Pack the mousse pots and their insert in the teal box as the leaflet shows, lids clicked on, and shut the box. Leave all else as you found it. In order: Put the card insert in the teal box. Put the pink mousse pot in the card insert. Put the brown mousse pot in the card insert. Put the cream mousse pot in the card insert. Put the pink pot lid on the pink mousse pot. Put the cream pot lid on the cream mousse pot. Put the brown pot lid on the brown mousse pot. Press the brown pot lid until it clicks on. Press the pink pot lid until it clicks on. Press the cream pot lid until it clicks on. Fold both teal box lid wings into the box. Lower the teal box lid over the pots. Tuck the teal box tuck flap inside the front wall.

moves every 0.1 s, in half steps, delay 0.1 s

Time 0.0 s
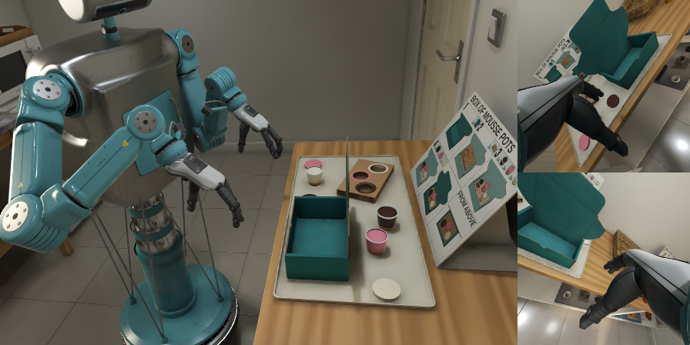C530 R466618415500600500589500454096t515488623i521606624m504606625e386602396 L486632504500600500411500546096t515512623i521394624m504394625e441639554

hold
R500498500 L500498500e509496508
R500490500e503504510 L500490500e513490510
R500484500e504504515 L500484500e507482505
R500480500e504498515 L500480500e500478503
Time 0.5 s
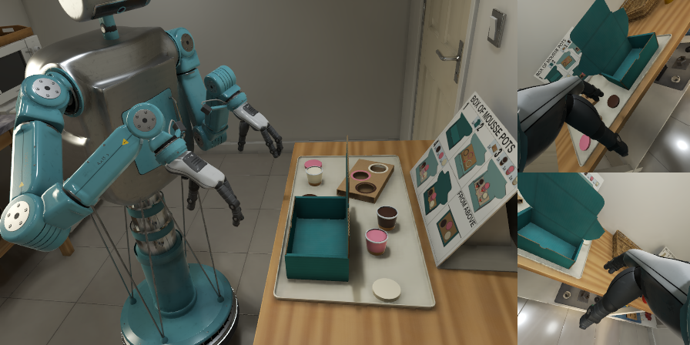C530 R466616415500600500589500454096t515488623i521606624m504606625e386602398 L486630504500600500411500546096t515512623i521394624m504394625e443637555

R500478500e504494515 L500478500e497478502
R500482500e504496515 L500482500e497480502
R500488500e503500513 L500488500e498486501
Re503506510
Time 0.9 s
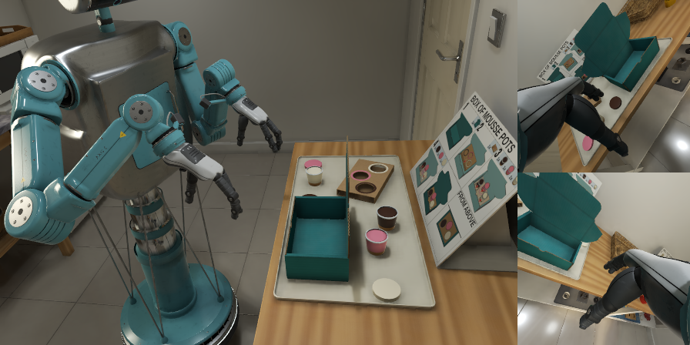C530 R466612415500600500589500454096t515488623i521606624m504606625e387602401 L486626504500600500411500546096t515512623i521394624m504394625e443633556

hold
hold
hold
L537516514500514500500e534498547
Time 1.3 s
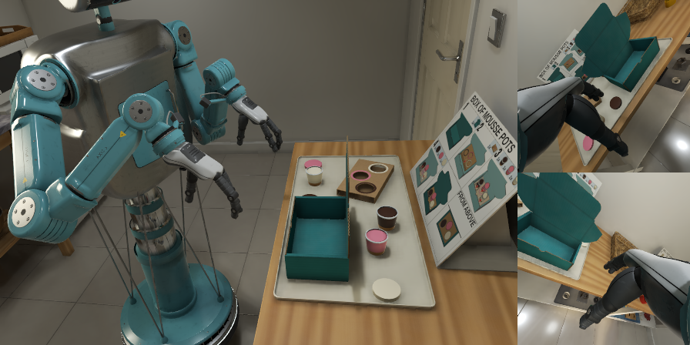C530 R466612415500600500589500454096t515488623i521606624m504606625e387602401 L486626504500600500411500546096t515512623i521394624m504394625e443633556

R500500500 L575532527500526500500e570488592
L599524539500522500500e586474600
L603502541498514501500e576468570
L601482545497516500500
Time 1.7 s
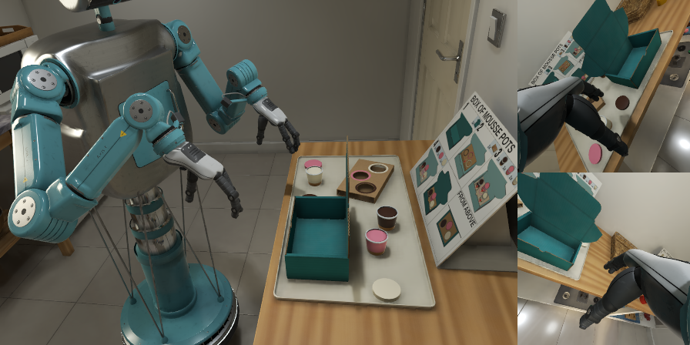C530 R466612415500600500589500454096t515488623i521606624m504606625e387602401 L505630511500600501419499559096t515512623i521394624m504394625e458628573

L596472554499520498500
L589470562499524498500
L577474559499526498500
L545484538500516500500
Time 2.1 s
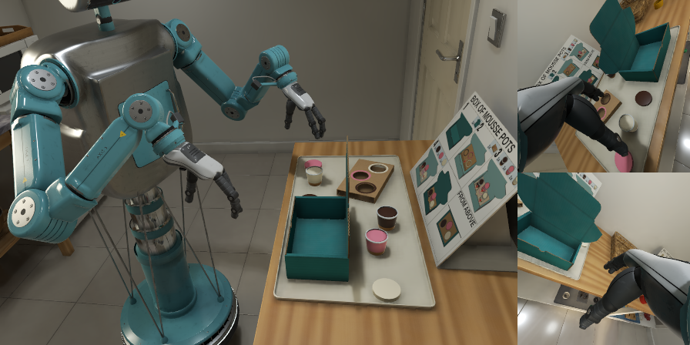C530 R466612415500600500589500454096t515488623i521606624m504606625e387602401 L523624523500600500430500572096t515512623i521394624m504394625e469621582

L516494513500506500500
L501500502
hold
hold
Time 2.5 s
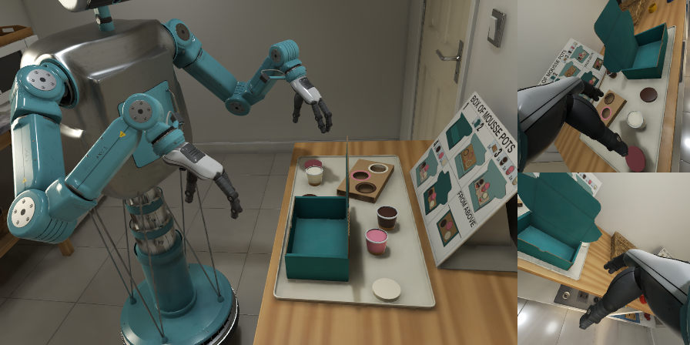C530 R466612415500600500589500454096t515488623i521606624m504606625e387602401 L525624525500600500432500574096t515512623i521394624m504394625e470620583

hold
B503499501
B511496505
B523492510
B535488515
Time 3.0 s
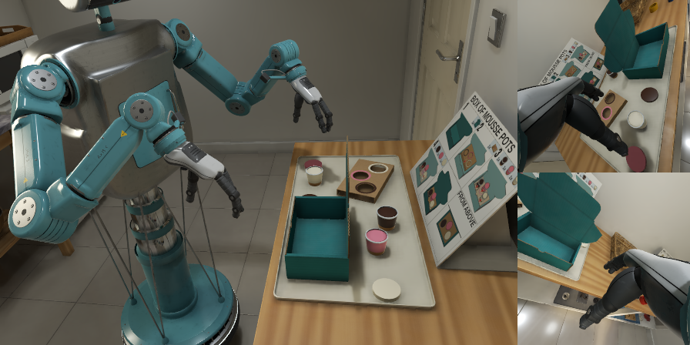C530 R469612414500600500589500455096t515488623i521606624m504606625e393602398 L527623525500600500432500573096t515512623i521394624m504394625e473620580

B545484518
B552482521
B557481524
B558480525
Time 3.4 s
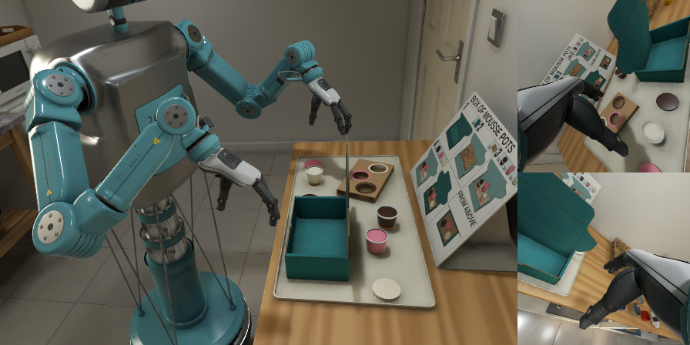C530 R491612403500600500592500460096t515488623i521606624m504606625e417602381 L542623517500600500427500569096t515512623i521394624m504394625e485620569

B557480524
B554482523
B548484520
B540486517
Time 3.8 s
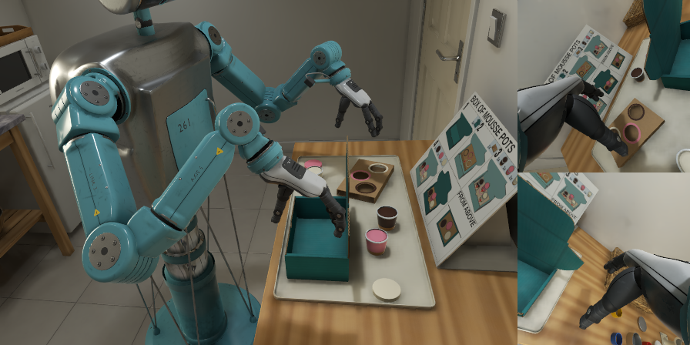C530 R518612392500600500595500467096t515488623i521606624m504606625e445602366 L561624510500600500422500563096t515512623i521394624m504394625e500620558

B529490513
B517494508
B506498502
hold
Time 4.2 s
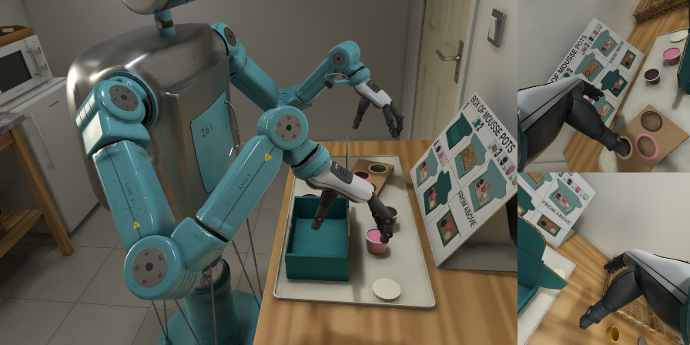C530 R531612388500600500596500471096t515488623i521606624m504606625e456602361 L570624507500600500420500561096t515512623i521394624m504394625e505620554

hold
hold
hold
hold
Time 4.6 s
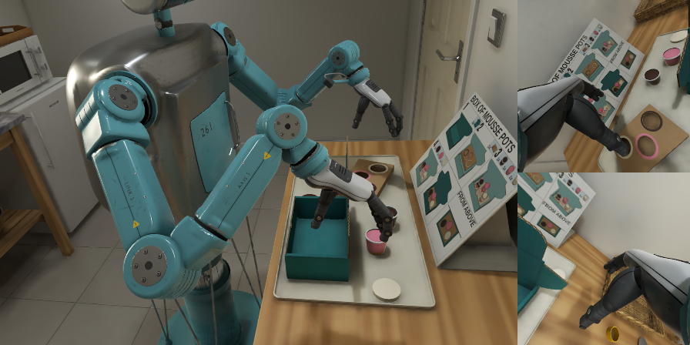C530 R530612388500600500596500470096t515488623i521606624m504606625e455602361 L570624507500600500421500561096t515512623i521394624m504394625e505620554

hold
Rt500503501i500497501m500497500 L505480509502478499500t500499500
Rt500508501i500492501m500491500 L506462518503456498500t500495501i500503501m500502500
Rt500512501i500489501m500488500 L497462522503446498500t500499500i500502500
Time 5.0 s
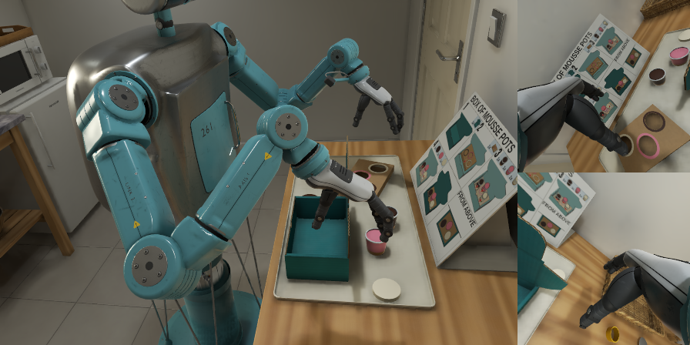C530 R530612388500600500596500470096t515490624i521604625m504604625e455602361 L570621508501600501414500552096t515511623i521394624m504394625e506619554

Rt500506500i500495500m500490500 L489472521504446499500i500501500
Rt500504500i500496500m500495500 L482486519504446499500
Rt500503500i500498500m500499500 L480498516506446498500t500501500i500499500
Rt500509501i500494501m500498500 L486514514506448501500e506494508
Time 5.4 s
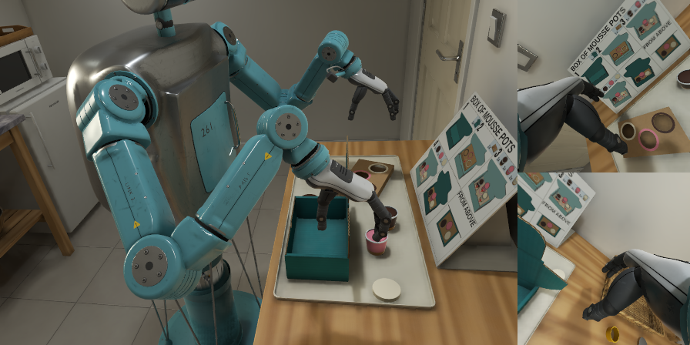C530 R530612388500600500596500470079t515499624i521594626m504593625e455602361 L568616513501600504401501514096t515510623i521396624m504396625e507619551

Rt500501500i500501500m500499500 L495524509506448501500e529450566
Rt500506500i500497500m500497500 L503538508507448502500e548418590
Rt500497499i500501499m500501500 L508552507505446503500e552412569
Rm500501500 L511564501502446503500e548426531
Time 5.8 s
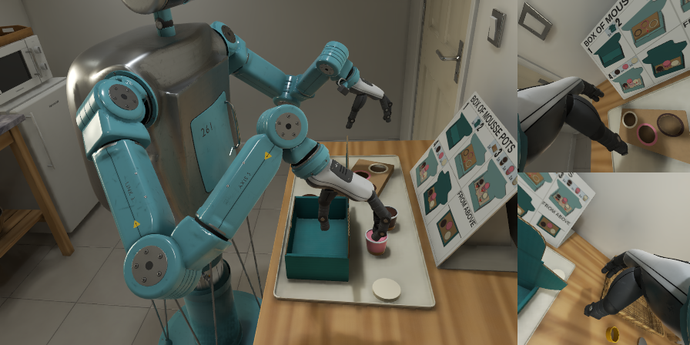C530 R530612389500600500596500470071t515505625i521591626m504591625e455602361 L567624515497600509405500470096t515511623i521396625m504396625e515606563

Rt500496500m500501500 L513572497502446503500e542444502
L511580491501446502500e538464478
L509584488501446502500e531486458
L506588482501448502500e520508444
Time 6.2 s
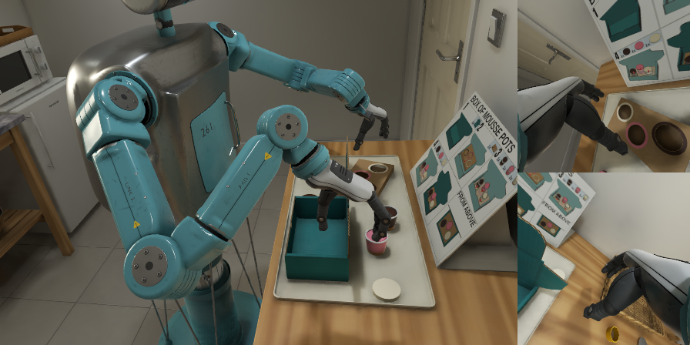C530 R530612388500600500596500470076t515501624i521592625m504592625e455602361 L569641514492599509424500435096t515511623i521396625m504396625e524598559

L505588481501452502500e508526435
L506578482501460502500
L507562487501470502500
L504536492500484500500
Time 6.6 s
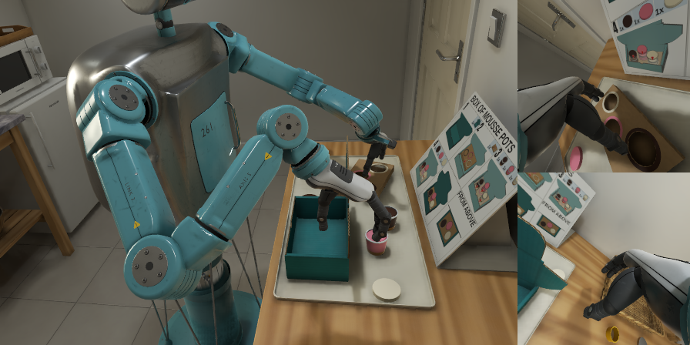C530 R530612388500600500596500470076t515501625i521592625m504592625e456602361 L571657510488599508447500415096t515511623i521396625m504396625e524603547

hold
hold
hold
L500500500500500500500
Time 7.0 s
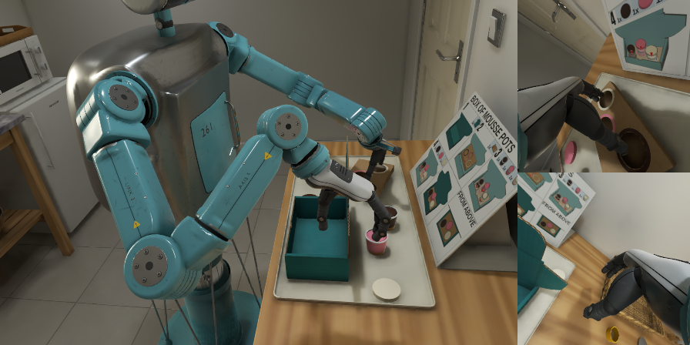C530 R530612388500600500596500470076t515501625i521592625m504592625e455602361 L571659510488599507449500414096t515511623i521396625m504396625e524604546

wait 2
L498516501t500494501i500505501m500503500
L498532501t500492501i500507501m500505500
L498538501i500506500m500505500
L498532501t500495500i500504500m500505500
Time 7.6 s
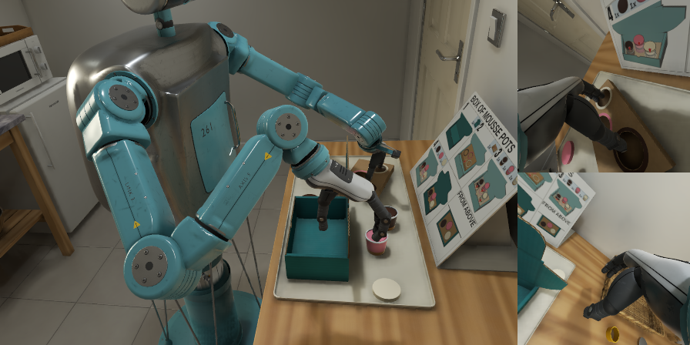C530 R530612388500600500596500470076t515501625i521592625m504592625e455602361 L570663510488599507449500414088t516504625i521402626m504399625e523606545

L498522501t500496500i500504500m500505500
L500512500t500496500i500505500m500505500
Lt500496500m500505500
Lt500495500i500504500m500505500
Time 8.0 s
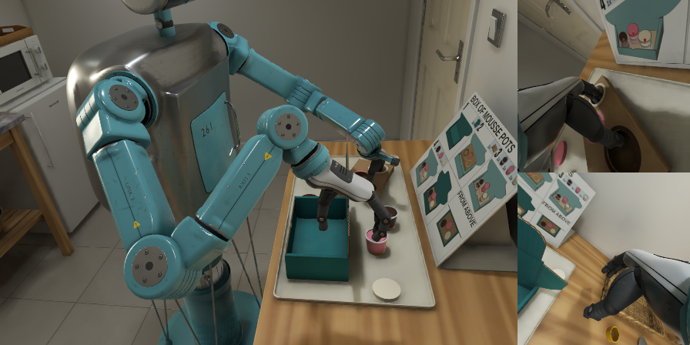C530 R530612388500600500596500470076t515501625i521592625m504592625e455602361 L570667510488599507449500414078t516499625i521408625m504406625e522607544

Lt500496500i500505500m500505500
Lt500496500i500505500m500505500
Lt500496500i500505500m500505500
Lt500496500i500505500m500505500
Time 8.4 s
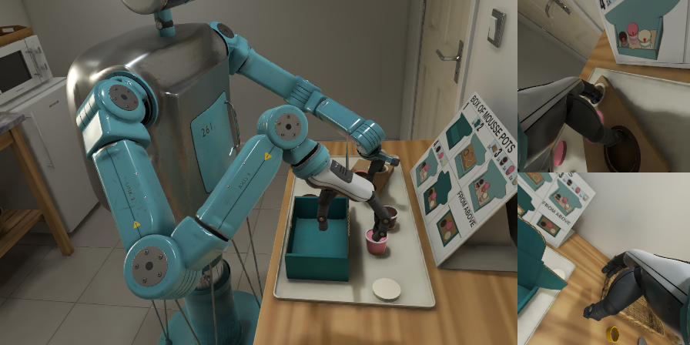C530 R530612388500600500596500470076t515501625i521592625m504592625e455602361 L570667510488599507449500414067t516494624i521412625m504412625e522607544

Lt500501500i500505500m500505500
Li501500500m500505500
Lt500494500i500503500m500501500
Lt500486500i500506500m500501500
Lt500481499i500510500m500503499
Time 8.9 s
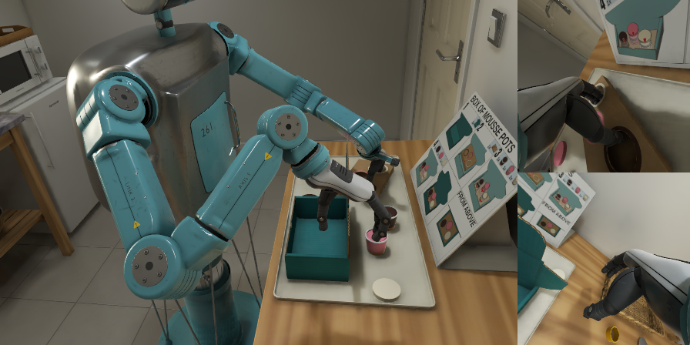C530 R530612388500600500596500470076t515501625i521592625m504592625e455602361 L570667510488599507449500414064t516494624i521415625m504416625e522607544

L500498500m500504499
L500492500t501483499i500512500m500506499
L500482500t501484499
L500474500
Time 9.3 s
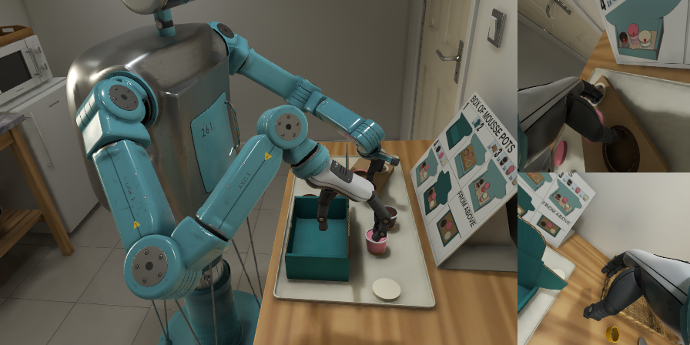C530 R530612388500600500596500470076t515501625i521592625m504592625e455602361 L570666510488599507449500414060t515491624i521415625m504416625e522607545

L500474500
L501484502
hold
L500500500
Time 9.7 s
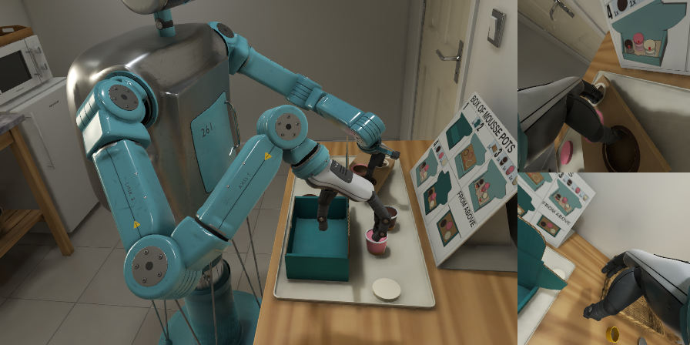C530 R530612388500600500596500470076t515501625i521592625m504592625e455602361 L570662510488599507449500414060t515491624i521415626m504416625e523606545

hold
L500498503500502500500
L506492521500510500500
L512486539500522500500e501480550
L516478556500532500500
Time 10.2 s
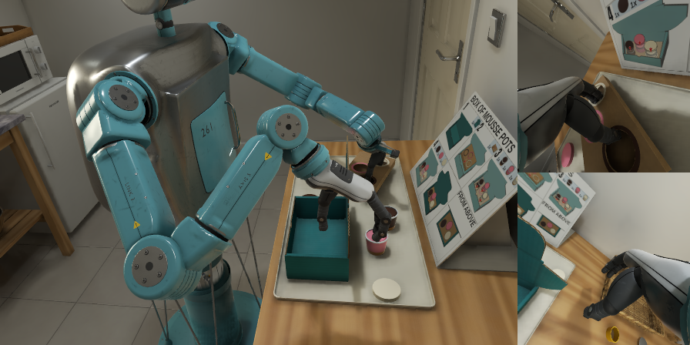C530 R530612388500600500596500470076t515501625i521592625m504592625e455602361 L571661512488599508447500415060t515491624i521415626m504416625e523605548

L517468570500540500500
L511464575500546500500
L504462576500552500500t502484499i499512499
L493464569500554500500
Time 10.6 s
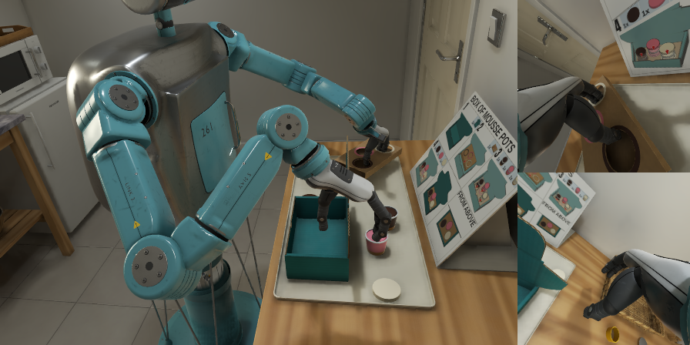C530 R530612388500600500596500470076t515501625i521592625m504592625e455602361 L574655526491599511425500434060t515491624i521415626m504416625e520598566

L486468557498554501500
L479474544498554501500
L473478537500554500500
L468482528500552500500
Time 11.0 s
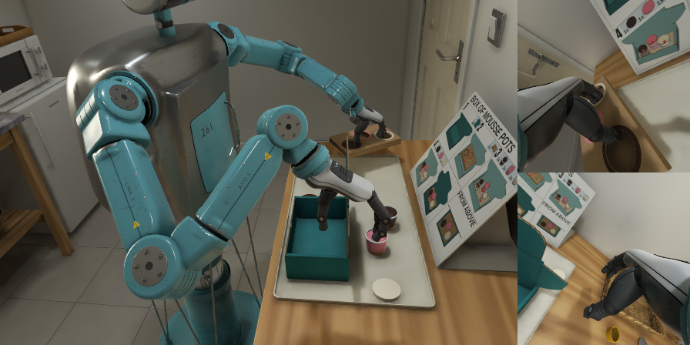C530 R530612388500600500596500470076t515501625i521592625m504592625e455602361 L571648540496599514403500474060t516491625i520415625m504417625e508583589

L465488520500552500500
L460492514500554500500
L457494506498554501500
L454496500498554501500
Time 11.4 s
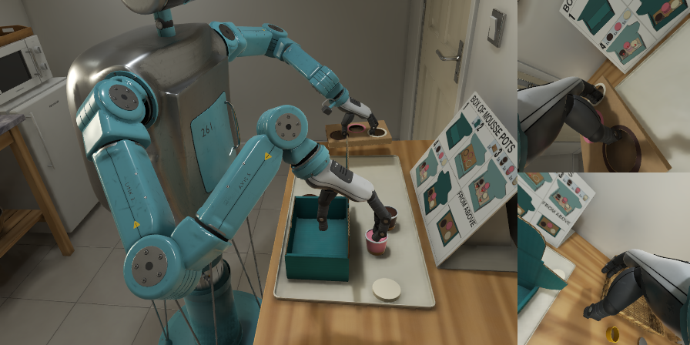C530 R530612388500600500596500470076t515501625i521592625m504592625e455602361 L564645543502599515400501509060t516491625i520415625m504417625e500574597

L451498493498554501500
L448500485498554501500
L444502478500552500500
L438502467500552500500
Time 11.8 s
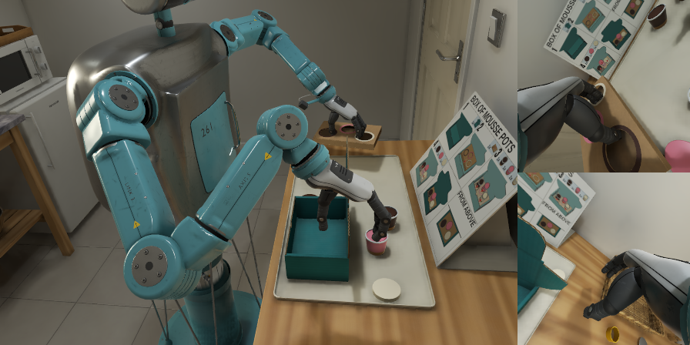C530 R530612388500600500596500470076t515501625i521592625m504592625e455602361 L552645541508599512415500552060t516491625i520415625m504417625e491563603

L434502458498554501500
L428502444498554501500
L427502433500552500500
L427500423500548500500
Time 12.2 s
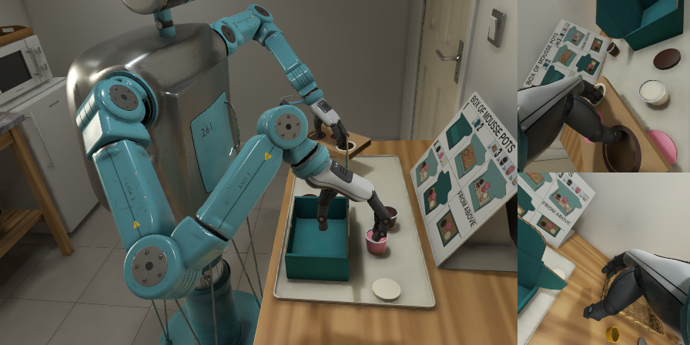C530 R530612388500600500596500470076t515501625i521592625m504592625e455602361 L538645531512599508442500581060t516491625i520415625m504417625e491562603

L430498418500544503500
L435498411500538503500
L441496406500534500500e544568468
L450496404500532500500e552574456
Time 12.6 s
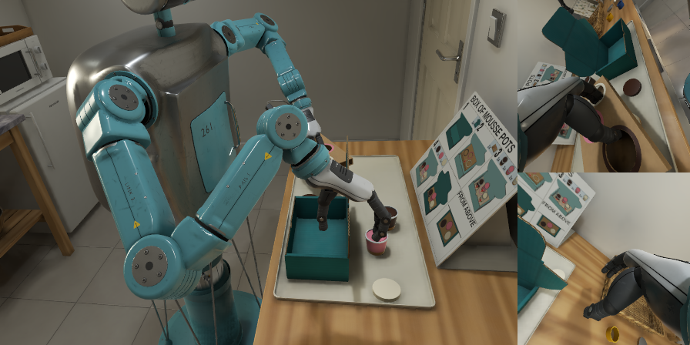C530 R530612388500600500596500470076t515501625i521592625m504592625e455602361 L523645512513599504469500595060t516491625i520415625m504417625e497574599

L458496401500528500500e558580441
L462496397498526501500
L468494395500524500500
L477498393500522500500
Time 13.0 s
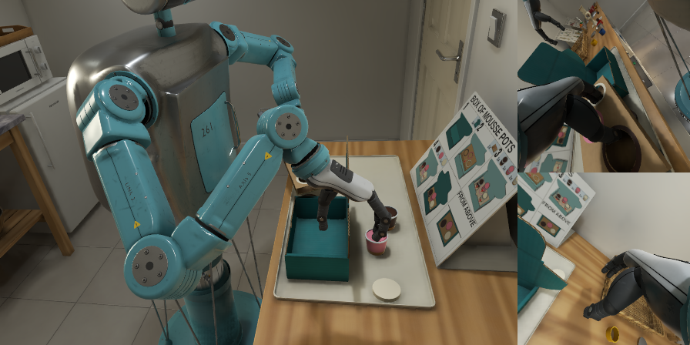C530 R530612388500600500596500470076t515501625i521592625m504592625e456602361 L515644491514599501490500599060t516491625i520415625m504417625e510592583

L486500391500520500500
L496502391500518500500
L503502394498518501500
L511506397497516500500
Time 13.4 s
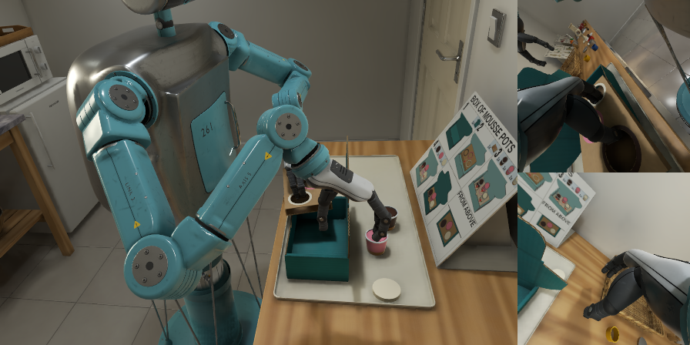C530 R530612388500600500596500470076t515501625i521592625m504592625e456602361 L512644467514599500505499600060t516491625i520415625m504417625e520602559

L517508402499514498500
L519510417500512500500e523500419
L518508435498510501500
L513504464
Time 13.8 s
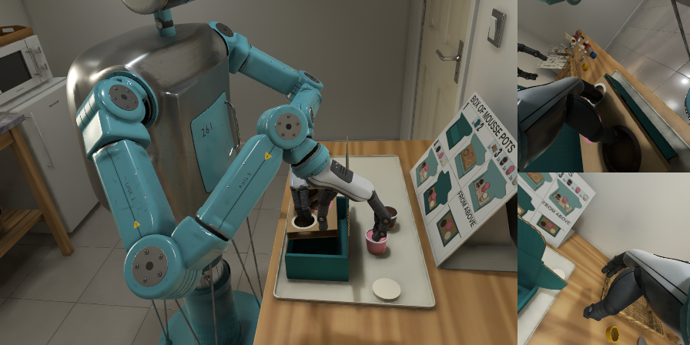C530 R530612388500600500596500470076t515501625i521592625m504592625e455602361 L516646448513599499515499599060t516491625i520415625m504417625e525603542

hold
L502498499499500498500
L500500500t500484499i501511500m500503500
hold
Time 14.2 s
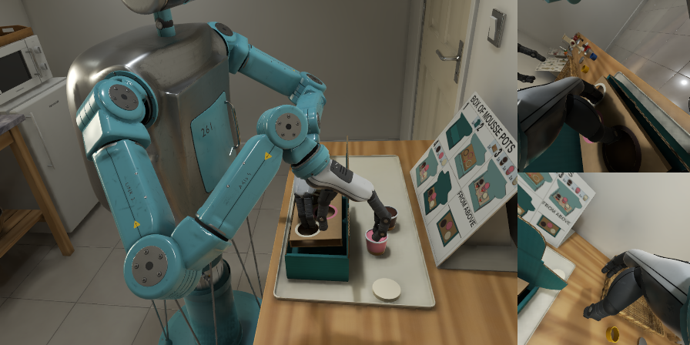C530 R530612388500600500596500470076t515501625i521592625m504592625e455602361 L517647445514599498516500599060t516491625i520415625m504417625e525603540

hold
hold
L503514500
L506530498
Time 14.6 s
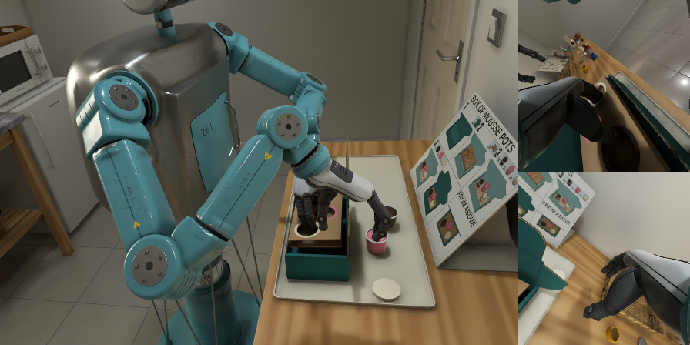C530 R530612388500600500596500470076t515501625i521592625m504592625e455602361 L517647445514599498516500599060t515491624i521415625m505417625e525604541

L504546499
L500556500
L500558500
L500554500
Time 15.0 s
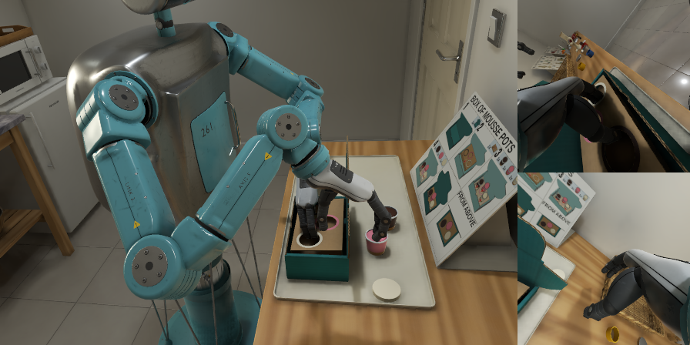C530 R530612388500600500596500470076t515501625i521592625m504592625e455602361 L518656445514599498516500599060t515491624i521415625m505417625e523607541

L500544500
L500532500
L500520500
L500512500t502484499i499511499m499505499
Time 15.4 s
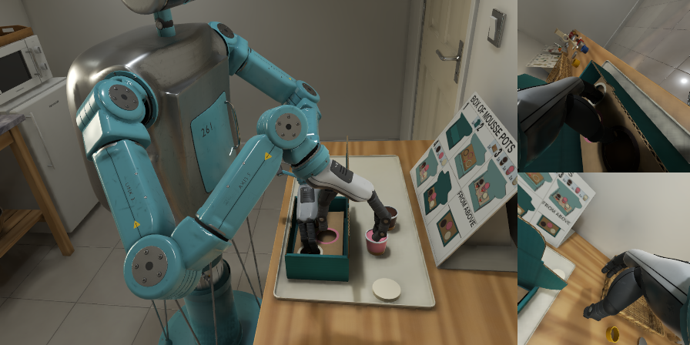C530 R530612388500600500596500470076t515501625i521592625m504592625e455602361 L518665445514599498516500599060t515491624i521415625m505417625e520610540

L500506500
hold
hold
hold
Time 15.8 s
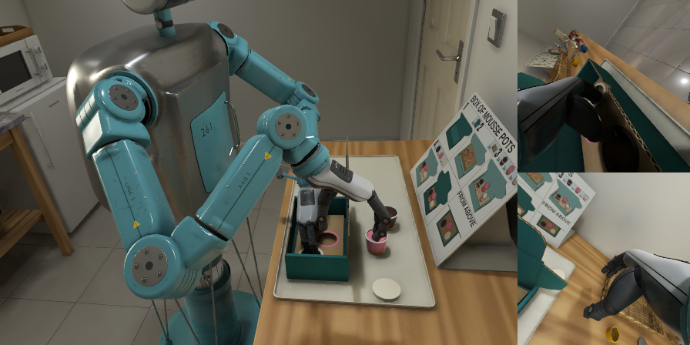C530 R530612388500600500596500470076t515501625i521592625m504592625e455602361 L518667445514599497517500599060t515491624i521415625m504417625e519611540

R510510510498478501500 Lt501492500i500506500m500502500
R520522520496456501500 L501500502t499500500i500501500m500501500
R524526521496448501500 Lt500501500i500499500m500499500
R522524521497448500500 L500496500t500501500i500498500m500498500
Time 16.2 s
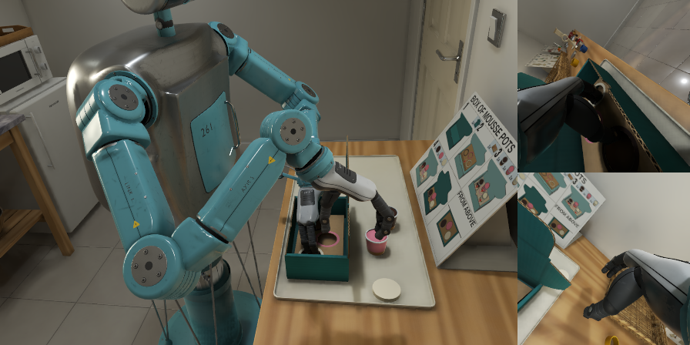C530 R533615391499600498600500491076t515501625i521593625m504592625e455602361 L518667445514599498517500599062t515493624i521415625m504416626e520610541

R522522521496448498500 L500474500t500501500i500497500m500497500
R522522521496448498500 L502446499t500502500i500497500m500497500
R522520521496448498500 L500422500t500509500i500492500m500491500
R521520524498450497500 L501410504t500513500i500488500m500487499
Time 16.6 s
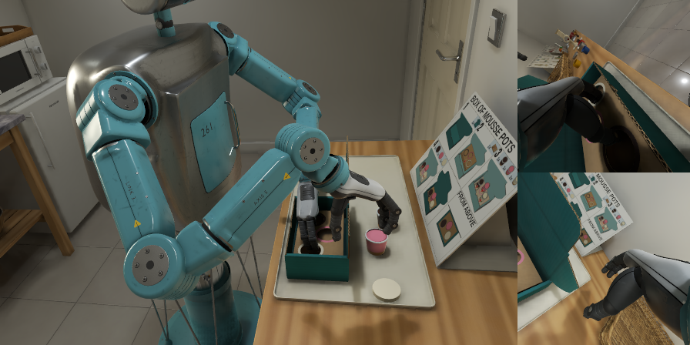C530 R538620395501600495596500529076t515501625i521593625m504592625e456602361 L518659445514599498516500599068t515495624i521411625m504412626e522607541

R520522525498450497500 L509416528501498502500t500509500i500491500
R520522525496448498500 L518426555501496504500
R521522530496448498500 L525434574501494504500e514452573
R519522531498448497500 L528438585501494504500e509446582
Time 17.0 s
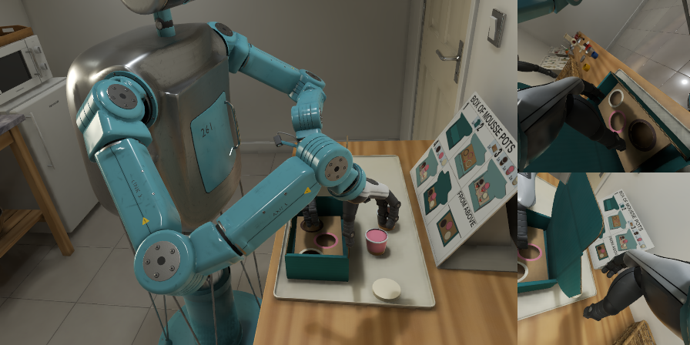C530 R542624401505600493578500563076t515501625i521593625m504592625e461601363 L520641453513599498514500599090t515506625i521400625m504401625e526599551

R519524534499448496500 L530444586502494506500
R518526536496448495500 L531446588502496506500
R518526539496448495500 L534446588501498507500
R516530543498448494500 L538448587502498509500
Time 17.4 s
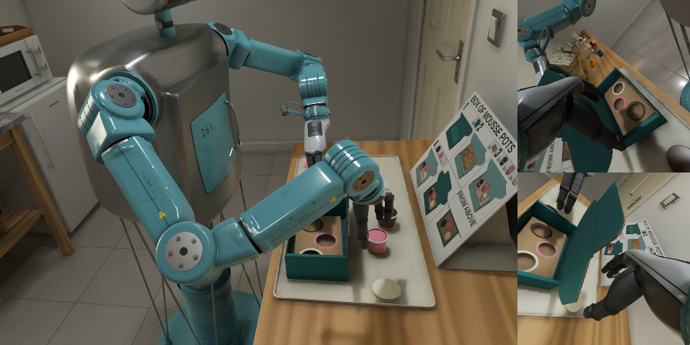C530 R547630408510599494548500588076t515501625i521593625m504592625e469601369 L527629471509600499511500599090t515506625i521400625m504400625e524587569

R517534548498448494500 L545452587502498509500
R517538550498448494500 L551458584501498512500
R519542556498448494500 L563464580502494516500
R519548559499448496500 L574472569503490520500
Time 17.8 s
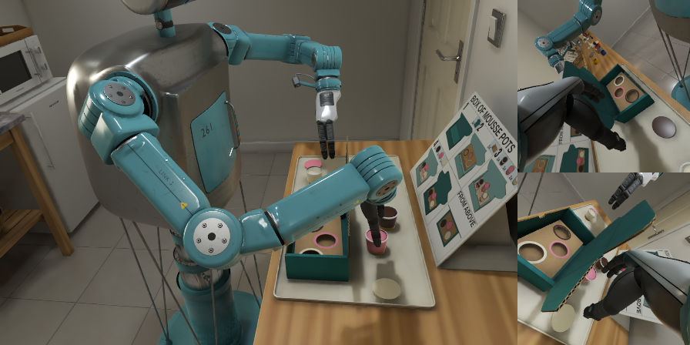C530 R550636417515599498516500599076t515501625i521593625m504592625e476601375 L534620487503600499509500600090t515506625i521400625m504400625e519580580

R519552559501450494500 L585488537501480527500
R517554558501452494500 L589504504501468530500
R514550553501460494500 L578526464499464528500
R509542544501468494500 L563546438499466524500
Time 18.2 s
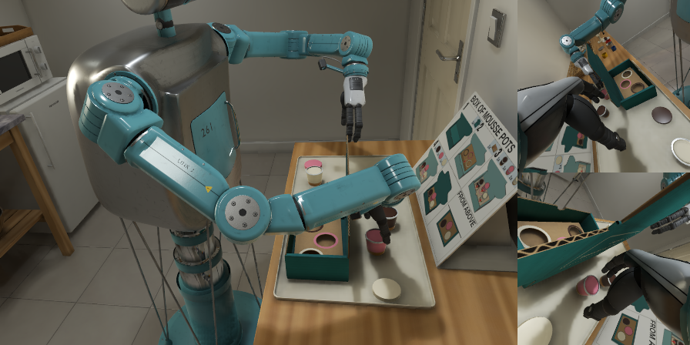C530 R554649432518598505475500597076t515501625i521593625m504592625e488600392 L553617495482598498491500600090t515506625i521400625m504400625e522580576

R504524525500482497500 L547562424498474517500e532530431
R501508507 L537570425499478511500
L532574424498480507500
R500500500499500498500 L526580426498482507500
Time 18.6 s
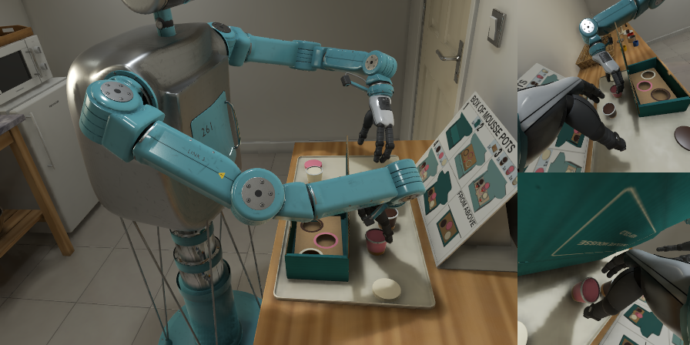C530 R555653437519598508464500593076t515501625i521593625m504592625e490598397 L563630480470595492473500596090t515506625i521400625m504400625e528587561

L522582427497484505500
L517580425498486504500
L511574430498486501500
L507562438498486501500
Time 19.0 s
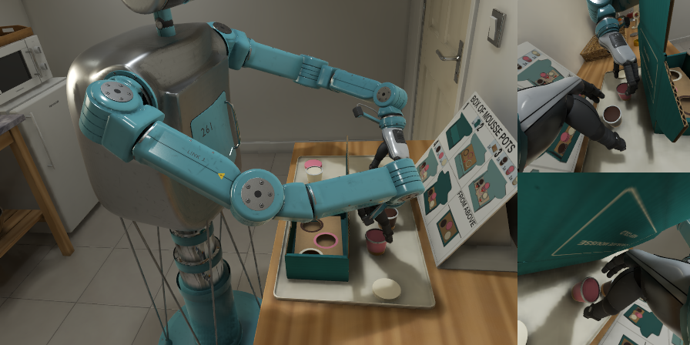C530 R555653437520598507464500593076t515501625i521593625m504592625e490599397 L567647465466593487462499593090t515506625i521400625m504400625e530595546

L502538463
R500500500 L499514486
hold
hold
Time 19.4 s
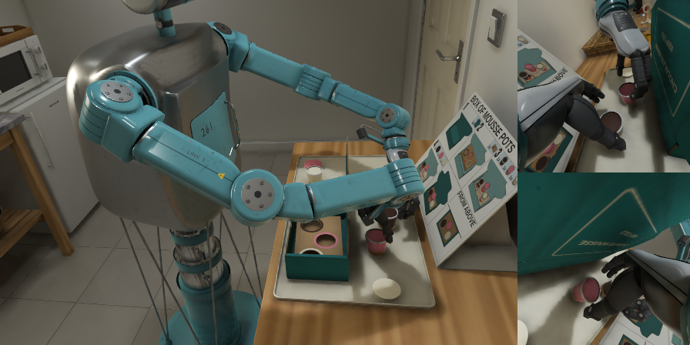C530 R555653437520598507464500593076t515501625i521593625m504592625e490599397 L568653458466593485458500591090t515506625i521400625m504400625e529597541

R500518497t500502500i500496500m500497500
R500534497t500504500i500494500m500495500
R500538500t500504500i500494500m500495500
R498532501t500504500i500494500m500495500
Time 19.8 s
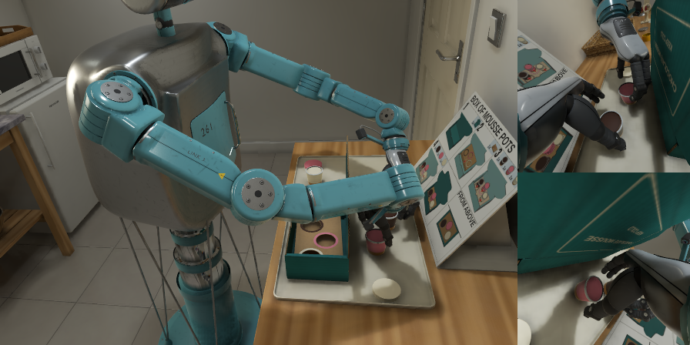C530 R555657436520598507464500593070t515503625i521588625m504589625e490599399 L568653458466593485458500591090t515506625i521400625m504400625e529597541

R498522501t500504500i500494500m500495500
R500510500t500504500i500494500m500495500
R502504499t500504500i500495500m500495500
Rt500504500i500495500m500495500
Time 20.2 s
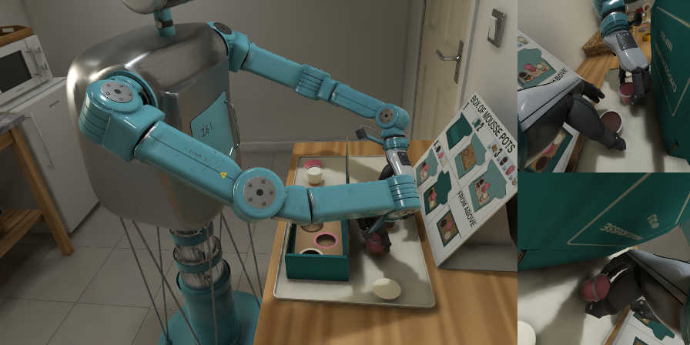C530 R555661436520598507464500593060t515507625i521581625m504583625e490600400 L568653458466593485458500591090t515506625i521400625m504400625e529597541

Rt500504500i500495500m500495500
Rt500504500i500495500m500495500
Rt500504500i500501500m500495500
Rt500505500m500495500
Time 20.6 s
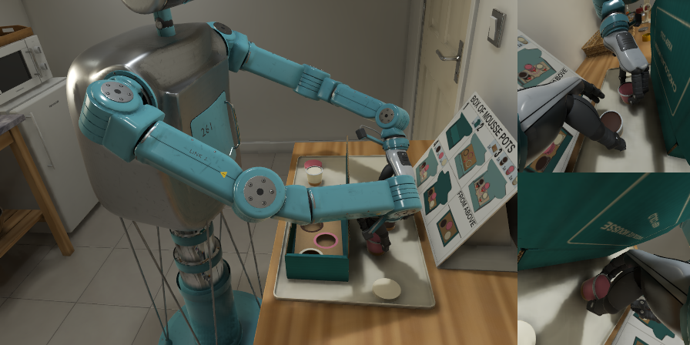C530 R555661436520598507464500593049t515512624i521576625m504577625e490600400 L568653458466593485458500591090t515506625i521400625m504400625e529597541

Rt500505500m500495500
Rt500502500i500498500m500499500
Rt500508499i500493500m500497499
Rt501514498i500490499m500495498
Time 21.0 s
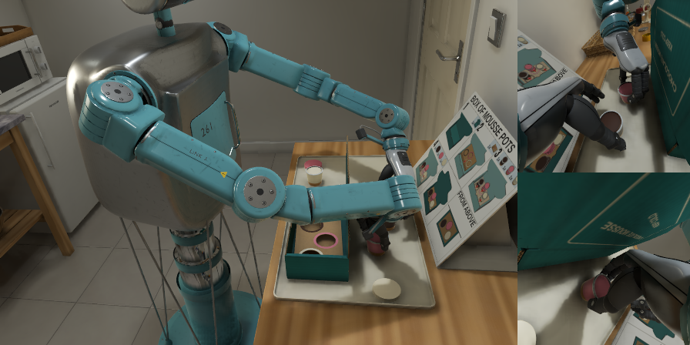C530 R555661436520598507464500593046t515515625i521576625m504575626e490600400 L568653458466593485458500591090t515506625i521400625m504400625e529597541

Rt501516498i500491499m500494498
Rt501517497i500489498m500492498
hold
R500498500
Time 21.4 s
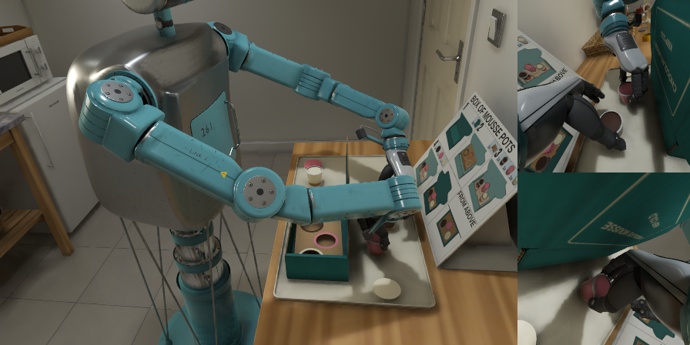C530 R555661436520598507464500593043t516516624i522574625m504574625e490600400 L568653458466593485458500591090t515506625i521400625m504400625e529597541

R500490500t500516497
R500480500
R500474500
R498474501
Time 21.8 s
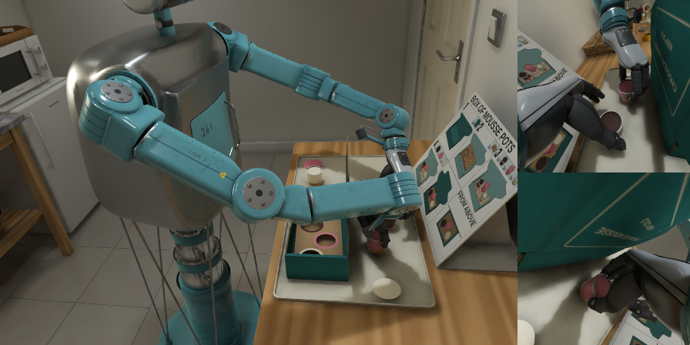C530 R555658436520598507464500593043t515516624i522574625m504574625e490599399 L568653458466593485458500591090t515506625i521400625m504400625e529597541

R498484501
R500494500
hold
hold
R500480490500502500500 Lt500498500i500504501m501504501
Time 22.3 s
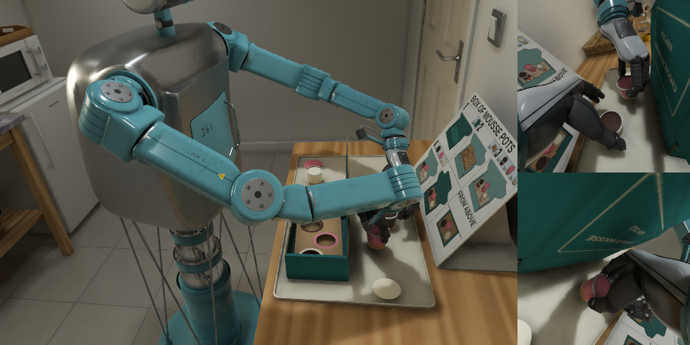C530 R555656436520598507464500593043t515516624i522574625m504574625e490599398 L568653458466593485458500591090t515506625i521400625m504400625e529597541

R501458479 Lt500496500i500506501m501506501
R500440467500502500500 Lt500496500
R498430461501502502500 Lt500496500i500503500m500504500
R499418453501504502500 Lt501500500i500499500m500500499
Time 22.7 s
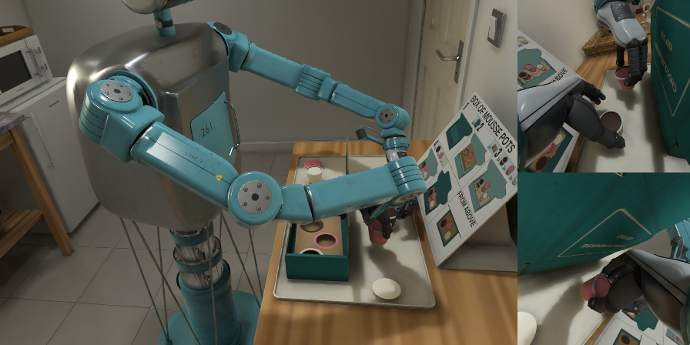C530 R555646431520598507466500594043t515516624i522574625m504574625e489597391 L568653458466593484458500591080t515501625i521406626m504406626e529597541

R499410447500504500500 Lt500494501i500502500m500502500
R495408442500504500500 Lt500501500i500499500m499500500
R491408441500506500500e494462454 Lt500495500i500502500m500502500
R486408440501506502500e490462452 Lt500490501i500506501m500504500
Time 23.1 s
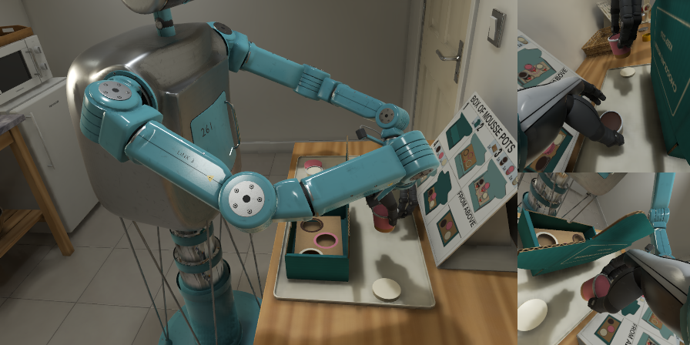C530 R554627420520598507469500595043t515516624i522574625m504574625e488590381 L568653458466593484458500591077t515499625i521406626m504407625e529597541

R479412440501506502500e487466454 Lt500485501i500509501m500506500
R465418446500508500500e476476450 Lt500504499i500497499m500499500
R447422452500512500500 Li500496499
R425440470500518503500 L500500500
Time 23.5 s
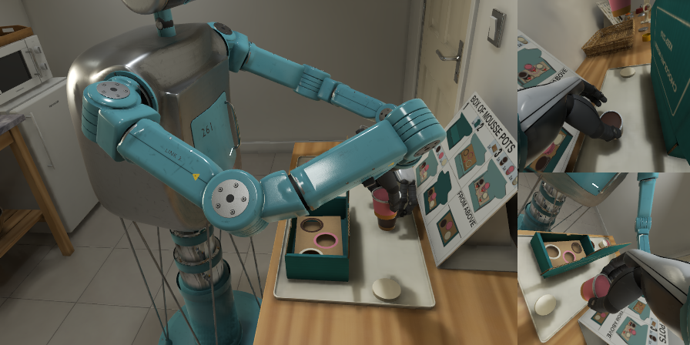C530 R548609407521598505475500597043t515516624i522574625m504574625e482585370 L568653458466593485458500591067t515492625i521410626m504410625e529597541

R409460490500522503500
R404490520501526502500
R409514543501526502500
R431540564501522502500
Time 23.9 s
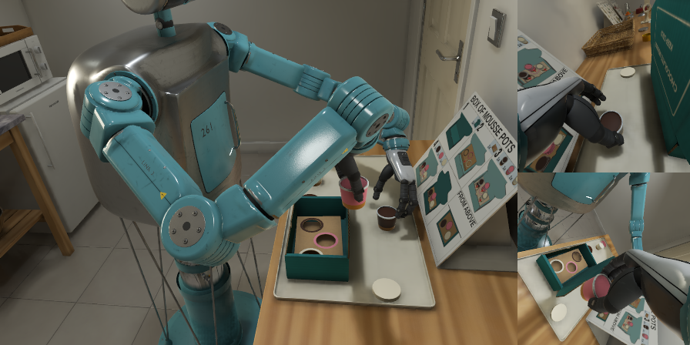C530 R532602406521598502489500599043t515516624i522574625m504574625e471589362 L568653458466593484458500591075t515499624i521408626m504408625e529597541

R457558577501516502500
R480572582501510502500
R495578578503506500500
R507582573502506499500
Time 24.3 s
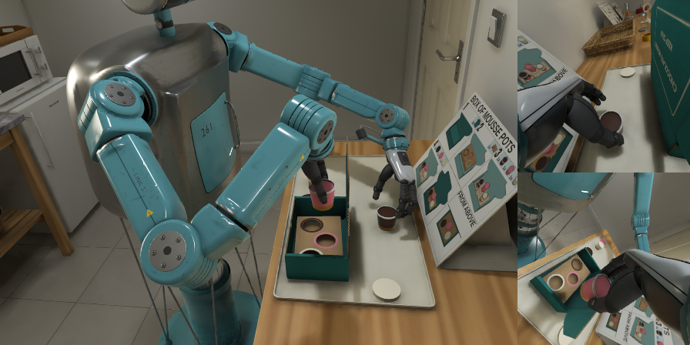C530 R521615423521598499503501600043t515516624i522574625m504574625e463601364 L568653458466593485458500591076t515499624i521408626m504408625e529597541

R512584570500506500500
R515582564500508500500
R516580556502508499500
R516570546502508499500
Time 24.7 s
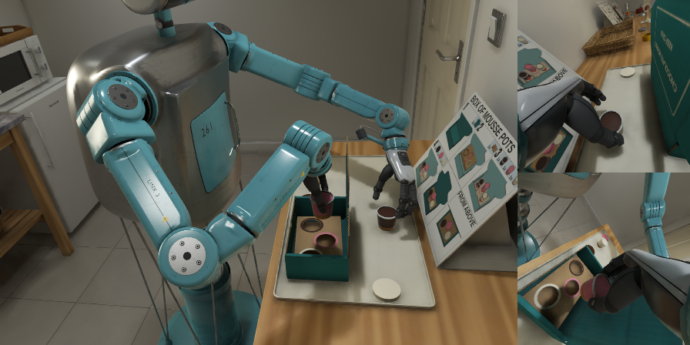C530 R524633437521598498508500600043t515516624i522574625m504574625e464610373 L568653458466593485458500591076t515499624i521408626m504408625e529597541

R513556536500508500500
R508532519
R503510508
hold
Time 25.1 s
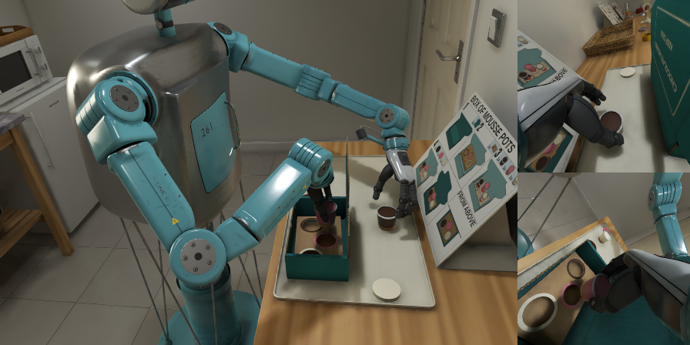C530 R526642444520598497512500599043t515516624i522574625m504574625e464613377 L568653458466593485458500591076t515499624i521408626m504408625e529597541

hold
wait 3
R496522495
R495544491
R497552492
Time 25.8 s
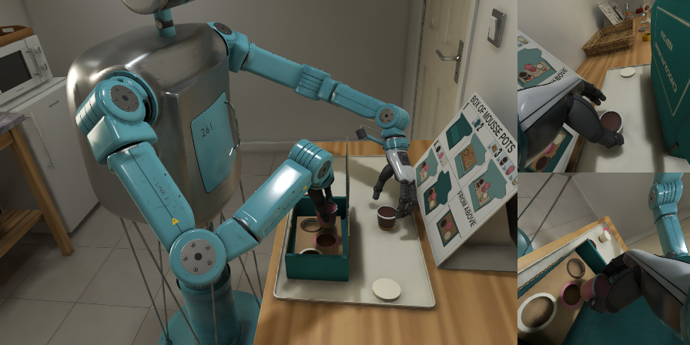C530 R526644443520598497512500599043t515516624i522574625m504574625e463614377 L568653458466593485458500591076t515499624i521408626m504408625e529597541

R499552498
R500548500
R500540500
R500530500
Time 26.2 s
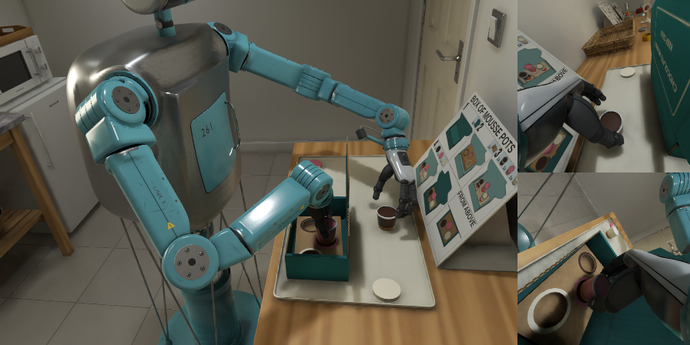C530 R525655442520598497512500599043t515516624i522574625m504574625e459616378 L568653458466593485458500591076t515499624i521408626m504408625e529597541

R498520501
R498510501
R500504500
hold
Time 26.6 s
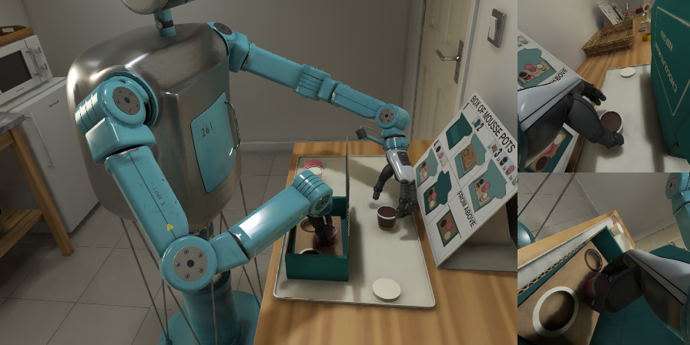C530 R525660442520598498512500599043t515516624i522574625m504574625e458618378 L568653458466593485458500591076t515499624i521408626m504408625e529597541

hold
R500498500t501513499i499492499m501494499 L501516502t500497500i500501500m500503500
Rt500504500i500497500m500498500 L501532504t500495500i500503500m500505500
Rt500499500i500501500m500501500 L500536503t500495500i500503500m500505500
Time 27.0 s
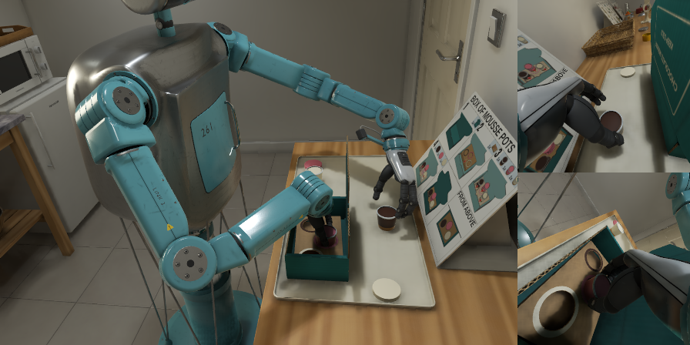C530 R525660442520598498512500599043t515516624i521574625m504574626e458618378 L568654458466593485458500591075t515498624i521408626m504409625e529598541

Ri500501500m500501500 L500532500t500495500i500503500m500505500
R500498497t500499500i500502500m500502500 L500522500t500495500i500503500m500505500
R500496497t500498500i500502500m500502500 L500512500t500495500i500503500m500505500
R499478498t500495500i500507500m500507500 Lt500496500i500504500m500505500
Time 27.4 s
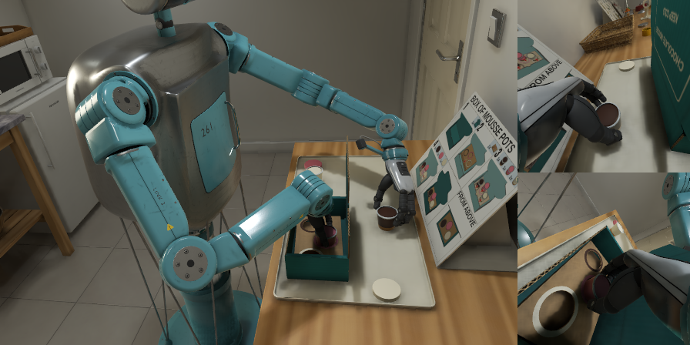C530 R525660442520598497512500599047t515514624i522576626m504576626e458617378 L568661459466593485458500591062t515491624i521413626m504416625e527601538

R500456500t500491500i500511500m500511500 Lt500496500m500505500
R500440500500502500500t500493500i500509500 L500500500t500496500i500504500m500505500
R500438500t500497500 Lt500496500i500504500m500505500
R500460500500500500500 Lt500496500i500504500m500505500
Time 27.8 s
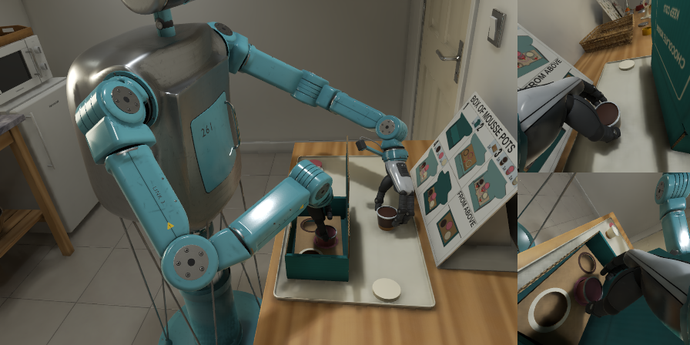C530 R525650442521598497513500599066t515506625i522587626m504586626e461615376 L568662459466593485458500591051t515486624i521417626m504423625e527601538

R500486500 Lt500496500i500504500m500505500
Lt500501500i500505500m500501500
Li500505500
Li500506500
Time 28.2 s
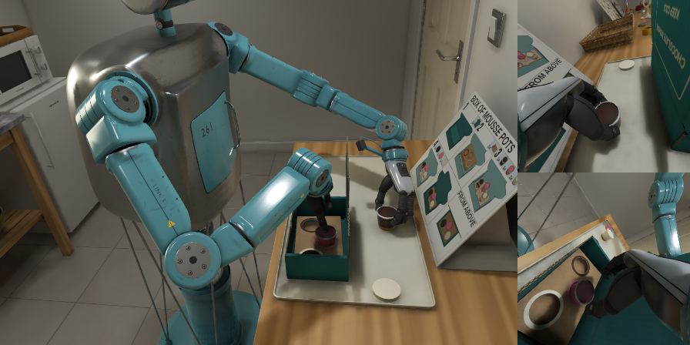C530 R525646442521598497513500599066t515506625i522587626m504587626e461614376 L568662459466593485458500591047t515485625i521422626m504425626e527601538

Li500506500
Lt500495499i500503499m500502499
Lt501488499i500505499m500504499
Lt501482498i500509498m500505499
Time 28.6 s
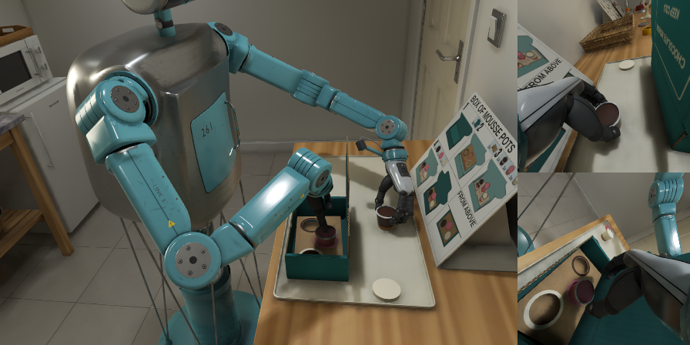C530 R525646442521598497513500599066t515506625i522587626m504587626e461614376 L568662459466593485458500591045t515485624i521426625m504426625e527601538

L500498500m500505499
L500490500t501483498i500512498m500507499e505490506
L500480500
L500474500
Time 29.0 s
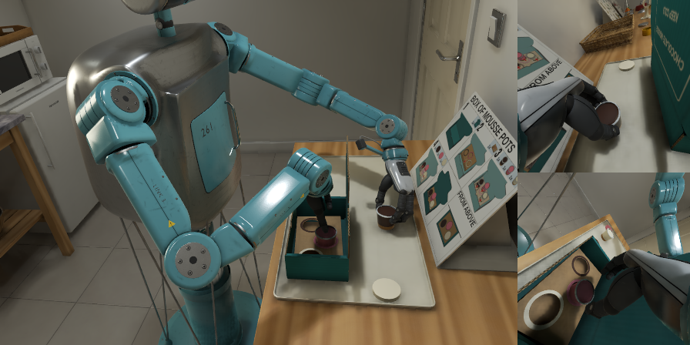C530 R525646442521598497513500599066t515506625i522587626m504587626e461614376 L568660459466593485458500591043t515484625i521426626m504427625e528599539

L500474500t501483497i499511498m500506498
L500482500
hold
hold
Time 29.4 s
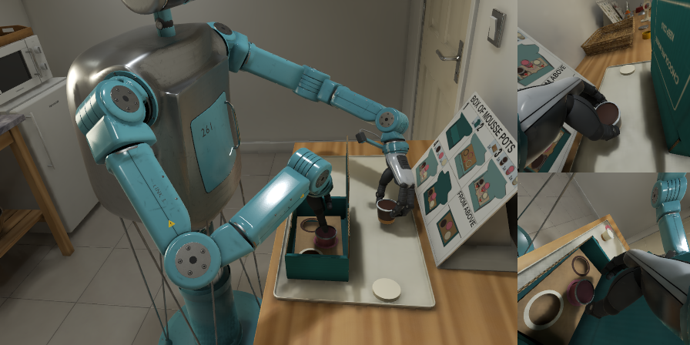C530 R525646442521598497513500599066t515506625i522587626m504587626e461614376 L568656459467593485458500591043t515484625i521426626m504427625e529598541

hold
R492478471500502500500t500495500i499506500m500506500 L499486518498498501500
R486454440500504500500t500493500i499507500m500507500 L498470537498496501500
R481440421501506502500 L497456551500494500500
R482436415501508502500 L494448561500494500500
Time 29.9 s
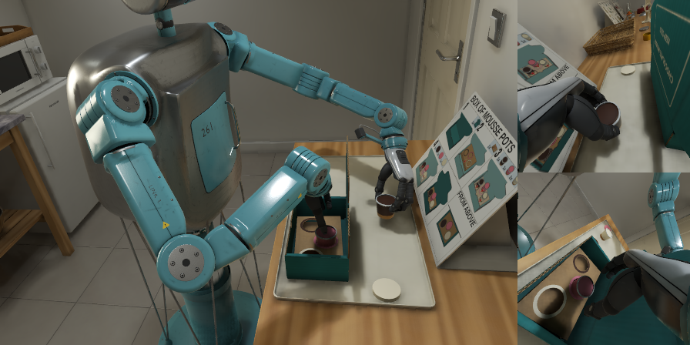C530 R523640434521598497515500599077t515501625i521593626m504593626e457610368 L568652464466593483456500590043t515484624i521426626m504427625e528596549

R485434413500510503500 L494440573500492500500
R489434412500512503500 L492436580501492502500
R494434411500516503500 L490432584501492502500e480456584
R500436409501522504500 L486430582500492500500
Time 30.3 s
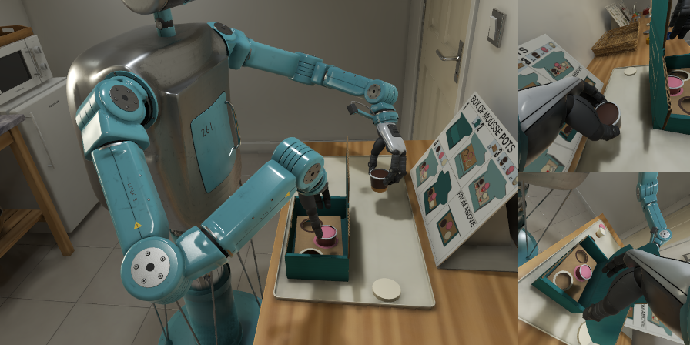C530 R520628417519598496521500598080t515499625i521594626m504594626e452603360 L566641477468593482451500587043t515484624i521426626m504427625e526591562

R510442409501528504500 L479430580498494501500
R518452407502534506500 L470432575
R527480405506538511500 L445442553501502502500
R539510411510538513500 L423456528501504502500
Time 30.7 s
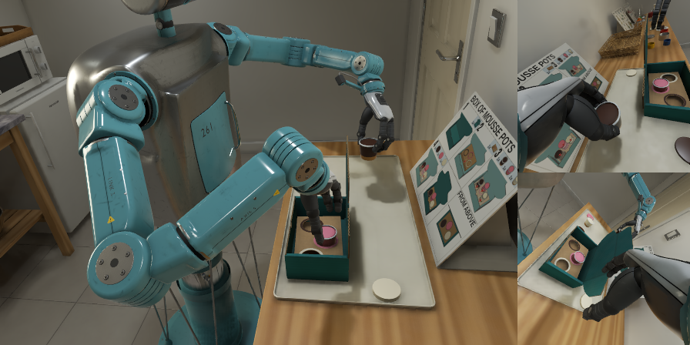C530 R523615395514599494544499590080t515499625i521594626m504594626e446593352 L561624496469593480447501585043t515484624i521426626m504427625e517580583

R556544446510522513500 L404476501
R570568486507506509500 L400494482500496503500
R574582516503502508500 L400508469500480503500
R568588528501506504500 L405514460501466502500
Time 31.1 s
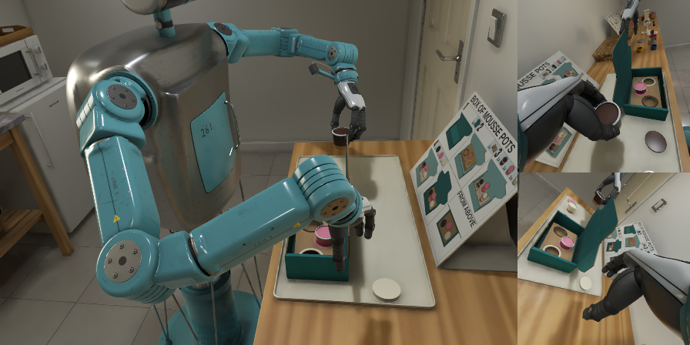C530 R533623386505600500556497583080t515499625i521594626m504594626e452595355 L543620496469593481447500585043t515484624i521426626m504427625e511576589

R560590534500510500500 L421520442500456500500
R552594540500514500500 L442530426498452501500
R547596547500516500500 L463542414497458500500
R542594553500518500500 L476550412497468500500e534594407
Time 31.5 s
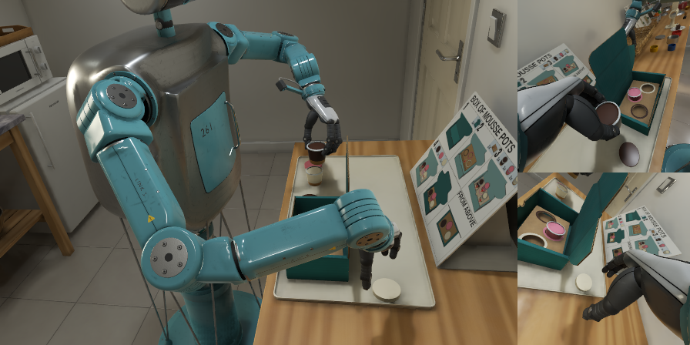C530 R547644393502600501563498578080t515499625i521594626m504594626e464604367 L525626482476593472423499563043t515484624i521426626m504427625e514588582

R533586555500520500500 L480556416497480500500
R524572550500518500500 L483558424
R513544533500512497500 L487554439
L490546452500502500500
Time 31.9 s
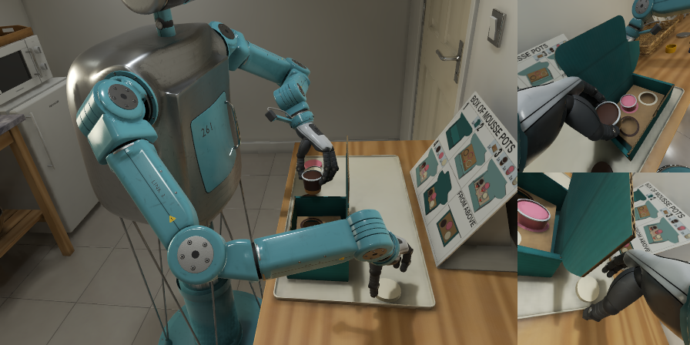C530 R553661403501600502573498569080t515499625i521594626m504594626e466610376 L521638464480593468416500554043t515484624i521426626m504427625e516604565

L493526472
L497508492500502500500
hold
hold
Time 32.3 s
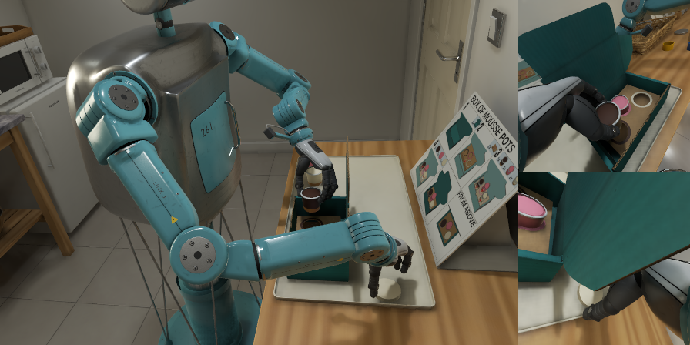C530 R553661404502600502573497568080t515499625i521594626m504594626e466610376 L520643460479593468416500554043t515484624i521426626m504427625e516607561

hold
hold
hold
L499522496
L497544492
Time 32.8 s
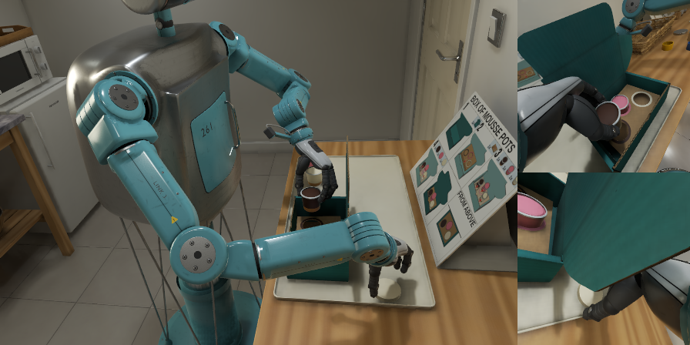C530 R553661404503600502573497568080t515499625i521594626m504594626e466610376 L520643460480593468416500555043t515484624i521426626m504427625e516606562

L496554495e486516498
L499554498e487512500
L500548500
L500540500
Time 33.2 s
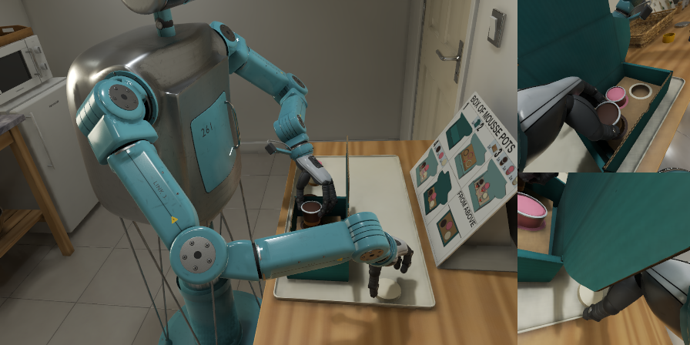C530 R553661404503600502573497568080t515499625i521594626m504594626e466610376 L520656459479593469416500555043t515484624i521426626m504427625e512611561

L500530500
L500520500
L500510500
hold
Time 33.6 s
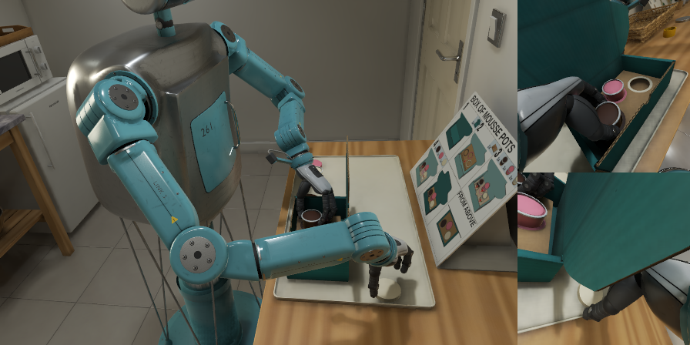C530 R553661404503600502573497568080t515499625i521594626m504594626e466610376 L520660459479593469416500555043t515484624i521426626m504427625e510612561

hold
Lt500487498i500508499m501504499
Lt500496500i500503500m500501500
Lt500501500i500499500m500499500
Lt500501500i500499500
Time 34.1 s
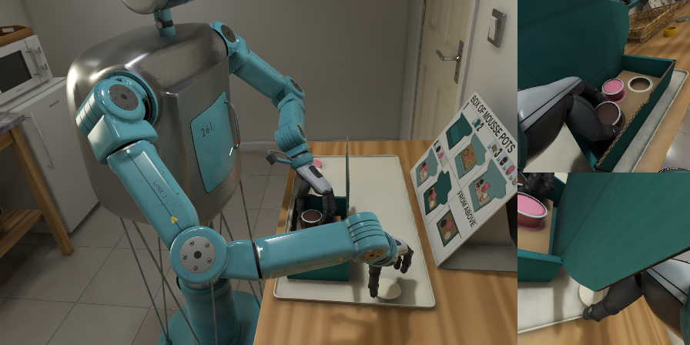C530 R553661404503600502573497568080t515499625i521594626m504594626e466610376 L520660459479593469416500555044t515485625i521425626m504426625e510612561

L498498501t500501500i500498500m500498500
L497496502t500502500i500498500m500498500
L497478502t500505500i500493500m500493500
L498458501t500509500i500489500m500488500
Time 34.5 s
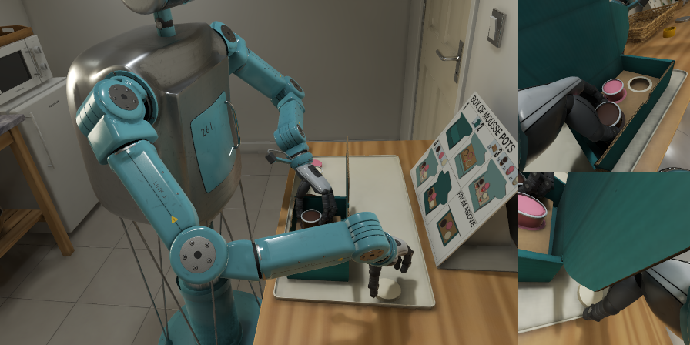C530 R553661404503600502573497568080t515499625i521594626m504594626e466610376 L519659459479593469416500555049t515488625i521422626m504424625e510612561

L500440500t500506500m500490500
L500438500
L500460500e519484495
L500486500
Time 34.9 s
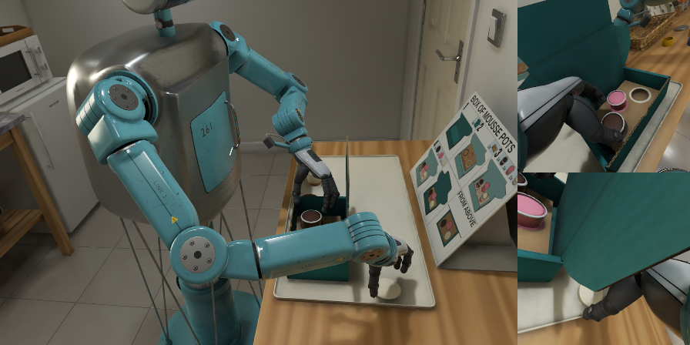C530 R553661404503600502573497568080t515499625i521594626m504594626e466610376 L519647459480593468416500555067t515494625i521412626m504413625e513609561

hold
Lt500499500
L501498504t500503500i500496500m500496500
L505494532503504498500t500505500m500495500
L508490565505508496500t500504500
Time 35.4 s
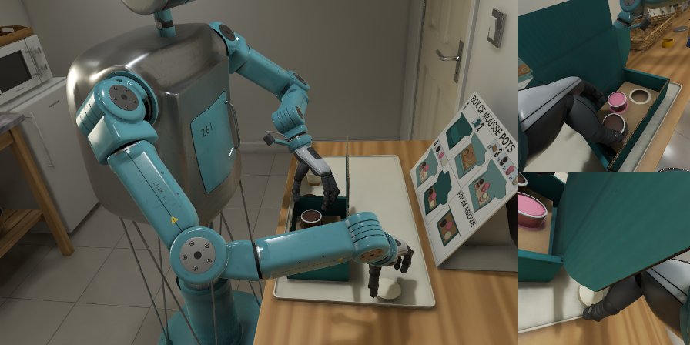C530 R553661404503600502573497568080t515499625i521594626m504594626e466611376 L519647459479593469416500555068t515495625i521411626m504412625e515608561

L511492588506512495500
L512496600506514495500
L514502601506514495500
L512508603508512497500
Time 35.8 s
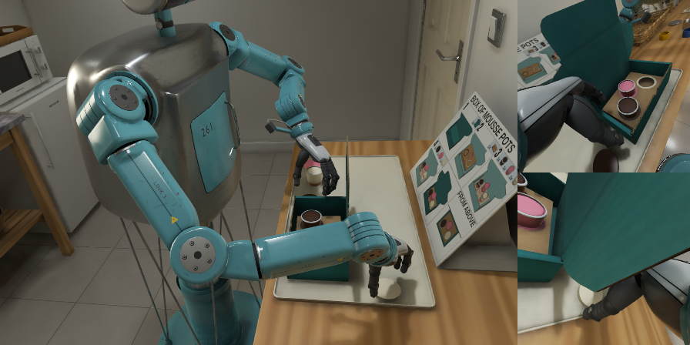C530 R553661404503600502573497568080t515499625i521594626m504594626e466611376 L522645480481595475422501562075t515498625i521409626m504408625e509593583

L510514604508510497500
L509516602506506495500
L511520598508502494500
L512522590508498494500
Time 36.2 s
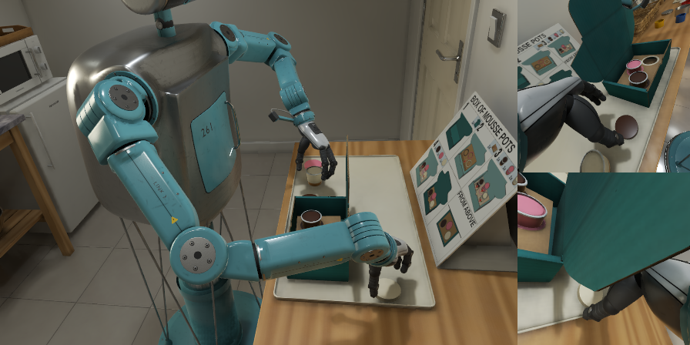C530 R553661404503600502573497568080t515499625i521594626m504594626e466611376 L524648499483596480425500567075t515498625i521409626m504408625e502581594

L512524574505498496500
L510522558503498498500
L506514533
hold
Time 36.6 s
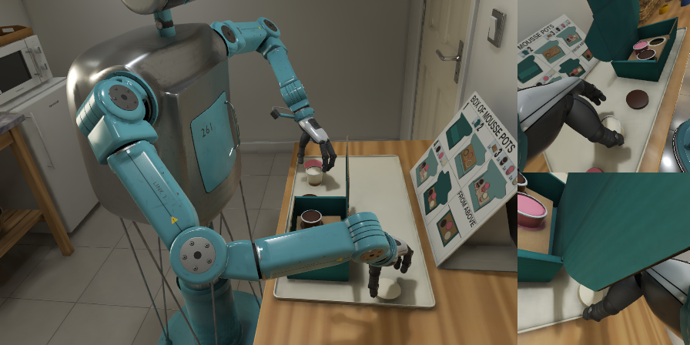C530 R553661404503600502573497568080t515499625i521594626m504594626e466611376 L527653517486598484425500566075t515498625i521409626m504408625e494571601

L500500500
hold
L500500500502500499500
hold
hold
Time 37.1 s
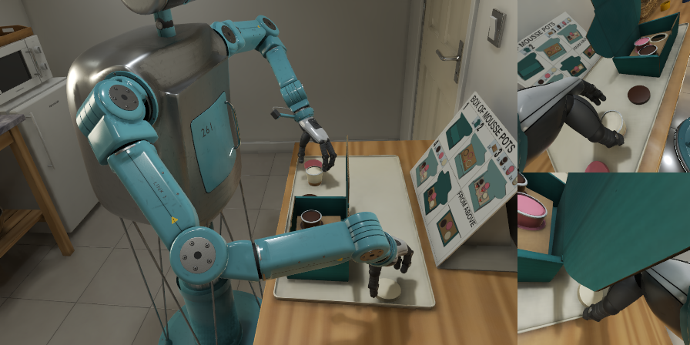C530 R553661404503600502573497568080t515499625i521594626m504594626e466611376 L527653517487598484425500566075t515498625i521409626m504408625e494571601

L502516503t500498500m500503500
L503532508t500496500i500503500m500505500
L502538506m500505500
L501534502t500496500m500505500
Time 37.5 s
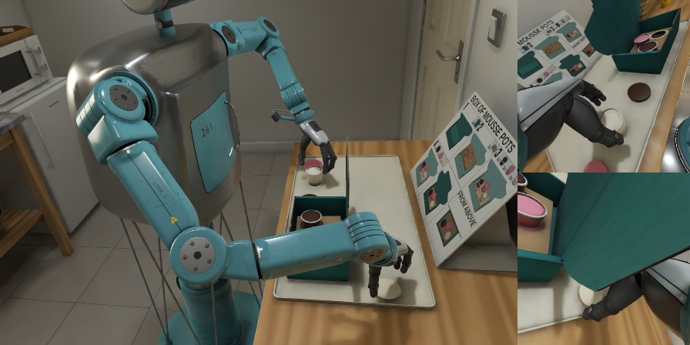C530 R553661404503600502573497568080t515499625i521594626m504594626e466611376 L527657518487598484425500566070t515496625i521410626m504412625e495573600

L500522500t500497500i500503500m500505500
L501512502t500496500m500505500
Li500503500m500505500
L500500500t500496500i500503500m500505500
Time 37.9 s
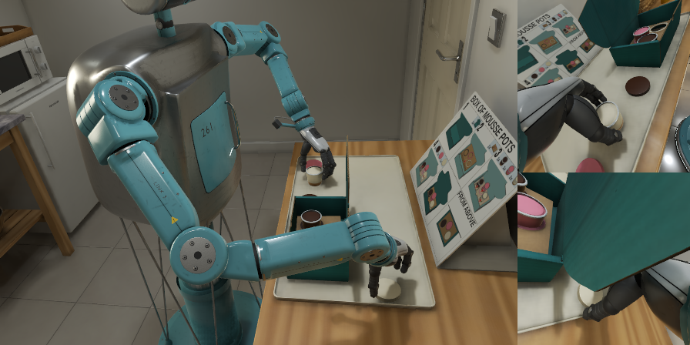C530 R553661404503600502573497568080t515499625i521594626m504594626e466611376 L527661518487598484425500566063t515493625i521413626m504417625e495575600

Lm500505500
Lt500496500i500503500m500505500
Lt500496500i500504500m500505500
Lt500496500m500505500
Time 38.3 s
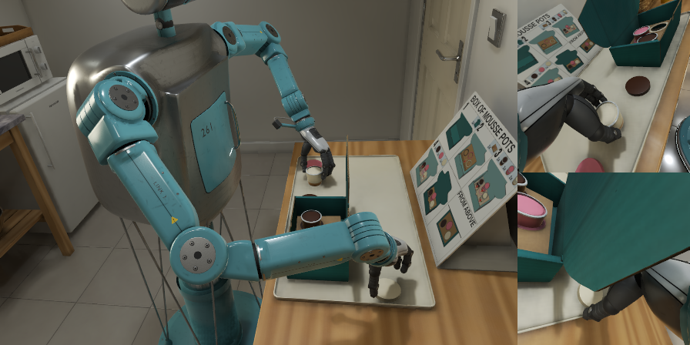C530 R553661404503600502573497568080t515499625i521594626m504594626e466611376 L527661518487598485425500566053t515488625i521417626m504424625e495575599

Lt500496500i500504500m500501500
Lt500501500i500505500
Li500506500
Li500506500
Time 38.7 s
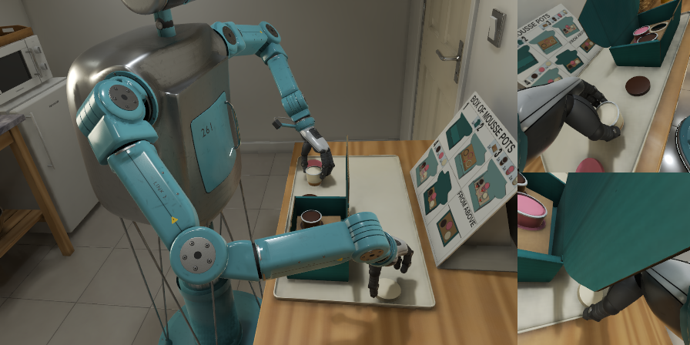C530 R553661404503600502573497568080t515499625i521594626m504594626e466611376 L527661518487598485425500566048t515486625i521421626m504425626e495575600

Li500507500
Lt500496499i500503499m500502499
Lt500489499i500506499m500504499
Lt501482498i500509498m500505499
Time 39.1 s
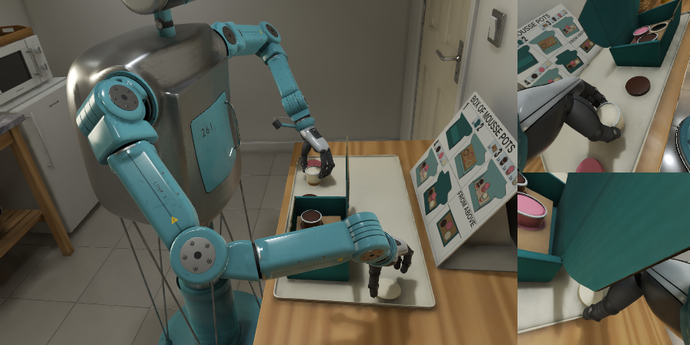C530 R553661404503600502573497568080t515499625i521594626m504594626e466611376 L527661518487598485425500566046t515487624i521426626m504426625e495575599

L500490500t501483498i500510498m500505499
L500480500t501483497i499512497m500506498
L500474500
L500474500
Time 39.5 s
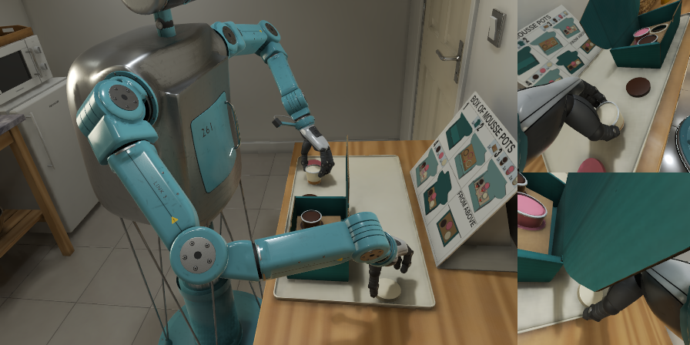C530 R553661404503600502573497568080t515499625i521594626m504594626e466611376 L527659518487598485425500566043t515485624i521427626m504427625e495574600

L499484498m501506499
L500494500
hold
hold
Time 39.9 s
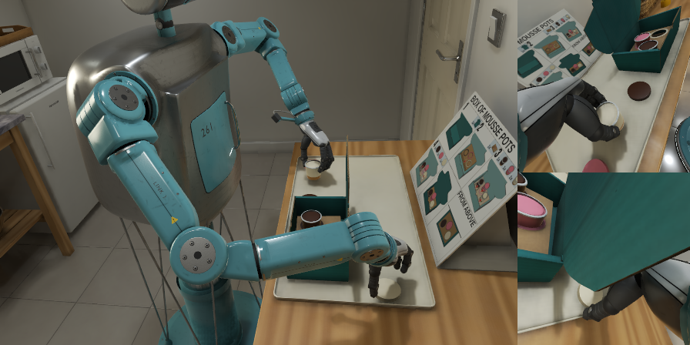C530 R553661404503600502573497568080t515499625i521594626m504594626e466611376 L527656518487598485425500566043t515485624i521427625m504428625e494572601

L501494479500502500500
L501486456500504500500
L501476436500508500500e533528477
L502468425500512500500
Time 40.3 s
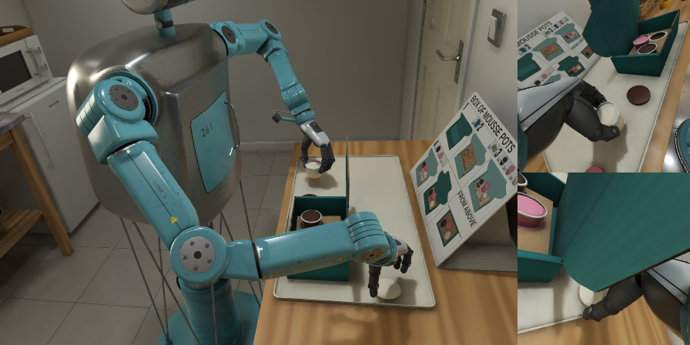C530 R553661404503600502573497568080t515499625i521594626m504594626e466611376 L527655514487598485426500567043t515485624i521427625m504428625e496574599

L502458412500516500500
L497452403500518500500
L492450399500518500500
L485454397500516500500
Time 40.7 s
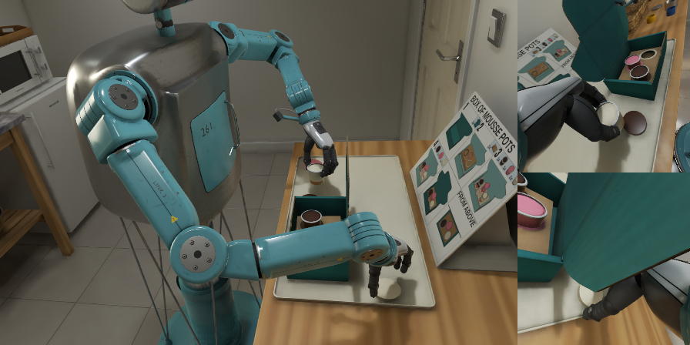C530 R553661404502600502573497568080t515499625i521594626m504594626e466610376 L527645493485598487435500576043t515485624i521427625m504428625e510585587

L480462396500510500500
L476474395498506501500e557544401
L474484393497500500500e550544392
L474494393499496498500e538546383
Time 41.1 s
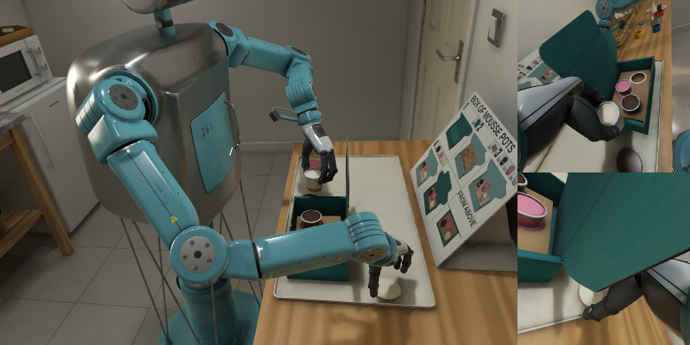C530 R553661404502600501573497568080t515499625i521594626m504594626e466611376 L523638470483598488440500580043t515485624i521427625m504428625e522594566

L476502392500494500500e524546379
L476512392500492500500e510542380
L480518396499488498500e499536386
L485520403499488498500
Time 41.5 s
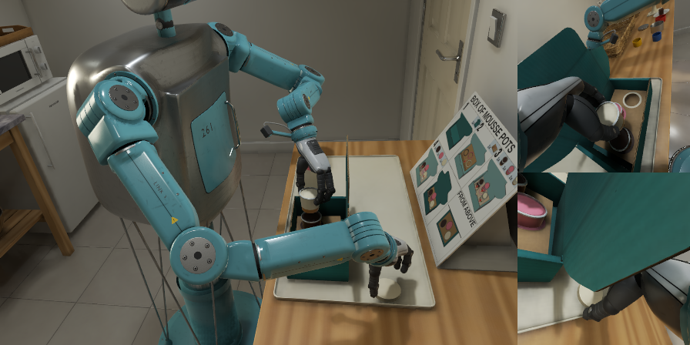C530 R553661404503600501573497568080t515499625i521594626m504594626e466611376 L518639450484598487437499577043t515485624i521427625m504428625e526602547

L487516416500488500500
L491510433500490500500
L494506464497494500500
L499502488
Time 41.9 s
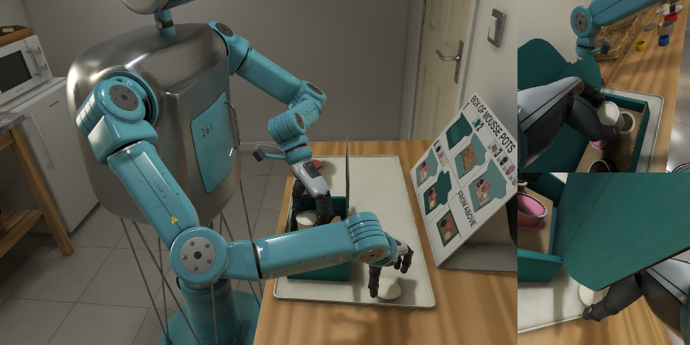C530 R553661404502600502573497568080t515499625i521594626m504594626e466611376 L515642432485598486430499572043t515485624i521427625m504428625e523606527

hold
hold
hold
hold
hold
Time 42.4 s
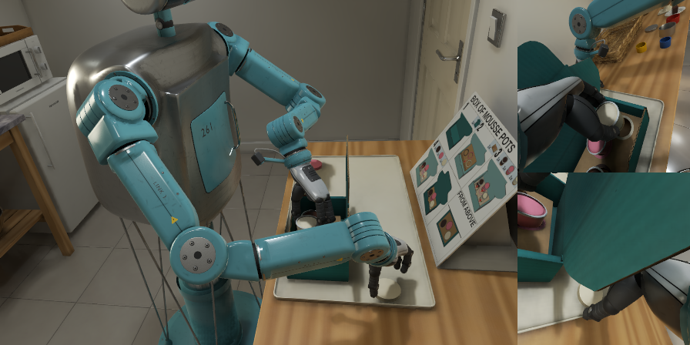C530 R553661404503600502573497568080t515499625i521594626m504594626e466611376 L515642430485598485430500571043t515485624i521427625m504428625e523607525

L503522495
L506544488t502483498i500511498m500506498
L504554489
L501552494e489512499
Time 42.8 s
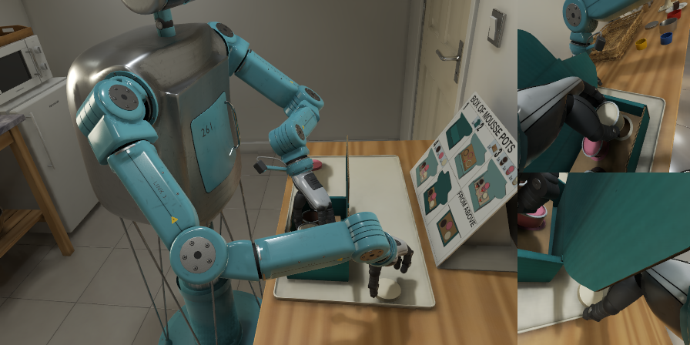C530 R553661404503600502573497568080t515499625i521594626m504594626e466611376 L516650428485598485430500571043t516485624i521427625m504428625e520610525

L499546498
L500538500
L500530500
L500522500
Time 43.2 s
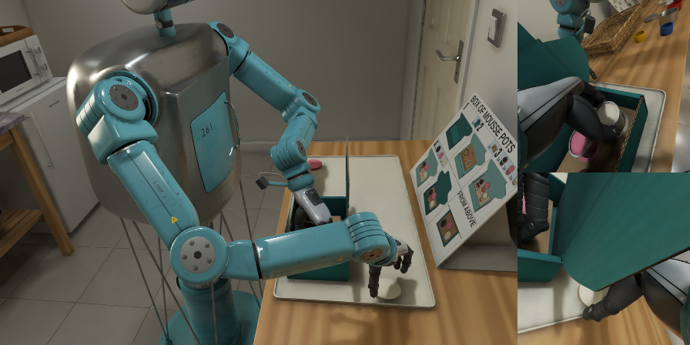C530 R553661404503600502573497568080t515499625i521594626m504594626e466611376 L516659428485598485430500571043t516485624i521427625m504428625e518612526

L500510500
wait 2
Lt500491499i500506499m500503499
Lt499500500i500501500m500501500
L498498501t500501500i500499500m500499500
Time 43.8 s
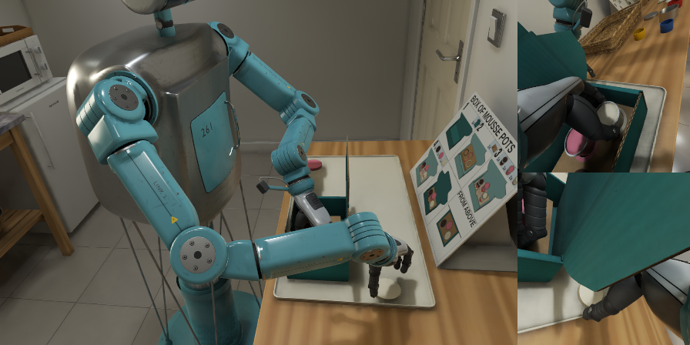C530 R553661404503600502573497568080t515499625i521594626m504594626e466611376 L516660428485598485430500571044t516486624i521427625m504428625e518613526

Lt500501500i500498500m500498500
L497500502t500501500i500497500m500497500
L495496504t500502500i500497500m500497500
L497478502t500507500i500491500m500490500
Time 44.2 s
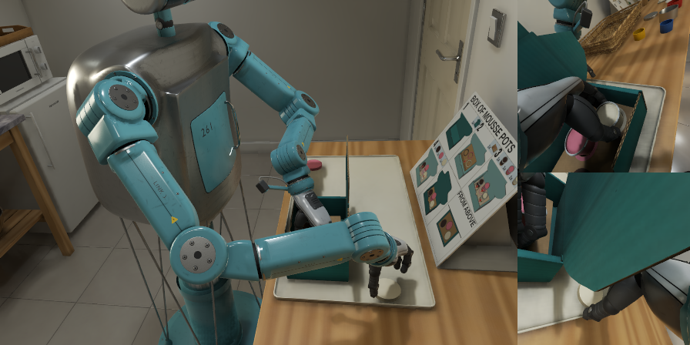C530 R553661404503600502573497568080t515499625i521594626m504594626e466611376 L516660429485598485430500571049t516488624i521424626m504425625e518613526

L498458501t500507500i500489500m500488500
L500442500t500504500
L503438500
L500458500e517480492
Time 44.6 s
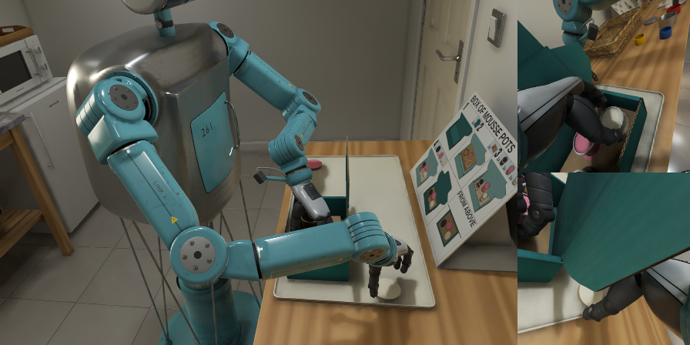C530 R553661404503600502573497568080t515499625i521594626m504594626e466611376 L515650429485598485430501571066t515494625i522413626m504413625e521610525

hold
hold
hold
L503490533502500499500t500503500i500497500m500497500
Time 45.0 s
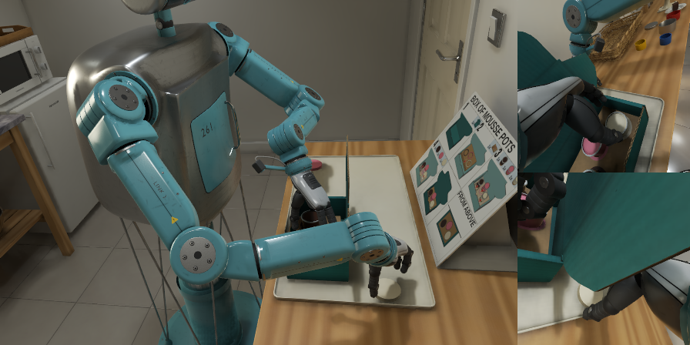C530 R553661404503600502573497568080t515499625i521594626m504594626e466611376 L515647429485598485430500571067t515494624i522412626m504413625e522608525

L509482569503502498500t500506500i500493500m500493500
L512482593503504498500
L511488601503504498500
L513494604503504495500e502472606
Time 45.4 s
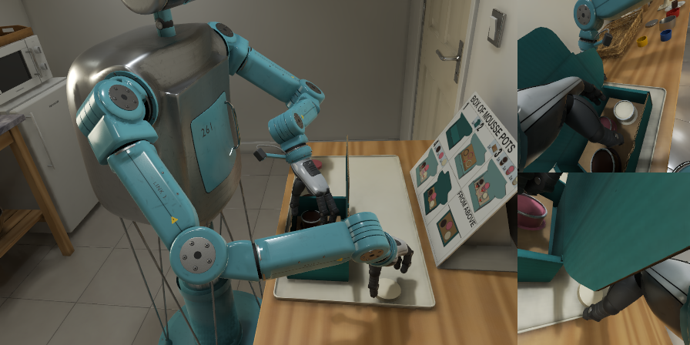C530 R553661404503600502573497568080t515499625i521594626m504594626e466611376 L517644441487598487431500572077t515499625i522407626m504407625e523607536

L514498606505506496500
L517504606505508496500
L519508605505506496500
L520512604503506498500
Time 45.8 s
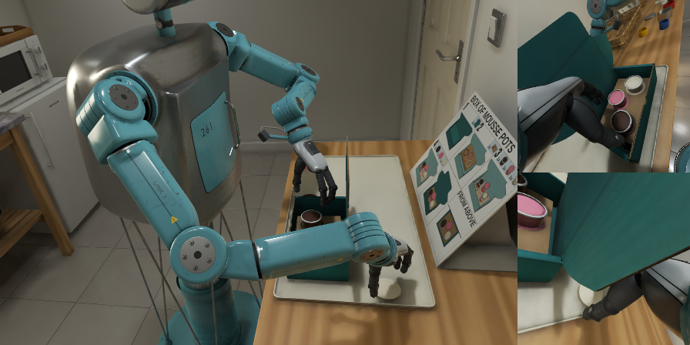C530 R553661404503600502573497568080t515499625i521594626m504594626e466610376 L520643464490599489434501575079t515500625i522406626m504406625e522600560

L520514604502506496500
L520516604503506495500
L520518604503504495500
L519522602505504496500
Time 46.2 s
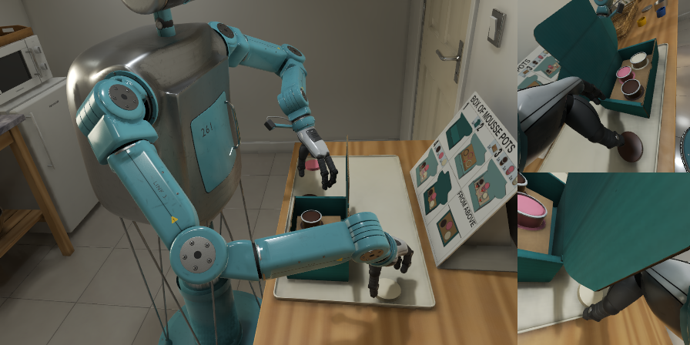C530 R553661404503600502573497568080t515499625i521594626m504594626e466610376 L525646489493599492438502578079t515500625i522406626m504406625e509586587

L518524603505504496500
L512526603503504495500
L505530603503504495500
L499534602503506495500
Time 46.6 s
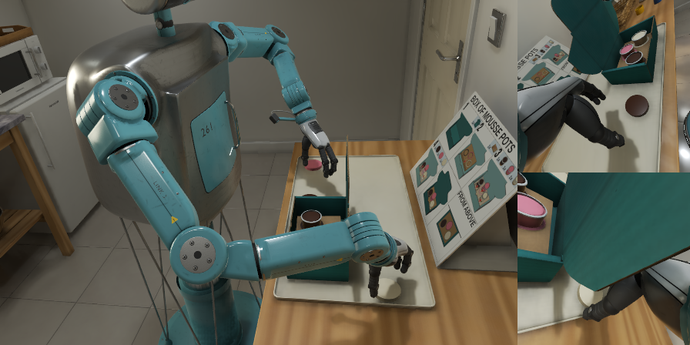C530 R553661404503600502573497568080t515499625i521594626m504594626e466610376 L528651509496600494440502580079t515500625i522406626m504406625e500576597

L498534601503506495500
L497532596502506496500
L498530591502506496500
L502524577503504498500
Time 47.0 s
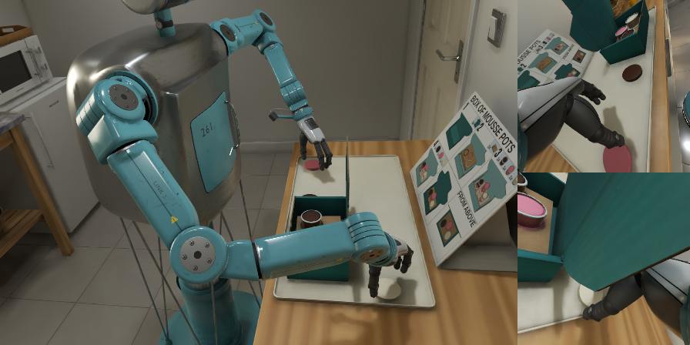C530 R553661404503600502573497568080t515499625i521594626m504594626e466610376 L527659533500600497444503583079t515500625i522406626m504406625e489563604

L505516562502502499500
L506508536502502499500
hold
hold
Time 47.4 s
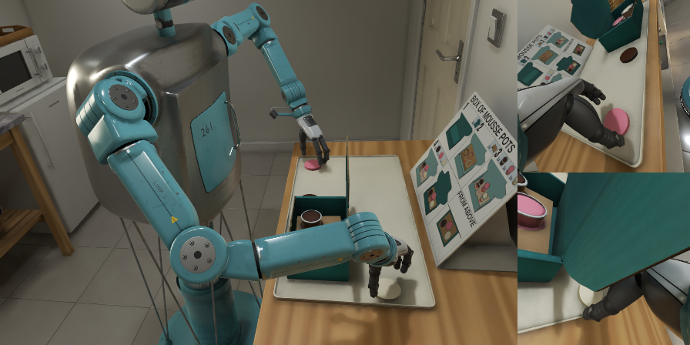C530 R553661404503600502573497568080t515499625i521594626m504594626e466610376 L528662544502600498446503584079t515500625i522406626m504406625e488560604

hold
hold
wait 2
L500514503t500495500i500504500m500505500
L498528504
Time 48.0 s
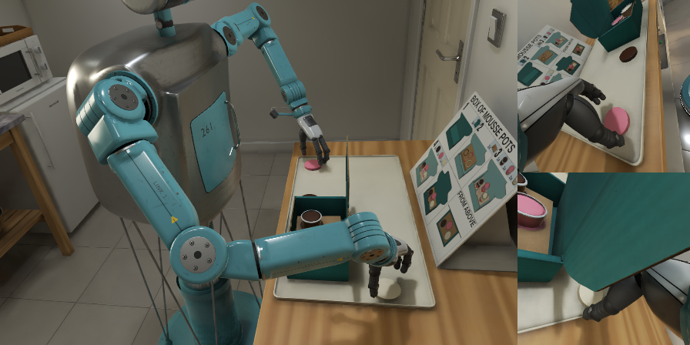C530 R553661404503600502573497568080t515499625i521594626m504594626e466610376 L528662544502600498446503584079t515500625i522406626m504406625e488560604

L500530503i500504500m500505500
L501526502t500496500i500504500m500505500
L500518500t500496500i500504500m500505500
L500510500t500496500i500504500m500505500
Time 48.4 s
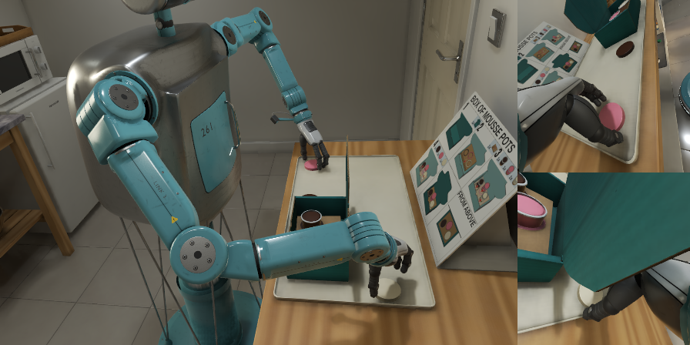C530 R553661404503600502573497568080t515499625i521594626m504594626e466610376 L528668544501600498446502584067t516494625i521412626m504413625e490565603

Lt500496500i500504500m500505500
Li500505500m500505500
Lt500495500i500505500m500505500
Li500505500m500505500
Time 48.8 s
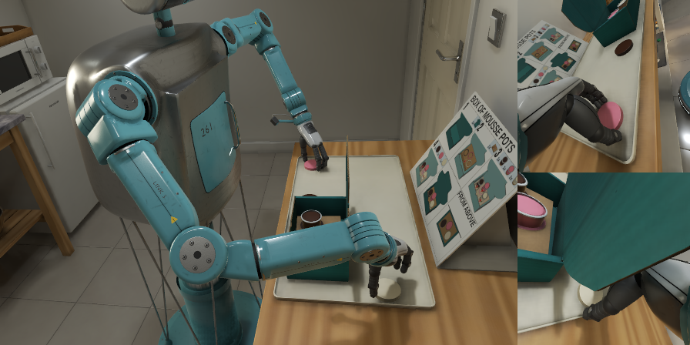C530 R553661404503600502573497568080t515499625i521594626m504594626e466610376 L528668545501600498446502584059t515493624i521417626m504419625e490565603

Li500505500m500505500
Lt501500500i500505500m500499500
Li500505500m500499500
Lt501496500i500501500m500501500
Lt501491500i499503499m500504499
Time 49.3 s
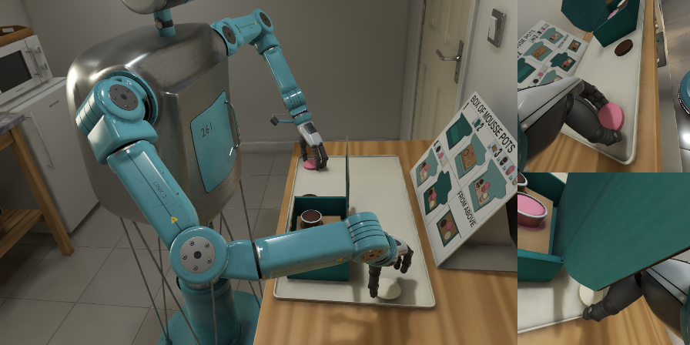C530 R553661404503600502573497568080t515499625i521594626m504594626e466610376 L528668544501600498446502584056t515493624i522423626m504422625e490565603

Lt501490500
Li500504500m500503500
Li500504500
L503492500
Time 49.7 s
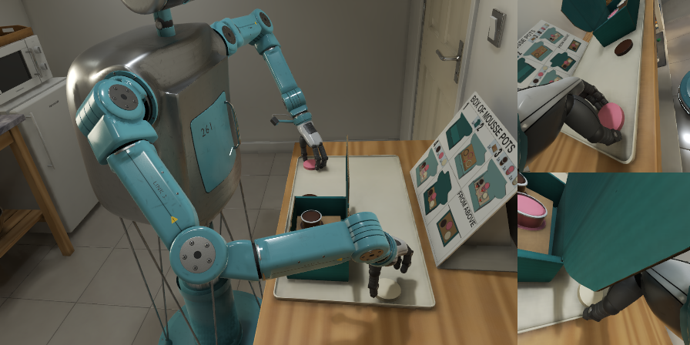C530 R553661404503600502573497568080t515499625i521594626m504594626e466610376 L528668545501600499446502584054t515493624i521423626m504423625e490565603

L503482500t501490500
L503474500
R500500500 L498476501
L500484500
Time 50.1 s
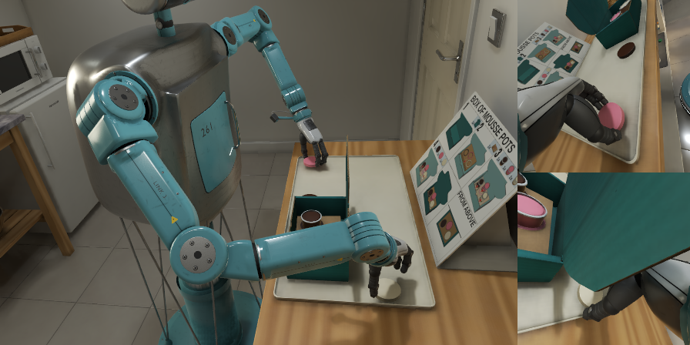C530 R553661404503600502573497568080t515499625i521594626m504594626e466610376 L528664544502600498446503584054t515492624i521422626m504423626e488562604

hold
hold
hold
L501494479500506500500
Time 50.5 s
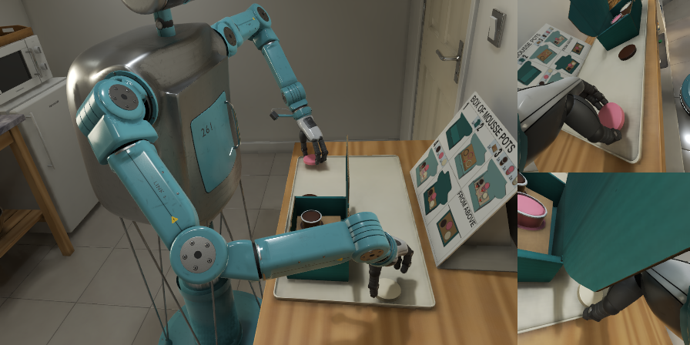C530 R553661404503600502573497568080t515499625i521594626m504594626e466610376 L528663545502600498446503584054t515492624i521422626m504423626e488561604

L501486456500510500500
L499480437500512500500
L499474424500514500500t499491500i500505499m500503499
L498468410500514500500
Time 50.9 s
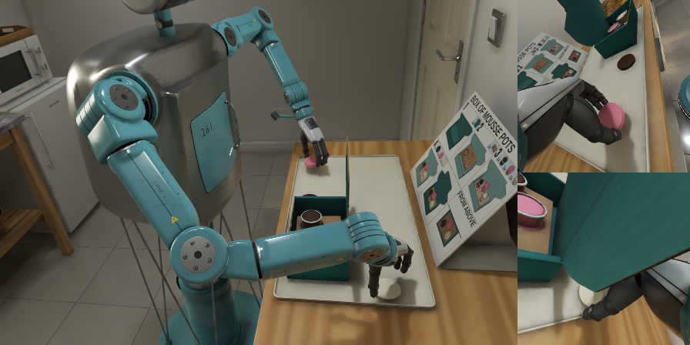C530 R553661404503600502573497568080t515499625i521594626m504594626e466610376 L528659532502600498453503588054t515491624i521422626m504423626e491565603

L495466400500512500500
L496468394498512501500
L498470394498514501500
L498472394499518498500
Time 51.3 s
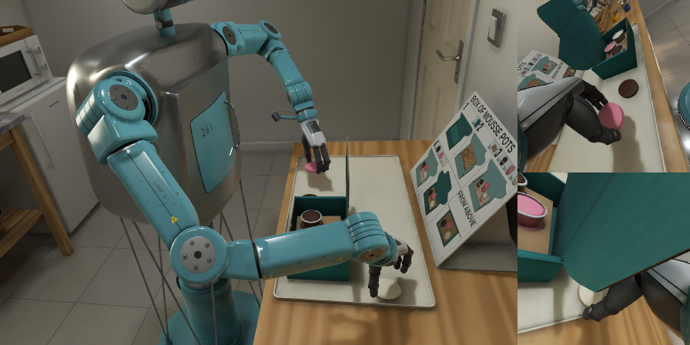C530 R553661404503600501573497568080t515499625i521594626m504594626e466610376 L528652510501600498462502592054t514492624i521423625m504423625e498578597

L494474393499520498500
L494476393500520500500
L494478393500522500500
L494480393499524498500
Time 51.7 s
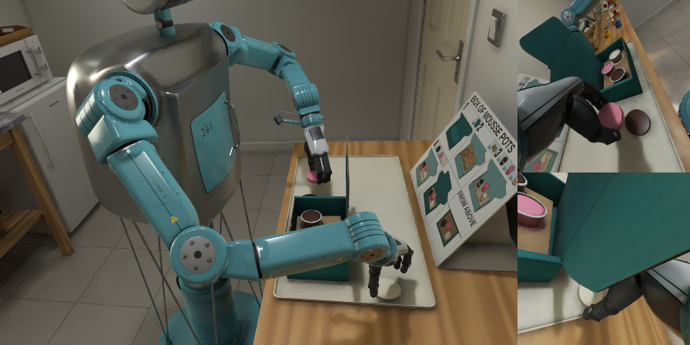C530 R553661404503600501573497568080t515499625i521594626m504594626e466610376 L526647487501600498477503597054t514491624i521423625m504423625e509593582

L493484391500524500500
L493486391500524500500
L496488391500522500500
L498490394499518498500
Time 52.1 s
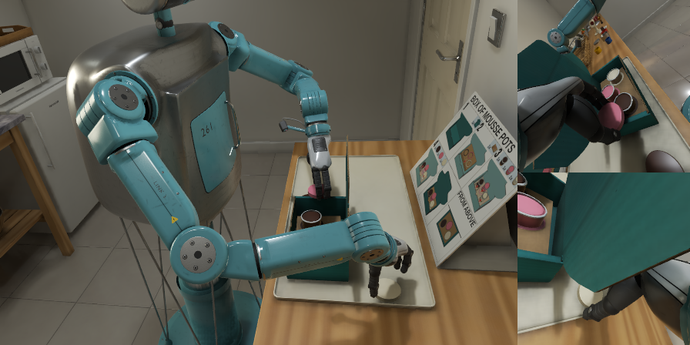C530 R553661404502600501573497568080t515499625i521594626m504594626e466610376 L525644466500600498492502600054t514492624i521423625m504423625e518600566

L501494400497516500500
L503496416497514500500
L504496433500510500500
L503498462500506500500
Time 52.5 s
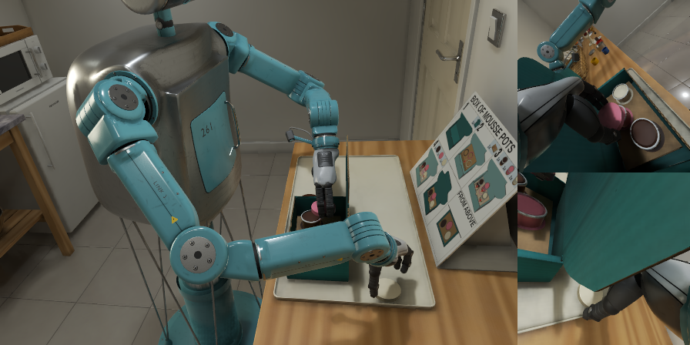C530 R553661404503600501573497568080t515499625i521594626m504594626e466610376 L526643445500600498504502600054t514492624i521423625m504423625e525603541

Lt501491500
hold
hold
L500500500
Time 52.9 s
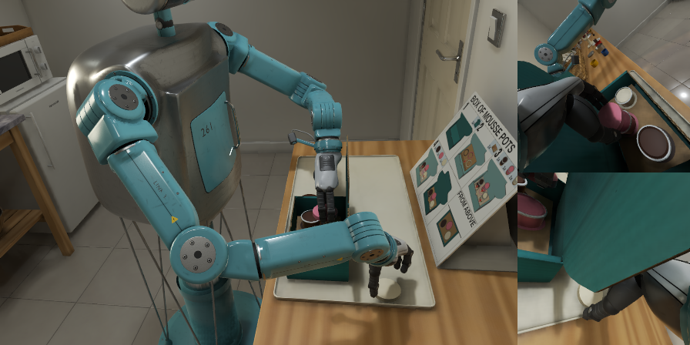C530 R553661404503600502573497568080t515499625i521594626m504594626e466610376 L526643443500600497505503600054t514491625i521422625m504423625e526603540

hold
hold
L499518493
L500536484
L500546487
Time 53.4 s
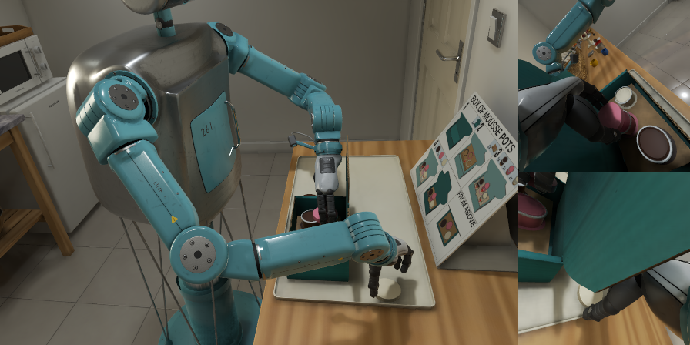C530 R553661404503600502573497568080t515499625i521594626m504594626e466610376 L526647442500600497505503600054t514491625i521422625m504423625e525605538

L499544496
L500538500
L500530500
L500520500
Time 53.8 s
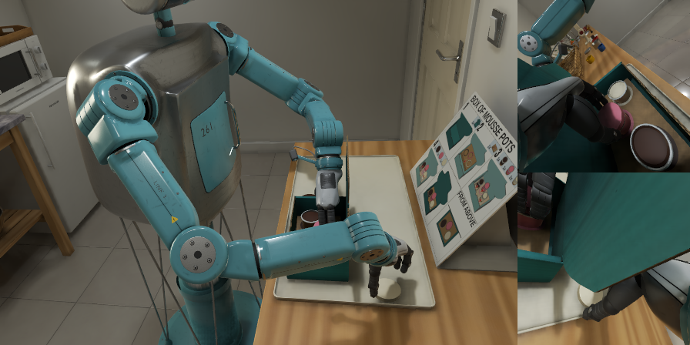C530 R553661404503600502573497568080t515499625i521594626m504594626e466610376 L526654441500600497505503600054t514491625i521422625m504423625e523607538

L500512500
hold
L500502500
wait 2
R500514500t500505500i500496500m500496500 Lt500496500i500502500m500502500
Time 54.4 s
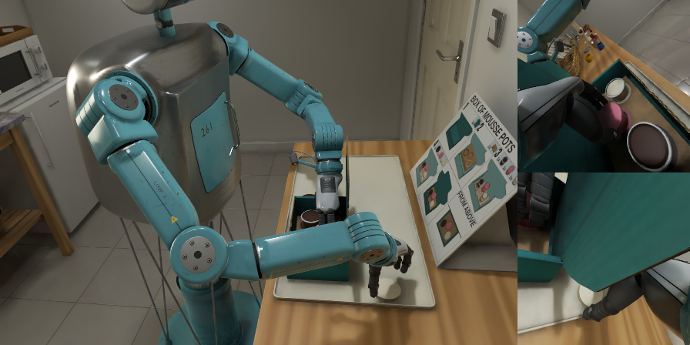C530 R553661404503600502573497568080t515499625i521594626m504594626e466610376 L526656441500600497505503600054t514492625i521423625m504423625e522608538

R498528501 L500500500t500501500i500500501m500501500
R498532501m500496500 Li500499500m500499500
R498526501t500504500i501497500m500495500 L500500503t500501500i500499500m500498500
R501518502t500504500i501496500m500495500 L501500504t500502500i500498499m500497500
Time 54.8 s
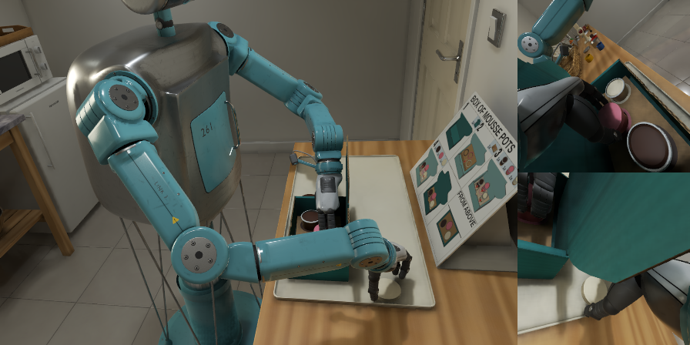C530 R553666404503600502573497568072t515502624i521590626m504589626e466612377 L526656441500600497505503600056t514493625i521421626m504422625e522608538

R500518500m500495499 L502498506t500503500i500497500m500497500
R499518498501500502500t500506500i500496499m500495499 L502484503t500505500i500491500m500491500
Ri500496500m500495500 L503470500t501502500
Rt500507500i500495500m500495500 L502458499t501499500
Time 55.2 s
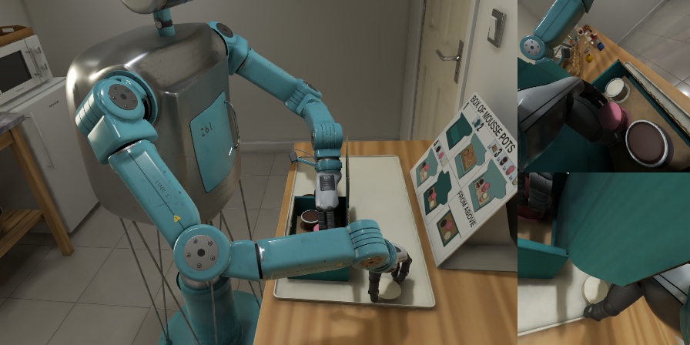C530 R554666404502600501573499568068t515501624i521586625m504584625e467611378 L526655442500600497505503600064t514496625i521417626m503417626e522608539

Rt500508500i500495500m500495500 L502456499
Ri500495500m500495500 L502470499m501499500
Rt499508501i500495500m500495500
Ri500495500m500495500
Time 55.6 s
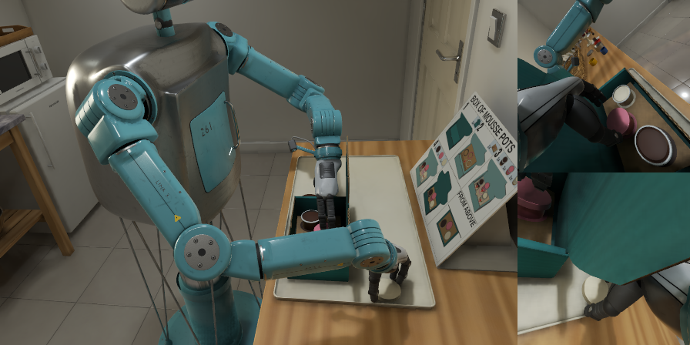C530 R553667404501600500574499568060t516503624i521579625m504577625e467611378 L526647442500600497505503600069t515495625i521412625m504412625e524605539

Ri500495500m500495500
Ri500495500m500495500
Rt500507500i500495500m500495500
Ri500495500m500495500
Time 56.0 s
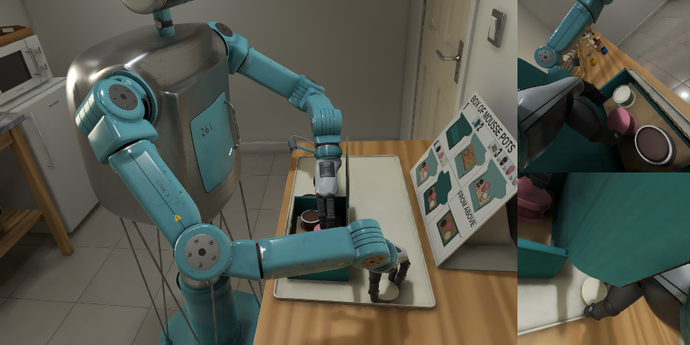C530 R554666404501600500574499568054t516502624i521573625m504570625e467611378 L526647442500600497505503600069t515495625i521412625m504412625e524605539

Rt499508500i500495500m500495500
R497506500i500495500m500495500
R497498500t499509500i500498500m500501500
R498486501t500506501m500499500
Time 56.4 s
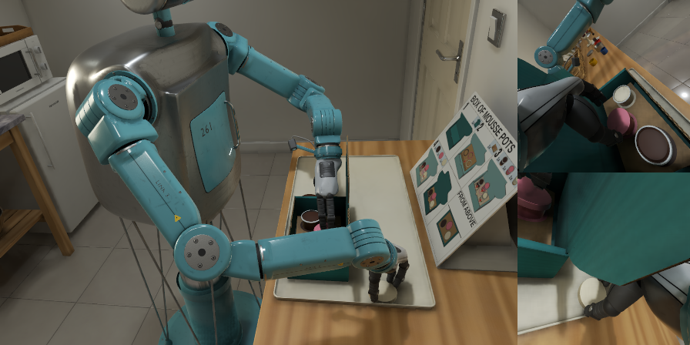C530 R553666404501600500573499568046t515505624i521567626m504566626e467611377 L526647442500600497505503600069t515495625i521412625m504412625e524605539

R498478501t501508500i500497499m500498499
R498482501t500509500i500493499m500494499
hold
Ri500498500m500497500
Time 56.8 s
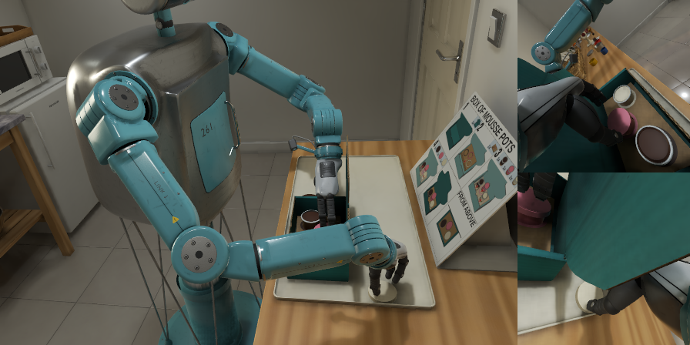C530 R553663404502600501573498568032t515515624i521562625m504562625e466611376 L526647442500600497505503600069t515495625i521412625m504412625e524605539

Rt500506500i500498501m500496501
Rt500506500i500498501
Rt500506500i500496500m500495500
Rt500506500i500494500m500494500
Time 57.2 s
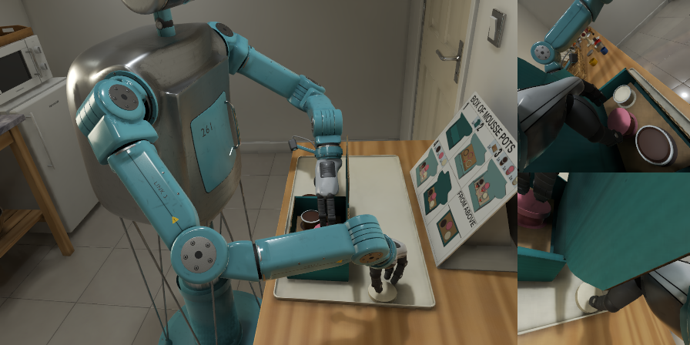C530 R553663404502600502573498568023t515521624i521560626m504558626e466611376 L526647442500600497505503600069t515495625i521412625m504412625e524605539

Rt500506500i500495500m500495500
Rt500506500i500495500m500495500
Rt500506500i500495500
Rt500506500
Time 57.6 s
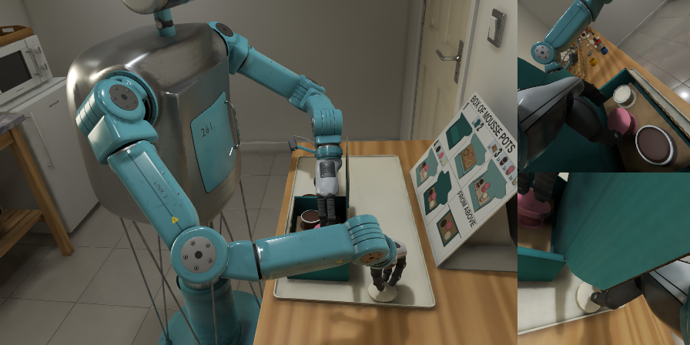C530 R553663404502600502573498568008t515529624i521553626m504551626e466611376 L526647442500600497505503600069t515495625i521412625m504412625e524605539

Rt500506500
R499498498500506500500t500502500i500511501m500510500 L501496507500498500500t500497500i500504500m500504500
R494494492505526503500t500495500i500515501m500515500 L502482534502494499500t500491500i500505500m500505500
R489490489509544505500t500488500i500518499m500515499 L505468562502490499500t500496500i500505500m500505500
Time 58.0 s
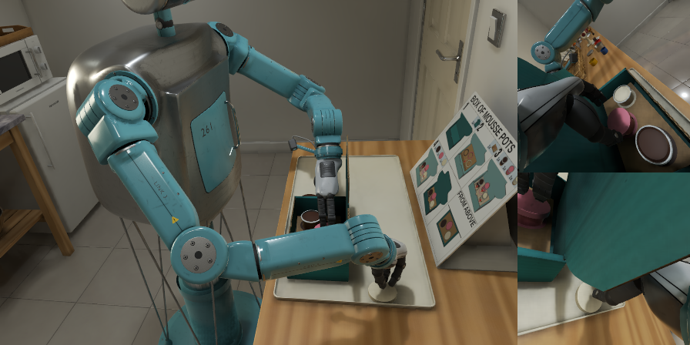C530 R553663404502600502576497565006t515534624i521555627m504555625e464612376 L526646443500600497504503600065t515494625i521414625m504414625e524604542

R488492491509550505500t500484500i500519499m500518500 L507460581500492500500t500496500i500505500m500505500
R493498495508544504500t500482500i500519499m500519500 L509456589501494502500t500497500i500504500m500505500
R498500497505526503500t500482500i500518499m500520500 L512458593501496502500i500503500
Rt500486500i500513499m500514500 L516460592501496502500t500497500i500502500m500501500
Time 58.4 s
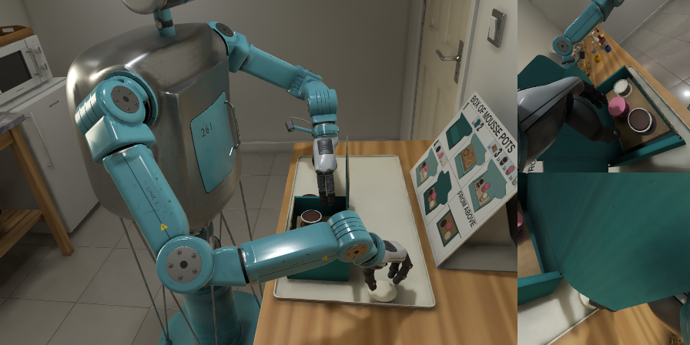C530 R551661403500600508592497539043t515518625i521576626m504575625e459614375 L528638458500600497499503600054t515488625i521419625m504419626e524600555

L517462593503496500500t500501500i500501500
L517462593503496500500t500499500
L520464594501496502500
L525464593501494502500
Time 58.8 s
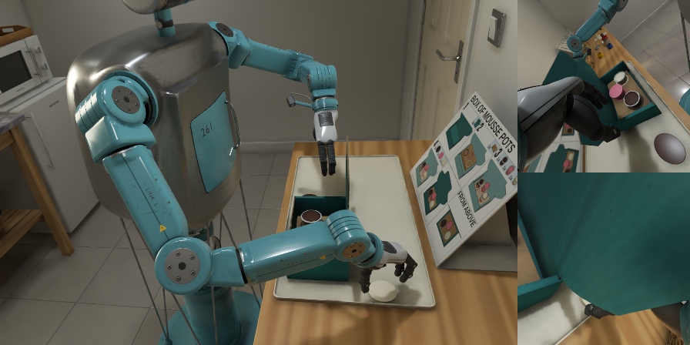C530 R551661403499600509593498536070t515504625i521589625m504589625e459614375 L531629481501600498495502600051t515487625i521421625m504420626e517588578

L529466592503490500500
L533468591503484500500
L541474587501476502500
L546480584501472502500
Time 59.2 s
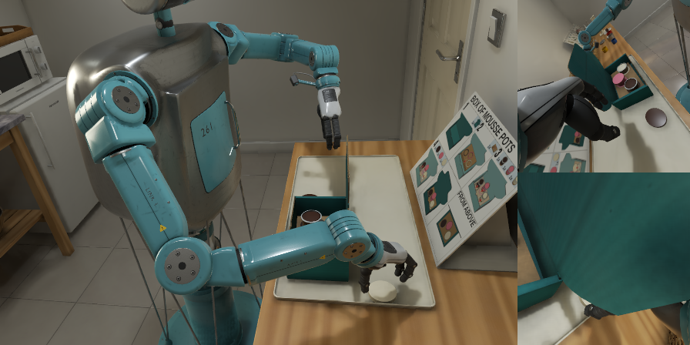C530 R551661403499600509593497536070t515504625i521589625m504589625e459614375 L538621501501600499486501599050t515486625i521421625m504420626e507576592

L543486578501468502500
L535492564503470500500
L518498536502482499500
hold
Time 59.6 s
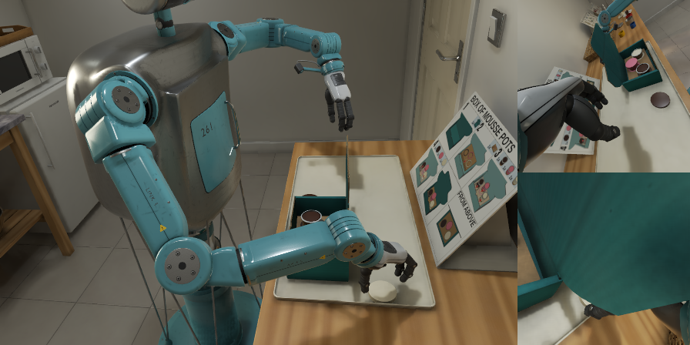C530 R551661403499600509593497536070t515504625i521589625m504589625e459614375 L546619516500600500465500594050t515486625i521421625m504420626e499568599

hold
R500514500t500501500i500499500m500499500
R500528500t500505500i500495500m500495500
R500532500
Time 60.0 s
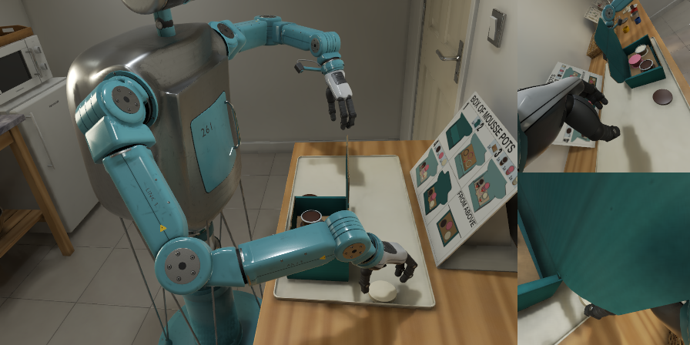C530 R551662402499600509593497536070t515504625i521589625m504589625e459615375 L546619516501600500464500593050t515486625i521421625m504420626e499568599

R500526500t500504500i500495500m500495500
R500518500t500504500i500495500m500495500
R500510500t500504500i500495500m500495500
Rt500504500i500495500m500495500
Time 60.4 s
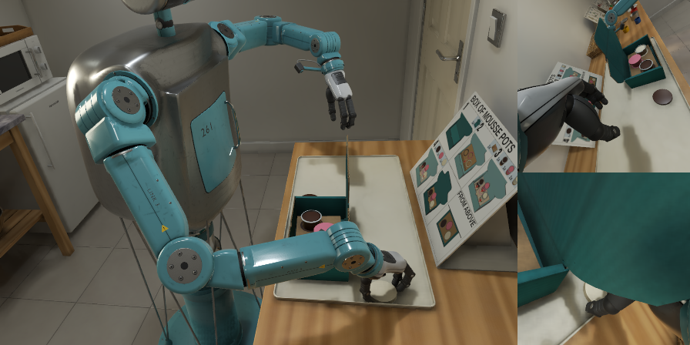C530 R551668402499600509593498536057t515509625i521582625m504582625e459616377 L546619516501600500464500593050t515486625i521421625m504420626e499568599

Rt500499500i500499500m500495500
Rt499500500m500499500 L502500499
Rt500505500i500497500
Rt500509500i499495500m500499500
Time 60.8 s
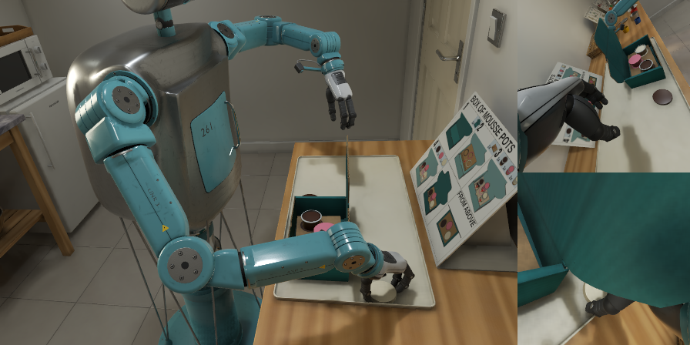C530 R551668402499600509593498536055t515509625i521579626m504579625e459616377 L546619516501600500464500593050t515486625i521421625m504420626e499568599

hold
Rt500509499m500497499
hold
Ri500495499
hold
R500494500
R500484500
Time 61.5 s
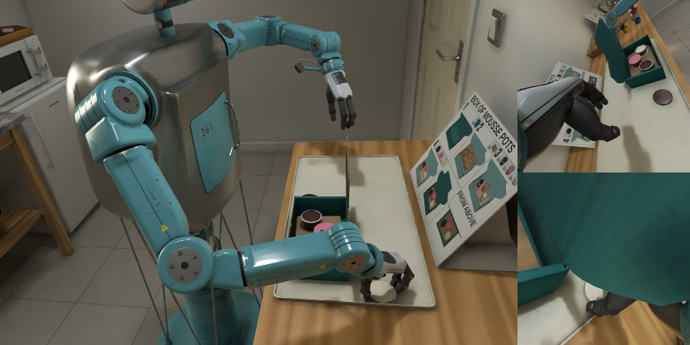C530 R551668403499600509593498536054t515510624i521579625m504578625e459616377 L546619516501600500464500593050t515486625i521421625m504420626e499568599

R500476500
R500474500
R500484500
R500494500
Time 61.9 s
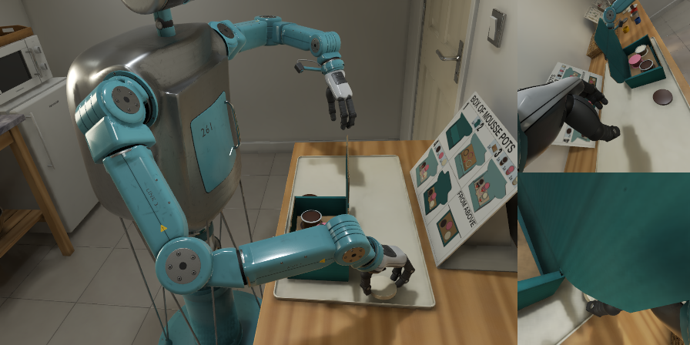C530 R551663403499600509593498536054t515510624i521579625m504578625e459615375 L546619516501600500464500593050t515486625i521421625m504420626e499568599

hold
hold
R491484489500502500500
R483466475500506500500
R474452467500508500500
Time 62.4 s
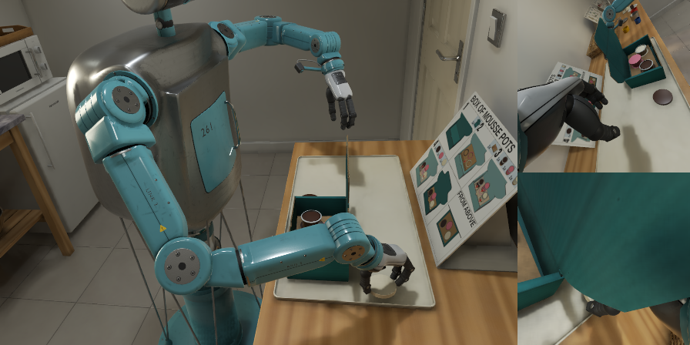C530 R550662402499600509594498535054t515510624i521579625m504578625e458615375 L546619516501600500464500593050t515486625i521421625m504420626e499568599

R469446464500510500500
R462434458500514500500
R455424456500520500500
R449420458501526502500
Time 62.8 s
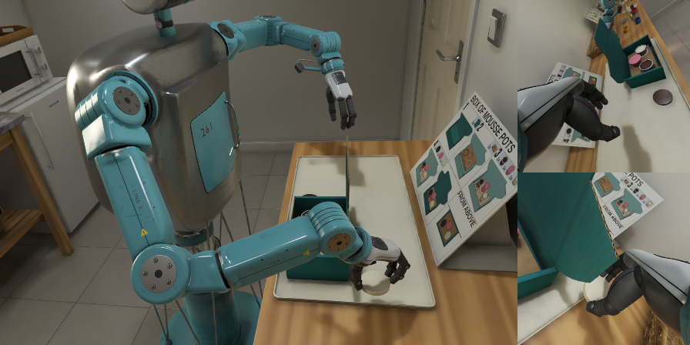C530 R543648393501600509597497526054t515510624i521579625m504578625e448610365 L546619516500600500464500593050t515486625i521421625m504420626e499568599

R444422468501530502500
R433428486501534502500
R425436508500536500500
R420454535500536500500
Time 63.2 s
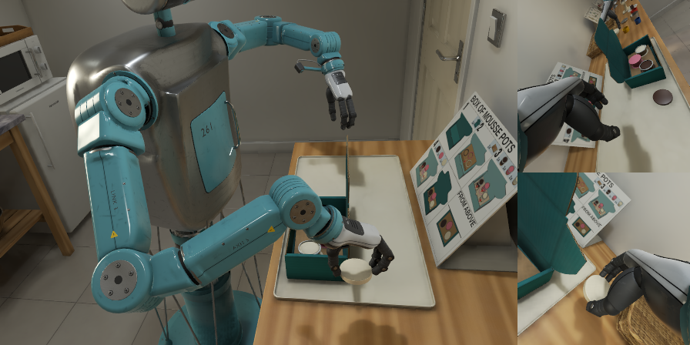C530 R530632387503600509600497502054t515510624i521579625m504578625e437606358 L546619516500600500464500593050t515486625i521421625m504420626e499568599

R424474555500534503500
R441498577500536503500
R461518589501538502500
R483534595501538502500
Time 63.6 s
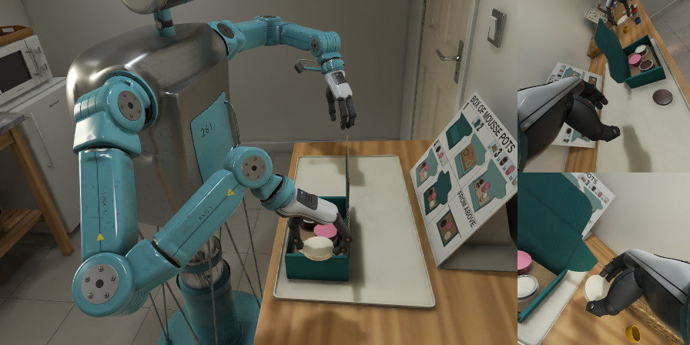C530 R515628400505600507597497476054t515510624i521579625m504578625e437613364 L546619516501600500464500593050t515486625i521421625m504420626e499568599

R497544594501536502500
R505548590500532500500
R506548582500528500500
R506544569500524500500
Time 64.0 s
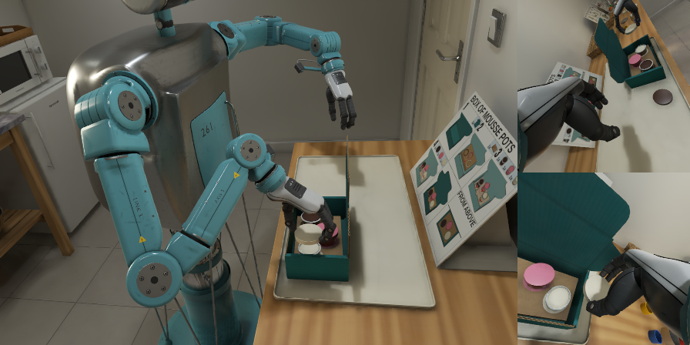C530 R514637419507600507588497452054t515510624i521579625m504578625e446625383 L546619516501600500464500593050t515486625i521421625m504420626e499568599

R505536555498518501500
R503520530e512508529
R500508510500502500500e505500503
hold
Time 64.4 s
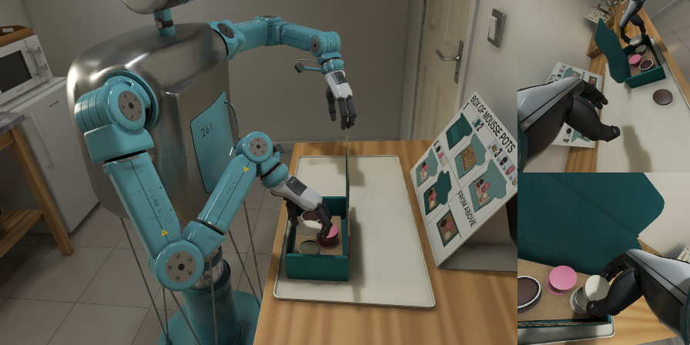C530 R515643429507600505582497443054t515510624i521579625m504578625e448628391 L546619516501600500464500593050t515486625i521421625m504420626e499568599

hold
hold
hold
hold
R502518499
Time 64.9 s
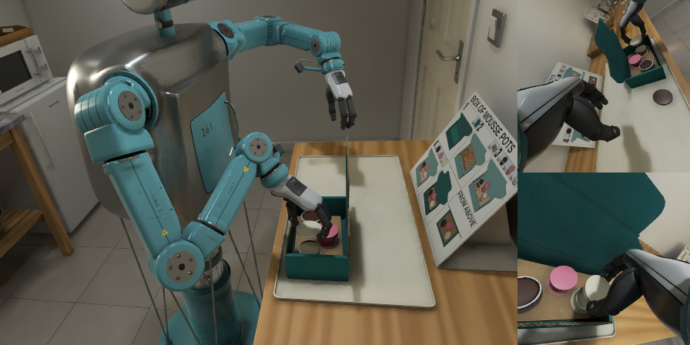C530 R515643429507600505582497443054t515510624i521579625m504578625e448628391 L546619516501600500464500593050t515486625i521421625m504420626e499568599

R503536500
R501546502
R498544501
R499536498
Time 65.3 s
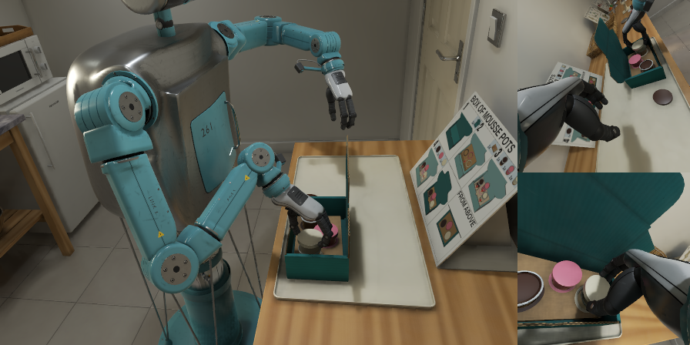C530 R516651429507600505582497443054t515510624i521579625m504578625e445629390 L546619516501600500464500593050t515486625i521421625m504420626e499568599

R499530498
R500520500
R501512502
R500506500
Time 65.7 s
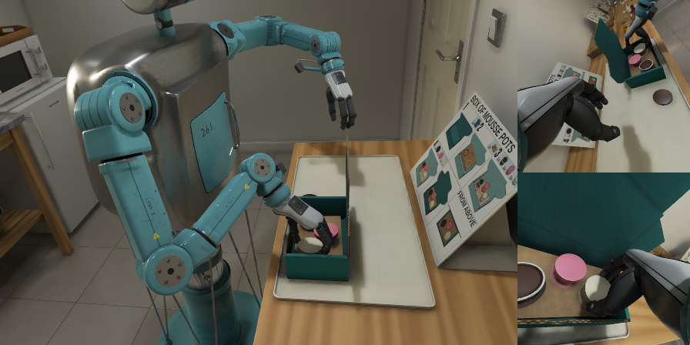C530 R516656429507600505582497443054t515510624i521579625m504578625e442629390 L546619516501600500464500593050t515486625i521421625m504420626e499568599

R500506500
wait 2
R500502500t500506500i500497500m500498500
Rt500502500i500499500m500499500
R498502501t500499500i500501500m500501500
Rt500499500i500501500
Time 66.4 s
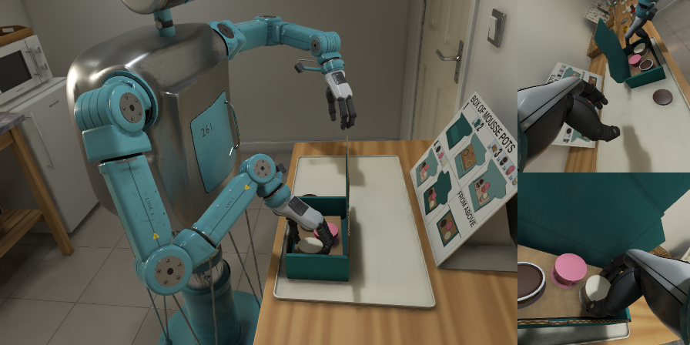C530 R516656429507600505582497443054t515509624i521579625m504579625e442629390 L546619516501600500464500593050t515486625i521421625m504420626e499568599

Rt500498500i500502500m500502500
R498496501t500498500i500503500m500503500
R498482501t500495500i500507500m500507500
R498468501t500497500i500507500m500507500
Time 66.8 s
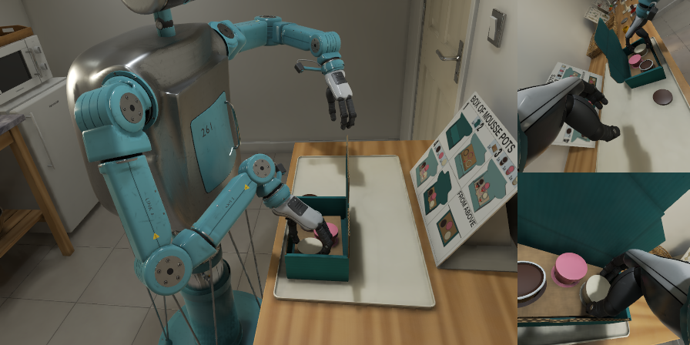C530 R515655429507600505582497443062t515506624i521583625m504583625e442629390 L546619516501600500464500593050t515486625i521421625m504420626e499568599

R500458500t500499500e523494500
R500456500
R500472500
R500490500
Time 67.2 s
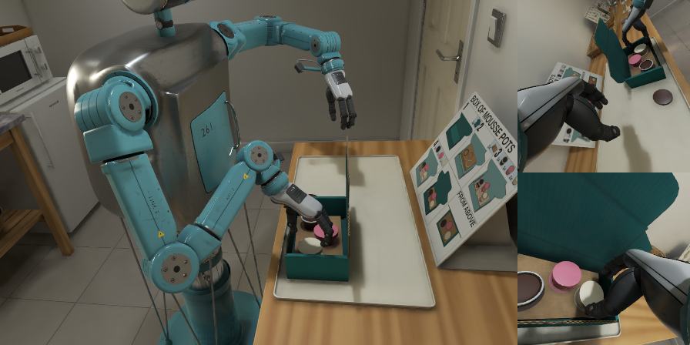C530 R515647429507600505582497443068t515505624i521588625m504588625e446628391 L546619516501600500464500593050t515486625i521421625m504420626e499568599

hold
hold
R505492526500480500500t500499500i500502500m500502500
R509486557498460501500t500494500i500506500m500507500
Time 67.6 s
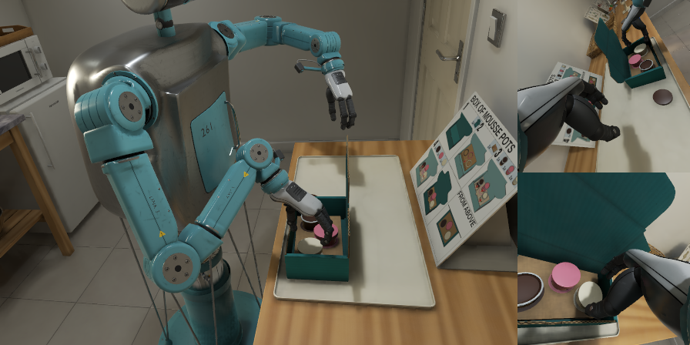C530 R515646431507600506585497447068t515505624i521588625m504588625e447628391 L546619516501600500464500593050t515486625i521421625m504420626e499568599

R513486581498452501500i500506500
R515488593498452501500e545494525
R513490597498452501500e548492529
R511494595498450501500
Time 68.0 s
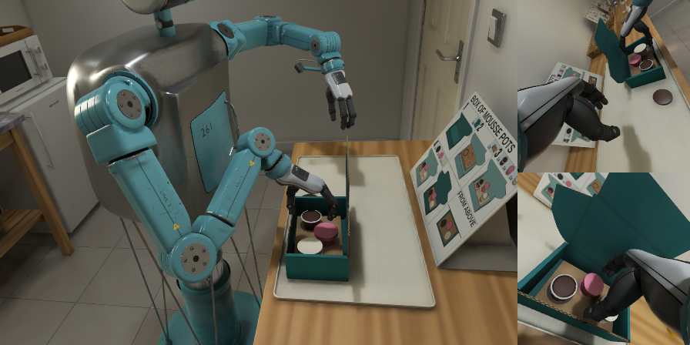C530 R518644447504600506597497476080t515499624i521594625m504594625e453627394 L546619516501600500464500593050t515486625i521421625m504420626e499568599

R511498588498450501500
R509500579499450498500
R507502573499450498500
R507504571500450500500
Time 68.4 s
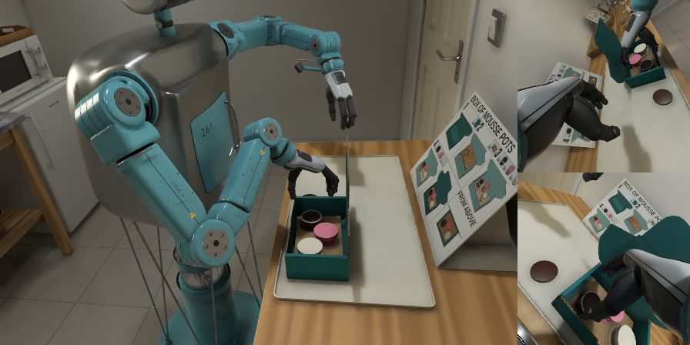C530 R520643467502600504598497517080t515499624i521594625m504594625e464625401 L546619516501600500464500593050t515486625i521421625m504420626e499568599

R508508572500450500500
R510512571499450498500
R508518572499448498500e536478517
R506528569499448498500e535478518
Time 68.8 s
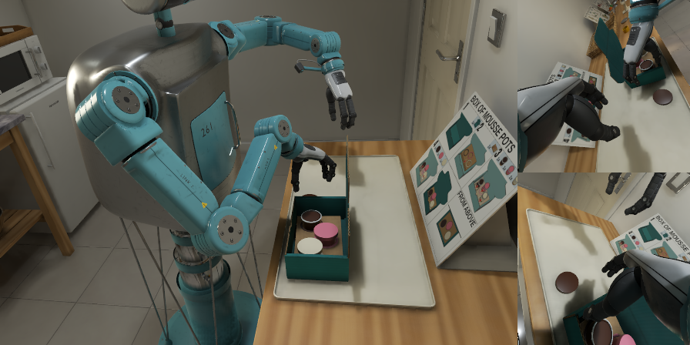C530 R521645481501600503587498548080t515499624i521594625m504594625e469622405 L546619516501600500464500593050t515486625i521421625m504420626e499568599

R502546557499452498500
R495560542499454498500
R490562523500462497500
R489556509502472499500
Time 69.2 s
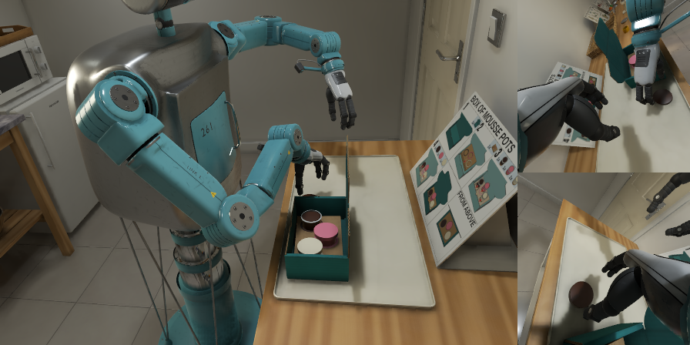C530 R521657493502600502563498578080t515499624i521594625m504594625e474619408 L546619516501600500464500593050t515486625i521421625m504420626e499568599

R493536501500484500500
hold
hold
hold
hold
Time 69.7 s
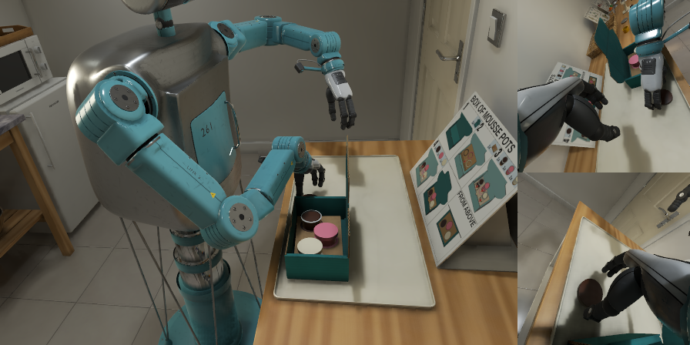C530 R520661493502600502557498582080t515499624i521594625m504594625e474619407 L546619516501600500464500593050t515486625i521421625m504420626e499568599

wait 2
R497514500t500507500i500495500m500495500
R497528500
R497530500t500506500i500495500m500495500
R500524500t500506500i500495500m500495500
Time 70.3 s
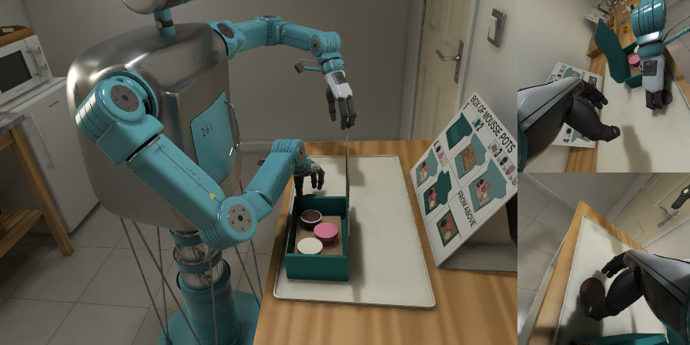C530 R520665493502600502557498582070t515505624i521590625m504590625e473620407 L546619516501600500464500593050t515486625i521421625m504420626e499568599

R500518500t500506500i500494500m500495500
R500512500t500505500i500495500m500495500
Rt500505500i500495500m500495500
R500504500i500495500m500495500
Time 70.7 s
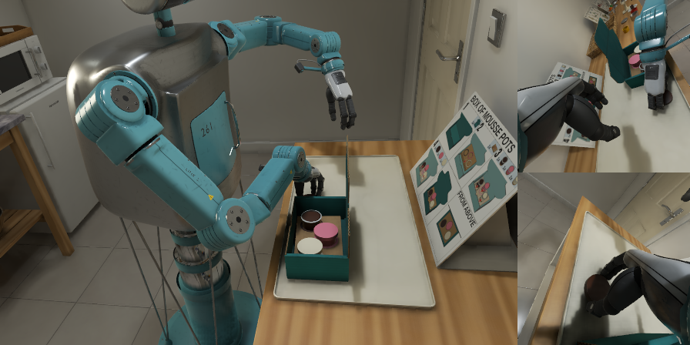C530 R520668493502600502557498582059t515509624i521583625m504584625e472621408 L546619516501600500464500593050t515486625i521421625m504420626e499568599

Rt500505500i500495500m500495500
Rt500501500i500499500m500495500
Ri500501500m500495500
Rt500504500i500498500m501500500
Rt501509500i500495500m501500500
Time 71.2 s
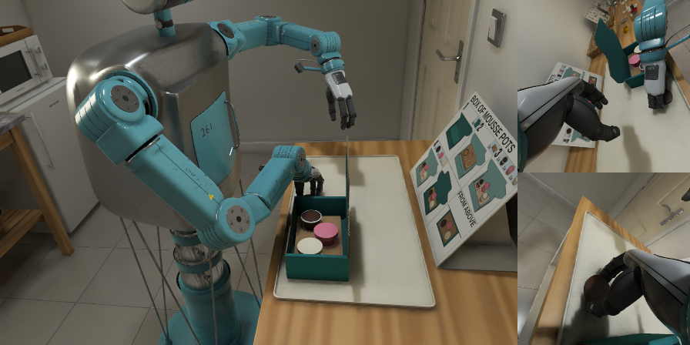C530 R520668493501600501557498582055t515509624i521579625m504580625e472621408 L546619516501600500464500593050t515486625i521421625m504420626e499568599

hold
Rt501510500m500498500
Ri500496500
hold
R500502500i499495499m500497499
R500494500
R500484500
R500476500
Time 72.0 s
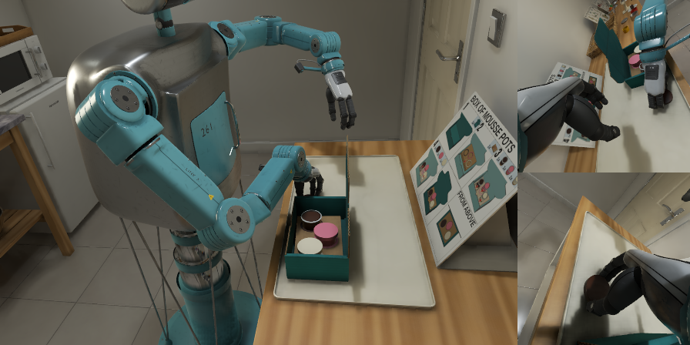C530 R520667493502600501557498582053t515510624i521579625m504579625e472621408 L546619516501600500464500593050t515486625i521421625m504420626e499568599

R500474500
R500484500
R500494500
hold
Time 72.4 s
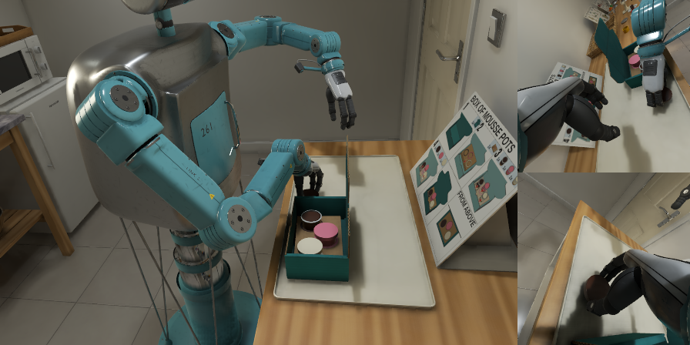C530 R520663493502600502557498582053t515511624i521579625m504579625e473620407 L546619516501600500464500593050t515486625i521421625m504420626e499568599

hold
R506478495500508500500
R510456487500518500500
R505440473500528500500
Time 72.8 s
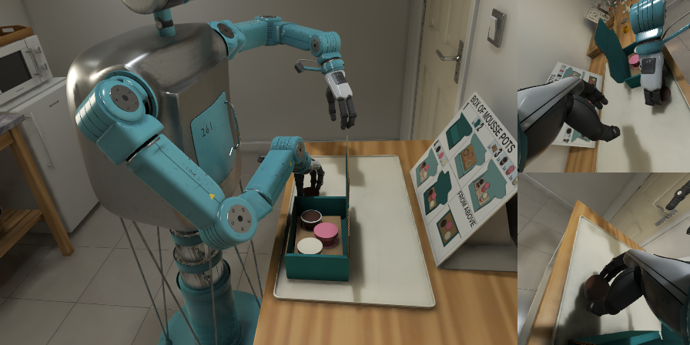C530 R521658492502600502562498578053t515511624i521579625m504579625e473620407 L546619516501600500464500593050t515486625i521421625m504420626e499568599

R498432458500536500500
R492430438500542500500
R490438419500542500500e485500458
R493456407500534500500e483496442
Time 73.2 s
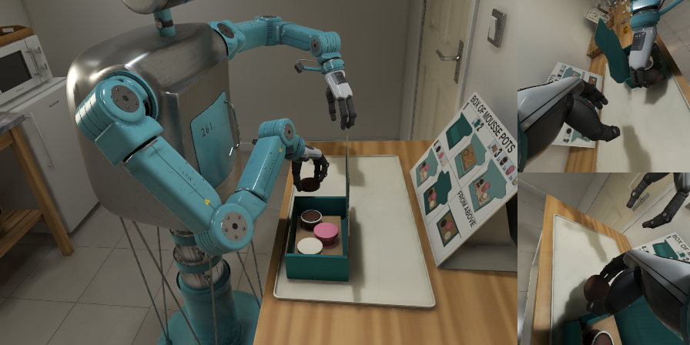C530 R520646481502600502580497560053t515511624i521579625m504579625e471620403 L546619516501600500464500593050t515486625i521421625m504420626e499568599

R497474403498522501500
R500498416498514501500
R503512436498510501500
R503512465
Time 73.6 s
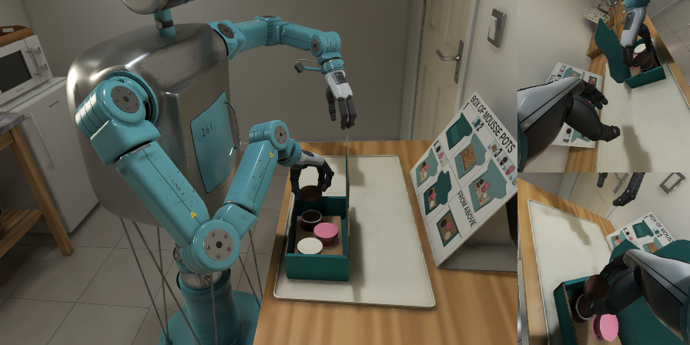C530 R519642461502600501589497546053t515511624i521579625m504579625e465619388 L546619516501600500464500593050t515486625i521421625m504420626e499568599

hold
hold
R500502500500502500500t499509500i501495500
hold
R500500500
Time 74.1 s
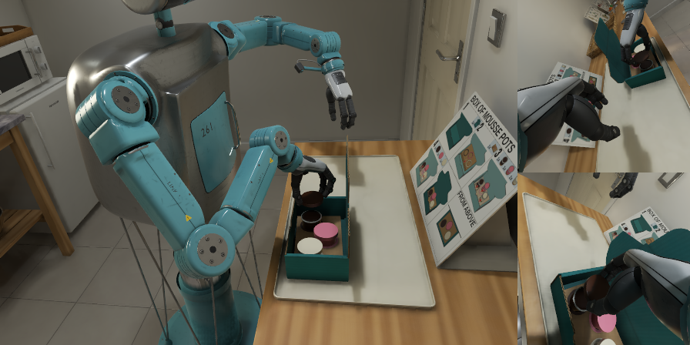C530 R520643460502600501589497545053t515511625i522579625m504579625e464620387 L546619516501600500464500593050t515486625i521421625m504420626e499568599

hold
hold
hold
R496518498
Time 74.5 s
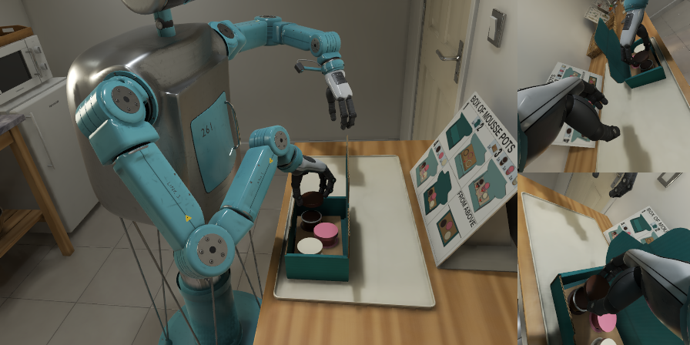C530 R520643460502600501589497545053t514511625i522579626m504579625e464620387 L546619516501600500464500593050t515486625i521421625m504420626e499568599

R493536495t502509499
R493546495
R498544497
R500538500
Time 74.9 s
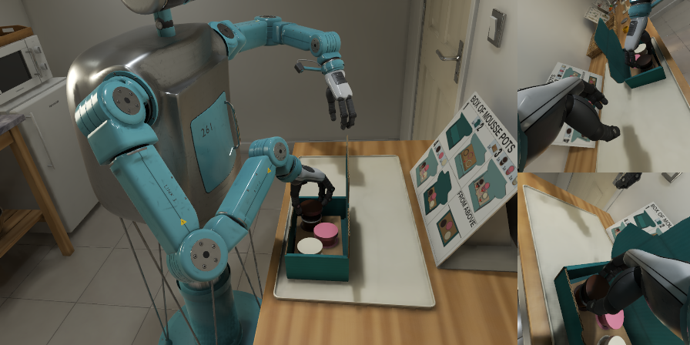C530 R519650459502600501589498545053t515511624i522579626m504579625e461621386 L546619516501600500464500593050t515486625i521421625m504420626e499568599

R500530500
R500520500
R500512500
R500506500
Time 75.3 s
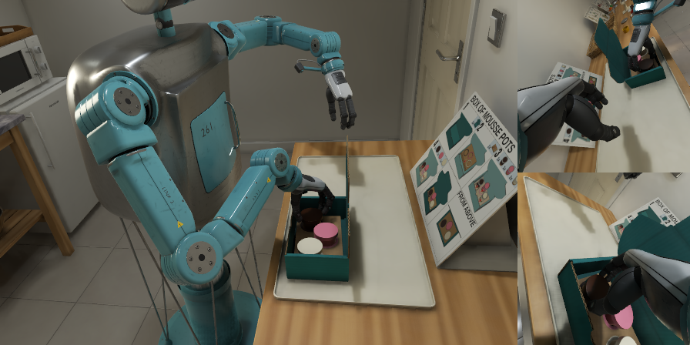C530 R519656459502600501589497545053t515511624i522579626m504579625e458623387 L546619516501600500464500593050t515486625i521421625m504420626e499568599

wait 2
Rt500504500i499497500m500499500
R500500500t500500501i500499500m500499500
Rt500499500i500501500m500501500
Rt500499500i500502500m500502500
R499500498t500498500i500503500m500503500
R499498498t500497500i500503500m500503500
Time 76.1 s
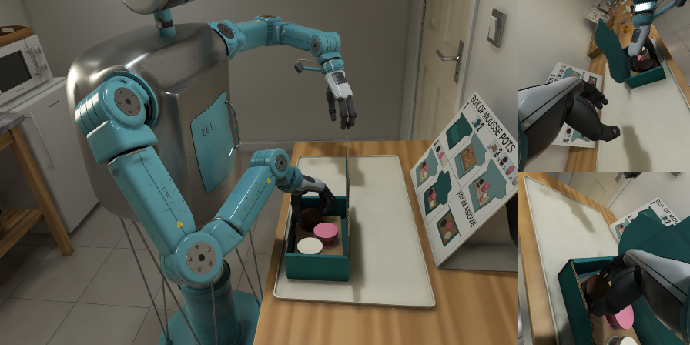C530 R519656459502600501589498545058t515509625i522582626m504581625e458623386 L546619516501600500464500593050t515486625i521421625m504420626e499568599

R499484498t500495500i500507500m500507500
R500468500t500497500
R500458500t500499500i499504500
R498456501
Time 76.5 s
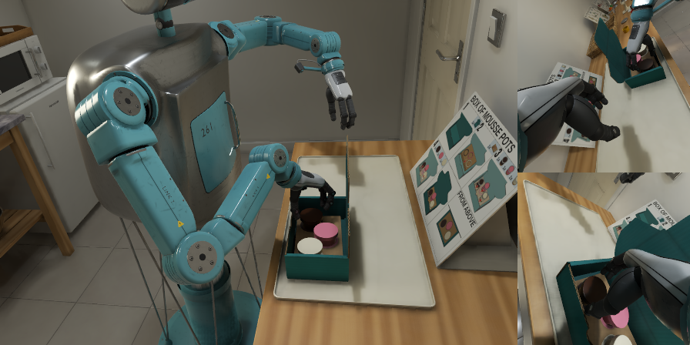C530 R518652459502600501589497545068t515505625i522588626m504588625e458622386 L546619516501600500464500593050t515486625i521421625m504420626e499568599

R498470501
hold
hold
hold
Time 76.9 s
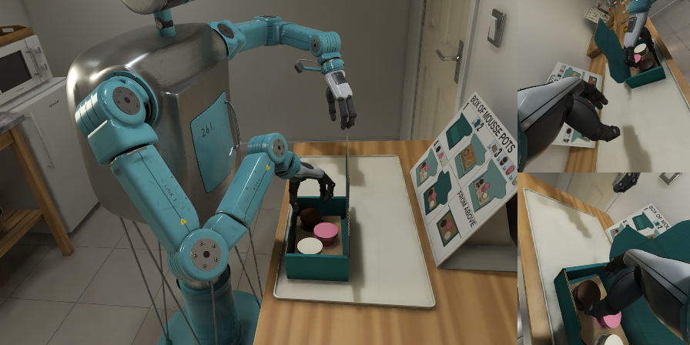C530 R518647459502600501589497545068t515505625i521588626m504588625e461621387 L546619516501600500464500593050t515486625i521421625m504420626e499568599

R503502500498478501500t500505500i500496500m500494500
R501504502497456505500t500511500i500490500m500489500
R502506499495452507500t500511500i500489500m500488500
R500510500497458505500t500510500i500489500m500488500
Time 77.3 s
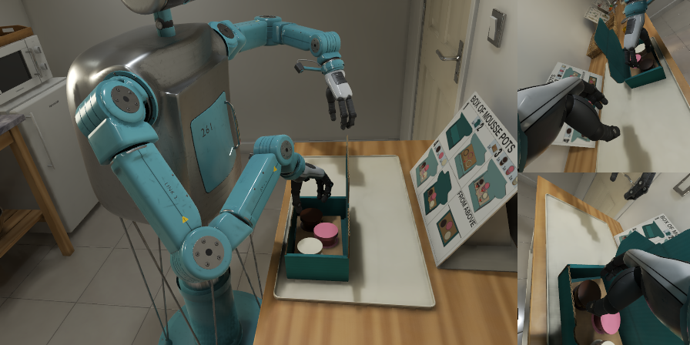C530 R518647459500600499576501565050t515514625i521580626m504578625e465617383 L546619516501600500464500593050t515486625i521421625m504420626e499568599

R500512500498468504500t500510500i500488500m500488500e516478485
R500512500500478503500t500510500i500487500m500488500e513484490
R500508500t500510500i500488500m500490500
Rt500510500m500495500
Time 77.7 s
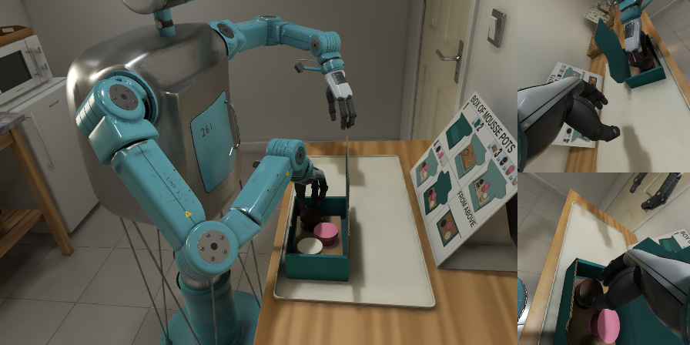C530 R518650459498600498563503577024t515525625i521565626m504564625e467614381 L546619516501600500464500593050t515486625i521421625m504420626e499568599

R500500500500500500500t500505499i500495499
Rt501518494i499487495m500493497
Rt500503500i500497500m500496500
R501504502t500500501i500499501m500496501
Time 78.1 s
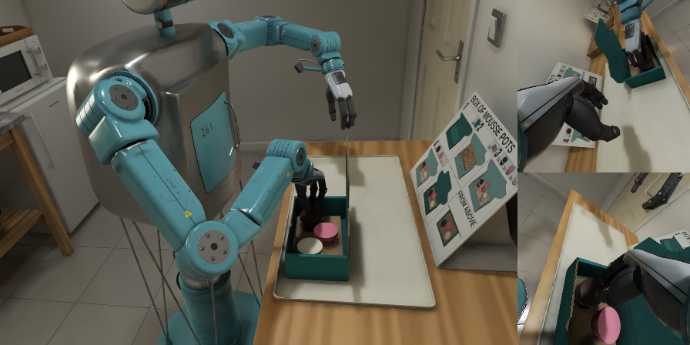C530 R518650459498600497563503577001t516539622i520554623m504558624e467614381 L546619516501600500464500593050t515486625i521421625m504420626e499568599

R500508503t499497502i501501502m500498501
R498510501t500502501i500496500m500495500
R499510498t500504500i500495500m500495500
R500510497t500505500i500495500m500495500
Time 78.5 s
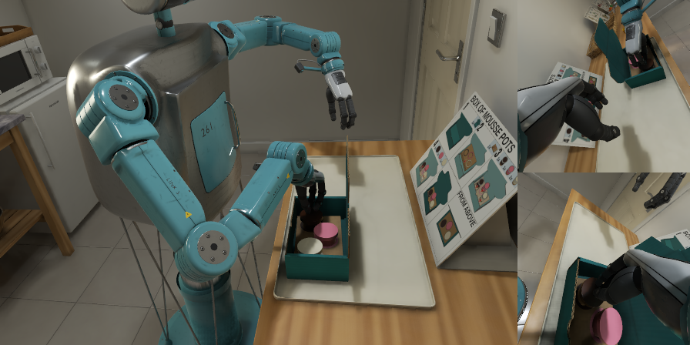C530 R518651459498600498563503577002t515537624i521554625m504554625e467614381 L546619516501600500464500593050t515486625i521421625m504420626e499568599

R500510500t500505500i500497500
R500512500t500504500
R500514500t501507498i499494498m500497499
R500516500t501512495i499491496m500496498
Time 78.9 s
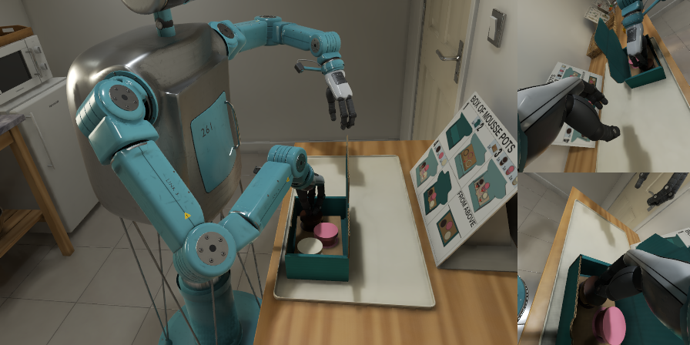C530 R518654459498600498563503577000t515540625i521551626m504550625e466615381 L546619516501600500464500593050t515486625i521421625m504420626e499568599

R500520500t502515494i499490496m500496498
R500522500t502516494i499490496m500496498
R499524498498500501500
R499524498
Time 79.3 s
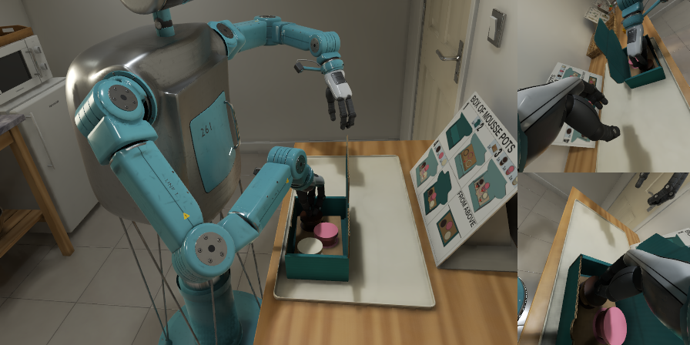C530 R518654459498600498563503577000t515541624i521549625m504547624e465615381 L546619516501600500464500593050t515486625i521421625m504420626e499568599

R500522497
R500508497
R502492493
R515482468
R527478438m501498499
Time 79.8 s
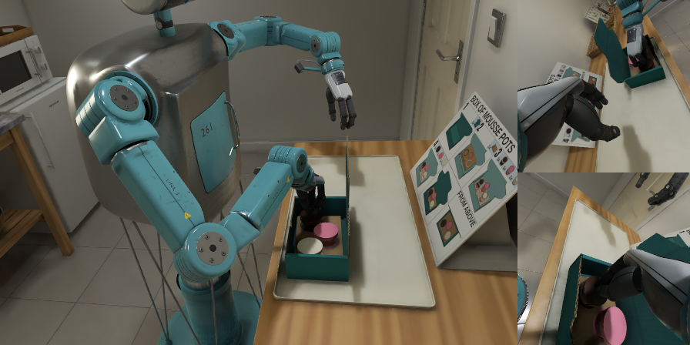C530 R518654459497600497563504577000t514542624i520550625m504547624e466615381 L546619516500600500464500593050t515486625i521421625m504420626e499568599

R533492423
R534508427
R521518456
R508520484
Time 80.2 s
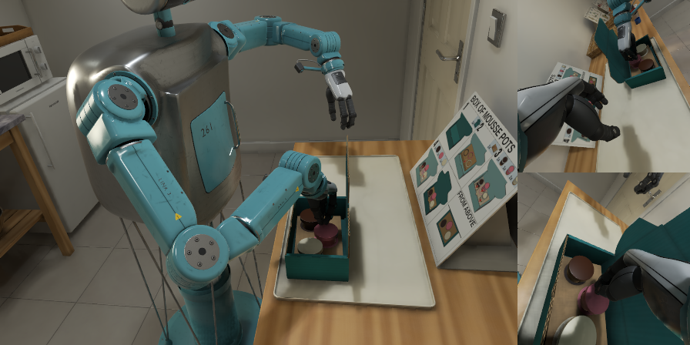C530 R526652443498600497563503577000t515542624i520550625m505548624e464609372 L546619516501600500464500593050t515486625i521421625m504420626e499568599

R499520498
R498518501t501508498i500495498m499500500
R499522498t502512496i500492497m500498499
R499526498t502515494i499491496
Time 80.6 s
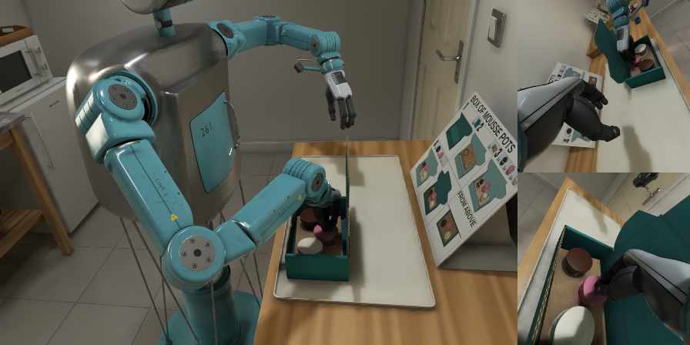C530 R526654443499600498563503577000t515541624i521549625m504548624e463610373 L546619516501600500464500593050t515486625i521421625m504420626e499568599

Rt501512496i499493497m500498499
R497522500t502514495i499492497
R499508498t502515494i499491496m500497498
R493492495t502513495m500498499
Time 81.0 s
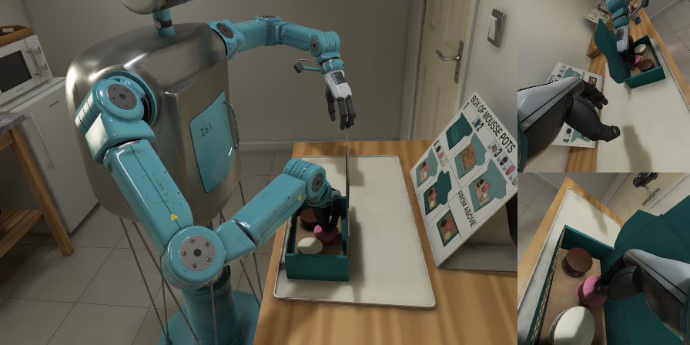C530 R526654442498600498563503577000t515542624i521549625m504548624e464610373 L546619516501600500464500593050t515486625i521421625m504420626e499568599

R477482475i499492496
R457478452t502515495i499490496m501498499
R447494440
R451510444t502514494
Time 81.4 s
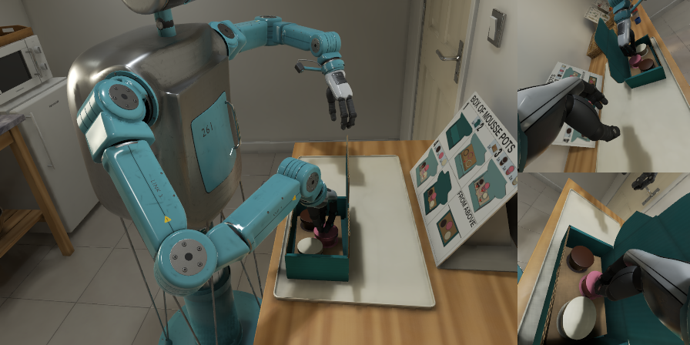C530 R520651435498600497563503577000t514543624i520551626m504548624e455607364 L546619516501600500464500593050t515486625i521421625m504420626e499568599

R470520465t502510496i500491496m500498499
R490520487
R500518500t502513495i500490496
R500518500t501507497i499494498m500499499
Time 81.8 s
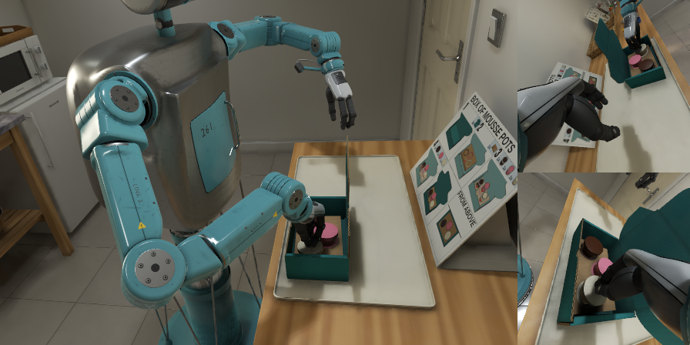C530 R515654429499600498563503577000t515542624i521550625m504548624e450606361 L546619516501600500464500593050t515486625i521421625m504420626e499568599

R499522498t502512496i499492497m500498499
R497526500t502515494i498490496m500497498
Ri499491496
R499522498
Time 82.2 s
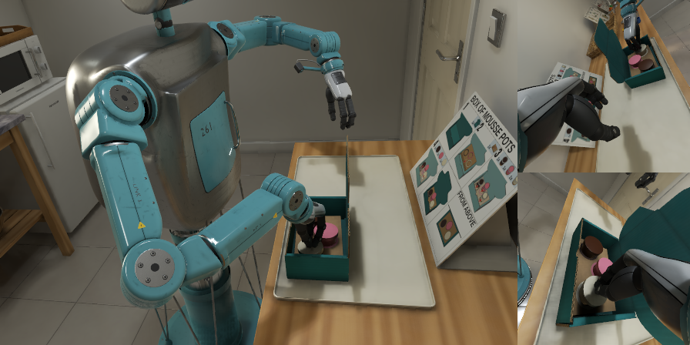C530 R515654429499600498563502577000t514542624i521549625m504548624e450606361 L546619516501600500464500593050t515486625i521421625m504420626e499568599

R499508498
R497490500
R497472500
R500462500
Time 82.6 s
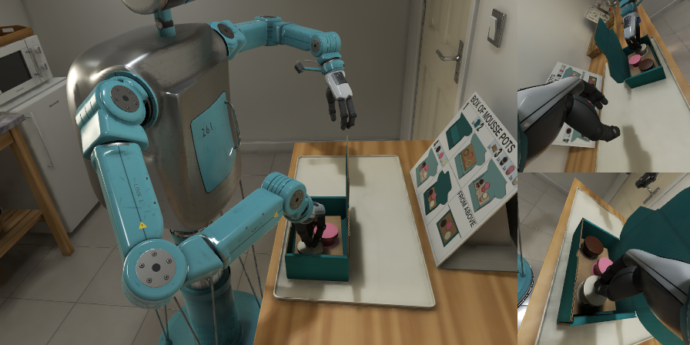C530 R515653429498600497563504577000t515543624i522550625m504548624e451605361 L546619516500600500464500593050t515486625i521421625m504420626e499568599

R500474500
hold
hold
hold
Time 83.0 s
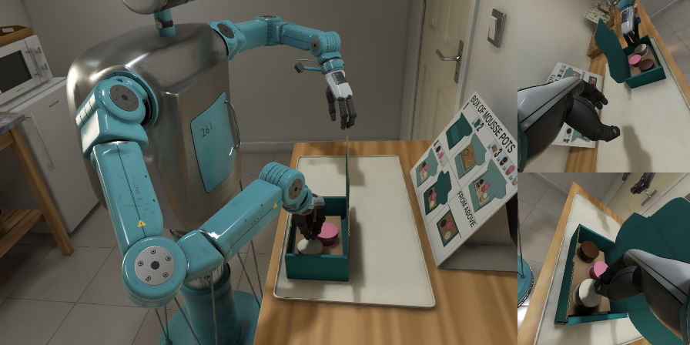C530 R515648429498600497563503577000t515543624i522550625m504548624e451604360 L546619516501600500464500593050t515486625i521421625m504420626e499568599

R504470489500482490500t502511496i499493497m500500499 L499496473477500506500
R507444477501464482500t501500499i500503499m500508501 L501492446455498510500
R507438467501454479500t500486500i500516501m500512501 L502490438446496512500
R507446464502452480500t500481501i501518501m500515501 L500490439443496512500
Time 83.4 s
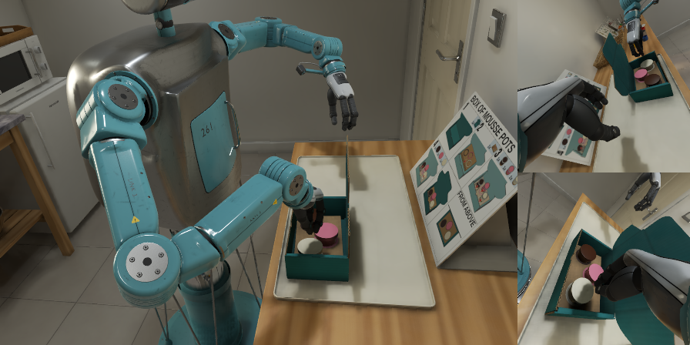C530 R516639425509600498545497589000t515540623i522555625m504555624e450598355 L546617506495596474463522590050t515486625i521421625m504420626e499570598

R506454462505450481500t500484501i500514500m500514501 L500490442443498512500
R508458461506450482500 L501494443445498510500
R509462460508450484500t500498500i499501499 L503496442445496510500
R511462459510450484500i499500500m500501500 L500498439445496510500
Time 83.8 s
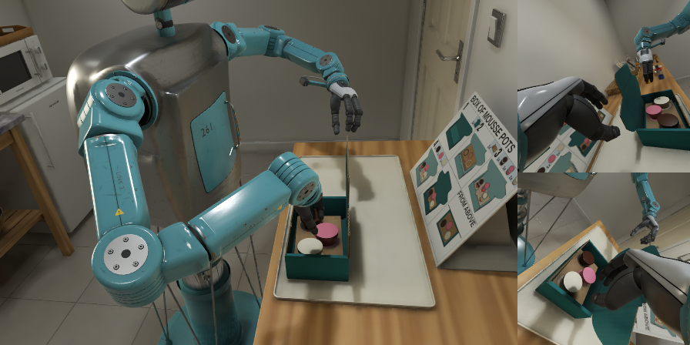C530 R518629417522597508509489599029t515525624i522569625m504568625e449591352 L546615492489577437458553573050t515486625i521421625m504420626e500580596

R511464456512450483500 L499496437443498509500e479628450
R513464455513450484500 L497496438448498508500e465638436
R514466450513450487500 L498498461468498505500e472592451
R518470448514450489500 L500500487488498501500e488534481
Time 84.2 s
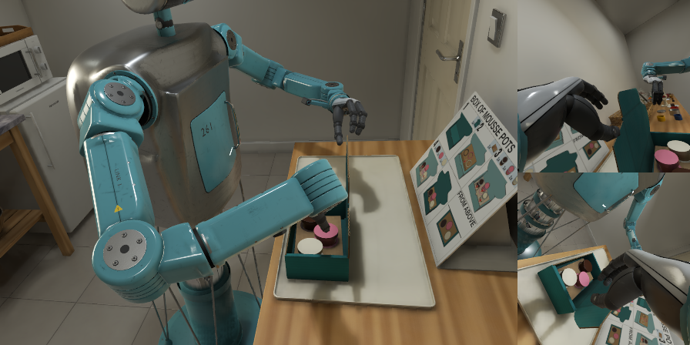C530 R520622409526593525476482595028t515525624i521568625m504569625e451590352 L546613480486552416453572552050t515486625i521421625m504420626e496601587

R526478449516450488500
R531488452517450489500
R534506463515450493500
R534518476513452494500e589480552
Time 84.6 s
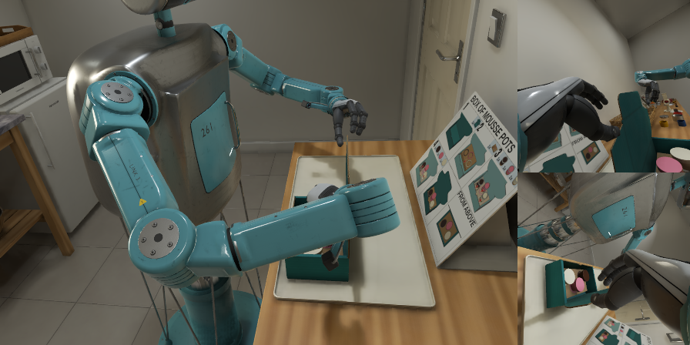C530 R527618398519586548438473574028t515525624i521568625m504569625e467589359 L546613480486550414453573550050t515486625i521421625m504420626e494605585

R523516490508470497500e561480536
R508508497500490500500
R499504498
R500502500
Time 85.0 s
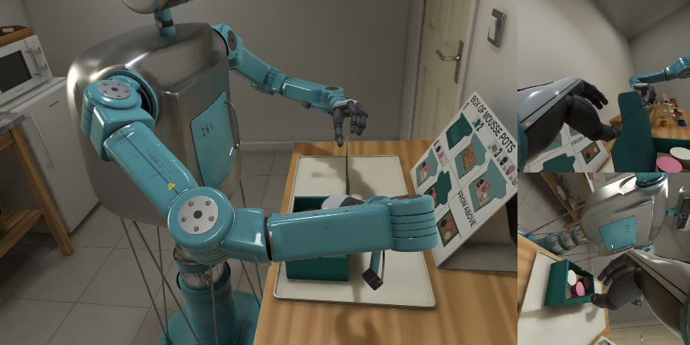C530 R529620397514583553429471564028t515525624i521568625m504569625e474586363 L546613480486550415453573550050t515486625i521421625m504420626e494605585

L500500500
hold
hold
hold
hold
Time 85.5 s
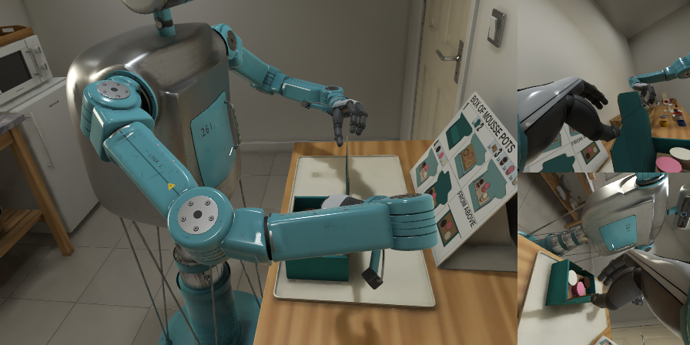C530 R529620397514584553429471564028t515525624i521568625m504569625e474586363 L546613480486550415453573550050t515486625i521421625m504420626e494605585

L495500474e505516483
L490500445e515526468
L490500432498504494500e523526459
L489500437497508487500e525522457
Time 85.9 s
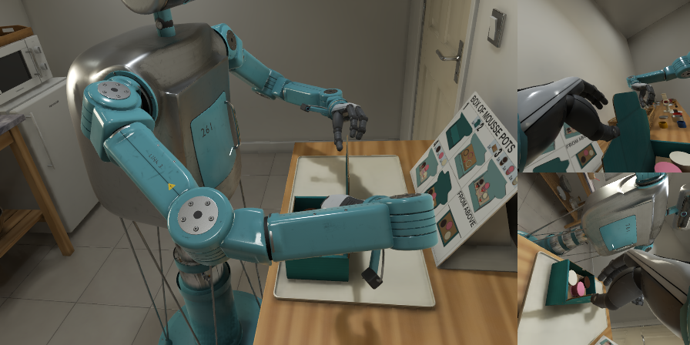C530 R529620397514584553429471564028t515525624i521568625m504569625e474586363 L544613470486550414455574550050t515486625i521421625m504420626e497609579

L489500460498510478500e510524464
L488500481496510472500e497524474
L486500496494512467500
L486500501494512464500
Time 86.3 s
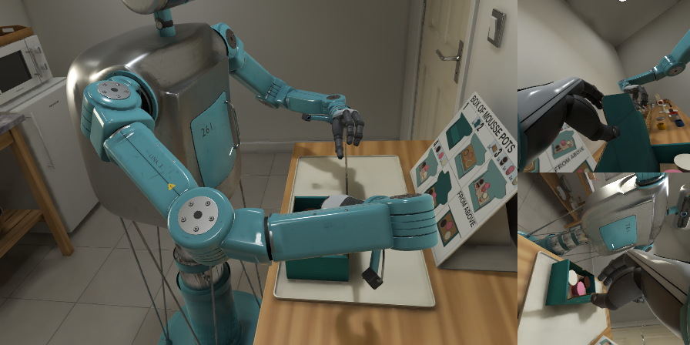C530 R529620397514584553429471564028t515525624i521568625m504569625e474586363 L541613465489550414474582551050t515486625i521421625m504420626e498614573

L487500503496510462500
L487502503499508463500
L487502503499506463500
L487504503499506463500
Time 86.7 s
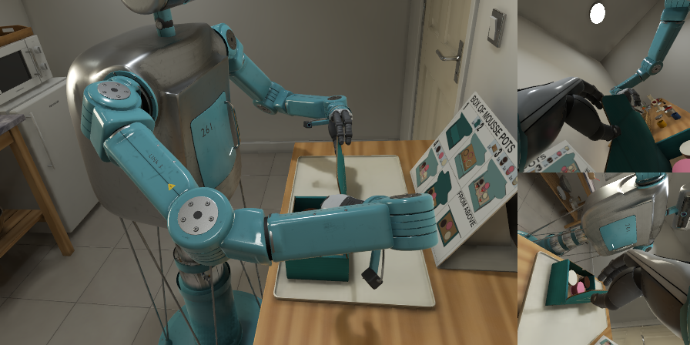C530 R529620397514584553429471564028t515525624i521568625m504569625e474586363 L539613465498550414501587550050t518486625i521420625m504420626e496617570

L487506503500506462500t496500500e497502500
L490508503502504460500t495500499e497498502
L490510503503504459500t493501499i501502500e495500504
L487512503505504458500t492503499e494500505
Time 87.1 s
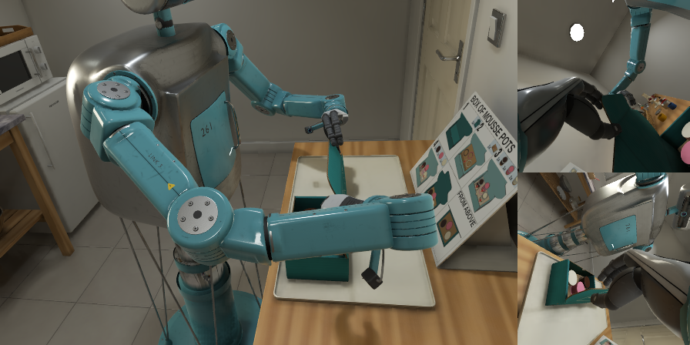C530 R529620397514584553429471564028t515525624i521568625m504569625e474586363 L537614466507550414523583550049t520483624i520418625m504420626e495617570

L484518502506502459500t491504500i501504500e490500510
L484528505509500463500t491505500
L484546505506494475500t491506500i502505500
L488554504504492489500t493507500i502506500
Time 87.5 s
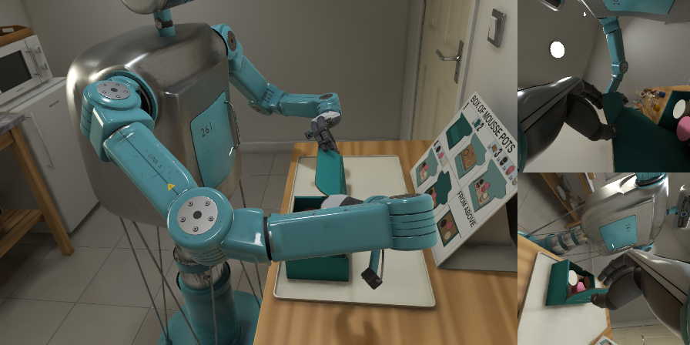C530 R529620397514584553429471564028t515525624i521568625m504569625e474586363 L533619467522549416545572553050t514483624i520417625m504420626e490618572

L500514500502498503500i502508500
L516468498500506513500t498504500
L528454501498508527500t504494500i500504500m500502499
L532462508502510532500t504484499i499505499m500505499
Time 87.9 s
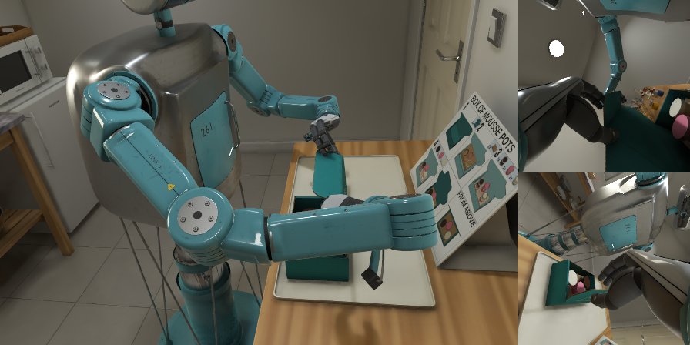C530 R529620397514584553429471564028t515525624i521568625m504569625e474586363 L535617467516551415539576552051t513488624i522422626m504421625e493618572

L531470526517522515500t503479498i499507499m500506499
L532478544529536492500t501490498i499506499m500503499e582438507
L530492548535542480500t500511501i500495501m500496501
L522506544533542474500
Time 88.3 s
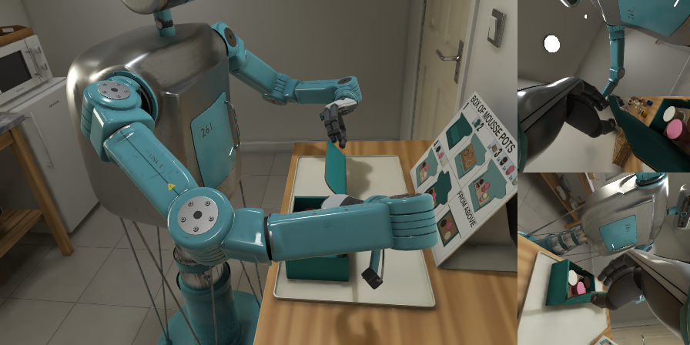C530 R530620397514584553429471564028t515525624i521568625m504569625e474586363 L541613475498565424551566555034t515474623i521426625m504424624e508607572

L514518537531542471500
L512524534528544468500
L509526534524544463500
L505526532520540464500
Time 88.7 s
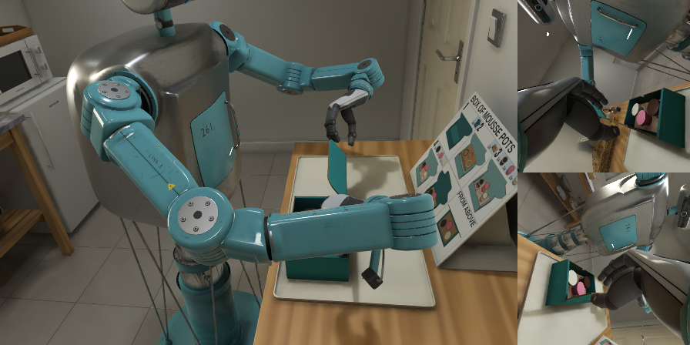C530 R529620397514584553429471564028t515525624i521568625m504569625e474586363 L543618483494580441580539545050t515485624i521421626m504421626e518600567

L502516519511524479500
L502506506505508493500
hold
hold
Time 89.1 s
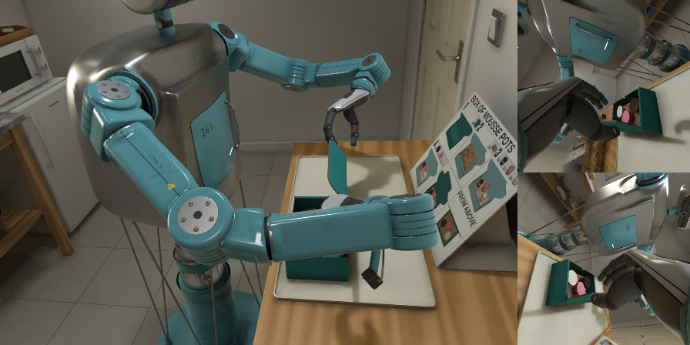C530 R529620397514584553429471564028t515525624i521568625m504569625e474586363 L544620486496584446588529538050t515486624i521421626m504421626e520599566

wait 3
R502506503 L501506494t500494500i500506500m500506500
R506514508 L502514486i500511500m500511500
R507522515 L501522482i500506500m500505500
R506526521 L498526478t500496500i500505500m500505500
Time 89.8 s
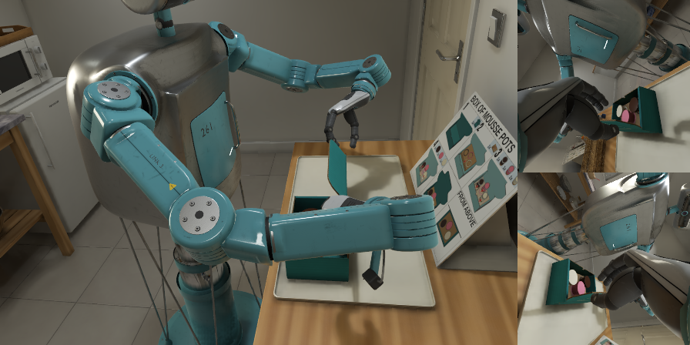C530 R530622398514584553429471564028t515525624i521568625m504569625e475587365 L544622484496584446588529538037t515481624i521428626m505428626e520600564

R503528523 L497528477t500496500
R503526523501502502500 L497526477500496500500t500496500
R501516517503518510500 L495514484500482510500i500503499m500502499
R496504511505534519500 L491504492500466520500t501490498i500508498m500504499e478508527
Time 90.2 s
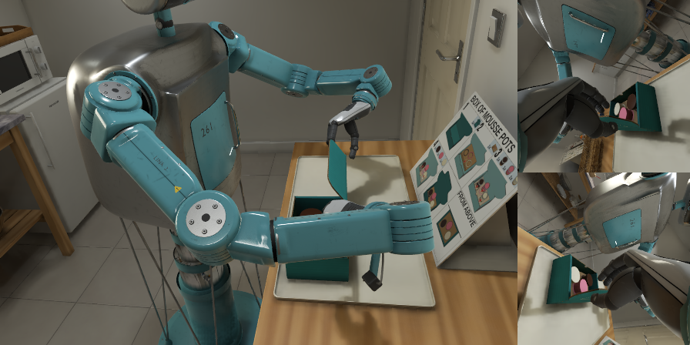C530 R531628403513584553431470565028t515525624i521568625m504569625e475591366 L543628479496584446587530540030t515477625i521431626m505431626e519603562

R489498509506542523500 L486498496501458524500t500498500i500500499m499500500e471506541
R483498511509544524500 L481498495501458524500i500497500
R481500512509544524500 L478500492500458526500t499503501i500496501
R481502515510542523500t501501500e438514470 L477502490498456527500t500502500m500499500
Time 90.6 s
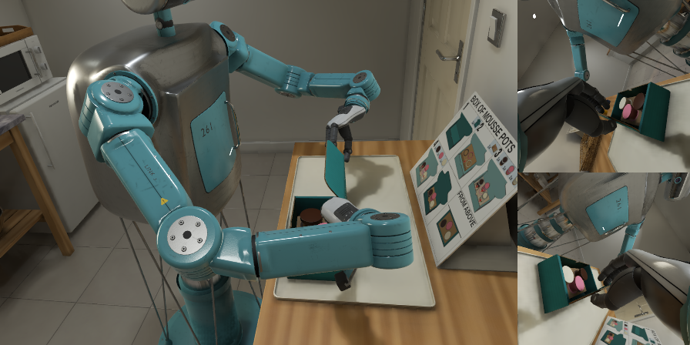C530 R529628405515584552456458579029t514525624i521568625m504569625e467594362 L541628478498584446568541561026t515474624i521433625m504432625e514604568

R484502518514542522500e439512474 L477502490493458526500
R484502518522540518500 L477502490486460524500
R483504514534532511500t502503500 L478504492473468521500t502497500
R481504512542524502500t503504500 L478504495460476517500
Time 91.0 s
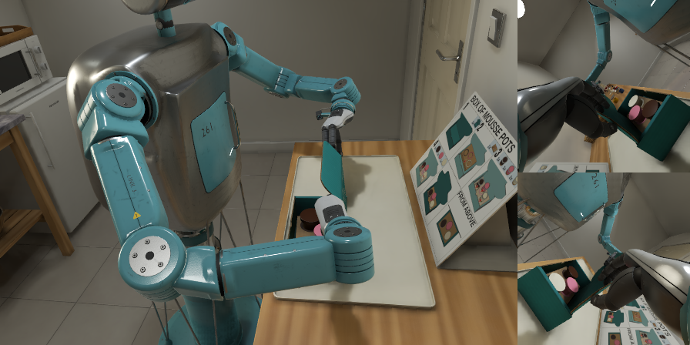C530 R525628409519580557492443582031t514523625i521568625m504569625e450599356 L536628476500580439534557575032t513478625i521432625m504431625e501608577

R480506513548520496500 L477506493451480513500t503495500
R481508518551516493500t503504500m500499500 L476508489451484508500t503495499
R485506520539512495500t503504500 L480508485462488507500t503495499m501501500
R492504519526508500500t502504499e479536529 L488504484476490509500t503495499m500501500
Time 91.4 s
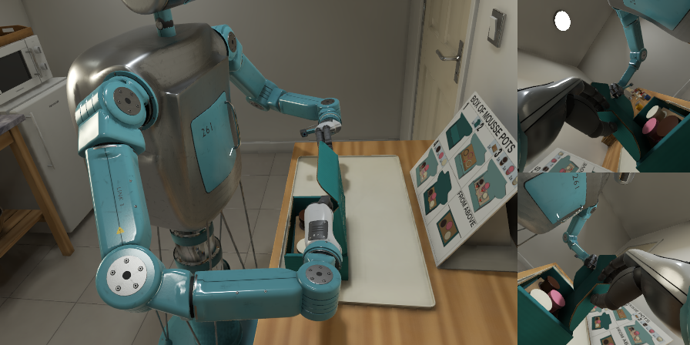C530 R522628412529559576500421561029t515524625i521568625m504569626e443607359 L532628474503559419519579558030t514477625i521432625m504431625e488617576

R498502517517506502500e488530527 L490502485485494507500
R498504514512504503500e493524521 L494502487488496504500t502496500
Re497514512 L497502490492498503500
R501500502500498497500 L500500497496502498500
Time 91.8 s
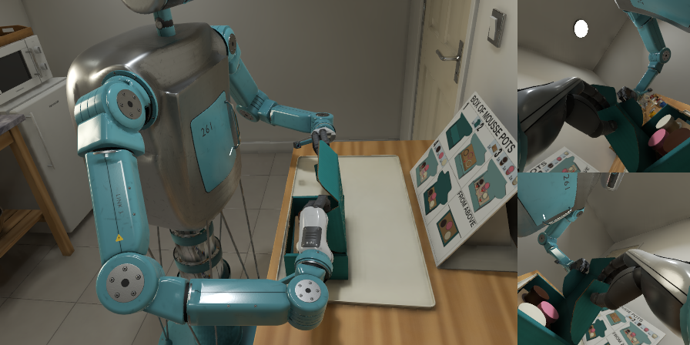C530 R521628416532547582504413549027t516526624i521568625m504569626e439613365 L530628471505548412512587548027t516474624i521432625m504432625e481623571

R506496482492488481500 L511496514501514479500e527490502
R513492464486478466500 L522492528503522462500t500498500e549482504
R520488464482478471500t501501500 L531488529507522467500
R522484470486484488500t500501500 L531484524509514485500
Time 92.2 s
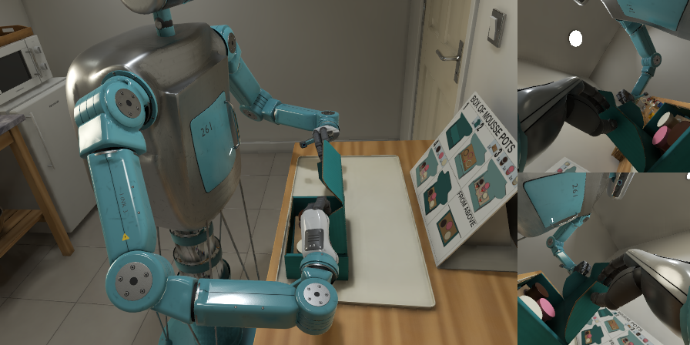C530 R523627411532548582485417554026t516527624i521568625m504568625e448611365 L533627475504548412531583547026t517472624i521432625m504432625e489620571

R519480475498500517500t500500501 L526480517507498515500t499501500
R517480479507516541500t499498500 L523480513507484541500t499503500
R514484486508524552500t499498500 L519484508508478552500
R514490492508526555500 L517490505510474555500
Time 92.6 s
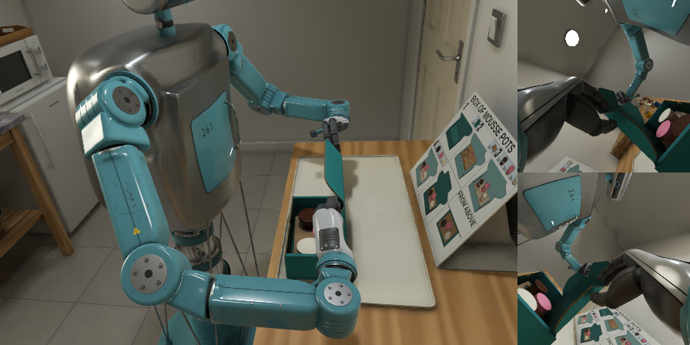C530 R527623406526553581501416555027t516526624i521568625m504568625e449608363 L538623478499553415516584552027t516474624i521432625m504432625e491616575

R513496494506528556500e466500489 L513496500513472556500e498470537
R512502496503528556500 L512500499515472554500e507462541
R512502496502530554500 L512502499515472552500e515454539
R512504496501530553500 L512504499517472550500e525442539
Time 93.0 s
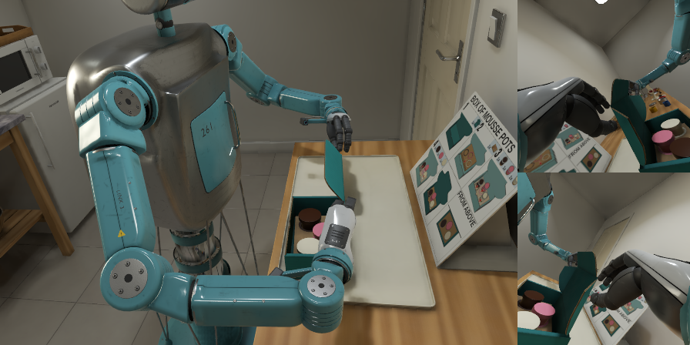C530 R529623405518560578545424547028t515525624i521568625m504568625e442606359 L541623478492560420472575559028t516475624i521432625m504432625e492609583

R512504499500526546500 L510504497515474542500e533438532
R511506501498522537500 L511506494513478533500e539440523
R511506501498520530500 L511508494513480530500e547436514
R510506500497518525500 L509506493511482524500e553430509
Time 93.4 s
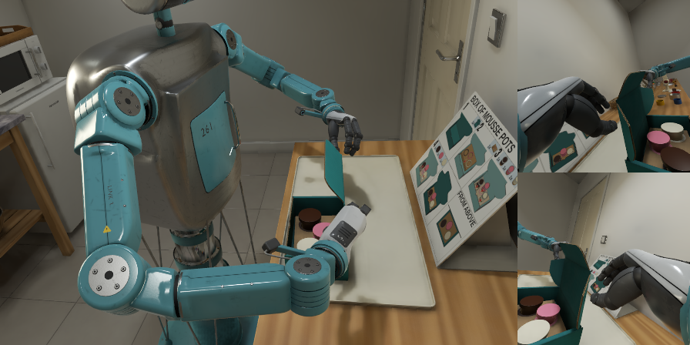C530 R531624405513565575572442538028t515525624i521568625m504568625e439602355 L543624478488565425444558559028t516475625i521432625m504432625e498599588

R508504501498514520500 L506504495508486517500
R504502502498510514500 L503502498506490513500
R504502502499510511500 L499502496506492513500
R503504500499510511500 L502504499507492512500e541436488
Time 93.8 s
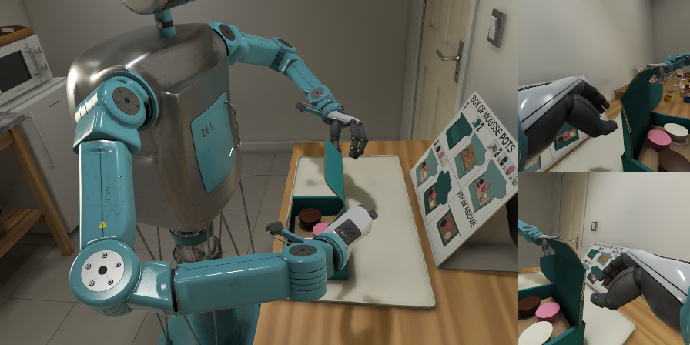C530 R533625405510568573585456529028t515525624i521568625m504568625e439597352 L544625477487567427429545555028t516475624i521432625m504432625e511581588

R506504501497508512500 L507506502506490511500e533446487
R506502501497508512500 L506506501506492511500
R504504502497508512500 L504506499507492512500
R504504502497508512500 L503506498509492511500
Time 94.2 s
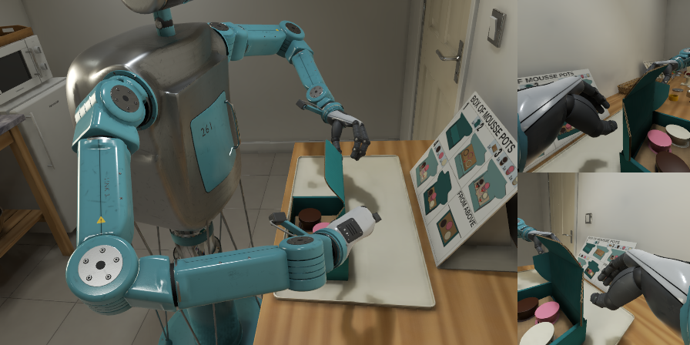C530 R534626405509570571590464524028t515525624i521568625m504568625e439594351 L546626477486569429422536551028t516475624i521432625m504432625e516572585

R503502500499506508500 L503504500506494508500
R502500499500504503500
hold
hold
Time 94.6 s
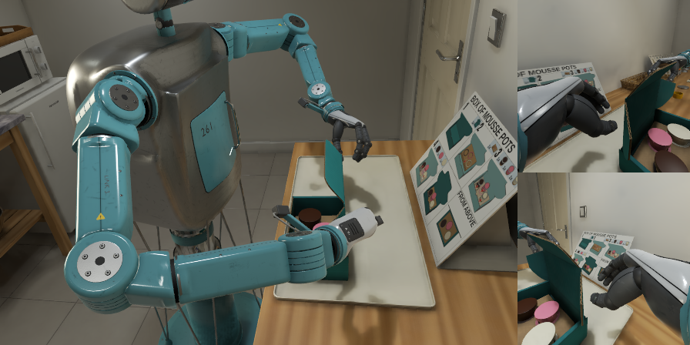C530 R534627405508571570593469521028t515525624i521568625m504568625e440592350 L546627477485571431419531549028t516475624i521432625m504432625e518569584

hold
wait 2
R501502504500498500500t500496500i500503500m500504500 L492502503500496500500t500503500i500497500m500497500
R501502507500496500500t500491500i500509500m500509500 L485502507500494500500t500508500i500491500m500491500
R501502507500496500500t500486500i500514500m500514500 L485502504t500513500i500487500m500486500
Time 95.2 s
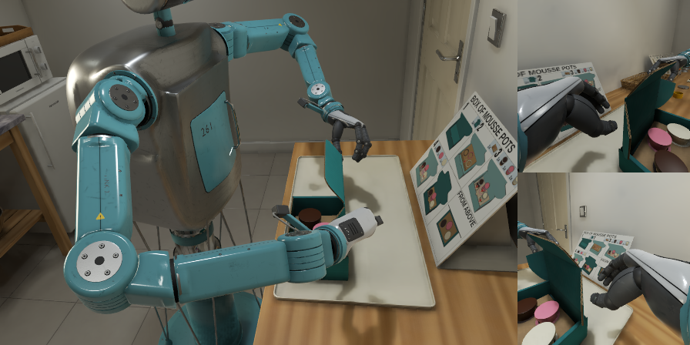C530 R534627405507571570593469522032t515523624i521570625m504571625e440593350 L545627477486571431418531548031t515476625i521430625m504430625e518568585

R499502506t500485500i500515500m500515500 L489502496t500516500i500485500m500484500
R494502512500498500500 L484504487500502500500
R486502521500496500500 L480502480500504500500
R481504530501496502500t500497500 L476504479501504502500t500504500i500498500
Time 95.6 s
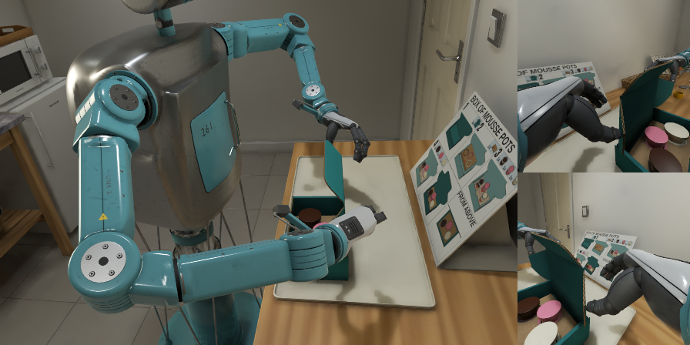C530 R533627408506571570592469524064t515508624i521586625m504587626e440593351 L542628476486571431418531548063t515492625i521414626m504413625e519569583

R477506536500498503500 L477504477
R481504538498496501500 L477504475503504500500
R487502536496492498500 L479502470503508498500
R492500535495490494500 L482500468502512493500
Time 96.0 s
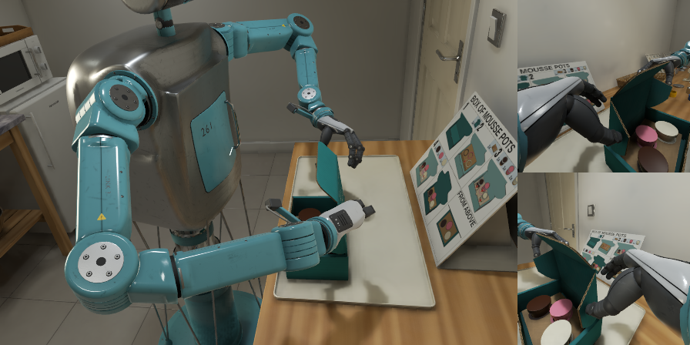C530 R529628415503571570591470527066t514506624i521587625m504587626e440593351 L537628471484572432419530551067t514495625i521413626m504413625e523568578

R490500536495486491500t502500500 L481500469501514489500t502500500
R481508528496482485500 L472508481500516484500
R468516518497480480500t503500500 L464518493498520481500
R463524514497478477500 L462522497495522478500t503499500
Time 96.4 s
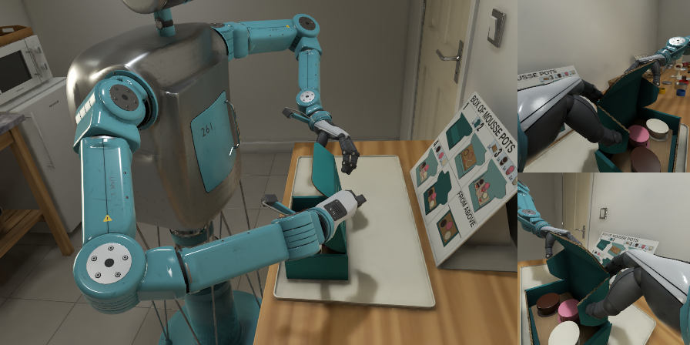C530 R526630421501574567585463538066t514505624i521587625m504587626e439596352 L532630466483574435429537560067t514495624i521413626m504413625e525571575

R466528512498478478500 L463526498495522478500t502499500m500501500
R467532510500480480500t502501500 L466532499495520481500t500493500i500505500m500502500
R469534506500482480500 L470534501494518482500
R473536501499482483500 L474534505495518484500i500506500m500502500
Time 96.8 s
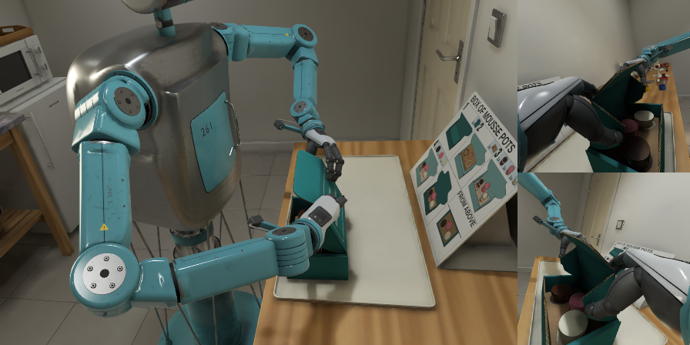C530 R519635423503574567571451551068t515505624i521588625m504587626e435603355 L525635465485574435446549568065t515493624i521412625m504414625e522580577

R476534496498482484500t501502501 L479532512498518484500t501494500i500506500m500503500
R486520496500488490500 L487524510499510488500i500506500m500503500
Rt501503501 L495510504499504496500i500506500m500503500
R500500500t501502500i500498500m500499500 Lt500498500
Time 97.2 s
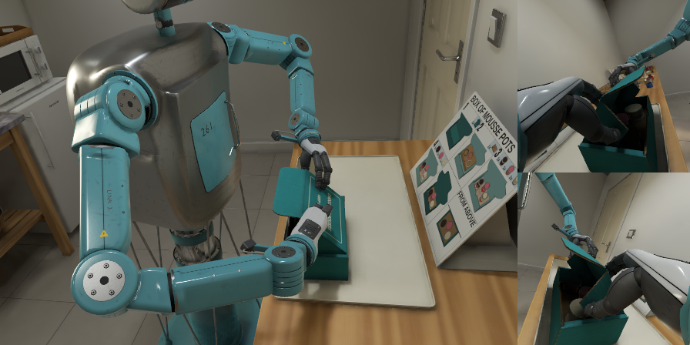C530 R515641423504574567560445558068t515505625i521589625m504587626e434606357 L521641467486574435457555572060t514490624i521413625m504417625e519584578

Rt500507500i500495501m500498500 Lt500499500i500505500
Li500504500m500499500
Ri500496500m500498500 Lt501500500
Ri500496500 Li500503500
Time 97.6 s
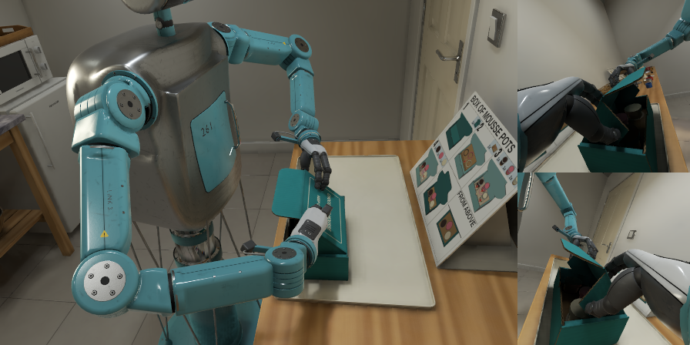C530 R515641423503574567560445558063t515508625i521587626m504586626e434606357 L521641467485574435458555572059t514490624i521414625m504418625e519584578

Rm500498500 Lt501500500
Rt501504500i500495500
Rm500498500
R499498498496502501500t500503500i500497500
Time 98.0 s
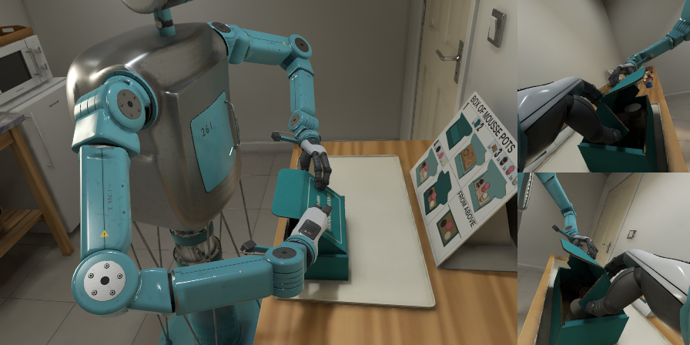C530 R515641423503574567560445558060t515509625i521586626m504584626e434606357 L521641467485574435458555572061t514491624i521414625m504417625e519584578

R492478496483512508500t500501500i500499500m500501500e491454466 Lt501500500
R487458493471522515500t500499500i500501500 Li500502500
R486446496466528519500t501498500i500503500m500503500
R488446501468528520500t500493500i500507500m500508500
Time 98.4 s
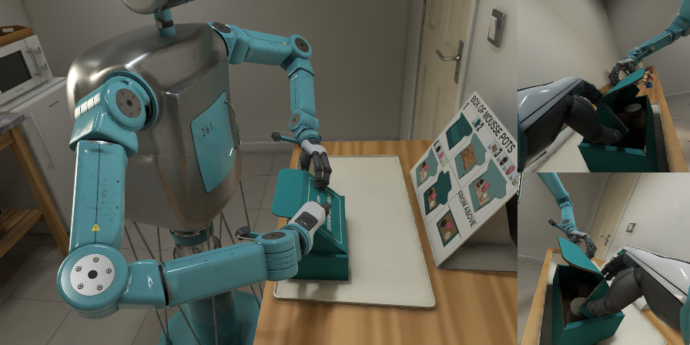C530 R513637421504582557568456558059t515510625i521585626m504584626e432597351 L521641467485574435458555572061t514492624i521414625m504417625e519584578

R493452511472526522500t500489500i500511500m500512500
R497458515474528525500i500508500
R503468526474530528500t500494500
R505476539474530528500
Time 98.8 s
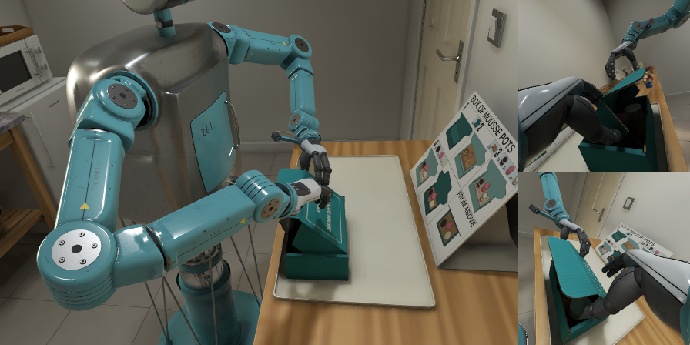C530 R511626423497594535586484549082t515499625i521596626m504596626e439585347 L521641467485574435458555572061t514492624i521414625m504417625e519584578

R508488549475532530500
R509498559478532533500
R505508555481526530500
R499518541487518523500
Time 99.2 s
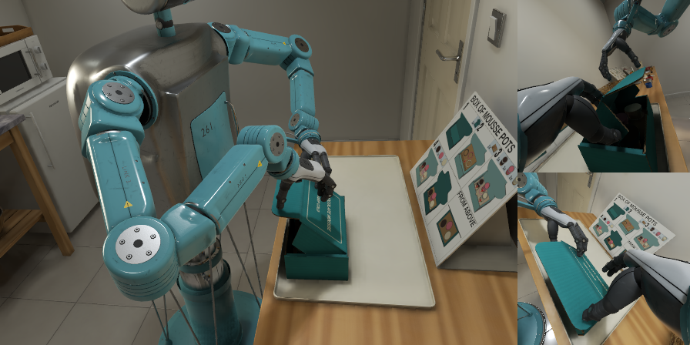C530 R512624434482596521595512529084t515497625i521596626m504596626e462591357 L521641467485574435458555572061t514492624i521414625m504417625e519584578

R493532523493510511500
R493542508496504498500
R501546502497502487500
R512546499495500478500
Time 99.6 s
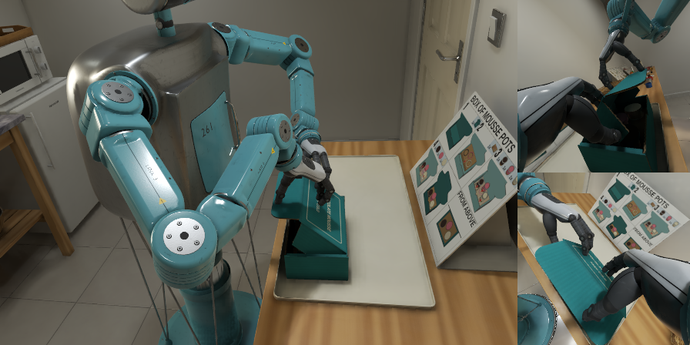C530 R511631438478596517596518521085t515496625i521596626m504596626e463596361 L521641467485574435458555572061t514492624i521415625m504417625e519584578

R518544496497500477500t500502500
R522544495499500483500t500505500
R520534497499500488500 Lt501501500i500497500m500496500
R512518499t499509501
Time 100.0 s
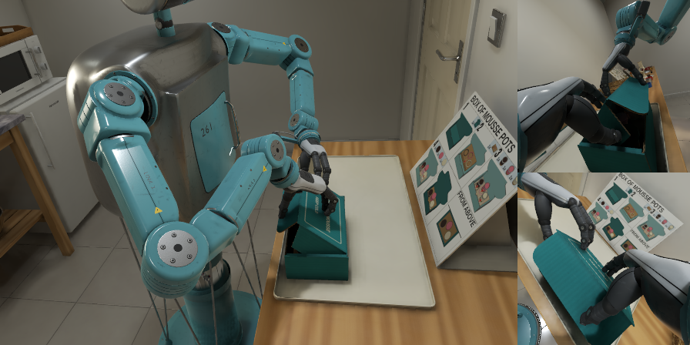C530 R515640437491598515598506521089t516492623i521596626m504596626e459600361 L521641467485574435458555572061t514493624i521416625m504417625e519584578

Rt498509501 Lt501501500
hold
Rt499508501i500500499 Lt502500500m500499500
Rt499508501
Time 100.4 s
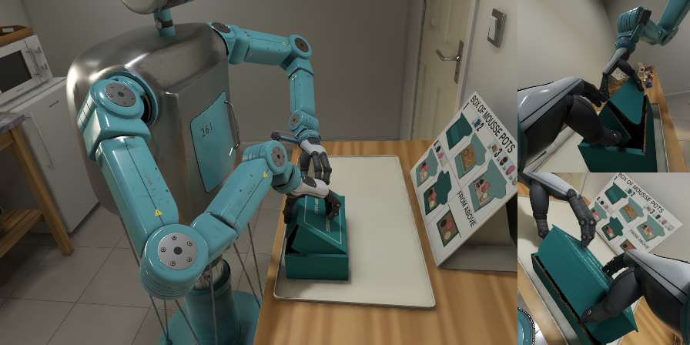C530 R516641437492599514598504521086t515495624i521597626m504596626e459600361 L521641467485574435458555572067t514495624i521413625m504413625e519584578

Lt502499501
Ri500499500
Rt499508501 Lt502498501
hold
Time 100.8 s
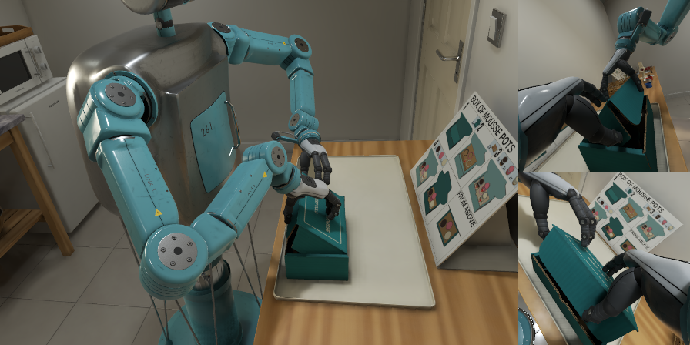C530 R516641437492599514598504521085t515496624i521597625m504596626e459600361 L521641467485574435458555572067t515495625i521413625m504413625e519584578

Rt500508502
Lt501498500
Ri500499501
Lt501498499
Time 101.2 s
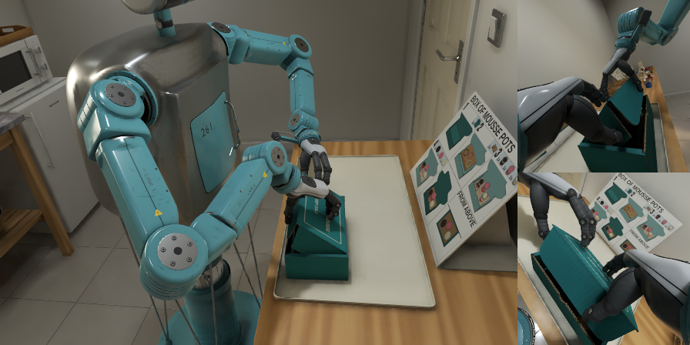C530 R516641437492599514598504521084t515498625i521597625m504596626e459600361 L521641467485574435458555572066t515494625i521413625m504413625e519584578

Rt501510500
Rt502513499
hold
Rt501509499i500498500
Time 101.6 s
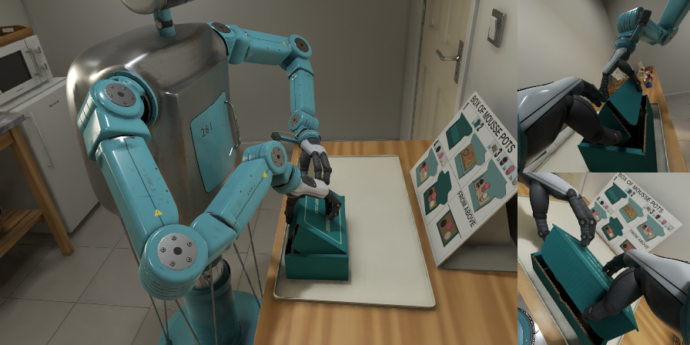C530 R516641437493599514598504521080t515502624i521597626m504596626e459600361 L521641467485574435458555572065t515493624i521413625m504413625e519584578

Rt500506500
Rt499505500
Rt499504500
Lt501500501
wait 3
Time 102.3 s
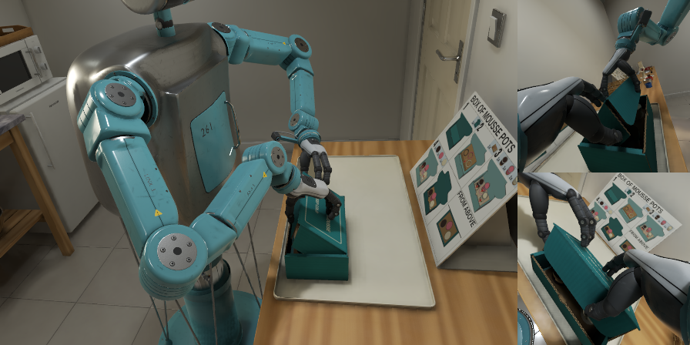C530 R516641437493599515598504521078t515504624i521597625m504597626e459600361 L521641467485574435458555572066t516494625i521413625m504413625e519584578

hold
R496512501499500488500 L503486530t500499500
R490520500497500477500 L510470561
R486526501496500472500 L509464577500498500500
R488528501496498472500 L505466578t500501500
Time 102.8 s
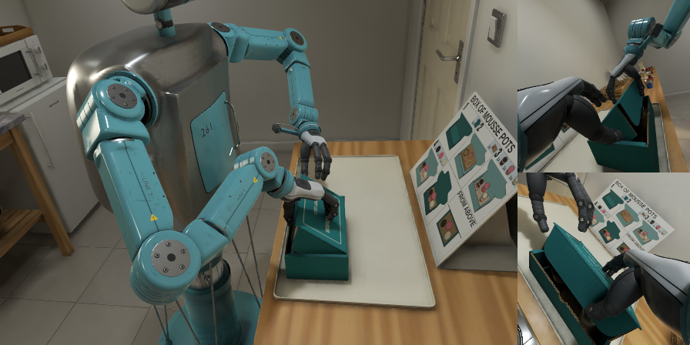C530 R515644437507599513597491520077t515504624i521597625m504597626e453604361 L522636478486574435458555572065t516493625i521413625m504413625e514577587

R488528501496498472500 L501466576
R490528500496500472500e458520502 L498466575
R494520499496500482500 L497468576e427462552
L494470571e417480547
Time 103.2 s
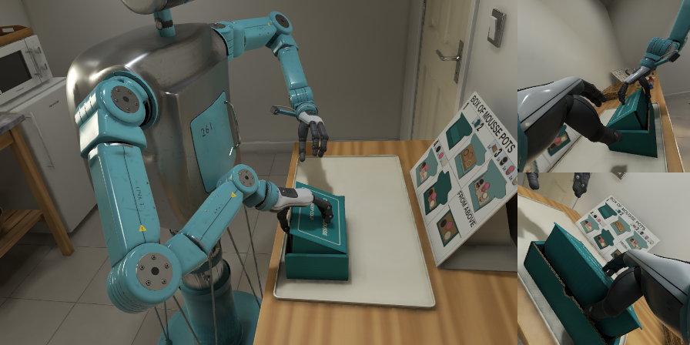C530 R513648438524597511594474521076t515505624i521597625m504597626e446607361 L522629492486574434457555572066t516494625i521413625m504413625e505568595

L496484544
L500494516
hold
R500506500
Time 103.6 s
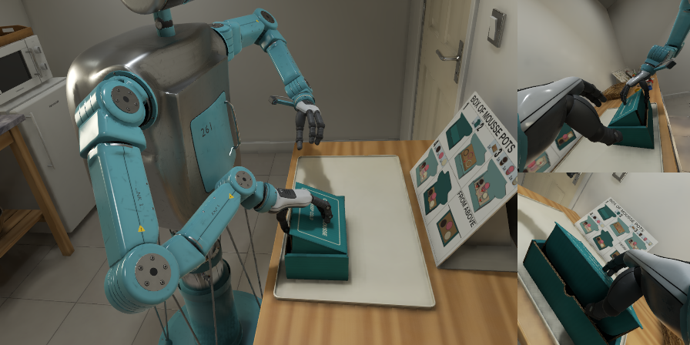C530 R513648438524596511594474521076t515506623i521597625m504597626e445608361 L521626500486574435457555572066t516494625i521413625m504413625e493565602

hold
hold
R494500499502500519500t500501500i500499500 Lt500506500i500494500m500494500
R490496500504500535500t501500500i501500500 Lt500512500i500488500m500488500
R481500502504498538500t500499500i500500501m500499500 Lt500516499i500487500m500484500
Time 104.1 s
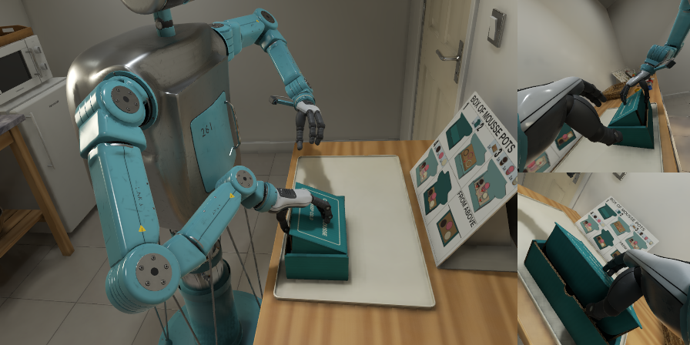C530 R513648438520597511595478521077t515506624i521598625m504598625e447607361 L521626500486574435457555572069t515495625i521411625m504411625e494565602

R472510504504498535500t499499500i500499501m500499501 Lt500512498i500491500m500487500
R472520504503498530500t499498500i500500501m501498501 Li500493499
R480526503504500528500t500497500i500502500m501497501
R488520501t500497500i500501500
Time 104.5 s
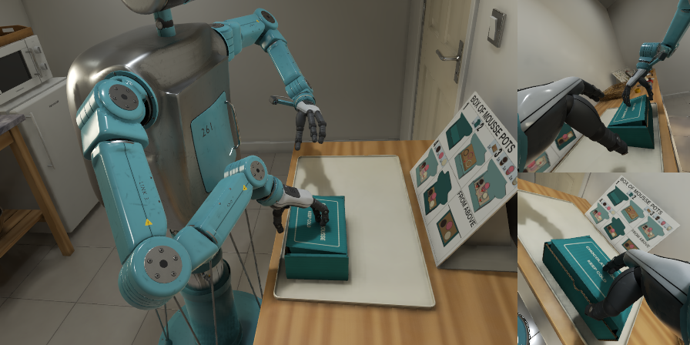C530 R508649438496599515598501521084t515503624i521600625m504605625e452604361 L521626500486574435457555572096t515511623i521395625m504394626e494565602

R494514499500500510500i500498500
R494514499i500497500m501494502
Ri500497500m501493502
Rm500492503
R494506499t500493501i500503500m500496503
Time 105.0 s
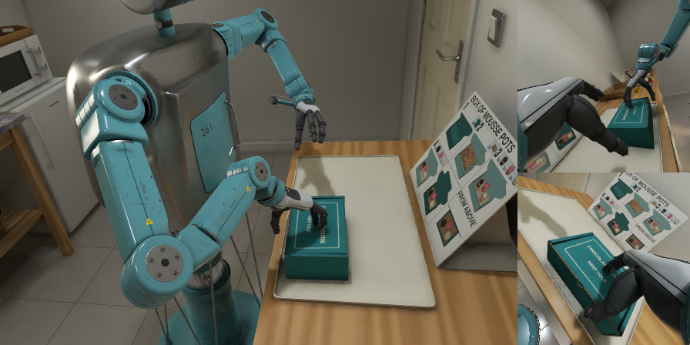C530 R507649438494599515598503520085t515501624i521598625m504606624e452604361 L521626500486574435457555572096t515512623i521395625m504394626e494565602

R493484495t500487500i500508499
R493460485t500488499i500507499m500496502
R497436470i500504499m500501500e504454469
R494430454m500503499
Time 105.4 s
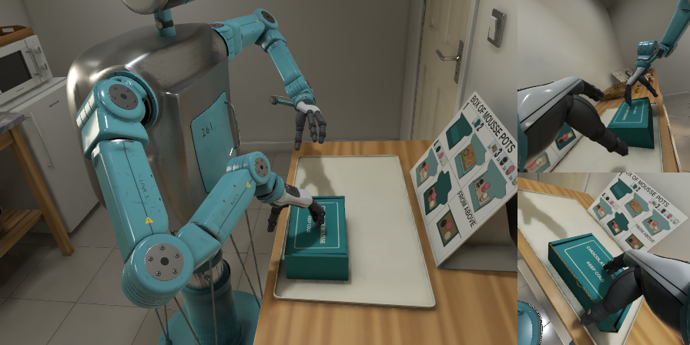C530 R506644436491598515598506520096t515488623i521605624m504602627e453599357 L521626500486574435457555572096t515512623i521395625m504394626e494565602

R495432438m500504498
R495438425
R494446415t500501500
R496458414
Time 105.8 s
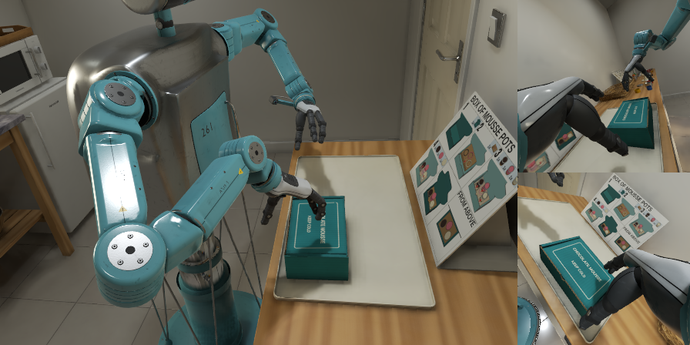C530 R505630422490598515598506521096t515487623i521606624m504606625e443585347 L521626500486574435457555572096t515512623i521395625m504394626e494565602

R497470416
R500480429
R500490462
hold
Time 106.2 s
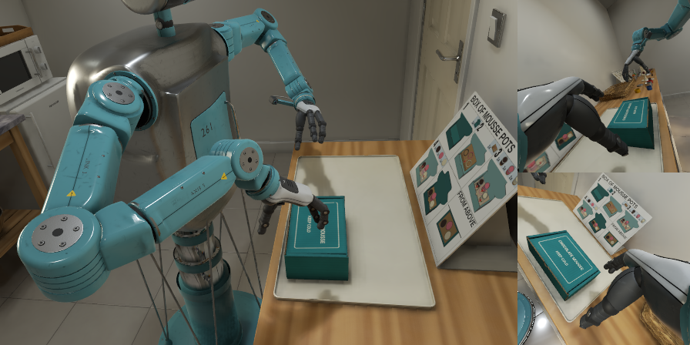C530 R505624406490598515598507521096t515488623i521606624m504607625e432576343 L521626500486574435457555572096t515512623i521395625m504394626e494565602

hold
hold
hold
hold
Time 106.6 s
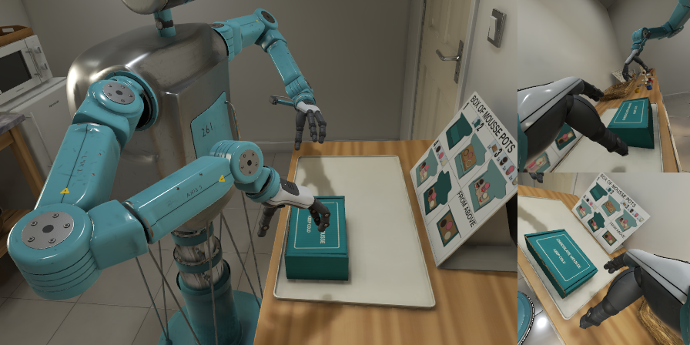C530 R505624406490598515598507521096t515488623i521606624m504607625e432576343 L521626500486574435457555572096t515512623i521395625m504394626e494565602

R498502501
hold
hold
hold
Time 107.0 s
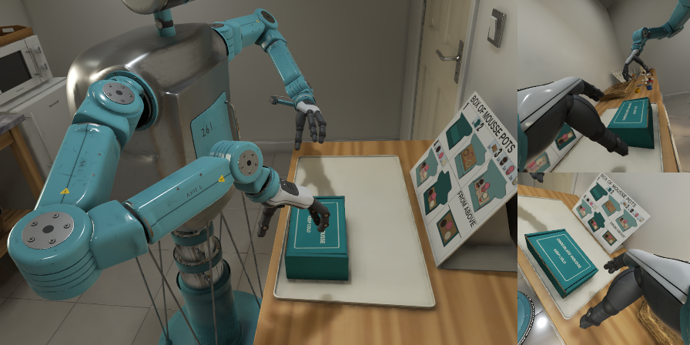C530 R504624406490598515598507521096t515488623i521606624m504607625e432576343 L521626500486574435457555572096t515512623i521395625m504394626e494565602

hold
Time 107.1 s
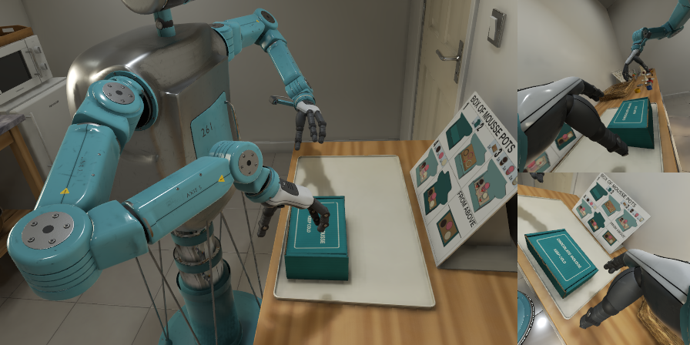C530 R504624406490598515598507521096t515488623i521606624m504607625e432576343 L521626500486574435457555572096t515512623i521395625m504394626e494565602

hold
hold
hold
hold
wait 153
done
